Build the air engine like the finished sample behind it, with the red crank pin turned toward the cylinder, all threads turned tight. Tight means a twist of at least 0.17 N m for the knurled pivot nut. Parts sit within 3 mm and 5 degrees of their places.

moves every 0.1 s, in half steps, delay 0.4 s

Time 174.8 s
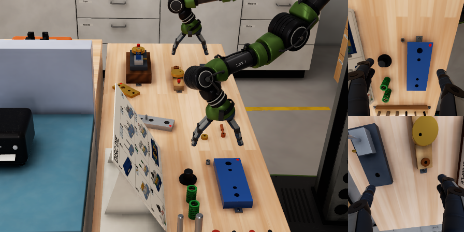C532 R529744779500600500400500501126t500425646i512574647m488574647e593658779 L546734589500600500600500499126t500575645i512426647m488426647e600656633

R504498502 L503496503
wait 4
L504498502
hold
hold
hold
R500498503500500503500t500501500i500499500m500499500 L501496501499500501500
R484496501500500511500t500509500i500491500m500491500 L487490495496498507500
R466494502499502520500t500512500i500488500m500488500 L472480488491496517500
R446488501499508528500t500511499i500489499m500489499 L448464477485494531500
R438480501498518532500t500510499i500490499m500490499 L432448468479492542500
R449476498496536525500t500511500i500489500m500489500 L419424464474488552500
R466474496494552514500t500512500i500488500m500488500 L413400463473484559500
R483482494491566505500t500512500i500488499m500488499 L422376472474480560500
R493488493489576497500t500512495i500488494m500488494 L433360481478476562500
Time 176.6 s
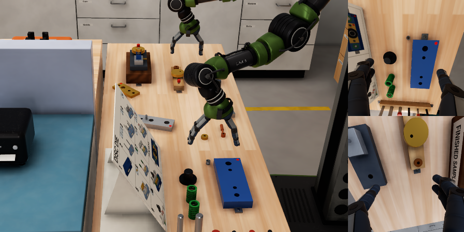C532 R523743779489599500401489503105t500438646i512560647m488560647e594659779 L540731587490599495599510501126t500575645i512426647m488426647e602658634

R509494492488578490500t500512490i500487489m500487489 L449348490481476562500
R520494492488576484500t500513485i500487486m500487486 L462342497483478560500
R531494490488572478500t500512489i500489490m500489490 L476340504484480559500
R537494487488570476500t500511493i500490494m500490494 L486340508487482559500
R533496488491568479500t500510498i500491498m500491498 L495338513487484559500
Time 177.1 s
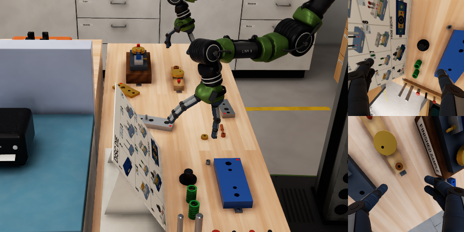C532 R516740778483598502411483543068t500456643i512541643m488541643e594659782 L523709580454585474587549508126t500575645i512426647m488426647e608664637

R523498487492568483500t500506499i500494499m500494499 L505338517488484560500
R510500488495570491500i500498500m500498500 L515340524490486559500
R500504489496574496500t500504498i500497499m500497499 L525344529490488556500
R492504488497576500500t500502500i500498500m500498500 L530356532491492552500
R489504488497576500500t500503498i500497499m500497499 L533372532493494545500
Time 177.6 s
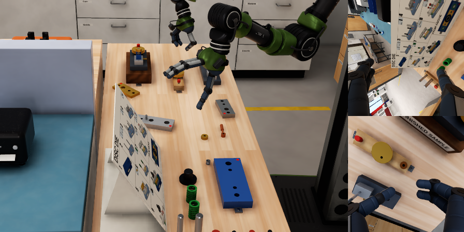C532 R522739776498600500442498581033t500474630i512524631m488524631e597662784 L518676580429557458558581512126t500575645i512426647m488426647e614669641

R489504488497576500500t500499501i500500501m500500501 L532400528496496537500
R489504488497576500500t500500501i500500501m500500501 L526424522496496528500
R488506487499576501500 L518454513
R488506487499576501500
R488506487499576501500
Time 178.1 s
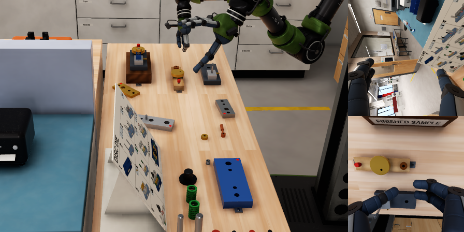C532 R521740773500600498490502600025t500478628i512521630m488521630e604667784 L522646585417526450524597510126t500575645i512426647m488426647e619673644

R489508486499576501500
R488514487500572503500
R489524488500568503500
R492532491500554503500
R496538493499540501500 L503498503
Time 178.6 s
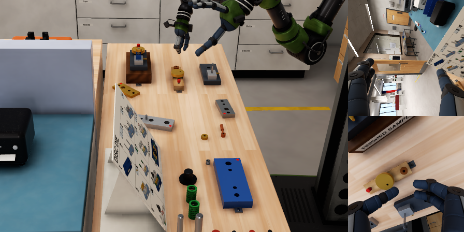C532 R518742770499600498543502590026t500478630i512521631m488521631e612672782 L524638587416517449515598509126t500575645i512426647m488426647e620674645

R499532496499524501500
R500524500
R501514501
R501506501500502500500
L504498502
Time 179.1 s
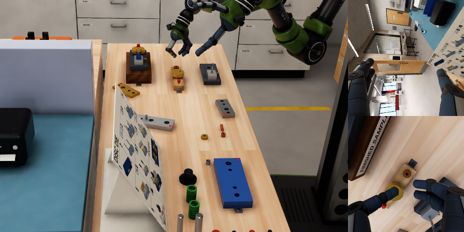C532 R516747768498600498575503566026t500478630i512521631m488521631e615674779 L524638587416517449515598509126t500575645i512426647m488426647e620674645

hold
hold
hold
hold
hold
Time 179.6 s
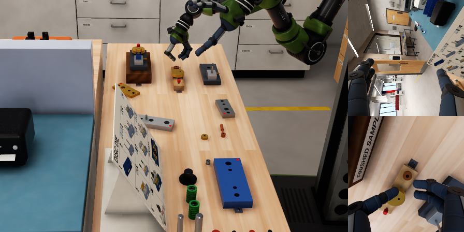C532 R515750768498600498577503563026t500478630i512521631m488521631e615674779 L524638587416517449515598509126t500575645i512426647m488426647e620674645

R504496502 L506496503
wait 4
R501504504
R500510506
R497520508
R495526513501500501500
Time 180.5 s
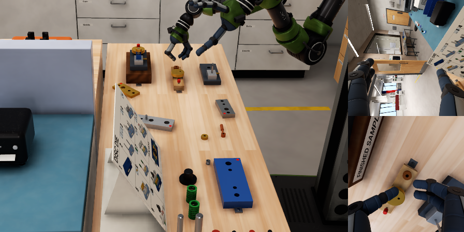C532 R516750768498600498577503563026t500478630i512521631m488521631e615674779 L525638587416517449515598509126t500575645i512426647m488426647e620674645

R495528513
R497526511
R498526507
R500528506
R503530503
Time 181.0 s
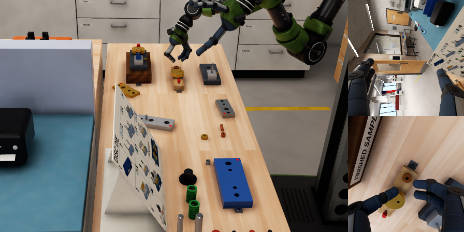C532 R515753769498600498577503563026t500478630i512521631m488521631e613673780 L525638587416517449515598509126t500575645i512426647m488426647e620674645

R504530502
R503522500
R501514501
hold
hold
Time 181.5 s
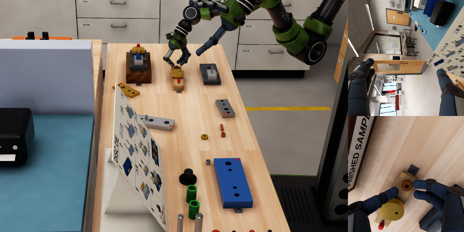C532 R514759770498600498577503563026t500478630i512521631m488521631e609671780 L525638587416517449515598509126t500575645i512426647m488426647e620674645

hold
Rt500504500i500495500m500495500
Rt500505500
Rt500505500i500495500m500495500
Rt500505500i500495500m500495500
Rt500499500i500495500m500499500
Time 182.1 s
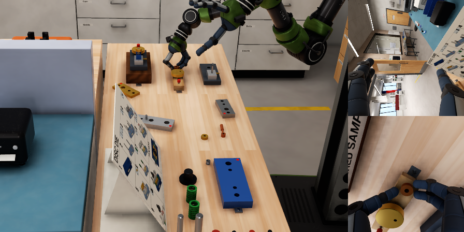C532 R514762770497600498577503563026t500478630i512521631m488521631e608670780 L525638587416517449515598509126t500575645i512426647m488426647e620674645

Rt500499500i500497500
Rt500503499i500499499m500498499
Rt500506497i500498498m500496498
Rt500508497i500497498m500495498
R503496500t500506497i500496498
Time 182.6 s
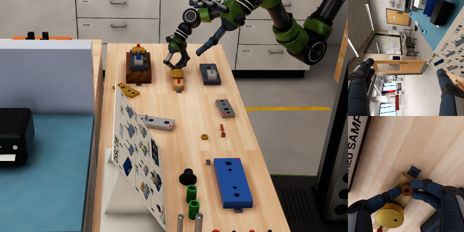C532 R514762770497600498577503563016t500482630i512515631m488516631e608670780 L525638587416517449515598509126t500575645i512426647m488426647e620674645

R503492500
R503482500
R503474500i500495497
R501466501
R501464501
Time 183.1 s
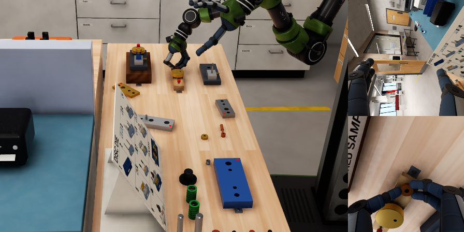C532 R514762770497600498577503563015t500484629i512515631m488516631e608670780 L525638587416517449515598509126t500575645i512426647m488426647e620674645

R501466501
R503474500
hold
hold
hold
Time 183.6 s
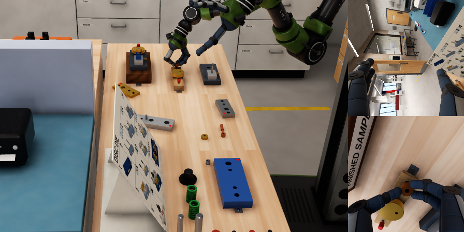C532 R514757770497600498577503563015t500484629i512515631m488516631e611672780 L525638587416517449515598509126t500575645i512426647m488426647e620674645

R501496501
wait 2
R504488502
R507480502
R521470505501500499500
R541464508
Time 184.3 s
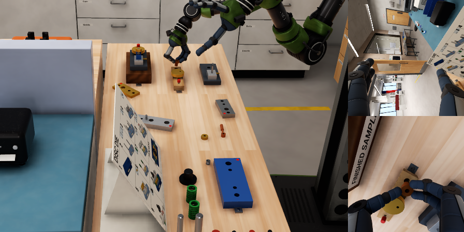C532 R514754770497600498577503563015t500484629i512515631m488516631e612672780 L525638587416517449515598509126t500575645i512426647m488426647e620674645

R576468516503500494500
R605476522504500493500
R632488527506500492500t500504499m500495497
R645496526507498490500
R635508524506498492500
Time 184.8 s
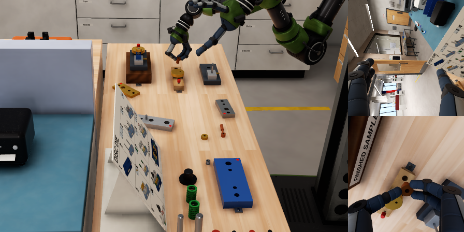C532 R518750771498600499577502563015t500484629i512515631m488516631e619676780 L525638587416517449515598509126t500575645i512426647m488426647e620674645

R613520517506500492500
R577534512
R546544508
R524540505
R511532503
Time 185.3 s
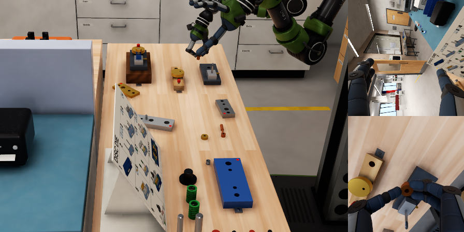C532 R543748776503600503577496564015t500483629i512515631m488516631e643684780 L525638587416517449515598509126t500575645i512426647m488426647e620674645

R504518502
hold
hold
hold
hold
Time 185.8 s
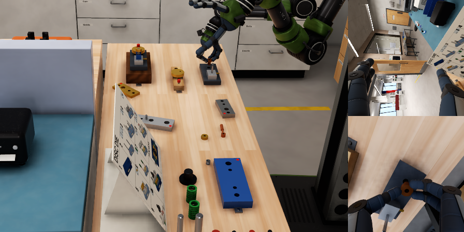C532 R551756777505600504577493563015t500483629i512515631m488516631e647684780 L525638587416517449515598509126t500575645i512426647m488426647e620674645

hold
R501502501500500503500
R503504500498500504500
R503506500497500506500
R503506500497500506500
hold
R501502501
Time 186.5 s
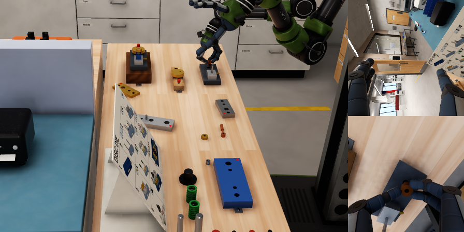C532 R551757777505600504577494563015t500483629i512515631m488516631e648684780 L525638587416517449515598509126t500575645i512426647m488426647e620674645

R501504501
R501508501
R501510501
R501508501
hold
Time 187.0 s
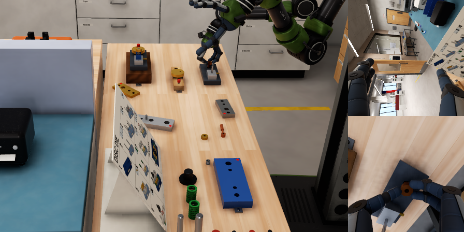C532 R551758777502600503577497563015t500483629i512515631m488516631e649685780 L525638587416517449515598509126t500575645i512426647m488426647e620674645

hold
hold
R503506500
R503512500
R501514501
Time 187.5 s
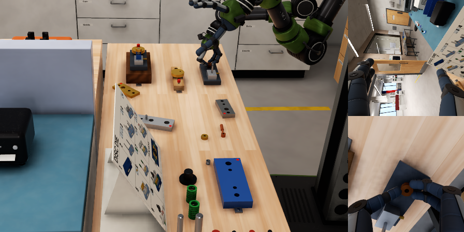C532 R551760777502600503577497563015t500483629i512515631m488516631e648684780 L525638587416517449515598509126t500575645i512426647m488426647e620674645

R501512501
R501508501
hold
hold
hold
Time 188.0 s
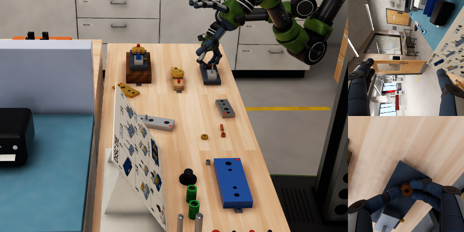C532 R551762777502600503577497563015t500483629i512515631m488516631e648684780 L525638587416517449515598509126t500575645i512426647m488426647e620674645

hold
hold
R503502500
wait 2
Rt500503499i500496498m500496498
Rt500501499i500499499m500499499
Rt500499500i500501500m500501500
Rt500497500i500502500m500502500
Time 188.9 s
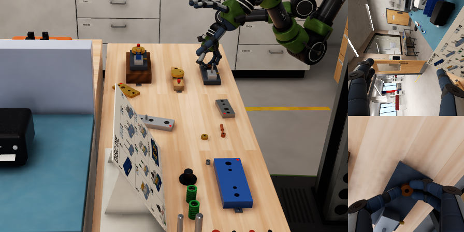C532 R551762777502600503577497563015t500484629i512515631m488516631e648684780 L525638587416517449515598509126t500575645i512426647m488426647e620674645

Rt500496501i500503500m500503500
Rt500495501i500504500m500504500
Rt500492501i500506500m500505500
Rt500492501
Rt500493501
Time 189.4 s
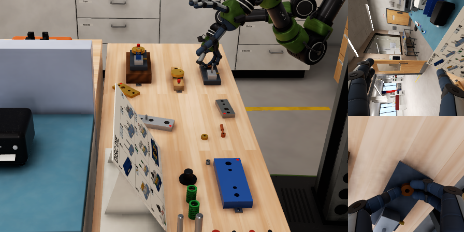C532 R551762777502600503577497563018t500483628i512517631m488518631e648684780 L525638587416517449515598509126t500575645i512426647m488426647e620674645

Rt500494502
R501500501
R501492501
R501480501
R501460501t500498501
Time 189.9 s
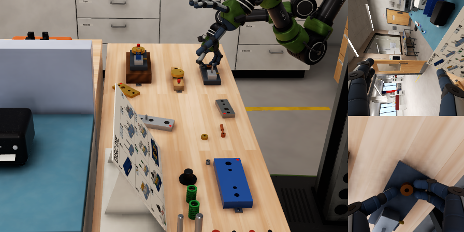C532 R551762777502600503577497563031t500475628i512523631m488523631e648684780 L525638587416517449515598509126t500575645i512426647m488426647e620674645

R501444501t500503500
R501444501
R503454500t500504499
R503470500
hold
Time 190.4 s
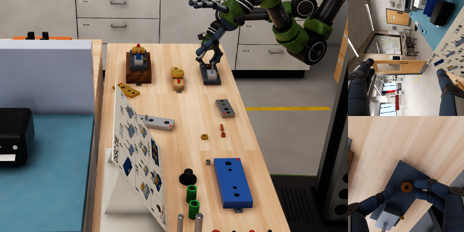C532 R551757777502600503577497563034t500472630i512523631m488523631e649685780 L525638587416517449515598509126t500575645i512426647m488426647e620674645

hold
hold
hold
hold
Rt500498503i500502502m500502502
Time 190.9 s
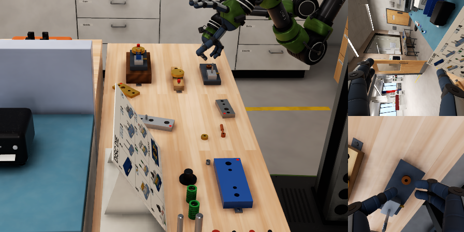C532 R551751777502600503577497563030t500476629i512523631m488523631e650685780 L525638587416517449515598509126t500575645i512426647m488426647e620674645

Rt500487511i500512510m500512510
Rt500468517i500531516m500531516
Rt500458513i500539513m500539513
Rt500464505i500533506m500533506
hold
Rt500491498i500512498m500511498
Rt500497499
Ri500504499m500504499
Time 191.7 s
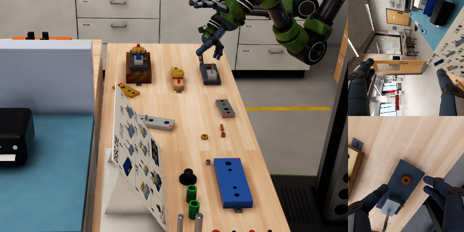C532 R551751777502600503577497563101t500439647i512557648m488558648e650685780 L525638587416517449515598509126t500575645i512426647m488426647e620674645

R501492501
R501480501
R501468501t500509500i500491500m500491500
R501462501t500512500i500488500m500488500
R503466503t500512500i500489500m500489500
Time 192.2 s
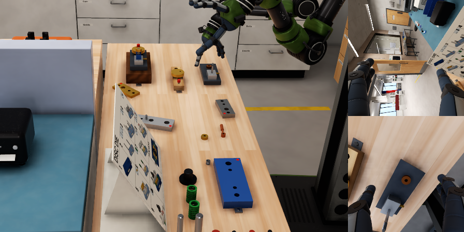C532 R551751777502600503577497563126t500425645i512574646m488574646e650685780 L525638587416517449515598509126t500575645i512426647m488426647e620674645

R501478501t500511500i500489500m500489500
Rt500511500i500489500m500489500
Rt500511500i500489500m500489500
Rt500511500i500489500m500489500
Rt500501500i500499500m500500499
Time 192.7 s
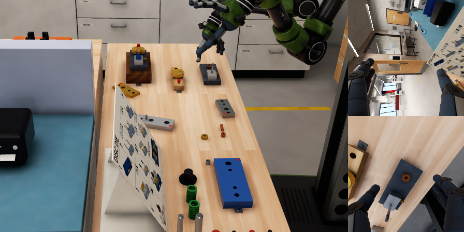C532 R551745777502600503577497563107t500438646i512562647m488562647e650685779 L525638587416517449515598509126t500575645i512426647m488426647e620674645

Rt500506500i500495500m500495500
Rt500504500i500496500m500495500 B502502500
Rm500495500 B510509500
Ri500498500m500498500 B521521500
Rt500511499i500492500m500492500 B530530500
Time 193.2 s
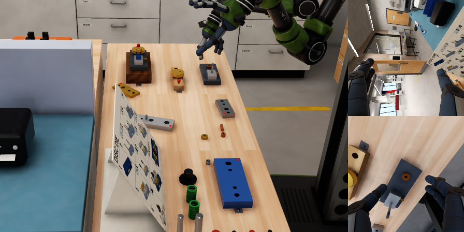C532 R551745777502600503577497563082t500450646i512549647m488549647e650685779 L525638587416517449515598509126t500575645i512426647m488426647e620674645

Rt500502500i500499500m500498500 B535535500
Rt500499500i500499500 L489510486 B535534500
Ri500502500 B528528500
B517517500
hold
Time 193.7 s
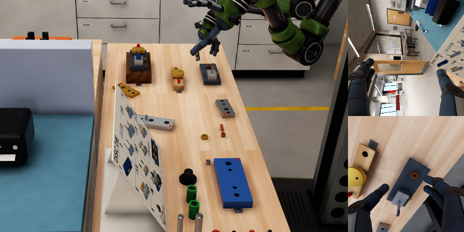C532 R542745768501600502577497563065t500460645i512542647m488542647e638685768 L516637579416517449515599508126t500575645i512426647m488426647e608674633

hold
hold
hold
hold
hold
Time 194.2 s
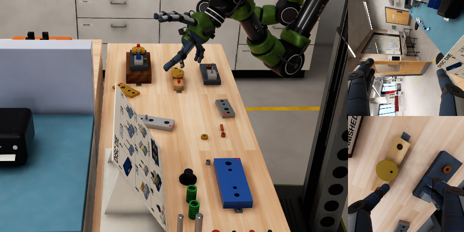C532 R530745756502600503577496563069t500456646i512543647m488542647e631685760 L503639567416518449515598509126t500575645i512426647m488426647e600674626

R497500494
hold
hold
hold
hold
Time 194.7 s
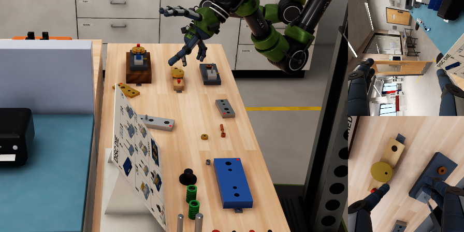C532 R531745757502600503577496563069t500456646i512543647m488542647e630685760 L504638568416518449515598509126t500575645i512426647m488426647e599674625

hold
hold
R496500498500488500500
R492500497500472500500
R483502497499446501500
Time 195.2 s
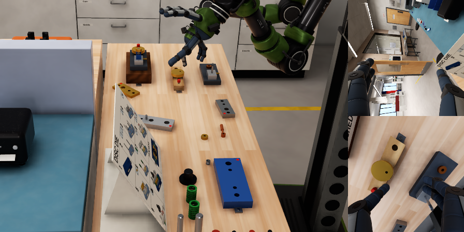C532 R532745758502600503577497563069t500456646i512543647m488542647e630685760 L505638568416517449515599509126t500575645i512426647m488426647e600674625

R473504495497422500500
R462504492497402500500
R456506489496388501500
R454506486496380501500
R454506486494380500500
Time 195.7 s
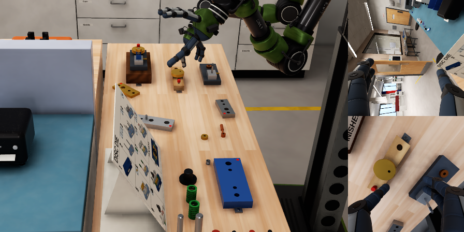C532 R529745757501600503564497577069t500456646i512543647m488542647e625684761 L505638568416517449515598509126t500575645i512426647m488426647e600674625

R458506487496388498500
R465508489496402498500
R476508492496428498500
R486508494499454499500
R494506497499476499500
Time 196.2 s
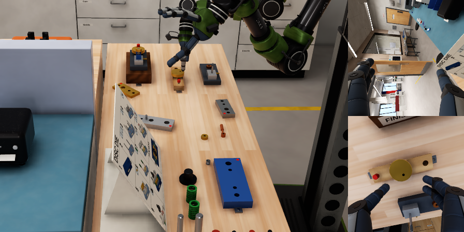C532 R520747754499600502491498600069t500456646i512543647m488542647e602677763 L504638568416517449515598509126t500575645i512426647m488426647e600674625

hold
R500500500500496500500
hold
hold
R503506500
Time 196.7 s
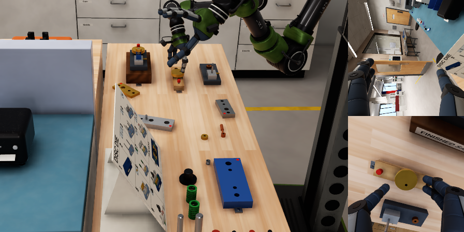C532 R516749753500600500452500587069t500456646i512543647m488542647e591672763 L504638568416517449515598509126t500575645i512426647m488426647e600674625

R503512500
R504522502
R503528503
R503532503
R501530501
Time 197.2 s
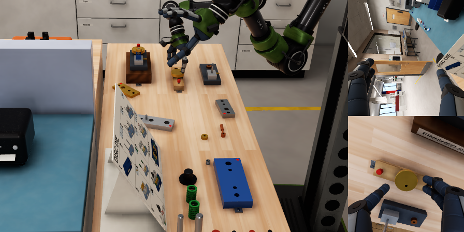C532 R516750753500600500451500587069t500456646i512543647m488542647e590672762 L505638568416517449515598509126t500575645i512426647m488426647e600674625

R501522501
R503516500
hold
hold
hold
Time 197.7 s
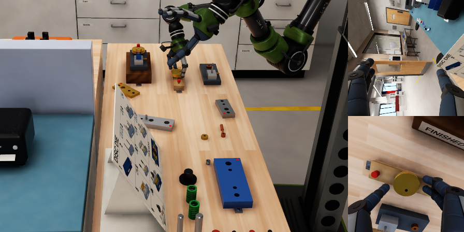C532 R516756753500600500451500587069t500456646i512543647m488542647e588670763 L504638568416517449515598509126t500575645i512426647m488426647e600674625

hold
Rt500505500i500495500m500495500
hold
Rt500505500m500495500
Rt500505500i500495500m500495500
Rt500505500i500495500m500495500
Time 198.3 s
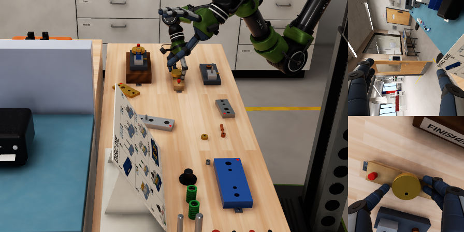C532 R516757753500600500451500587068t500457646i512542647m488542647e588670763 L505638568416517449515598509126t500575645i512426647m488426647e600674625

Rt500505500i500495500m500495500
Rt500502500i500495500m500495500
Rt500500499i500495500m500500499
Rt500505499i500497499m500497499
Rt500512498i500494499m500493499
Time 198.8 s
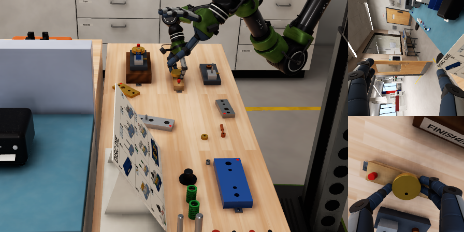C532 R516757753500600500451500587053t500464646i512535647m488535647e588670763 L505638568416517449515598509126t500575645i512426647m488426647e600674625

Rt500518496i500489497m500488498
Rt500518496i500488497m500487498
R501494501i500486497m500486498
R501490501
R501480501
R503470500m500486497
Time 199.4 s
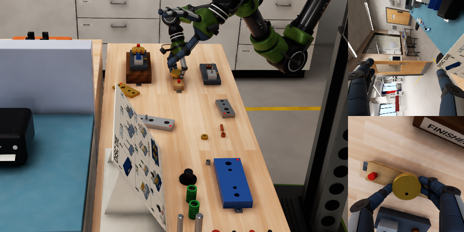C532 R516757753500600500451500587050t500466645i512533647m488534646e588670763 L504638568416517449515598509126t500575645i512426647m488426647e600674625

R503460500
R503454500
R501456501
R503462500
R504474502
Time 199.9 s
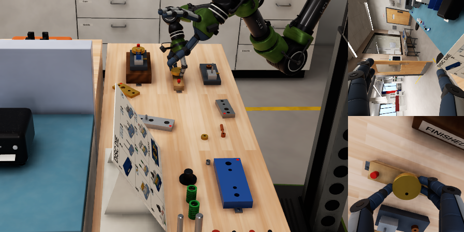C532 R516754753500600500451500587050t500466645i512533647m488534647e589671763 L504638568416517449515598509126t500575645i512426647m488426647e600674625

R503484500
hold
R501494501
hold
hold
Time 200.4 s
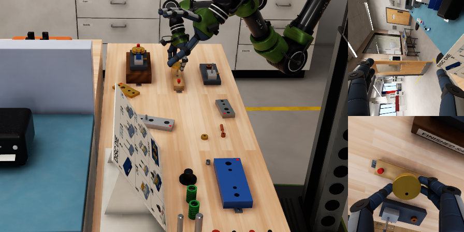C532 R516747753500600500451500587050t500466645i512533647m488534647e592672762 L504638568416517449515598509126t500575645i512426647m488426647e600674625

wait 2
R504488502500502500500
R507480504500506500500
R515472513500522500500
R526468525501542501500
R546474540501570501500
R561482553500592500500
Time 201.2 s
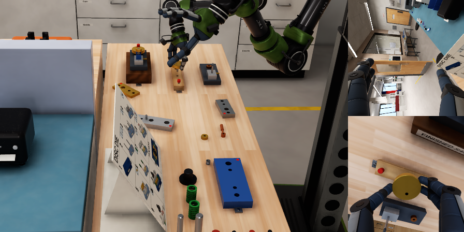C532 R516747753500600500451500587050t500466645i512533647m488534647e592673762 L504638568416517449515598509126t500575645i512426647m488426647e600674625

R572490559499608499500
R576494560499616499500
R579496558499620499500
R579496555499620499500
R581496551499620499500
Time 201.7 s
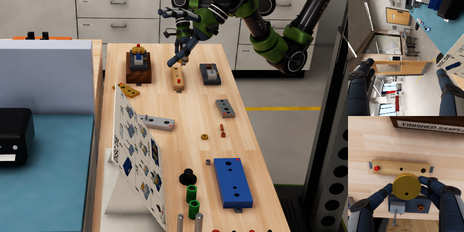C532 R523742759500600501490499599050t500466645i512533647m488534647e609680764 L504638568416517449515598509126t500575645i512426647m488426647e600674625

R581498548500620497500
R578502542499614499500
R572506536500606500500
R559518527500584500500
R542528518500560500500
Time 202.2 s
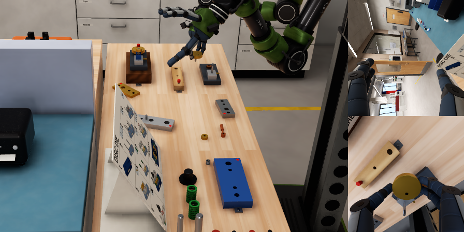C532 R538742771502600499567500574050t500466645i512533647m488534647e635685760 L505638568416517449515598509126t500575645i512426647m488426647e600674625

R524530511500534500500
R511528506
R506518503
hold
hold
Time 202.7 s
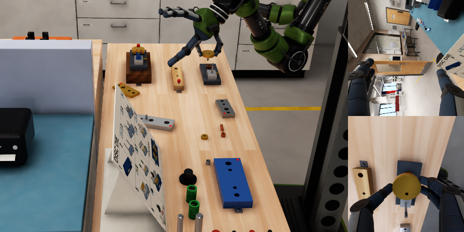C532 R551745777502600497598499520050t500466645i512533647m488534647e649684756 L505638568416517449515598509126t500575645i512426647m488426647e600674625

hold
hold
hold
R501500499
R501504499
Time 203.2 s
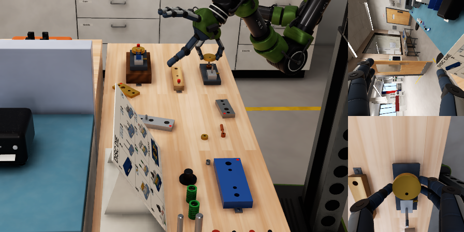C532 R551749777501600497599499516050t500466645i512533647m488534647e650684756 L504638568416517449515598509126t500575645i512426647m488426647e600674625

R501504499
R501504499
R501506499
R503508500
R501508501
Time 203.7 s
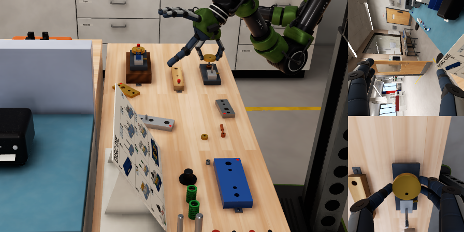C532 R551750777502600497599499516050t500466645i512533647m488534647e650684756 L504638568416517449515598509126t500575645i512426647m488426647e600674625

R501506501
hold
hold
hold
hold
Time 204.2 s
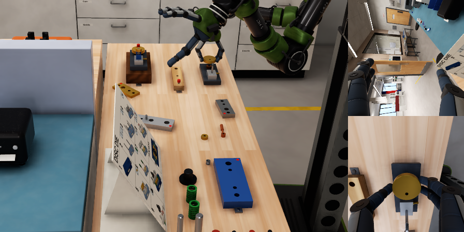C532 R551751777502600497599499516050t500466645i512533647m488534647e650684756 L504638568416517449515598509126t500575645i512426647m488426647e600674625

R503504500
R503510500
R501520501
R501524501
R501522501
R503516500
hold
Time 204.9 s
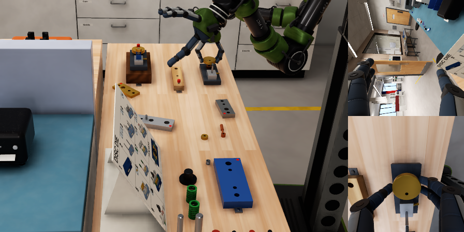C532 R551753777502600497599499516050t500466645i512533647m488534647e649684756 L504638568416517449515598509126t500575645i512426647m488426647e600674625

hold
R501498501
hold
hold
R501498501t500508499i500493499m500493499
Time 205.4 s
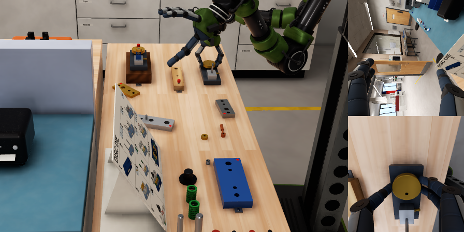C532 R551757777502600497599499516050t500466645i512533647m488534647e649685756 L504638568416517449515598509126t500575645i512426647m488426647e600674625

Rt500501500i500499500m500499500
Rt500499500i500502500m500502500
Rt500498500i500503500m500503500
Rt500497500i500504500m500504500
Rt500494500i500506500m500506500
R503500500t500494500m500504500
Rt500496500i500503500
hold
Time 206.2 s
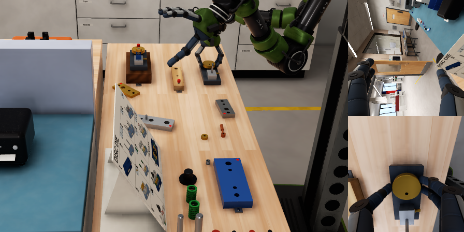C532 R551757777501600497599499516055t500464645i512536647m488536647e649685756 L505638568416517449515598509126t500575645i512426647m488426647e600674625

hold
R501494501
R501484501
R501468501
R503450500
R503442500t500509500i500492500m500492500
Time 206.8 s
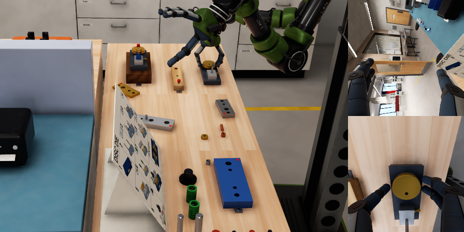C532 R551757777502600497599499516066t500458645i512541647m488541647e649685756 L505638568416517449515598509126t500575645i512426647m488426647e600674625

R503446500t500512500i500488500m500488500
R503460500t500512500i500488500m500488500
Rt500503500i500498500m500498500
R501488501t500510498i500492498m500492498
Rt500502499i500497499m500498499
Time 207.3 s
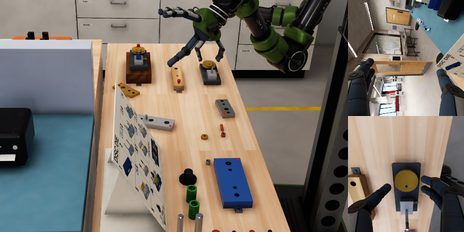C532 R551748777501600497599499516053t500465645i512535647m488535647e650684756 L505638568416517449515598509126t500575645i512426647m488426647e600674625

Rt500510498i500492499m500492499
Rt500499501i500499501m500499501
Rt500504500i500497500m500497500
Rt500496502i500502501m500502501 B506500500
Rt500497501 B517500500
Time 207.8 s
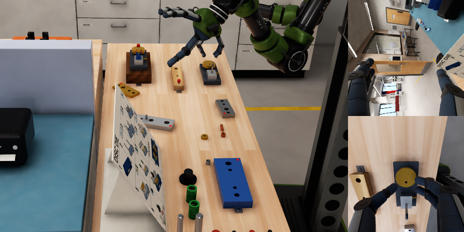C532 R551745777502600497599499516034t500475644i512526646m488526646e650684756 L504638568416517449515598509126t500575645i512426647m488426647e600674625

R499502501 B530500500
B540500499
B546500499
B549500499
B549500499
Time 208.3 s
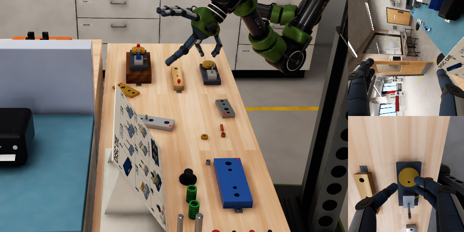C532 R546744777501600497599500516035t500473646i512526647m488526647e643684756 L500637568416517449514599509126t500575645i512426647m488426647e593674625

B545500500
B537500500
B527499500
B516500499
hold
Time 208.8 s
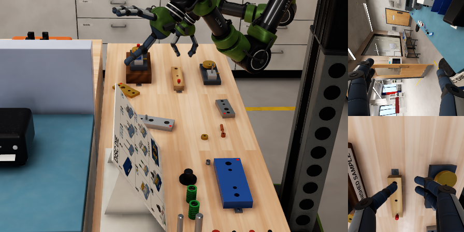C532 R518746778502600497599499516036t500473646i512526647m488526647e618684756 L470639569416518449515598509126t500575645i512426647m488426647e567674626

hold
hold
hold
hold
hold
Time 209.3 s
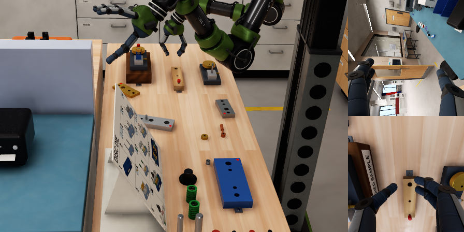C532 R511745778502600497599499516036t500473646i512526647m488526647e611684756 L463638569416517449515598509126t500575645i512426647m488426647e559674626

hold
hold
hold
R496488507500502500500
R481476515500504500500
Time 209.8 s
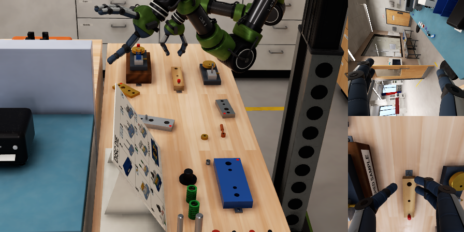C532 R511745778502600497599499516036t500473646i512526647m488526647e610684756 L463638569416517449515598509126t500575645i512426647m488426647e559674626

R457456530501508501500
R436440543501510501500
R418430558501514501500
R407432568501516501500
R401458579501520501500
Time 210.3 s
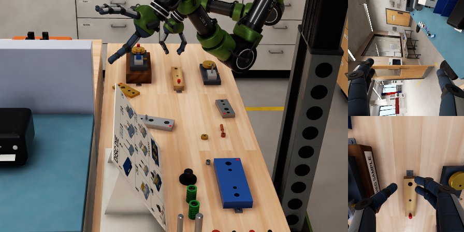C532 R508742780501600497599499514036t500473646i512526647m488526647e607685757 L464638569416517449515598509126t500575645i512426647m488426647e559674626

R401492585503520500500
R403530589503520500500
R407558591504518502500 L501498501
R417576587503516503500
R430582577503514503500
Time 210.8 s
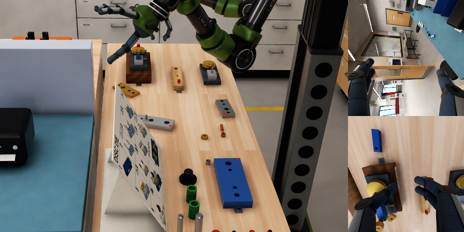C532 R490732793501600498600499502036t500473646i512526647m488526647e587684764 L463638569416517449515598509126t500575645i512426647m488426647e559674626

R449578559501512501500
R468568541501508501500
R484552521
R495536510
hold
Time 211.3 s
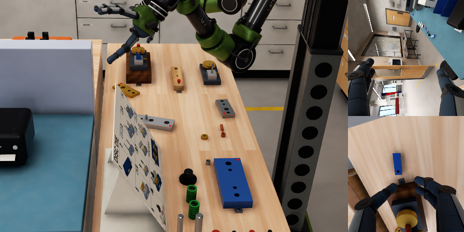C532 R473746810500600499600499491036t500473646i512526647m488526647e568679773 L463638569416517449515598509126t500575645i512426647m488426647e559674626

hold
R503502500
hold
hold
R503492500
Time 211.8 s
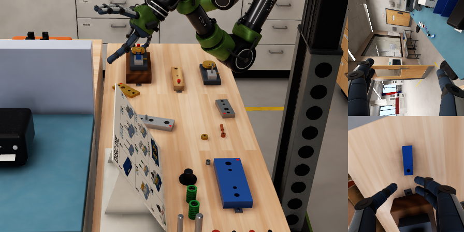C532 R470754813500600500599500489036t500473646i512526647m488526647e564677776 L463638569416517449515598509126t500575645i512426647m488426647e559674626

R503482503
R508472514500502500500
R516466532500504500500
R523476550
R528490562500504500500
R527510557500504500500
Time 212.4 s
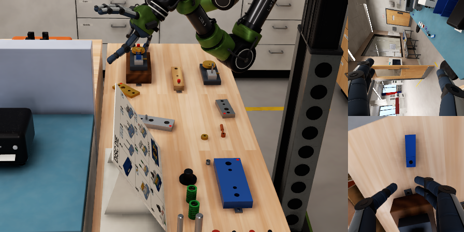C532 R470752813500600500599500489036t500473646i512526647m488526647e565677776 L463638569416517449515598509126t500575645i512426647m488426647e559674626

R521524546500504500500
R515528527
R507524513
hold
R503506500
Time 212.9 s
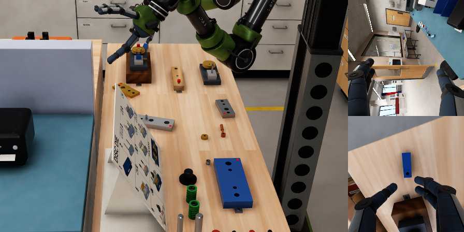C532 R475750823500600500599500486036t500473646i512526647m488526647e566677779 L463638569416517449515598509126t500575645i512426647m488426647e559674626

hold
hold
hold
hold
hold
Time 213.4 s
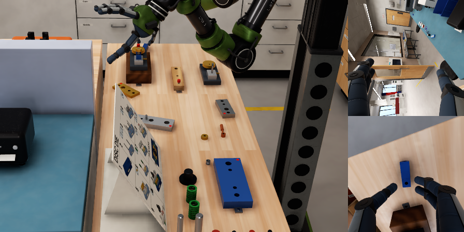C532 R476754825500600500599500486036t500473646i512526647m488526647e565677780 L463638569416517449515598509126t500575645i512426647m488426647e559674626

hold
R501504499
R501510499
R500522500
R501530501
R501534501
R503532500
R503526500
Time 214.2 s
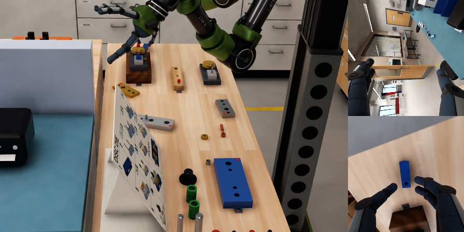C532 R476756825500600500599500486036t500473646i512526647m488526647e565676780 L463638569416517449515598509126t500575645i512426647m488426647e559674626

R503516500
hold
hold
hold
Rt500505500i500495500m500495500
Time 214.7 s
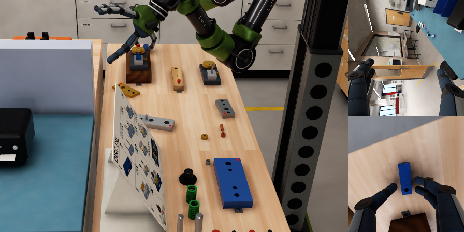C532 R476762825500600500599500486036t500473646i512526647m488526647e563675781 L463638569416517449515598509126t500575645i512426647m488426647e559674626

hold
Rt500505500i500494500m500494500
Rt500505500i500494500m500494500
Rt500505500i500494500m500495500
Rt500505500i500494500m500494500
Rt500501500i500499500m500494500
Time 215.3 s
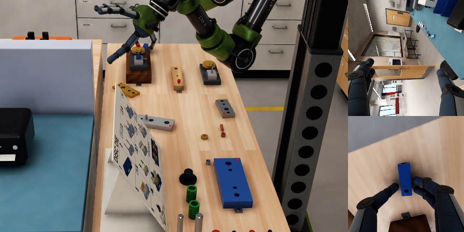C532 R476762825500600500599500486027t500478646i512521647m488522647e563675781 L463638569416517449515598509126t500575645i512426647m488426647e559674626

Rt500506498i500495498m500495498
R501500499t500518492i500486494m500488494
Rt500528485i500479490m500480490
Rt500530484i500477490m500478490
R503492500t500528485i500477489
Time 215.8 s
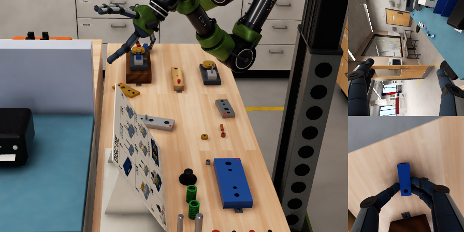C532 R476762825500600500599500486019t500481646i512517647m488516647e563675781 L463638569416517449515598509126t500575645i512426647m488426647e559674626

R503482500t500527486i500476489m500477490
R503466500
R503452500
R503432500
R503420500
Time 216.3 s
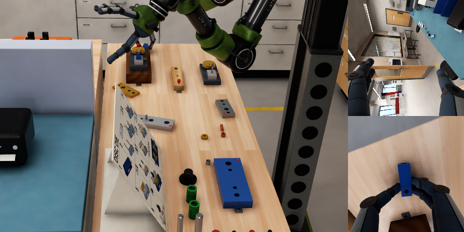C532 R476762825500600500599500486015t500484644i512516646m488516646e563675781 L463638569416517449515598509126t500575645i512426647m488426647e559674626

R503420500
R503434500
R503460500
hold
R500492500
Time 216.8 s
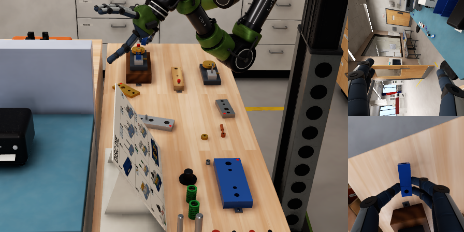C532 R476749825500600500599500486015t500484644i512516646m488516646e566677779 L463638569416517449515598509126t500575645i512426647m488426647e559674626

hold
hold
hold
B497502500
B487508500
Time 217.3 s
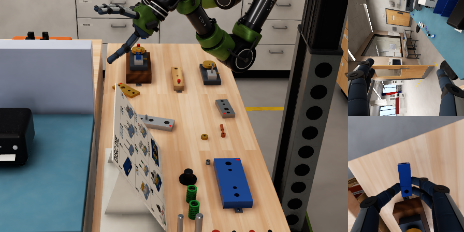C532 R476744825500600500599500486015t500484644i512516646m488516646e567678779 L463638569416517449515598509126t500575645i512426647m488426647e559674626

B474517500
B463524500
B456529500
B454530501
B457528501
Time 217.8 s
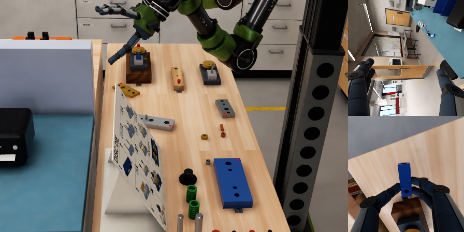C532 R479746823501600499599499486015t500484644i512516646m488516646e573678775 L466638567416518449516598508126t500575645i512426647m488426647e564674622

B466522500
R490508507 B478514500
B492505500
hold
hold
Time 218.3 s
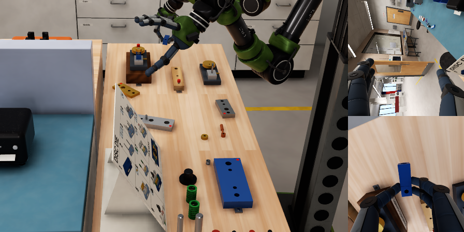C532 R505743805499600500599501486015t500484644i512516646m488516646e595677760 L494638548416517449514599509126t500575645i512426647m488426647e587674607

hold
hold
hold
hold
hold
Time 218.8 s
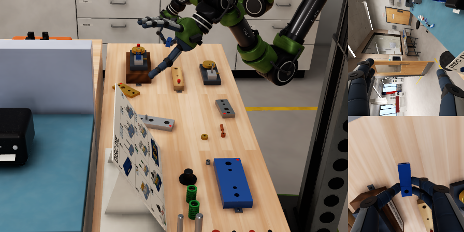C532 R504745806500600499599499486015t500484644i512516646m488516646e597677759 L491638550416518449516598508126t500575645i512426647m488426647e588674606

hold
hold
hold
hold
hold
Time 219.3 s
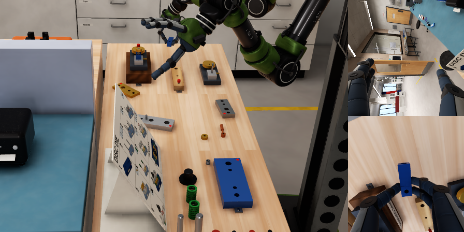C532 R506744805500600500599500486015t500484644i512516646m488516646e597677759 L494638549416517449515598509126t500575645i512426647m488426647e589674606

R513494485500498500500
R522494468
R540490438501494499500
R559488411500490497500t500526487m500476489
R580484389500488497500
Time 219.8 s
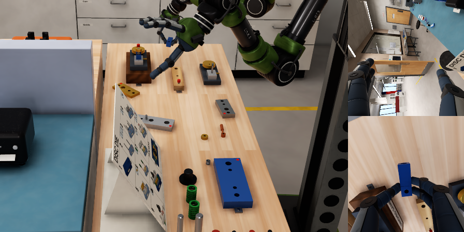C532 R506744804500600500599500486015t500484644i512516646m488516646e597678758 L494638549416517449515598509126t500575645i512426647m488426647e589674606

R596480377500486497500
R608480373500486497500
R617478376500484497500
R621480383499484496500
R625480391499484496500
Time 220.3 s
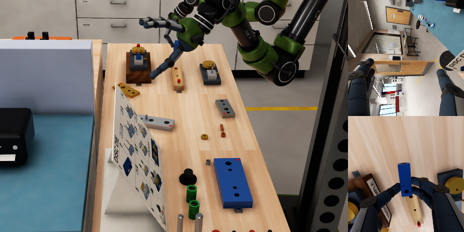C532 R518742787501600500600499492016t500484644i512516646m488516646e613683747 L493638549416517449515598509126t500575645i512426647m488426647e589674606

R620486403499486496500
R611490417499486496500
R588496439
R562500461500494497500
R533502480
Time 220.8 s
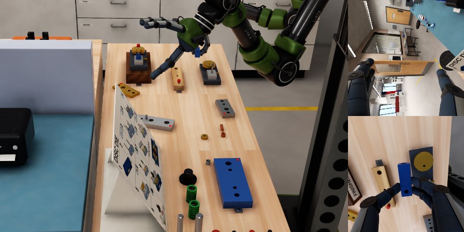C532 R542738763503600501600497503015t500484644i512516646m488516646e640684736 L494638549416517449515598509126t500575645i512426647m488426647e589674606

R514502492499498499500
hold
R503500500
hold
hold
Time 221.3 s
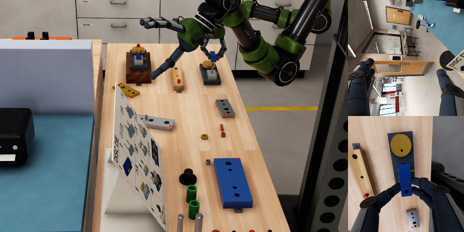C532 R554738755505600502600495508015t500484644i512516646m488516646e652682733 L494638549416517449515598509126t500575645i512426647m488426647e589674606

hold
R500502503
R498506504500500503500
R497508503
R499508501
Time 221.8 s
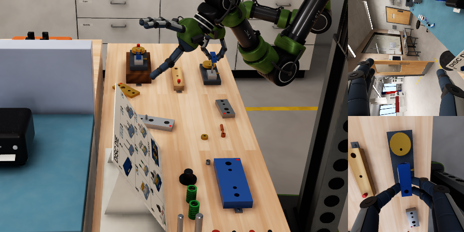C532 R554738755505600501600495508015t500484644i512516646m488516646e652682733 L494638549416517449515598509126t500575645i512426647m488426647e589674606

R501508501
R501510501
R501510501
R501508501
hold
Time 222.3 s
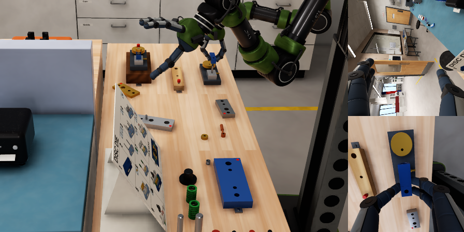C532 R553739755504600501600496508015t500484644i512516646m488516646e652682733 L493638549416517449515598509126t500575645i512426647m488426647e589674606

hold
Rt500525488i500475488
hold
hold
R501502501
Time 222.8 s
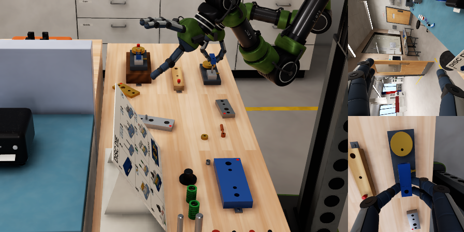C532 R553740755504600501600496508015t500484644i512516646m488516646e652682733 L494638549416517449515598509126t500575645i512426647m488426647e589674606

R501496501
R501492501
R501488501
hold
hold
hold
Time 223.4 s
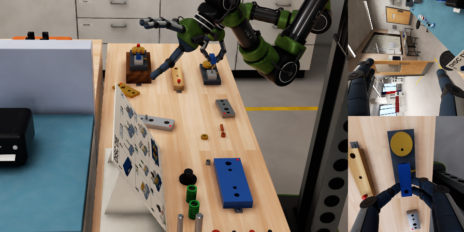C532 R553740755504600501600496508015t500483644i512516646m488516646e652682733 L494638549416517449515598509126t500575645i512426647m488426647e589674606

hold
hold
hold
hold
R503500500
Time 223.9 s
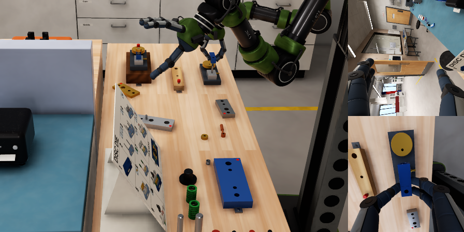C532 R553739755504600501600496508015t500483644i512516646m488516646e652682733 L494638549416517449515598509126t500575645i512426647m488426647e589674606

R503502500
R503506500
R501510501
R501512501
R501510501
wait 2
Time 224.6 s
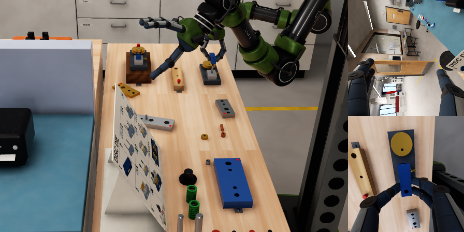C532 R553740755504600501600496508015t500483644i512516646m488516646e652682733 L494638549416517449515598509126t500575645i512426647m488426647e589674606

hold
R501502501
R501496501
R501492501
R501488501
hold
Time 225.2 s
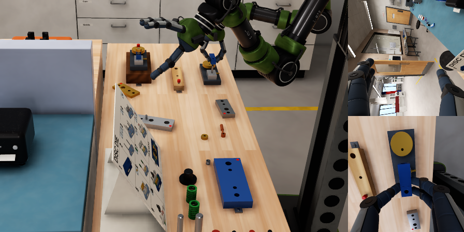C532 R553740755504600501600496508015t500483644i512516646m488516646e652682733 L494638549416517449515598509126t500575645i512426647m488426647e589674606

hold
R504496502
hold
hold
hold
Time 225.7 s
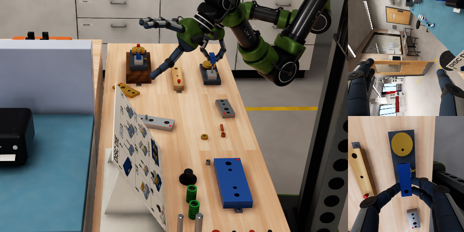C532 R553739755504600501600496508015t500483644i512516646m488516646e652682733 L493638549416517449515598509126t500575645i512426647m488426647e589674606

hold
R501500501
R501502501
R503504503
R503506503500500503500
R503508503
R503510500
R503508500500500500500
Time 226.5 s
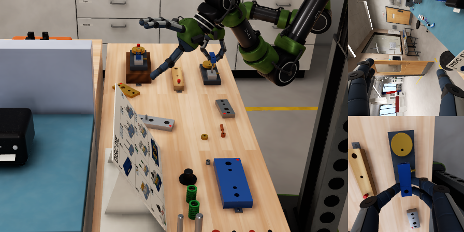C532 R553739755504600501600496508015t500483644i512516646m488516646e652682733 L493638549416517449515598509126t500575645i512426647m488426647e589674606

R503506500
hold
R501502501
hold
hold
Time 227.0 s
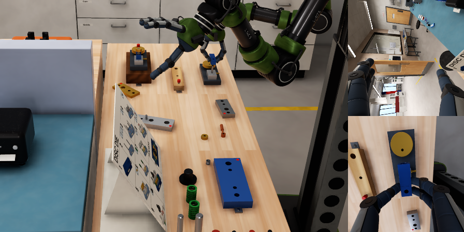C532 R553741755503600501600497508015t500483644i512516646m488516646e653682733 L494638549416517449515598509126t500575645i512426647m488426647e589674606

hold
R501504501
R501512501
R501518501
R501518501
R501512501
R501506501
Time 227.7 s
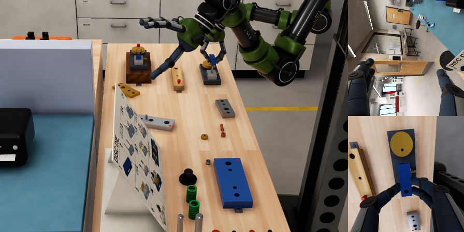C532 R553742755503600501600497508015t500483644i512516646m488516646e652682733 L494638549416517449515598509126t500575645i512426647m488426647e589674606

hold
hold
hold
R501504501
R503510500
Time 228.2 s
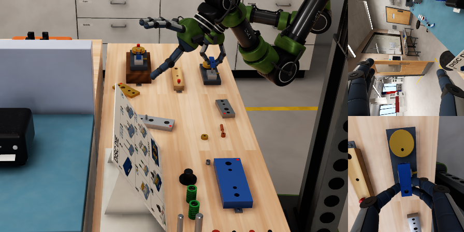C532 R553744755503600501600497508015t500483644i512516646m488516646e652682733 L493638549416517449515598509126t500575645i512426647m488426647e589674606

R503520500t500525489m500476488
R503526500
R501530501
R501528501
R501522501
R503516500
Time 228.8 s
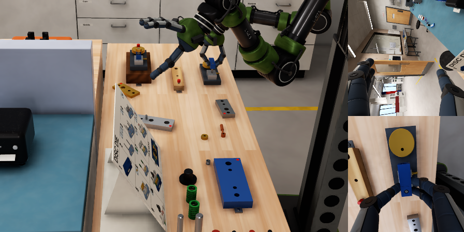C532 R553747755503600501600497508016t500483645i512516646m488516646e652682733 L493638549416517449515598509126t500575645i512426647m488426647e589674606

hold
hold
R501500501
hold
hold
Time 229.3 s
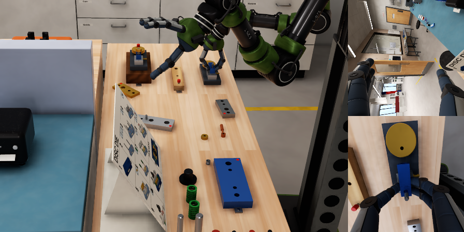C532 R553752755503600501600497508016t500483645i512515646m488515646e651682733 L494638549416517449515598509126t500575645i512426647m488426647e589674606

hold
Rt500520491i500481491m500482492
Rt500507498i500493498m500494498
Rt500499500i500501500m500501500
Rt500498500i500502500m500502500
Rt500497500i500503500m500503500
Rt500496500i500504500m500503500
Rt500495500i500506500m500505500
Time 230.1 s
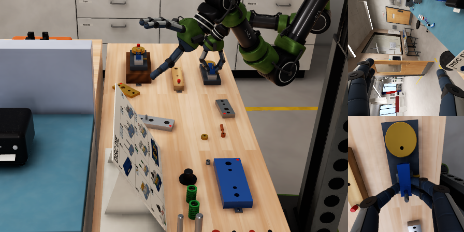C532 R553752755503600501600497508018t500481645i512516646m488517646e651682733 L494638549416517449515598509126t500575645i512426647m488426647e589674606

hold
Rt500498500i500503500m500503500
hold
R503498500
R503490500m500501500
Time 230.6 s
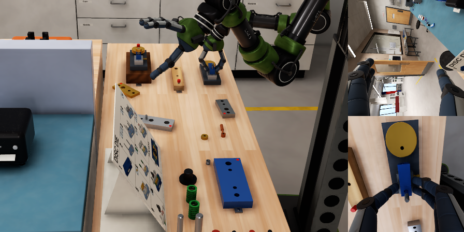C532 R553752755503600501600497508030t500476645i512523647m488522646e651682733 L493638549416517449515598509126t500575645i512426647m488426647e589674606

R503478500t500504500i500496500m500497500
R501458501t500505499i500496499
R499440499500496500500t500502500i500497500m500498500
R495430489500486500500t500505498i500496499m500496499
R487430474500470500500t500511496i500491497m500492497
R473444451499446501500t500501500i500499500m500499500
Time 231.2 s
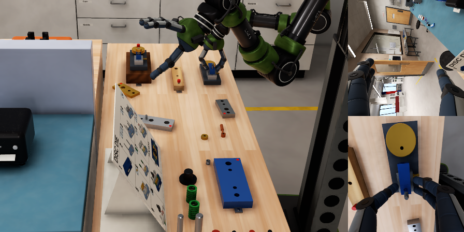C532 R553749755503600501600497508026t500478645i512521646m488521646e652682733 L493638549416517449515598509126t500575645i512426647m488426647e589674606

R463462428499422501500t500503500i500497500m500497500
R456484407499402501500t500494503i500505502m500504502
R452498391499390501500
R455506380497384500500
R463510373497380500500
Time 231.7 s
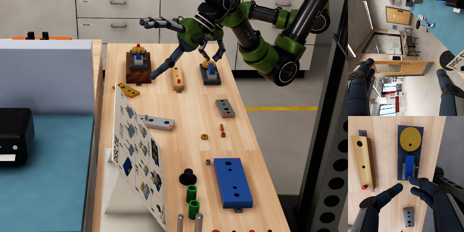C532 R550737748503600502594497533016t500484644i512516645m488517645e649683735 L494638549416517449515598509126t500575645i512426647m488426647e589674606

R471512368497380500500t500499500
R479512364497380500500
R487512358497380500500
R497512354496380498500
R509514352496380498500
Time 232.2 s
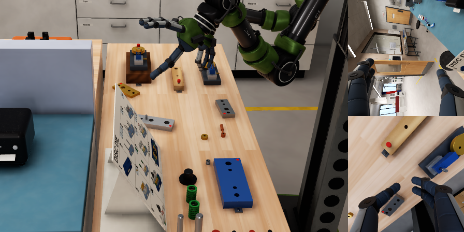C532 R541738724501600504542496591023t500479646i512520647m488520646e634685740 L493638549416517449515598509126t500575645i512426647m488426647e589674606

R516512350497380500500
R529512349496382504500
R537512350493382510500
R551514350488382517500
R561514352487380524500
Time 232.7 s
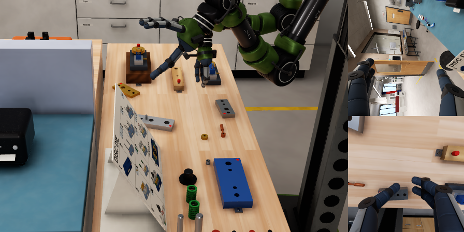C532 R540740695498600502460497592024t500479645i512520647m488520646e617684736 L493638549416517449515598509126t500575645i512426647m488426647e589674606

R571514359485384528500
R573516368485390528500
R567526390489408521500
R555538415498428513500
R536548444510454499500
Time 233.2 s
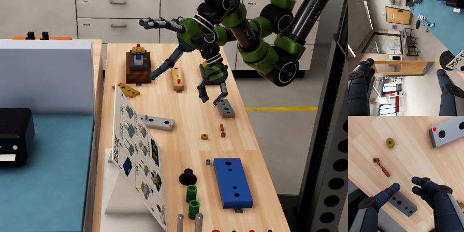C532 R549743664487599491406491532024t500479645i512520647m488520646e610682726 L493638548416517449515598509126t500575645i512426647m488426647e589674606

R519554471520476486500
R506546486529490478500
R502534496532496475500
R501518499523500481500
hold
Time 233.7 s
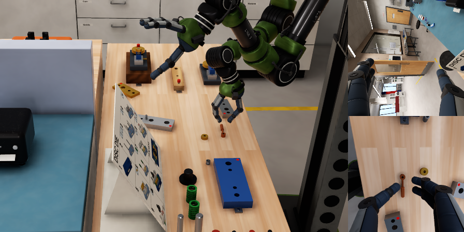C532 R559751647488598485402486485024t500479645i512520647m488520646e606679715 L494638549416517449515598509126t500575645i512426647m488426647e589674606

hold
R504498504501500499500
hold
hold
R500504500
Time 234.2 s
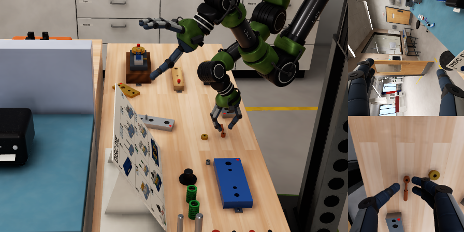C532 R559756647499600500401499483024t500479645i512520647m488520646e597673705 L493638548416517449515598509126t500575645i512426647m488426647e589674606

R500512500
R500522500
R500528500
R501530501
R501528501
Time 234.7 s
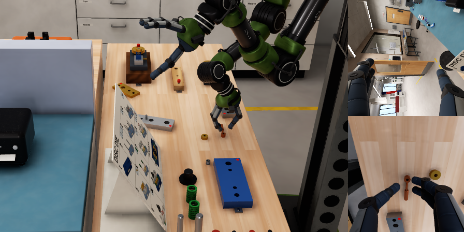C532 R559757647500600500401500483024t500479645i512520647m488520646e597672704 L493638549416517449515598509126t500575645i512426647m488426647e589674606

R501522501
R501514501
R504508502
hold
hold
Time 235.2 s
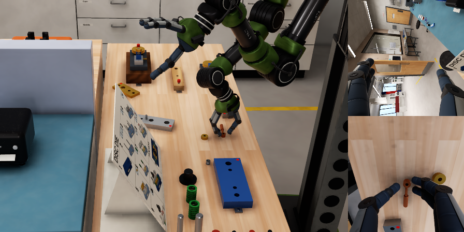C532 R559763646500600500401500483024t500479645i512520647m488520646e594670701 L494638549416517449515598509126t500575645i512426647m488426647e589674606

Rt500504500i500496500m500496500
Rt500505500i500495500m500495500
Ri500495500
Rt500505500i500495500m500495500
Rt500505500i500495500m500495500
Rt500505500i500495500m500495500
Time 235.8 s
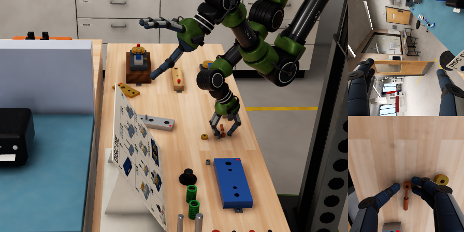C532 R559764646500600500401500483021t500481645i512518647m488518647e594669701 L494638549416517449515598509126t500575645i512426647m488426647e589674606

Rt500505500i500495500m500495500
Rt500502499i500499499m500499499
Rt500506497i500496498m500496498
Rt500510496i500493497m500493497
R500498503t500510496i500492497m500492497
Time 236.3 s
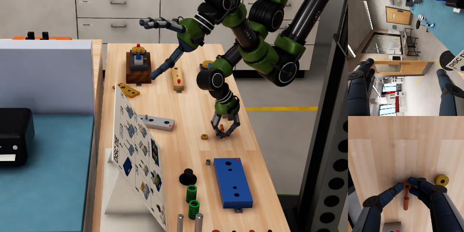C532 R559764646500600500401500483008t500487646i512512647m488512647e594669701 L494638549416517449515598509126t500575645i512426647m488426647e589674606

R501492501i500492497m500492497
R501484501t500509496i500492497m500491497
R503472503
R503462503
R503462503
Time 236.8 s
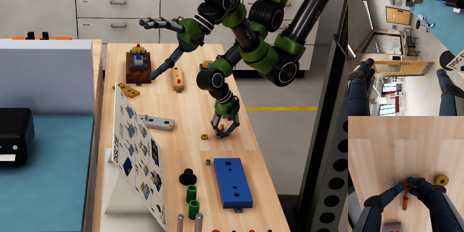C532 R559764646500600500401500483005t500489645i512511646m488511646e594670701 L493638549416517449515598509126t500575645i512426647m488426647e589674606

R501466501
hold
hold
hold
hold
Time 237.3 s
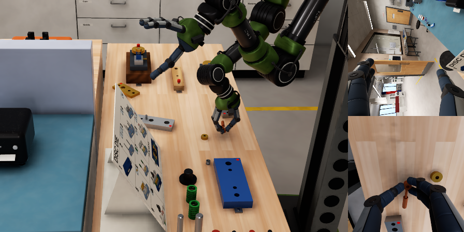C532 R559757646500600500401500483005t500489645i512511646m488511647e596672704 L494638549416517449515598509126t500575645i512426647m488426647e589674606

R503488503488500508500
R504478504475500518500
R505458509468502525500
R501442513467504526500
R486436529473514520500
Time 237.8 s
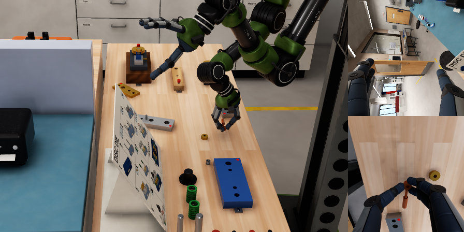C532 R559756646499600499401499483005t500489645i512511646m488511647e597673705 L493638548416517449515598509126t500575645i512426647m488426647e589674606

R467440547480528514500
R443456576490548504500
R423472600497566494500
R416486621506578483500
R415494635511584476500
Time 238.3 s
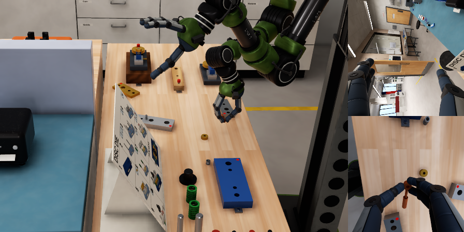C532 R557746649483596480402481492005t500489645i512511646m488511647e610681720 L494638549416517449515599509126t500575645i512426647m488426647e589674606

R421498643515588472500
R426500649516588471500
R437500652515590472500
R447500657513590476500
R457500661509592483500
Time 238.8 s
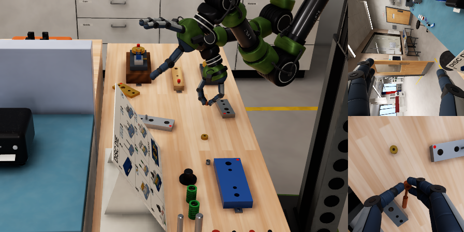C532 R540743673486599491410491542005t500489645i512511646m488511647e607682727 L493638549416517449515598509126t500575645i512426647m488426647e589674606

R468500665506594489500
R479500668504594493500
R491500668504594496500t500508497m500490496
R502500668504596496500
R512500667504596499500
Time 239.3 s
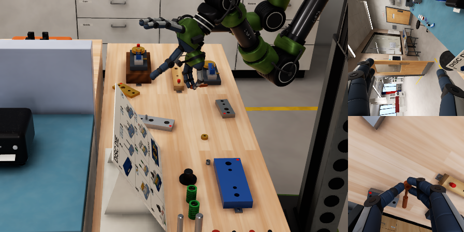C532 R529743705501600503452498588005t500489645i512511646m488511647e605682735 L493638549416517449515598509126t500575645i512426647m488426647e589674606

R525500666504598499500 L501498501
R535502665503598497500
R546500663503600497500
R556500659502600496500
R569502652502602496500
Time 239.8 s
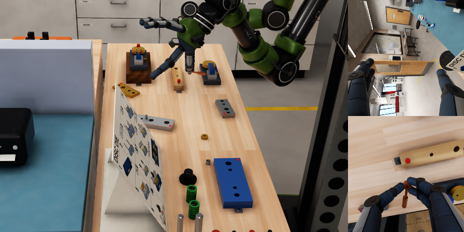C532 R529743739507600502518497598005t500489645i512511646m488511647e614684742 L493638549416517449515598509126t500575645i512426647m488426647e589674606

R576504645502600496500
R577508628502592496500
R570514607502578496500
R552516575501556499500
R535516546501534499500
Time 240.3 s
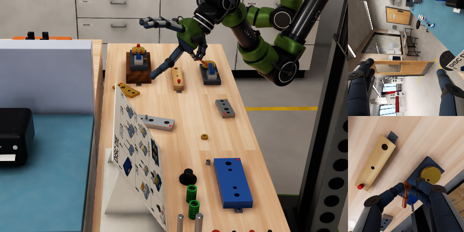C532 R540744771509599496578495563005t500489645i512511646m488511647e624685742 L493638549416517449515598509126t500575645i512426647m488426647e589674606

R519510523503518500500
hold
hold
R503500500
hold
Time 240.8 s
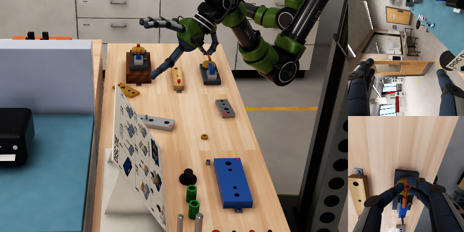C532 R550747786509599492596494529005t500489645i512510646m488511647e628685740 L493638549416517449515598509126t500575645i512426647m488426647e589674606

hold
R503506500
R501512499
R503520497499500501500
R503524494
R503522494
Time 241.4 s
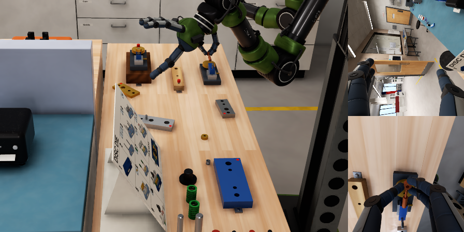C532 R550747786508599493596494527005t500489645i512510646m488511647e628685740 L493638549416517449515598509126t500575645i512426647m488426647e589674606

R503516494499500501500
R502508496
hold
R502500496
R503500492
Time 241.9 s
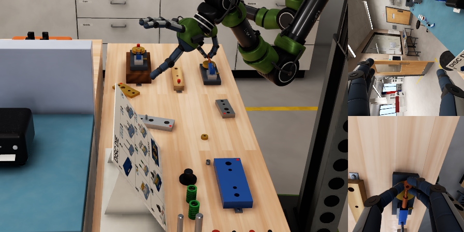C532 R550751785508599492596494528005t500489645i512510646m488511647e629685740 L493638549416517449515598509126t500575645i512426647m488426647e589674606

R503500489
R503500486
R502498487
R503498489
hold
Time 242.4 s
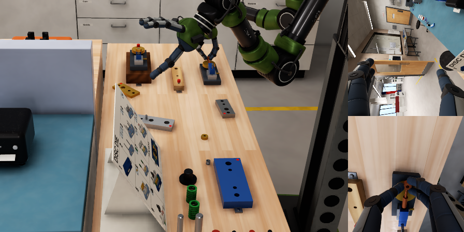C532 R550752784508599492596495528005t500489645i512510646m488511647e629685739 L493638549416517449515598509126t500575645i512426647m488426647e589674606

hold
hold
hold
R503500492
R503500486
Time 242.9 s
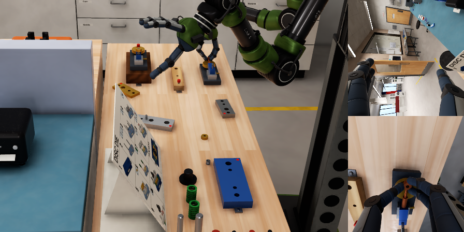C532 R550752782508599492596495528005t500489645i512511646m488510647e630685738 L493638549416517449515598509126t500575645i512426647m488426647e589674606

R503500477
R505500470
R507500463t500509496m500494497
R508500456
R507500461
R507500466
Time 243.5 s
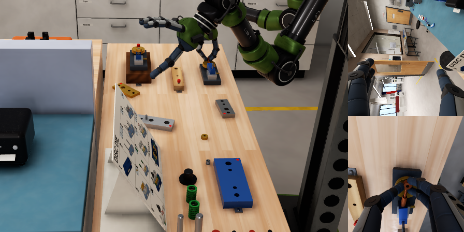C532 R550752781507599493596495528005t500489645i512513647m488508646e631685738 L493638549416517449515599508126t500575645i512426647m488426647e589674606

R505500476
R505500482
R503500489
R503500492
hold
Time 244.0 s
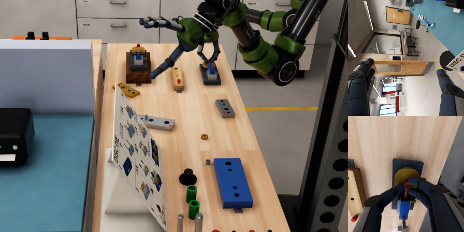C532 R551752775508599493596495528004t500489644i512513647m488509646e635685736 L493638549416517449515598509126t500575645i512426647m488426647e589674606

hold
hold
R503500492
hold
R503500492
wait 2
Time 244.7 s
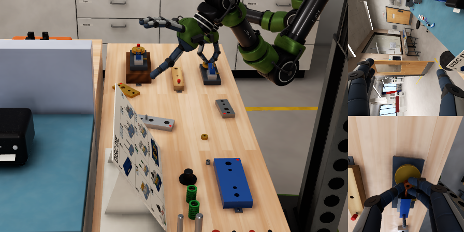C532 R551752774508599492596495528005t500489644i512513647m488509646e635685735 L493638549416517449515598509126t500575645i512426647m488426647e589674606

R504500493i500489496m500495498
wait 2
R503500497
R503500500
R501500501
Rt500506498i500492497m500496499
Rt500502499i500498499m500498499
Rt500499500i500501500m500501500
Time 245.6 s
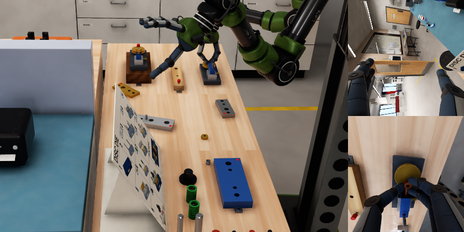C532 R551752773508599492596495528004t500489644i512512647m488509646e635685735 L493638549416517449515598509126t500575645i512426647m488426647e589674606

Rt500498500i500502500m500502500
Rt500497500i500503500m500503500
Rt500496500i500504500m500504500
Rt500494500i500504499m500507500
Rm500505500
Rt500497501i500501500
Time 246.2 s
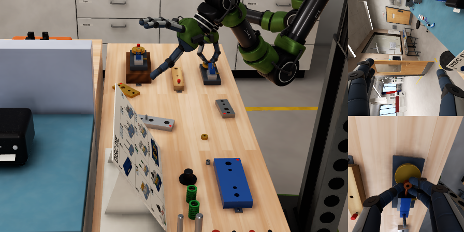C532 R551752773508599492596495528010t500487645i512515647m488512646e635685735 L493638549416517449515598509126t500575645i512426647m488426647e589674606

hold
R503498500
R503488500i500499500
R499478499500498500500
R489462491500496500500
R472452479501490501500
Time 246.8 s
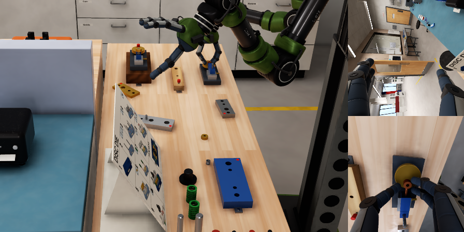C532 R551752773508599492596495528020t500481646i512519647m488518646e635685735 L493638549416517449515598509126t500575645i512426647m488426647e589674606

R443454454503482503500
R416466431505474506500
R397482405504468507500
R390496386505464509500
R393504372504462510500
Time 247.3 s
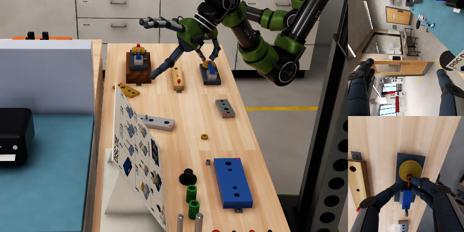C532 R547745770507599493595495532020t500481646i512518647m488518646e634685736 L493638549416517449515598509126t500575645i512426647m488426647e589674606

R402510367504462510500
R420518380503468509500
R441524402503476509500
R465528437500484506500
R484526466
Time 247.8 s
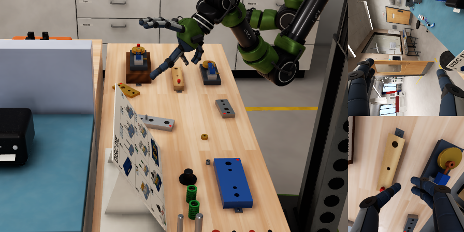C532 R525744748504600499584498554020t500481646i512518647m488518646e623685741 L493638549416517449515598509126t500575645i512426647m488426647e589674606

hold
R500508497
hold
hold
R501500501
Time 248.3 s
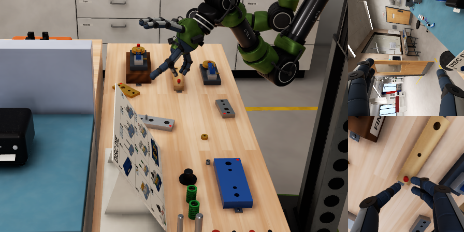C532 R517749735501600500577500563020t500481646i512518647m488518646e616684740 L493638549416517449515598509126t500575645i512426647m488426647e589674606

hold
R501502501
R501508501
R500516503
R500524503
R500530503
R501530501
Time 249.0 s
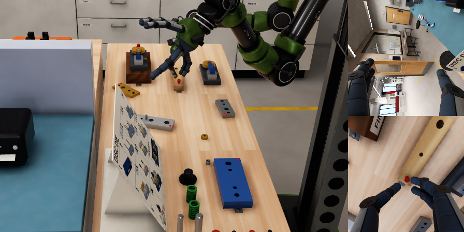C532 R517750735500600500577500563020t500481646i512518647m488518646e616684740 L493638549416517449515598509126t500575645i512426647m488426647e589674606

R501526501
R501518501
hold
hold
hold
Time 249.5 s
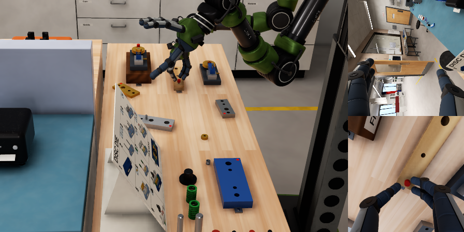C532 R517755735500600500577500563020t500481646i512518647m488518646e615684740 L493638549416517449515598509126t500575645i512426647m488426647e589674606

Rt500505500i500495500m500497500
Rm500496500
Rt500506500i500495500m500496500
Rt500506500i500494500m500496500
Rt500506500i500495500m500496500
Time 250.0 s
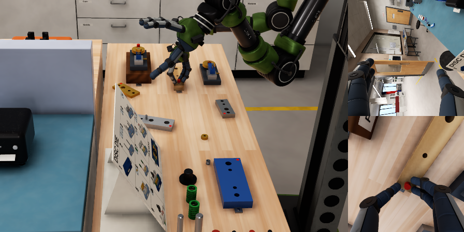C532 R517757735500600500577500563018t500482646i512517647m488517646e615684740 L493638549416517449515598509126t500575645i512426647m488426647e589674606

Rt500506500i500494500m500496501
Rt500501499i500494499m500501500
Rt500503499i500498499m500498499
Rt500507497i500496498m500495498
R501500501t500510496i500495497m500493497
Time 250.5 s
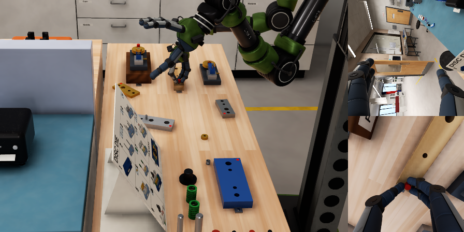C532 R517757735500600500577500563005t500490646i512510647m488513647e615684740 L493638549416517449515598509126t500575645i512426647m488426647e589674606

Ri500494497
R501496501
R501490501m500492497
R503480500
R504472502
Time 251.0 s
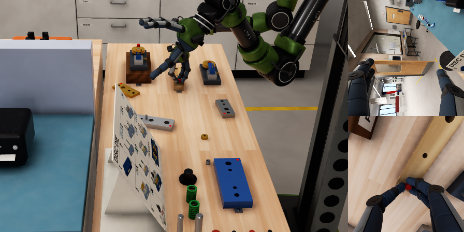C532 R516757735500600500577500563002t500491645i512508646m488512647e615684740 L493638549416517449515598509126t500575645i512426647m488426647e589674606

R503466500m500491497
R501464501
R501468501
R501474501t500508496
hold
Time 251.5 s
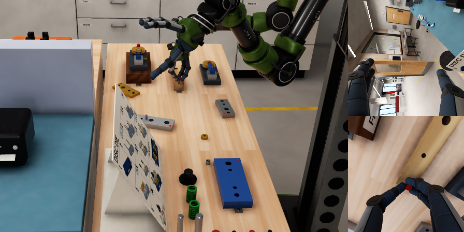C532 R517753735500600500577500563001t500492645i512508646m488513647e616684740 L493638549416517449515598509126t500575645i512426647m488426647e589674606

R503490500i500495498m500490496
hold
Rt500508497
Rt500509496
Ri500495498m500489496
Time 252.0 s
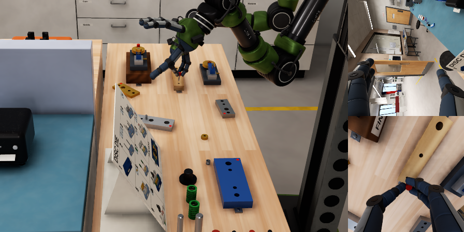C532 R516749735500600500577500563001t500492645i512507646m488513647e616684740 L493638549416517449515598509126t500575645i512426647m488426647e589674606

R501496501
R503488503
R507476510
R513466523501504499500
R527462546501510499500
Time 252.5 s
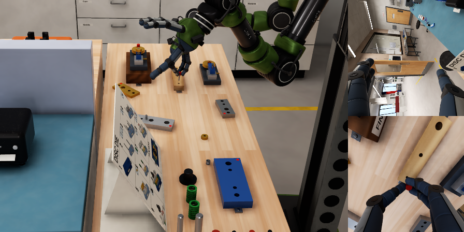C532 R517748735500600500577500563000t500492645i512507646m488512647e616684740 L493638549416517449515598509126t500575645i512426647m488426647e589674606

R545468573502516496500
R565476598502522493500
R582484613502526493500
R594490620502528493500
R605492618502530490500
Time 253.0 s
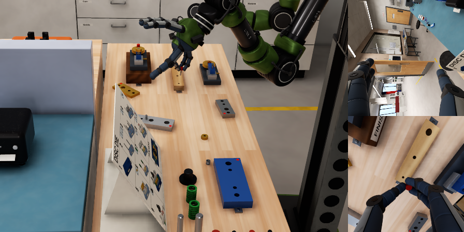C532 R520742741501600500580499560000t500492645i512507646m488512647e620685741 L493638549416517449515598509126t500575645i512426647m488426647e589674606

R606496606502528490500
R601498589502526490500
R583502568502522493500m500488495
R561506547503516494500
R537506528502510496500
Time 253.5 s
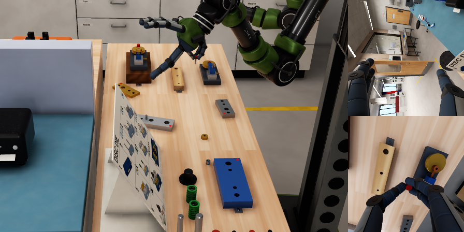C532 R538740764506600500590494544000t500492645i512507646m488512647e630685739 L493638549416517449515598509126t500575645i512426647m488426647e589674606

hold
hold
hold
hold
R503502500
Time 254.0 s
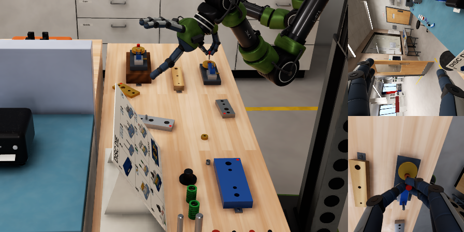C532 R550741774510600500594491534000t500492645i512507646m488512646e635685736 L493638549416517449515598509126t500575645i512426647m488426647e589674606

R503506500
R501508501
R501510501
R501510501
R501510501
R501508501
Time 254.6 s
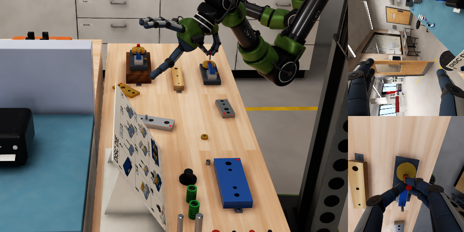C532 R550742774511599500594490533000t500492645i512507646m488512646e635685736 L493638549416517449515598509126t500575645i512426647m488426647e589674606

R503506500i500496499
R503504500
hold
hold
hold
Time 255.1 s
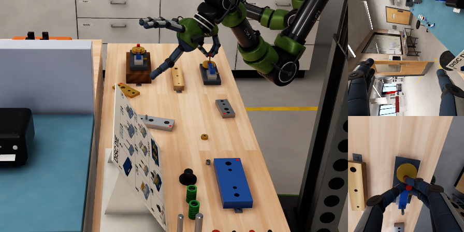C532 R550744774510599500594490533000t500492645i512507646m488512646e635685736 L493638549416517449515598509126t500575645i512426647m488426647e589674606

R501502501
R501506501
R503510500m500487494
R503512500
R503512500
R503512500
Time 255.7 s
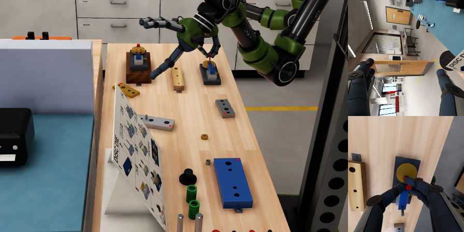C532 R550745774510599500594490533000t500492645i512507646m488512646e635685736 L493638549416517449515598509126t500575645i512426647m488426647e589674606

R503514500
R503514500
R501514501
R501510501
hold
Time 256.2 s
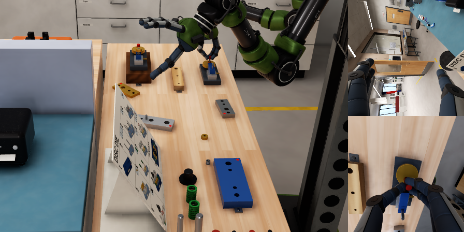C532 R550747774510599500594490533000t500492645i512507646m488512646e635685736 L493638549416517449515598509126t500575645i512426647m488426647e589674606

hold
hold
Rt500506498i500498499m500490496
Rt500502499i500499500m500497499
Rt500499500i500501500m500501500
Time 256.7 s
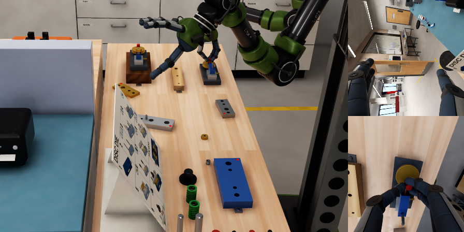C532 R550749774510599500594490533000t500492645i512507646m488512646e635685736 L493638549416517449515598509126t500575645i512426647m488426647e589674606

Rt500498500i500502500m500502500
Rt500497500i500504500m500503500
Rt500496500i500505500m500504500
Rt500492500i500511501m500507500
Ri500512500m500507499
R500500500t500495500i500507500m500502500
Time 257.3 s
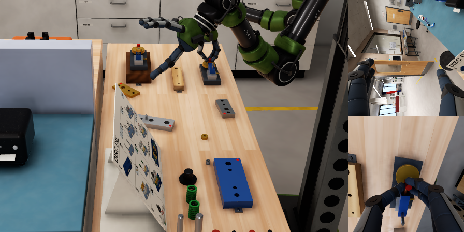C532 R550749774510599500594490533005t500489645i512508646m488515647e635685736 L493638549416517449515598509126t500575645i512426647m488426647e589674606

Ri500502500m500498500
R501498501
R503488500
R503474500i500499500
R503450500
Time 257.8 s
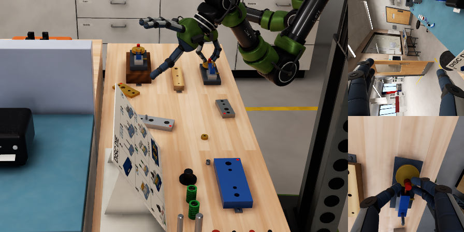C532 R550750774510599500594490533021t500481645i512519646m488520646e635685736 L493638549416517449515598509126t500575645i512426647m488426647e589674606

R501432501t500499500i500501500m500501500
R501430501501500499500i500501500
R503442500
R503464500
R503482500500500500500
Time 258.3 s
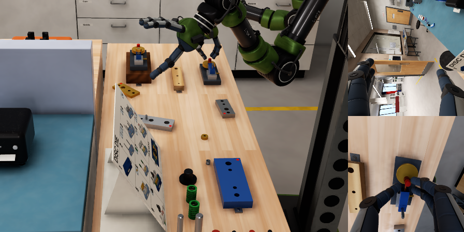C532 R550743774510599500594490533020t500481645i512518646m488518646e635685736 L493638549416517449515598509126t500575645i512426647m488426647e589674606

R501492501
hold
hold
hold
B500502500
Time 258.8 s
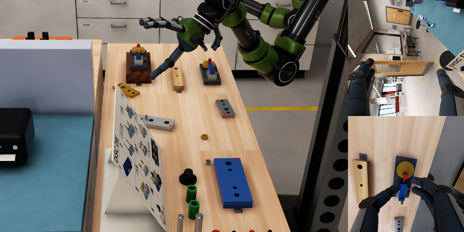C532 R550736774511599501594490533022t500480645i512519646m488519646e635685736 L493638549416517449515598509126t500575645i512426647m488426647e589674606

B498508500
B496518500
B494527500
B492536500
B490544500
B489550499
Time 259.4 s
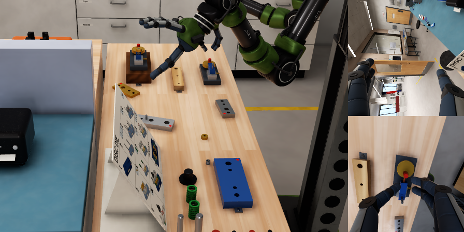C532 R551736771511599500594490533022t500480645i512519646m488519646e636685732 L494637547416517449515599508126t500575645i512426647m488426647e590674602

B488554499
B487558500
B486561500
B486562500
B486562500
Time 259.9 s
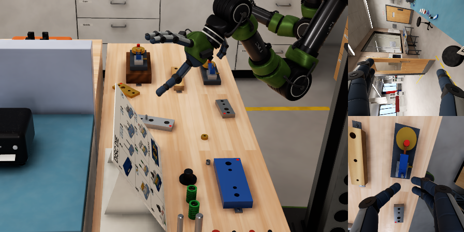C532 R556735746511599500594490533022t500480645i512519646m488519646e641685708 L499638521416517449515598509126t500575645i512426647m488426647e595674578

B486561500
B487558499
B488553499
B489547500
R501502507 B491540500
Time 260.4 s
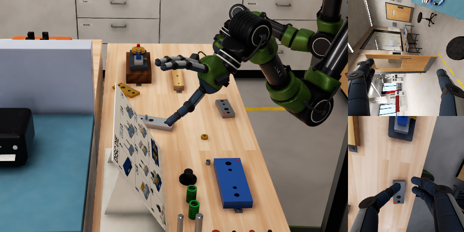C532 R564735712511599501594490533022t500480645i512519646m488519646e648685674 L506638487416517449515598509126t500575645i512426647m488426647e602674544

B493532500
B495523500
B497515500
hold
hold
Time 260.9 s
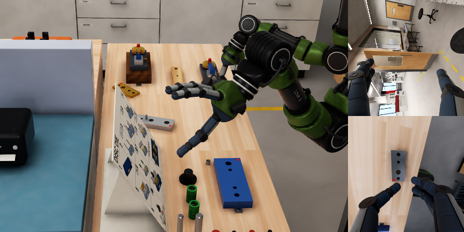C532 R569735687511599501594490533022t500480645i512519646m488519646e654685649 L511638462416517449515598509126t500575645i512426647m488426647e607674520

hold
hold
hold
hold
hold
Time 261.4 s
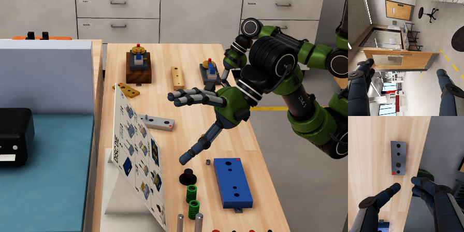C532 R570736684511599500594490533022t500480645i512519646m488519646e654685645 L512638459416517449515598508126t500575645i512426647m488426647e608674516

hold
hold
hold
R490502490500496500500
R475506471500490503500
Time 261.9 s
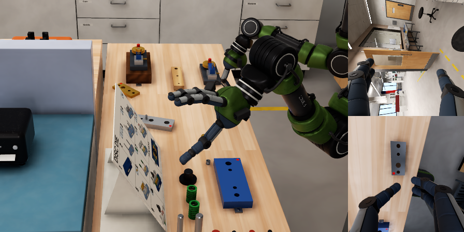C532 R570735683511599501594490533022t500480645i512519646m488519646e655685645 L512638458416517449515598509126t500575645i512426647m488426647e608674516

R452510441500480503500
R430516412500470506500
R417520386498464507500
R413522367498460507500
R419522353496460507500
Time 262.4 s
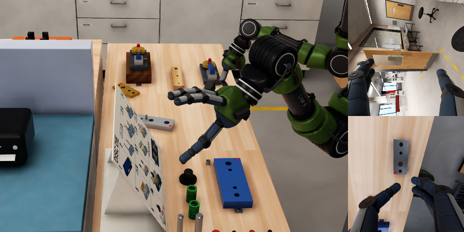C532 R566736680510599501592490537022t500480645i512519646m488519646e654685646 L512638459416517449515598509126t500575645i512426647m488426647e608674516

R428522342496458507500
R441522336496460507500
R451522332496460507500
R465522329496460507500
R477522330496462507500
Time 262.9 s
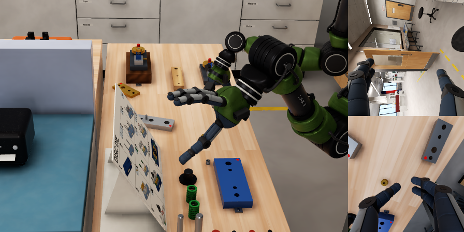C532 R549741653506600503579494561022t500480645i512519646m488519646e646685649 L512638459416517449515598509126t500575645i512426647m488426647e608674516

R488526341494464505500
R496532358496470504500
R500540395496478504500
R503548431497486503500
R502544465
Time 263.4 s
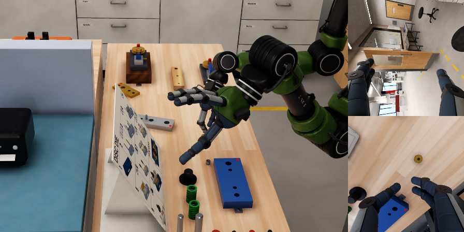C532 R541746619501600502560498580022t500480645i512519646m488519646e637684647 L512638459416517449515598509126t500575645i512426647m488426647e608674516

R503536486497496500500
hold
R501510501
hold
hold
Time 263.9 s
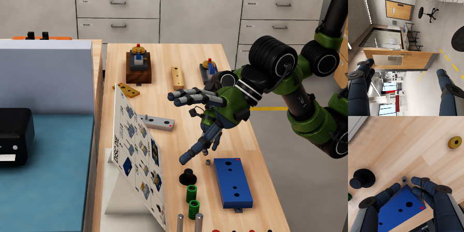C532 R541754605500600500551500586022t500480645i512519646m488519646e632684644 L512638459416517449515598509126t500575645i512426647m488426647e608674516

hold
R503502497
R503504494
R503510492
R503514494
R503522497
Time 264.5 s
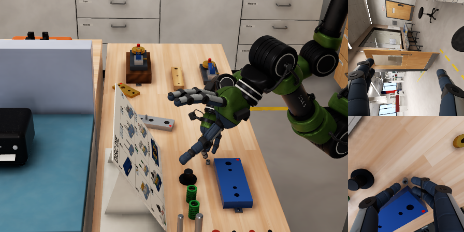C532 R541756604500600500551500586022t500480645i512519646m488519646e632684644 L512638459416517449515598509126t500575645i512426647m488426647e608674516

R503526500
R503528500
R501526501
R501520501
R501514501
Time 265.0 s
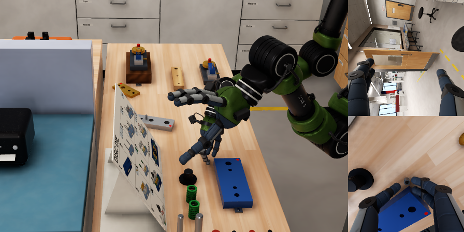C532 R541759603500600500551500586022t500480645i512519646m488519646e631683644 L512638459416517449515598509126t500575645i512426647m488426647e608674516

hold
hold
hold
Rt500504500i500496500m500496500
Rt500505500m500495500
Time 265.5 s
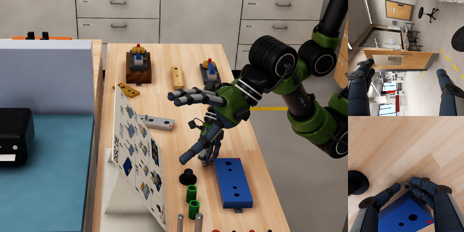C532 R541764603500600500551500586022t500480645i512519646m488519646e630683643 L512638459416517449515598509126t500575645i512426647m488426647e608674516

Ri500496500
Rt500505500i500495500m500495500
Rt500505500m500495500
Rt500505500i500495500m500495500
Rt500505500i500495500m500495500
Rt500499500i500495500m500500499
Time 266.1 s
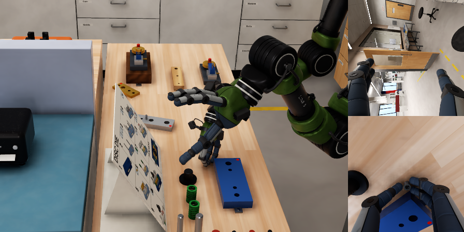C532 R541764603500600500551500586012t500485645i512515646m488514647e630683643 L512638459416517449515598509126t500575645i512426647m488426647e608674516

Rt500503499i500498499m500497499
Rt500507497i500497498m500495498
Rt500509496i500496498m500494498
Rt500506497i500497498m500495498
R501498501t500506498i500495498
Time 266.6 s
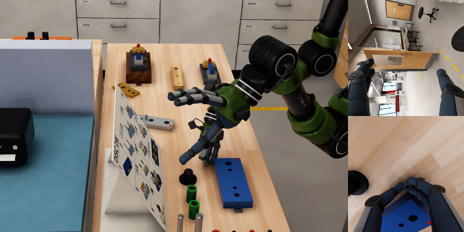C532 R541764603500600500551500586006t500488646i512510647m488512647e630683643 L512638459416517449515598509126t500575645i512426647m488426647e608674516

R501492501m500494498
R501484501t500506498
R501472501
R504464502
R504464502t500507497
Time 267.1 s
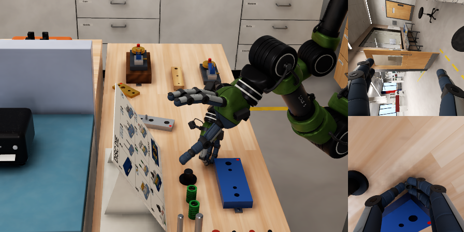C532 R541763603500600500551500586004t500490645i512511646m488511647e630683643 L512638459416517449515598509126t500575645i512426647m488426647e608674516

R503468503
R501478501
R501488501i500494498
Rm500493498
Rt500507497
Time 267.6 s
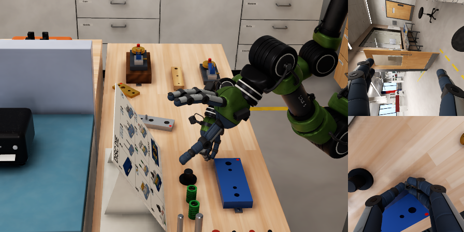C532 R541757603500600500551500586004t500490645i512511646m488511647e631683644 L512638459416517449515598509126t500575645i512426647m488426647e608674516

hold
Rt500508497m500493497
R501494501
R501486501
R498472507
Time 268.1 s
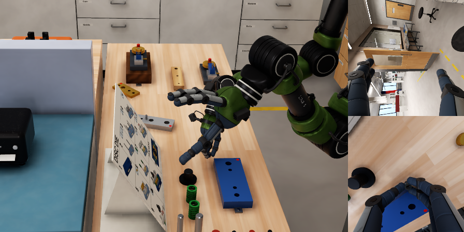C532 R541756603500600500551500586003t500490645i512511646m488511647e631683644 L512638459416517449515598509126t500575645i512426647m488426647e608674516

R494456517501504501500
R482450539501510501500
R465454568500518500500
R450464599501526499500
R440474626501532499500
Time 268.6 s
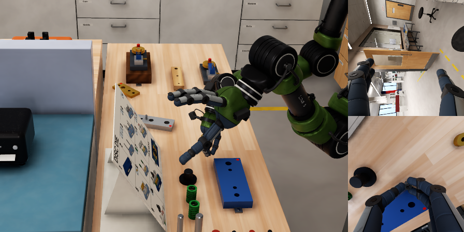C532 R541752604500600500551500586003t500490645i512511647m488511647e632684644 L512638459416517449515598509126t500575645i512426647m488426647e608674516

R441482644501536499500
R444488657501538499500
R451488661501538499500
R461488663501538499500
R471488665501538499500
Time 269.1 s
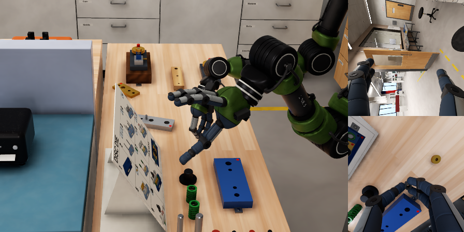C532 R531746623501600500566499575003t500490645i512511647m488511647e628683647 L512638459416517449515598509126t500575645i512426647m488426647e608674516

R481488666503538497500
R488488668504538499500
R496490668504536499500
R505490669501536499500
R515490667501536499500
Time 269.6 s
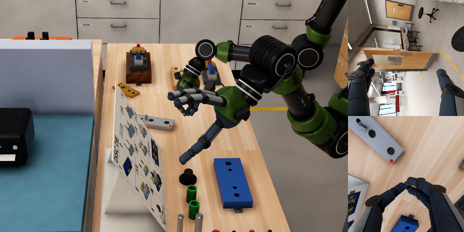C532 R523743656502600500583498555003t500491645i512511647m488511647e622681653 L512638459416517449515598509126t500575645i512426647m488426647e608674516

R525488666501536499500
R532488665501536499500
R540488662501536499500
R548488661503534497500
R558490657503534497500
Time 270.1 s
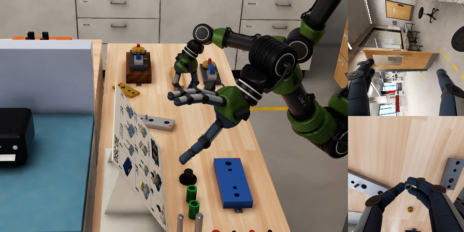C532 R523742690504600500595497532003t500491645i512511647m488511647e618679662 L512638459416517449515598509126t500575645i512426647m488426647e608674516

R566490655501534499500
R573490651500534497500
R581490647500534497500
R582492637500532497500
R580496623501530499500
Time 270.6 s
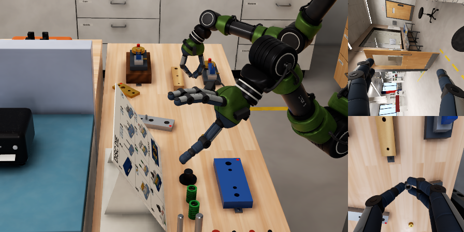C532 R533740723505600499600495508003t500491645i512511647m488511647e617677673 L512638459416517449515598509126t500575645i512426647m488426647e608674516

R568498598501524499500
R550502568501516499500
R531502539
R516502517501504499500
hold
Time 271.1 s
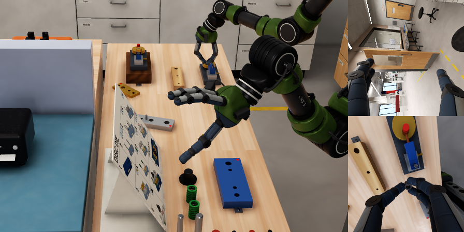C532 R548739750506600498599494486003t500491645i512511647m488511647e619674683 L512638459416517449515599508126t500575645i512426647m488426647e608674516

hold
hold
hold
hold
R503498497
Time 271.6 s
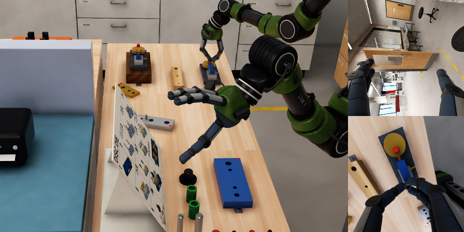C532 R552739755507600498598493482003t500491645i512511647m488511647e619673686 L512638459416517449515598508126t500575645i512426647m488426647e608674516

R502498496
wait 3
R503500497
R504504496
R504504493
R504504493501500501500
hold
R503502497
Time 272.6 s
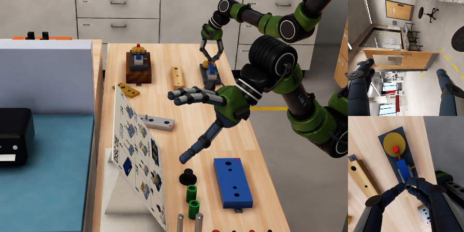C532 R552739754507600498598493482003t500491645i512511647m488511647e620673685 L512638459416517449515598509126t500575645i512426647m488426647e608674516

R503504500
R503508500
R503508500
R501508499
hold
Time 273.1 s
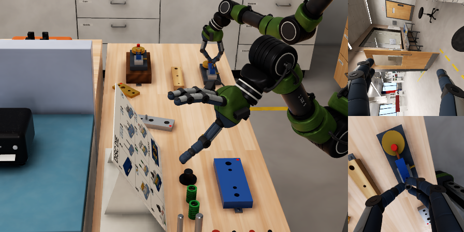C532 R552740753506600499598494482003t500491645i512511647m488511647e620674684 L512638459416517449515598509126t500575645i512426647m488426647e608674516

hold
hold
hold
R503504500
R503510500
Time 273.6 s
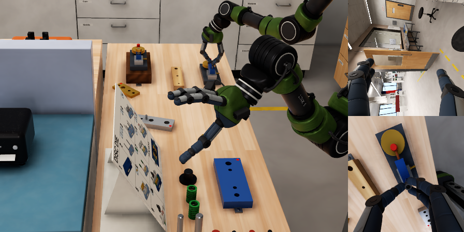C532 R552742754506600499598494482003t500491645i512511647m488511647e620674684 L512638459416517449515598509126t500575645i512426647m488426647e608674516

R503520500
R501524499
R501522499
R501516499
R501508499
hold
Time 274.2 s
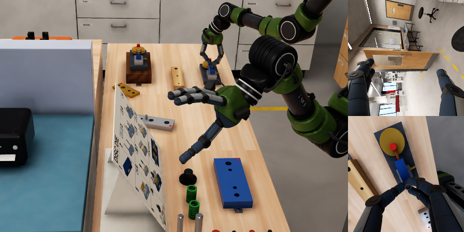C532 R552745754506600499598494482003t500491645i512511647m488511647e620673685 L512638459416517449515598509126t500575645i512426647m488426647e608674516

hold
hold
Rt500504498i500497499m500496498
Rt500501500i500499500m500499500
Rt500498500i500502500m500501500
Rt500497500i500503500m500503500
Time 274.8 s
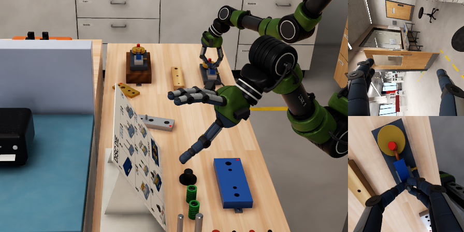C532 R552747753506600499598494482003t500491645i512511647m488511647e619673685 L512638459416517449515598509126t500575645i512426647m488426647e608674516

Rt500496500i500504500m500504500
Rt500492500i500508500m500508500
Rm500506500
Ri500503500
hold
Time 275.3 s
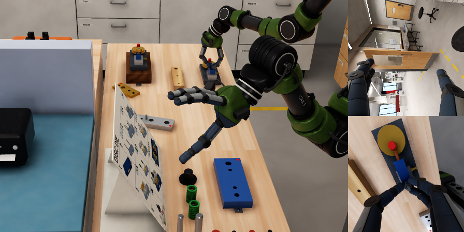C532 R552747753506600499598494482010t500487645i512514647m488514647e619673685 L512638459416517449515598509126t500575645i512426647m488426647e608674516

hold
R501494499t500496500i500504500m500504500
R503484500i500504500
R501468499500498500500
R500452494500494500500t500498500
R493444484500480500500
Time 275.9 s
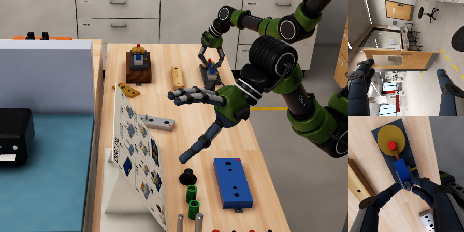C532 R552747753506600499598494482023t500479645i512520647m488520647e620673685 L512638459416517449515598509126t500575645i512426647m488426647e608674516

R485446470500458500500
R476458454499432501500
R469474438499410501500
R464488427499394501500
R461498421499386501500
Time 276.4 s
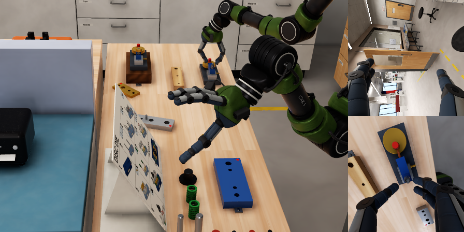C532 R551739751506600499599494492030t500476645i512523647m488523647e620674684 L512638459416517449515598508126t500575645i512426647m488426647e608674516

R463504417500382503500
R466504417501380504500
R469504414505380509500
R471504414512380513500
R476506413519382518500
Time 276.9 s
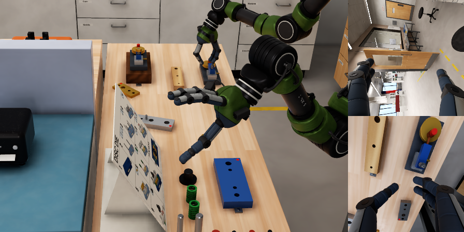C532 R544736738505600504581494559030t500476645i512523647m488523647e615672684 L512638459416517449515598509126t500575645i512426647m488426647e608674516

R480506412528382523500
R483506412535382525500
R486506412542382527500
R487506413545384524500
R490506413548386518500
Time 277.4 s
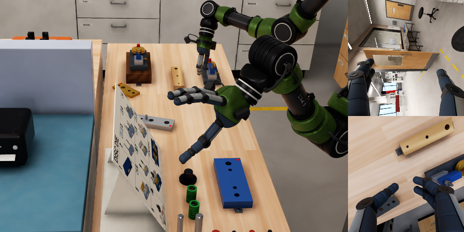C532 R537738721489599513511488599030t500476645i512523647m488523647e613674677 L512638459416517449515598509126t500575645i512426647m488426647e608674516

R491506415548388510500
R493506416545390501500
R494506418545390493500
R495506419544392486500
R498506419540392479500
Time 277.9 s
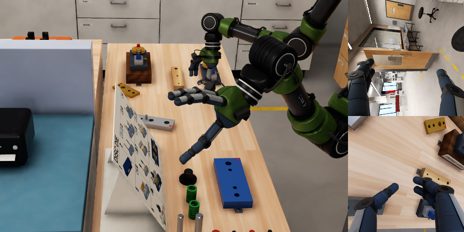C532 R534739703460589521442457569030t500476645i512523647m488523647e623681663 L512638459416517449515598509126t500575645i512426647m488426647e608674516

R501506419538392473500
R502506421534390466500
R502506421530388458500
R504504422525388454500
R505504424521386450500
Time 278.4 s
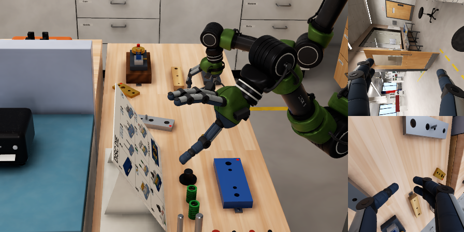C532 R532740686454588513411454495030t500476645i512523647m488523647e626682655 L512638459416517449515598509126t500575645i512426647m488426647e608674516

R508504424516384450500
R509504425513382452500
R512506425510382461500
R516506427508382471500
R521506428506382480500
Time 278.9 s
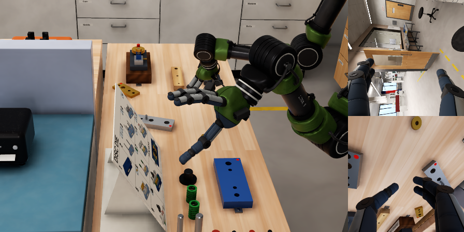C532 R533742670478598502437487424030t500476645i512523647m488523647e621681651 L512638459416517449515598509126t500575645i512426647m488426647e608674516

R523506429505380490500
R523506431502382496500
R526508434501386499500
R523516443501400501500
R518530455501418501500
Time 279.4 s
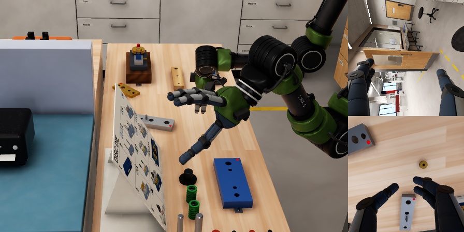C532 R536743655499600499513499401030t500476645i512523647m488523647e626682647 L512638459416517449515598509126t500575645i512426647m488426647e608674516

R514542471500444503500
R509554483499468501500
R506552495
R504544499
R501528501
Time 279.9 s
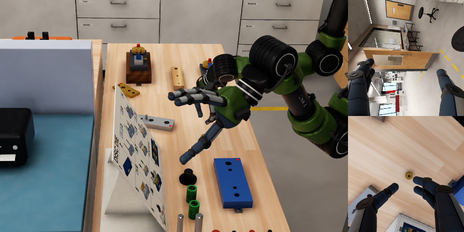C532 R540748643500600500572500430030t500476645i512523647m488523647e638685647 L512638459416517449515598509126t500575645i512426647m488426647e608674516

hold
R501506501
hold
hold
hold
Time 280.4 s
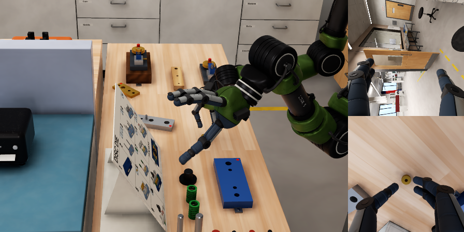C532 R541756642500600500576500435030t500476645i512523647m488523647e638685647 L512638459416517449515598509126t500575645i512426647m488426647e608674516

hold
hold
R503498503
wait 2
R501504501
R500512503
R499522501
R499528501
R500530500
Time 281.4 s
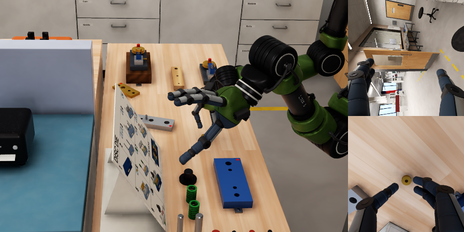C532 R541756643500600500576500435030t500476645i512523647m488523647e638685647 L512638459416517449515598509126t500575645i512426647m488426647e608674516

R501528501
R503522500
R501514501
R501508501
hold
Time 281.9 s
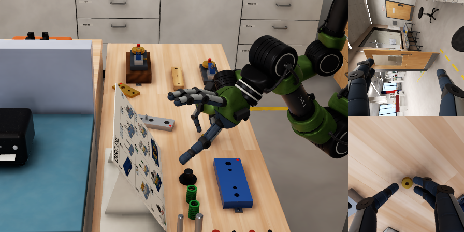C532 R540762643500600500576500435030t500476645i512523647m488523647e636684647 L512638459416517449515598509126t500575645i512426647m488426647e608674516

hold
Rt500504500i500495500m500495500
Rt500505500m500494500
Rt500505500i500494500
Rt500505500i500494500m500494500
Rt500505500i500494500m500494500
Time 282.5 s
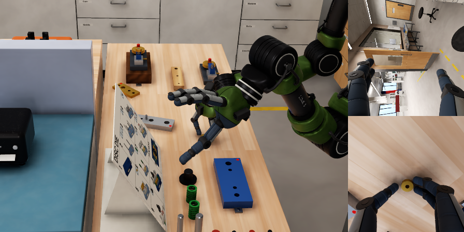C532 R540764643500600500576500435029t500476645i512522647m488523647e636684647 L512638459416517449515598509126t500575645i512426647m488426647e608674516

Rt500505500i500494500m500494500
Rt500502499i500498499m500498499
Rt500505498i500496498m500495498
Rt500508496i500494497m500493497
Rt500509496i500493497
Rt500509497m500492498
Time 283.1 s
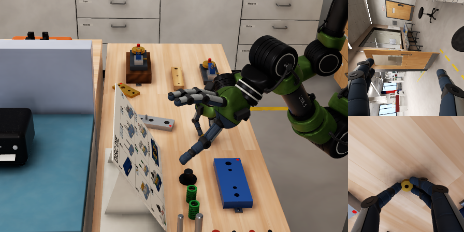C532 R540764643500600500576500435017t500482646i512516647m488516647e636684647 L512638459416517449515598509126t500575645i512426647m488426647e608674516

R503494500m500492497
R503486500i500493498
R501472501
R501462501
R503462503
R503468503
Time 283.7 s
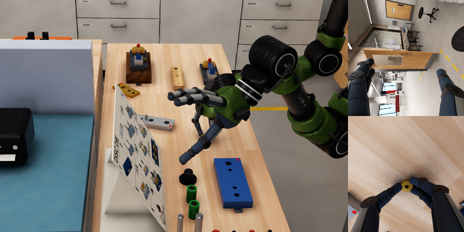C532 R540763643500600500576500435015t500483645i512515646m488516647e636684647 L512638459416517449515598509126t500575645i512426647m488426647e608674516

R501478501
hold
hold
hold
hold
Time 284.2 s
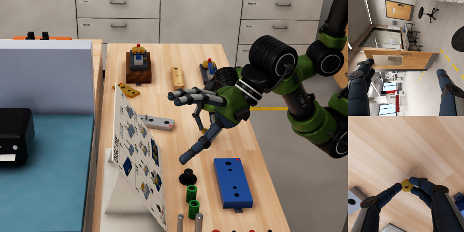C532 R541757643500600500576500435015t500483645i512515647m488516647e638685647 L512638459416517449515598509126t500575645i512426647m488426647e608674516

R503488500
R503476503
R498460516
R492450532500502500500
R481450567500506500500
R472456601500510500500
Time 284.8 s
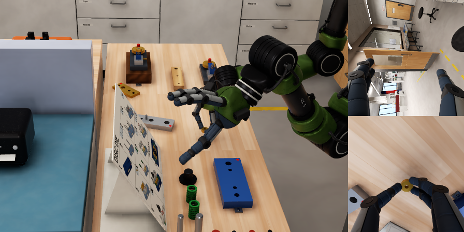C532 R540756643500600500576500435015t500483645i512515647m488516647e638685647 L512638459416517449515598509126t500575645i512426647m488426647e608674516

R468468635500514500500
R468476656501516499500
R478482669501518499500
R486482675500518500500
R498484678500516500500
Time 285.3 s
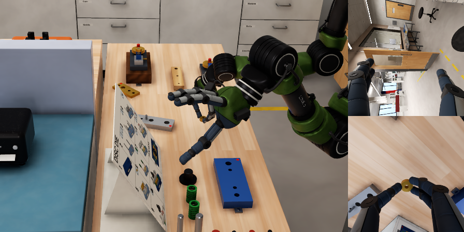C532 R537747654500600499573500432015t500483645i512515647m488516647e635684649 L512638459416517449515598509126t500575645i512426647m488426647e608674516

R507484677500516500500
R517484676500516500500
R527484675501516499500
R539484672503516500500
R549486671501516499500
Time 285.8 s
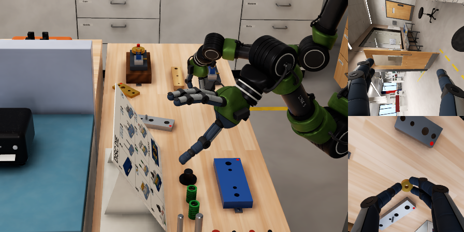C532 R533743688501600499565499424015t500483645i512515647m488516647e627683655 L512638459416517449515598509126t500575645i512426647m488426647e608674516

R559486667500514500500
R566486663500514500500
R571488651500514500500
R568490634503512500500
R556494601503510500500
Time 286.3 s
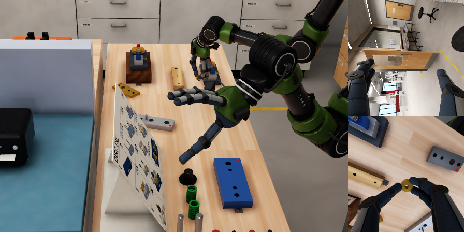C532 R539741723501600498556498417015t500483645i512515647m488516647e622680666 L512638459416517449515598509126t500575645i512426647m488426647e608674516

R543498569
R524498538500504500500
hold
hold
hold
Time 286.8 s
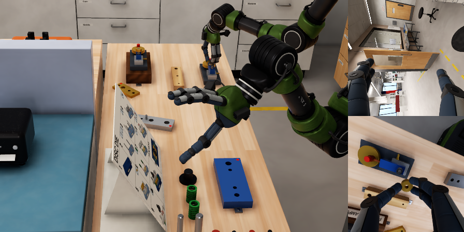C532 R551739751501600498549498413015t500483645i512515647m488516647e621677676 L512638459416517449515599508126t500575645i512426647m488426647e608674516

R503498500
hold
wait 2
R503498497
hold
hold
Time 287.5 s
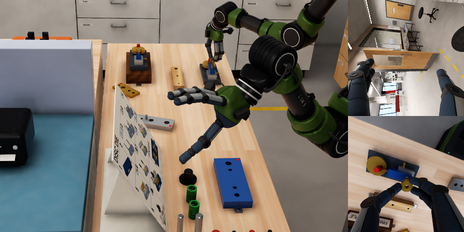C532 R553739754501600498548498412015t500483645i512515647m488516647e621677677 L512638459416517449515598509126t500575645i512426647m488426647e608674516

hold
R501500499
R501502499
R501506499
R501508499
R501508499
R501510499
R501510499
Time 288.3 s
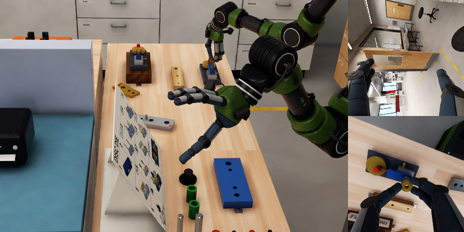C532 R553739754501600498548498412015t500483645i512515647m488516647e621677677 L512638459416517449515598509126t500575645i512426647m488426647e608674516

R503510500
R503510500
R503508500
hold
hold
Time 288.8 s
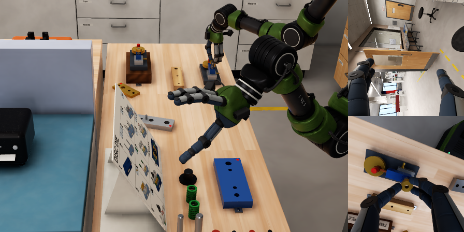C532 R553742754501600498548498412015t500483645i512515647m488516647e621677677 L512638459416517449515598509126t500575645i512426647m488426647e608674516

hold
R503498500500522500500
R503500500499550499500
R503500500493586498500
R503500500492616500500
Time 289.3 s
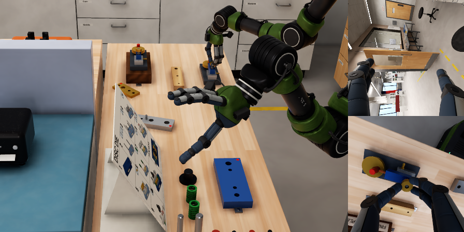C532 R553743754501600498548498412015t500483645i512515647m488516647e621677678 L512638459416517449515598509126t500575645i512426647m488426647e608674516

R504500502492636500500
R506502500493644501500
R506502500491646503500
R506502500493648504500
R504502499494648505500
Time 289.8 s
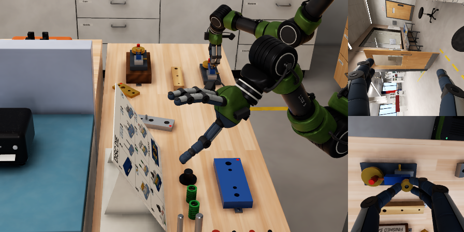C532 R554743754499600494501494400015t500483645i512515647m488516647e615673681 L512638459416517449515598509126t500575645i512426647m488426647e608674516

R506502497494648505500
R504502496496648504500
R503502497497648503500
R502502496497648500500
R502500496497648500500
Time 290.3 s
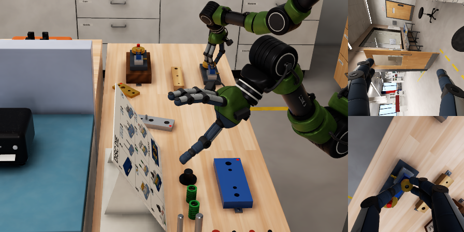C532 R554744754489599495416487447015t500484645i512515647m488516647e606664690 L512638459416517449515598509126t500575645i512426647m488426647e608674516

R500500497497648500500
R499502496499648501500
R499500499499648501500
R499500499497648503500i500493497m500494498
R499502499497650503500
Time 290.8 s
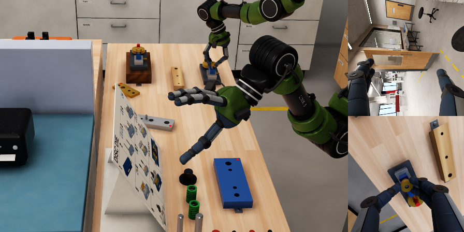C532 R554744753488599508412485545015t500483645i512515647m488516647e602656699 L512638459416517449515598509126t500575645i512426647m488426647e608674516

R497502500498650504500
R497502500500650503500
R499500501500648503500
R499500501498648504500
R500502503498648504500
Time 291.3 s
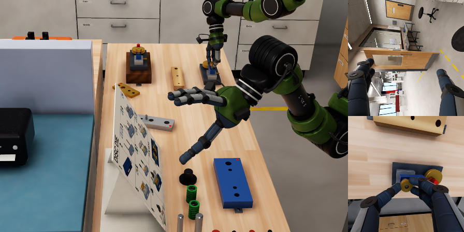C532 R553744753500599515494485599015t500483645i512515646m488516647e606659699 L512638459416517449515598509126t500575645i512426647m488426647e608674516

R500502503501650504500
R501502504501650504500
R501502504503650503500
R501502504501644504500
R503502503503624503500
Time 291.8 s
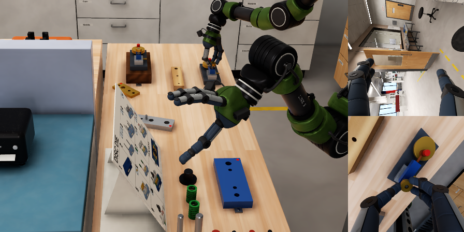C532 R553744753513599508582485556015t500483645i512515646m488516647e614667692 L512638459416517449515598509126t500575645i512426647m488426647e608674516

R503500503503598503500
R501500501503562503500
R501500501501532501500
hold
hold
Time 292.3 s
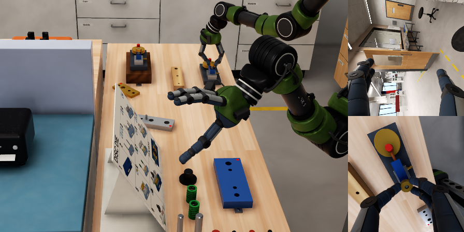C532 R553744754514599494592485463015t500483645i512515646m488516647e617672685 L512638459416517449515598509126t500575645i512426647m488426647e608674516

R503500500500502500500
hold
hold
hold
Rt500504499i500496499m500496499
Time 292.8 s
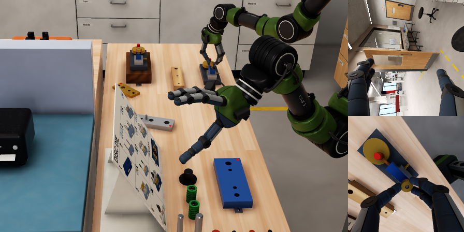C532 R553744754511599492583486446015t500484645i512515646m488516647e618673684 L512638459416517449515598509126t500575645i512426647m488426647e608674516

Rt500501500i500499500m500499500
Rt500498500i500501500m500502500
Rt500497500i500503500m500503500
Rt500496500i500504500m500504500
R500500500
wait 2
R501498499500488500500
R503500497500466500500t500499500
R503502497500432500500m500500499
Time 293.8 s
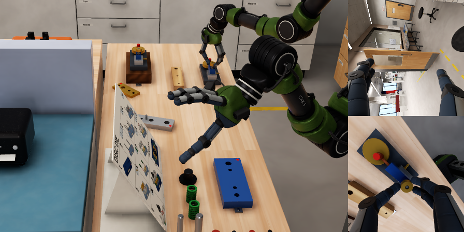C532 R553744754511599492583486445024t500479645i512520647m488521647e618673684 L512638459416517449515598508126t500575645i512426647m488426647e608674516

R502500496500398500500
R500500494500374500500
R500498494500360503500
R502498496500354503500
R500496497500352503500
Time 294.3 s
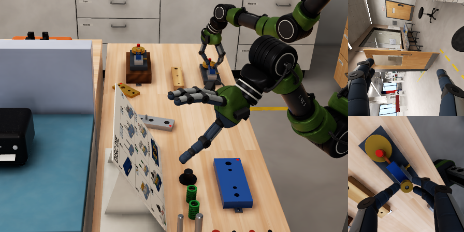C532 R553745754514599495593485466026t500478645i512520647m488521647e617672686 L512638459416517449515598509126t500575645i512426647m488426647e608674516

R502498496499352501500
R503498494499354501500
R504496496499354501500
R504496496497354500500
R504496496497352500500
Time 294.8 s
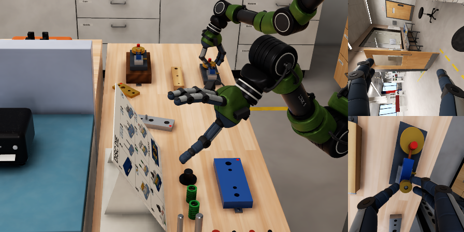C532 R553745753512599509580485558026t500478645i512520647m488521646e613666693 L512638459416517449515598508126t500575645i512426647m488426647e608674516

R506496497499352499500
R506496497499352499500
R506496497499354499500
R506496497499354499500
R506496500499354499500
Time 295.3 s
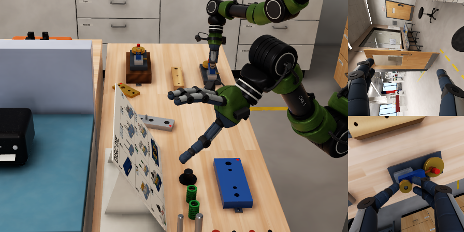C532 R554745753498599515491485598026t500478645i512520647m488521646e605657700 L512638459416517449515598508126t500575645i512426647m488426647e608674516

R506498500499352499500
R504498502500352497500
R504498502501352499500
R503498500501352499500
R504496502501354499500
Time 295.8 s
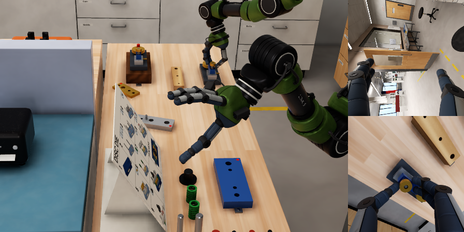C532 R554745753486599506411485543026t500478645i512520647m488521646e602657698 L512638459416517449515598508126t500575645i512426647m488426647e608674516

R501498501501354499500
R501498501501352499500
R500498500503352500500
R501498501503352500500
R500498500503354500500
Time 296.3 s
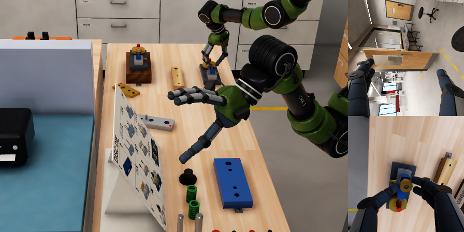C532 R554745754487599492418485446026t500478645i512520647m488521646e607665690 L512638459416517449515598509126t500575645i512426647m488426647e608674516

R500498503503366500500
R500498503504388502500
R500498503504420502500t500505500i500494499m500496500
R501498501501454501500
Rm500496500
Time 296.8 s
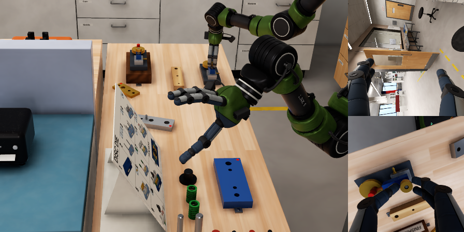C532 R553745754501599485505485401026t500478645i512520647m488521646e614672684 L512638459416517449515598509126t500575645i512426647m488426647e608674516

Rt500505500i500500499m500496500
Rt500502500i500501500m500496500
Rt500503499i500496499m500498499
Rt500506497i500492498m500496498
Rm500495498
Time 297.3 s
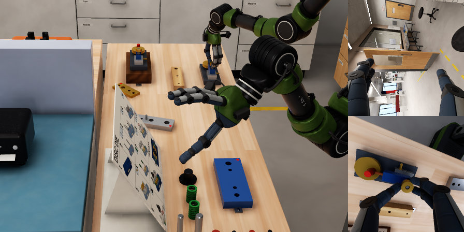C532 R553745754507599488547486413018t500482645i512517647m488518646e616673683 L512638459416517449515598509126t500575645i512426647m488426647e608674516

Rt500507497m500494498
Rt500506498i500493498
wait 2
R503496500500522500500
R503498500500550500500
R504498499500586500500
R507498499500616500500
R507498499500634500500
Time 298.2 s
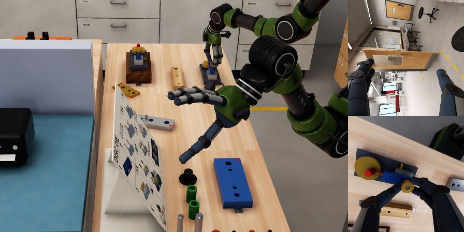C532 R553745754506599487545486412016t500484645i512516646m488517646e616673683 L512638459416517449515598509126t500575645i512426647m488426647e608674516

R507498499501644499500t500508497m500494498
R506498497501648499500
R506498497501648499500t500509497
R504498496501648499500t500510497i500493498m500493498
R504496496500648497500i500492497
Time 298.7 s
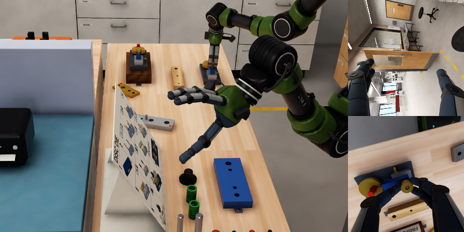C532 R554745754495599485472485405016t500483645i512515646m488517646e612670685 L512638459416517449515598508126t500575645i512426647m488426647e608674516

R503496497499648499500
R502498496499648499500t500510496
R502498496499646499500
R500496494499646499500
R499496496499648501500
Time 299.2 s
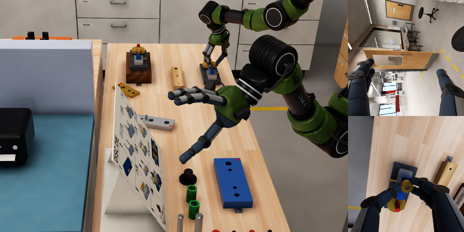C532 R554745753486599497404485476015t500484645i512515646m488516646e604662693 L512638459416517449515598509126t500575645i512426647m488426647e608674516

R499496496499648501500
R497496497499648501500
R499498499499648501500
R497498500497648503500
R497498500498650504500
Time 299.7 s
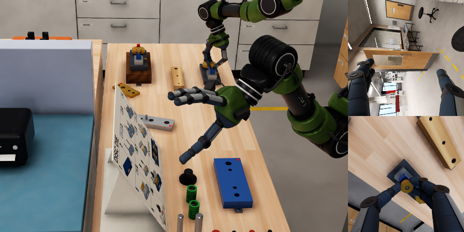C532 R554745753490599511430485570015t500483645i512515646m488516646e602655700 L512638459416517449515598509126t500575645i512426647m488426647e608674516

R496498501498650504500
R497496503500650503500
R497498503500650503500
R497498503501648504500
R498498504501648504500
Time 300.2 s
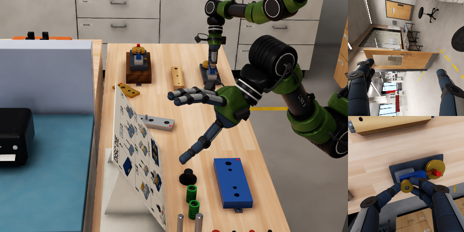C532 R553745753505599514524485596015t500483645i512515646m488516646e608660698 L512638459416517449515598509126t500575645i512426647m488426647e608674516

R501498504501648504500
R501498504501650504500
R501498504503646503500
R501498504504626504500i500494498
R501498504504598504500
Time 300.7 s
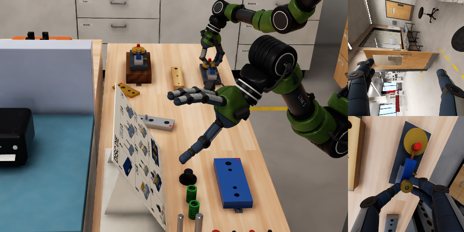C532 R553745753515599504595484528015t500483645i512515646m488515646e615669691 L512638459416517449515598509126t500575645i512426647m488426647e608674516

R500498503504562504500
R501496501503532503500
Rt500509497i500495498m500495498
Rt500507498i500496499m500496498
hold
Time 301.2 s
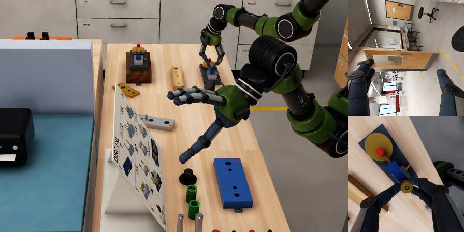C532 R553745754512599493586486450015t500483645i512515646m488516646e617673685 L512638459416517449515598509126t500575645i512426647m488426647e608674516

Rm500495498
Rt500503499i500497499m500497499
Rt500499500i500499500m500499500
Rt500498500i500501500m500501500
Rt500497500i500503500m500503500
Rm500503500
hold
Rt500499500i500502500
Rt500499500i500502500
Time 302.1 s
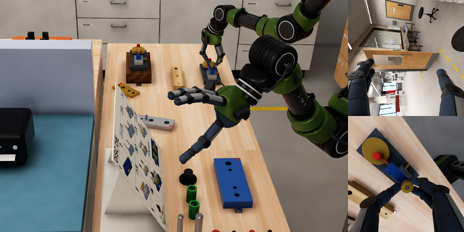C532 R553745754511599493583487446021t500481645i512518647m488519646e618673684 L512638459416517449515598509126t500575645i512426647m488426647e608674516

R501500499500488500500t500499500
R501498499500466500500t500499500m500501500
R502498496500434500500
R502498496500400500500
R502498496500374500500
R502498496500360500500
R502498496499354501500
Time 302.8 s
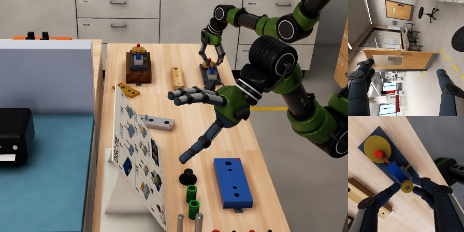C532 R553745754513599494590486459025t500479645i512520647m488521647e618672685 L512638459416517449515598509126t500575645i512426647m488426647e608674516

R500498497499352501500
R502498496499352501500
R503496494499352501500
R503496494499354501500
R504496496499354501500
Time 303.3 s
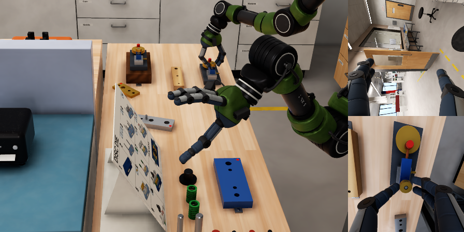C532 R553745753513599508586485549025t500478645i512521647m488521647e614668692 L512638459416517449515598508126t500575645i512426647m488426647e608674516

R504496496497354500500
R506496497497352500500
R506496497499352499500
R506496497499352499500
R507496499499354499500
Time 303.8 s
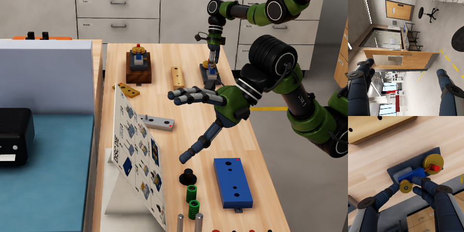C532 R553745753500599515502485599026t500478645i512521647m488521647e606659699 L512638459416517449515598508126t500575645i512426647m488426647e608674516

R507498499499354499500
R506498500500354497500
R504498502500352497500
R503496503501352499500
R503498500501352499500
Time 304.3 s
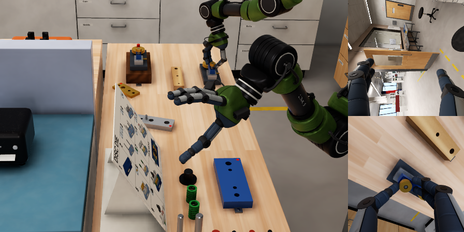C532 R554745754487599508416485552026t500478645i512521647m488521647e601655700 L512638459416517449515598508126t500575645i512426647m488426647e608674516

R503498500501352499500
R503498500501352499500
R501496501501354499500
R501496501503354500500
R500498503503354500500
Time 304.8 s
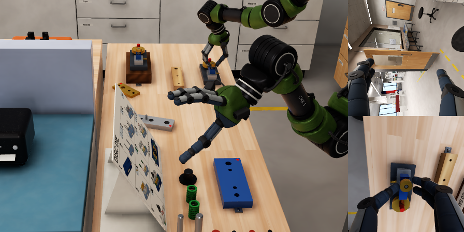C532 R554745754487599493412485454026t500478645i512521647m488521647e605663691 L512638459416517449515598509126t500575645i512426647m488426647e608674516

R499498501503352500500
R499498501503366500500
R501498501504388502500
R501498501504420502500t500504500i500495500m500495500
R501498501501454501500
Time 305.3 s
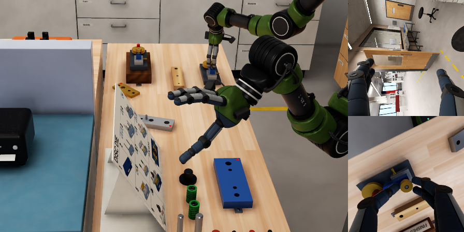C532 R553745754499599485495485401026t500478645i512521647m488521647e613671685 L512638459416517449515598509126t500575645i512426647m488426647e608674516

Rt500504500i500495500m500495500
Rt500504500m500495500
Rt500504500i500499499m500499500
Rt500501500i500497499m500498499
Rt500505498i500493498m500495498
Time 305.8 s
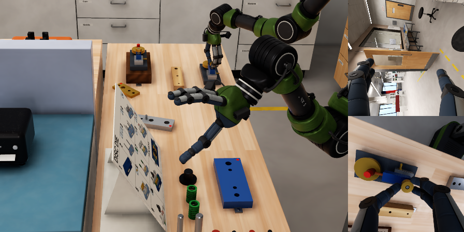C532 R553745754506599488547486413019t500482645i512517647m488517647e616673683 L512638459416517449515598509126t500575645i512426647m488426647e608674516

Rt500508496i500490497m500491497
Rt500509496i500489497m500490497
Rt500509496
Rt500509497
hold
Ri500490496
hold
R503498500500504500500
R503498500500522500500
R504498502500548500500
R506498500500584500500
R506498500500614500500
R507498499501634499500
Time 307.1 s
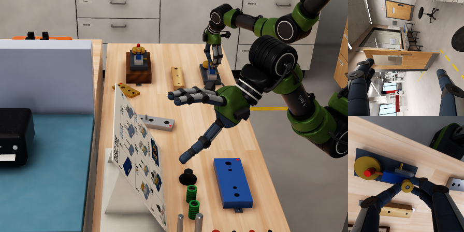C532 R553745754506599487546486412015t500484645i512516647m488516647e616673683 L512638459416517449515598509126t500575645i512426647m488426647e608674516

R507498499501644499500
R507498499501648499500
R506498497501648499500
R506498497501648499500
R504498496501648499500
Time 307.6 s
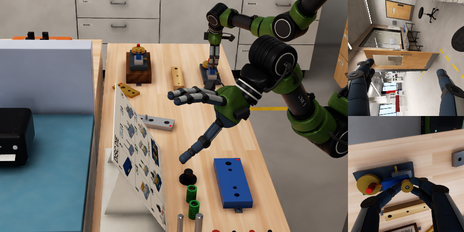C532 R554745754497599485482485403015t500483645i512515647m488516647e612670685 L512638459416517449515598508126t500575645i512426647m488426647e608674516

R504498496500648500500
R502498496499646499500
R502498496499646499500
R502498496497648500500
R499498496499648501500
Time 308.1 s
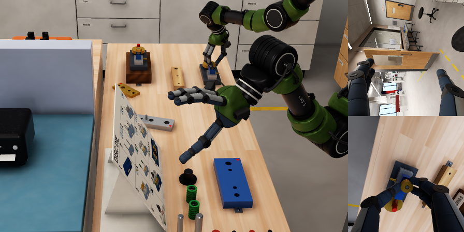C532 R554745754486599496407485467015t500483645i512515647m488515647e604662693 L512638459416517449515599509126t500575645i512426647m488426647e608674516

R499498496499648501500i500492497
R497498497499648501500
R497498497499648501500
R496498498497648503500
R497498500498648504500
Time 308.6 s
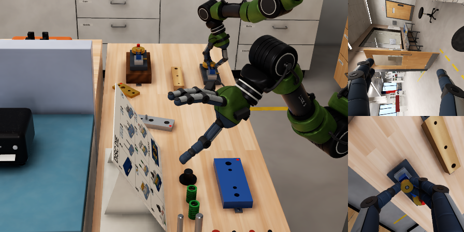C532 R554745753489599510423485563015t500483645i512515646m488515647e602655700 L512638459416517449515598509126t500575645i512426647m488426647e608674516

R496498501500648503500
R496498501500650503500
R497498503500650503500
R497498503501650504500
R498498504501650504500
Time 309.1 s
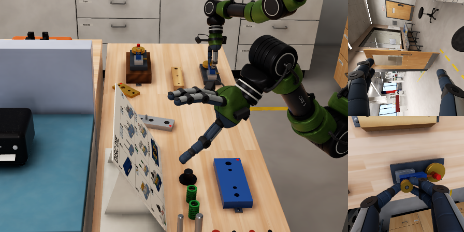C532 R553745753503599514514485598015t500483645i512515646m488515647e608660699 L512638459416517449515598509126t500575645i512426647m488426647e608674516

R500498506501650504500
R500498506503648503500
R500498506504644504500
R500498506504626504500t500511496i500493498
R501498504504600504500
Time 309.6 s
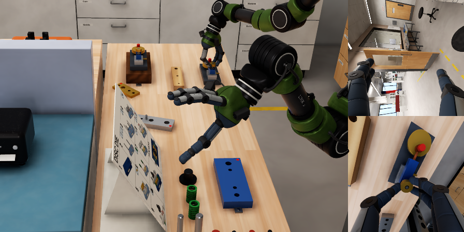C532 R553745753515599505591485538015t500483645i512515646m488515647e615669691 L512638459416517449515598509126t500575645i512426647m488426647e608674516

R501498504503562503500
R500498503504532502500
hold
hold
hold
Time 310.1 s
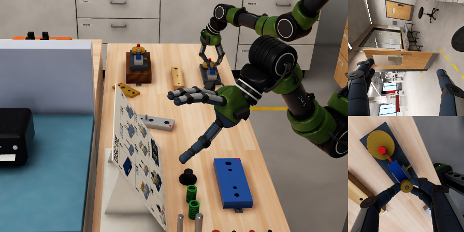C532 R553745753513599492587485453015t500483645i512515647m488515647e617672685 L512638459416517449515598509126t500575645i512426647m488426647e608674516

hold
Rt500505498i500496498m500495498
Rt500499500i500499500m500499500
Rt500498500i500501500m500501500
Rt500497500i500502500m500502500
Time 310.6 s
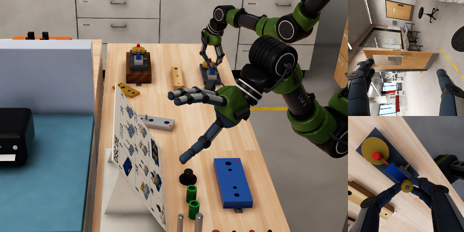C532 R553745754512599493583486445018t500482645i512517647m488517647e617673684 L512638459416517449515598509126t500575645i512426647m488426647e608674516

Rt500496500i500504500m500503500
Rt500498500
Rm500502500
hold
R503498497500488500500i500501499
R503498497500466500500t500499500
R503498497500434500500
R502498496500400500500m500500499
R502498496500376500500
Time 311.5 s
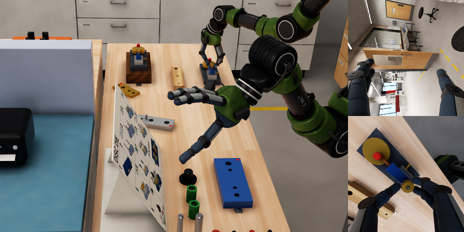C532 R553745754512599493583486446024t500479645i512521647m488521647e617673684 L512638459416517449515598508126t500575645i512426647m488426647e608674516

R500498494499362501500
R502498496499356501500
R502498496499354501500
R502498496499354501500
R502498496499354501500
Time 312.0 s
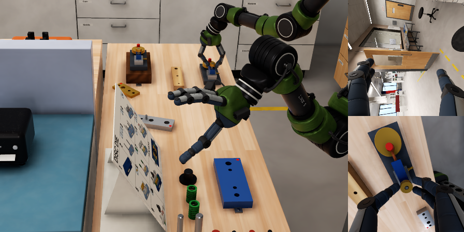C532 R553745753515599501599485500025t500478645i512521646m488521646e616670688 L512638459416517449515598509126t500575645i512426647m488426647e608674516

R504496496499354501500
R504496496499354501500
R506496495497356500500
R506496497499356499500
R506496497499356499500
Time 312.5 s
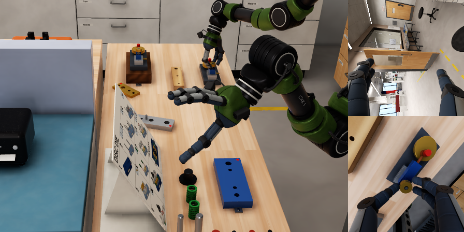C532 R553746753508599513552485584026t500478645i512521646m488521646e610662697 L512638459416517449515598508126t500575645i512426647m488426647e608674516

R506496497499354499500
R506496497499354499500
R507496499499354499500
R506496500499354499500
R504498502500354497500
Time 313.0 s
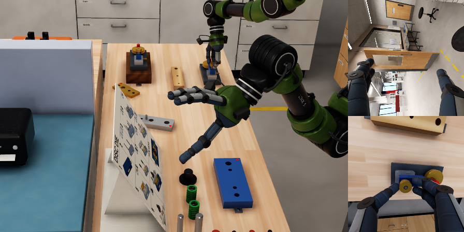C532 R554745753493599514455485588026t500478645i512521646m488521646e602655701 L512638459416517449515598508126t500575645i512426647m488426647e608674516

R504498502501354499500
R503498500501354499500
R504496502501368499500
R504496502503390497500
R504498502501422499500t500504500i500496500m500496500
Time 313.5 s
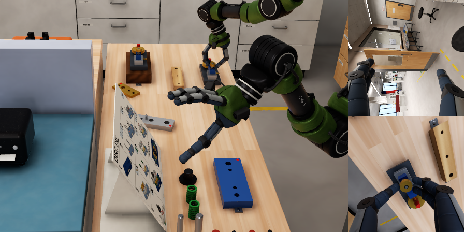C532 R554745754485599501401485508026t500478645i512521646m488521646e602659696 L512638459416517449515598508126t500575645i512426647m488426647e608674516

R503498500501454499500
Ri500496500m500496500
Rt500504500i500501500m500496500
Ri500501500m500501500
Rt500499500i500499500m500499500
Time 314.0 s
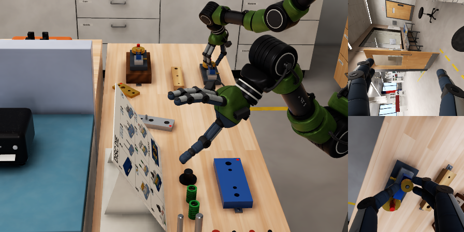C532 R554745754489599491425486435022t500480645i512520646m488519646e607666689 L512638459416517449515598509126t500575645i512426647m488426647e608674516

Rt500510496i500490497m500491497
Rt500520490i500481493m500482493
Rt500527485i500476490m500477489
Rt500521490i500482493m500482493
Rt500517492i500485494m500486494
Rt500516493
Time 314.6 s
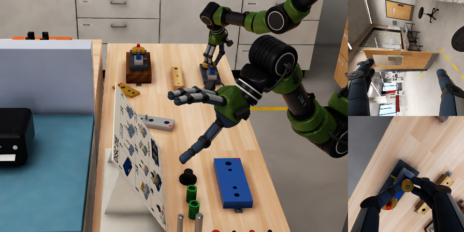C532 R554745754490599490429486431015t500485644i512517646m488515646e607666689 L512638459416517449515598508126t500575645i512426647m488426647e608674516

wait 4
R502496496
hold
hold
Rt500520491i500482493m500484493
Rt500522489i500480492m500481492
Rt500525487i500478490m500479490
hold
R503496497500512500500
R504496496500534500500m500480491
R503496494499566501500
R504496493499602501500
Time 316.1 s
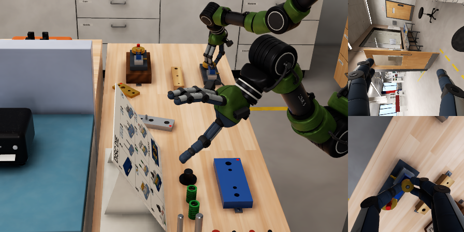C532 R554745754490599490429486431013t500485644i512516646m488514646e607666689 L512638459416517449515598508126t500575645i512426647m488426647e608674516

R503496492500626500500
R503496492500640500500
R500496492500646500500
R500496492499648499500
R499496493499648499500
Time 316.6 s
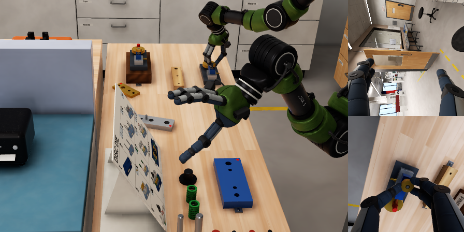C532 R554745754486599495408485463013t500485644i512516646m488514646e604662693 L512638459416517449515599508126t500575645i512426647m488426647e608674516

R497496494497648500500
R496496496499648501500
R494496497499648501500
R494496497499630501500
R496496498499598501500
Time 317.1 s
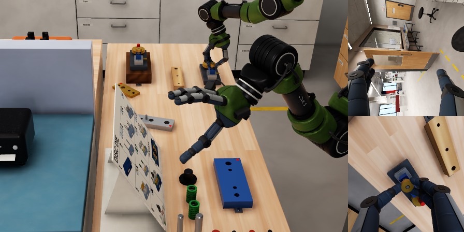C532 R554745753489599509420485558013t500485644i512516646m488514645e602655700 L512638459416517449515599508126t500575645i512426647m488426647e608674516

R496496498499574501500
R497496500499566501500
R497496500500568503500
R496496501500572503500
R497496503501574501500
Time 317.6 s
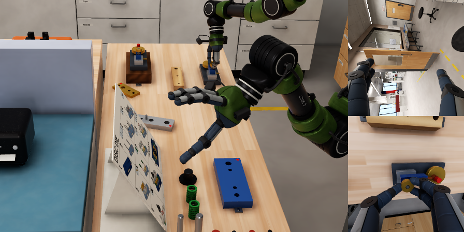C532 R554745752500599514494486599013t500485644i512516646m488514646e606658700 L512638459416517449515598509126t500575645i512426647m488426647e608674516

R499496501501574501500
R500496500501574501500t500524487i500481491m500477489
R501496501501572501500
R501496501500572500500
R501496501500574500500
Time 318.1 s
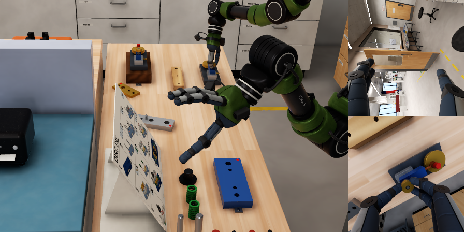C532 R553745752506599513540486591013t500485644i512515645m488515646e609662697 L512638459416517449515598509126t500575645i512426647m488426647e608674516

R501496501501574501500
R501496501501574501500
R501496501501568501500
R501496501501556501500
R501496501501540501500
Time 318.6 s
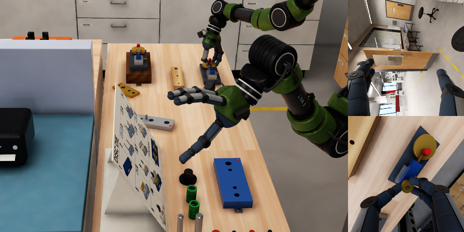C532 R553745753512599508579486560013t500485644i512515645m488516646e613667693 L512638459416517449515598508126t500575645i512426647m488426647e608674516

R504498499500524500500
Rt500523488i500484493m500475488
R504496496
hold
hold
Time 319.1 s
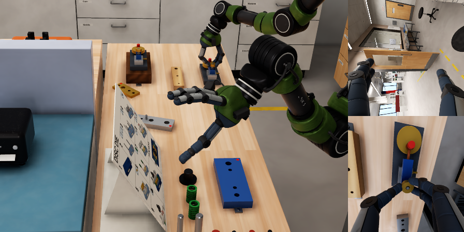C532 R552745753513599503596487524012t500486643i512513645m488516646e616669690 L512638460416517449515598508126t500575645i512426647m488426647e608674516

R504496496501508499500
R504496496500516500500
R504496496500528500500
R503496497500538500500
R504496496501538499500i500486494m500473487
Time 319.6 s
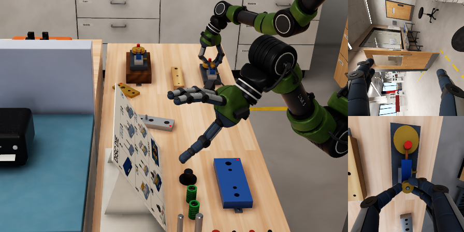C532 R552745754513599503597487520012t500486643i512513645m488517646e616670690 L512638460416517449515598508126t500575645i512426647m488426647e608674516

R503498494501532499500
R504498493500522500500
Ri500490495m500471485
hold
hold
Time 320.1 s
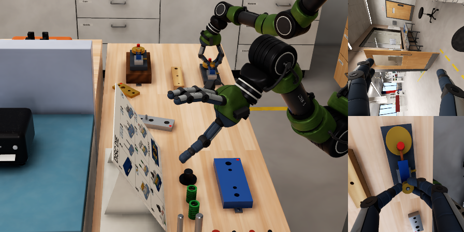C532 R553745754513599500599487499011t500486643i512510644m488518647e617671688 L512638460416517449515599508126t500575645i512426647m488426647e608674516

hold
Rt500517492i500494497m500477490
Rt500506498i500498499m500492497
Rt500499500i500501500m500501500
Rt500498500i500502500m500502500
Rt500497500i500503500m500502500
Rt500496500i500504500m500503500
Rt500486501i500519501m500510499
R503498492i500523501
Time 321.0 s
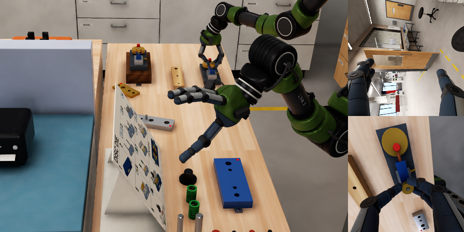C532 R553745754513599499599487493015t500484643i512511645m488521647e617671687 L512638460416517449515599508126t500575645i512426647m488426647e608674516

Rt500491502i500522501
Rt500496501i500507501
R503496500i500499501
R503488500
R503474500t500494500i500502500m500505500
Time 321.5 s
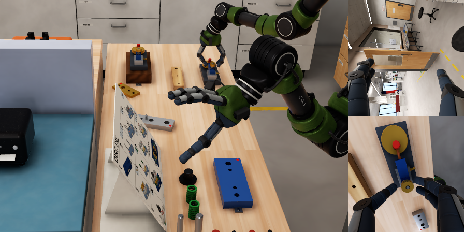C532 R552745753513599499599487493043t500471645i512532646m488530646e617671687 L512638459416517449515598509126t500575645i512426647m488426647e608674516

R501448499t500486500i500512500m500513500
R503422497501496499500t500485500i500514500m500514500
R509400492501478499500t500490500i500510500
R513392488500460500500
R513404488499458499500
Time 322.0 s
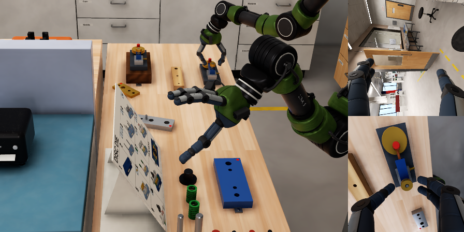C532 R553742753513599499599487494055t500463645i512535647m488536646e617672687 L512638459416517449515598508126t500575645i512426647m488426647e608674516

R510426490499466499500
R507454493499480499500
hold
hold
hold
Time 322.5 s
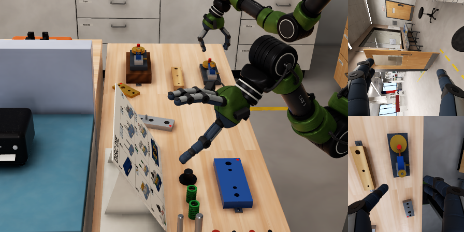C532 R554723752514599502598486514074t500454645i512545647m488545646e618672686 L512638459416517449515599509126t500575645i512426647m488426647e608674516

hold
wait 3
R501500501
hold
hold
hold
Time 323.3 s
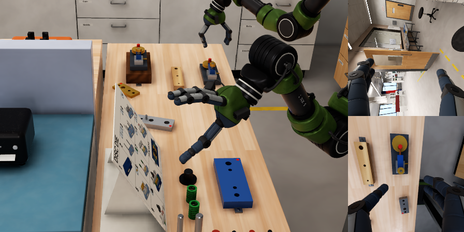C532 R555720751514599502597486518074t500454645i512545647m488545646e618672686 L512638459416517449515598509126t500575645i512426647m488426647e608674516

hold
hold
hold
hold
hold
hold
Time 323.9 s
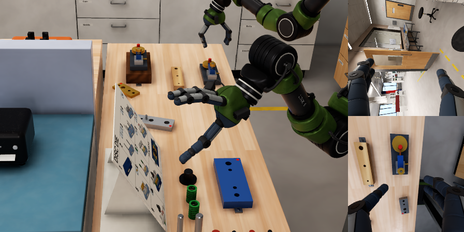C532 R554720752514599502597486518074t500454645i512545647m488545646e618672687 L512638459416517449515598509126t500575645i512426647m488426647e608674516

hold
hold
hold
hold
hold
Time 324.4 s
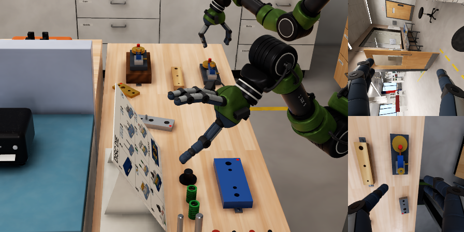C532 R554720752514599502597486518074t500454645i512545647m488545646e618672687 L512638459416517449515598509126t500575645i512426647m488426647e608674516

done
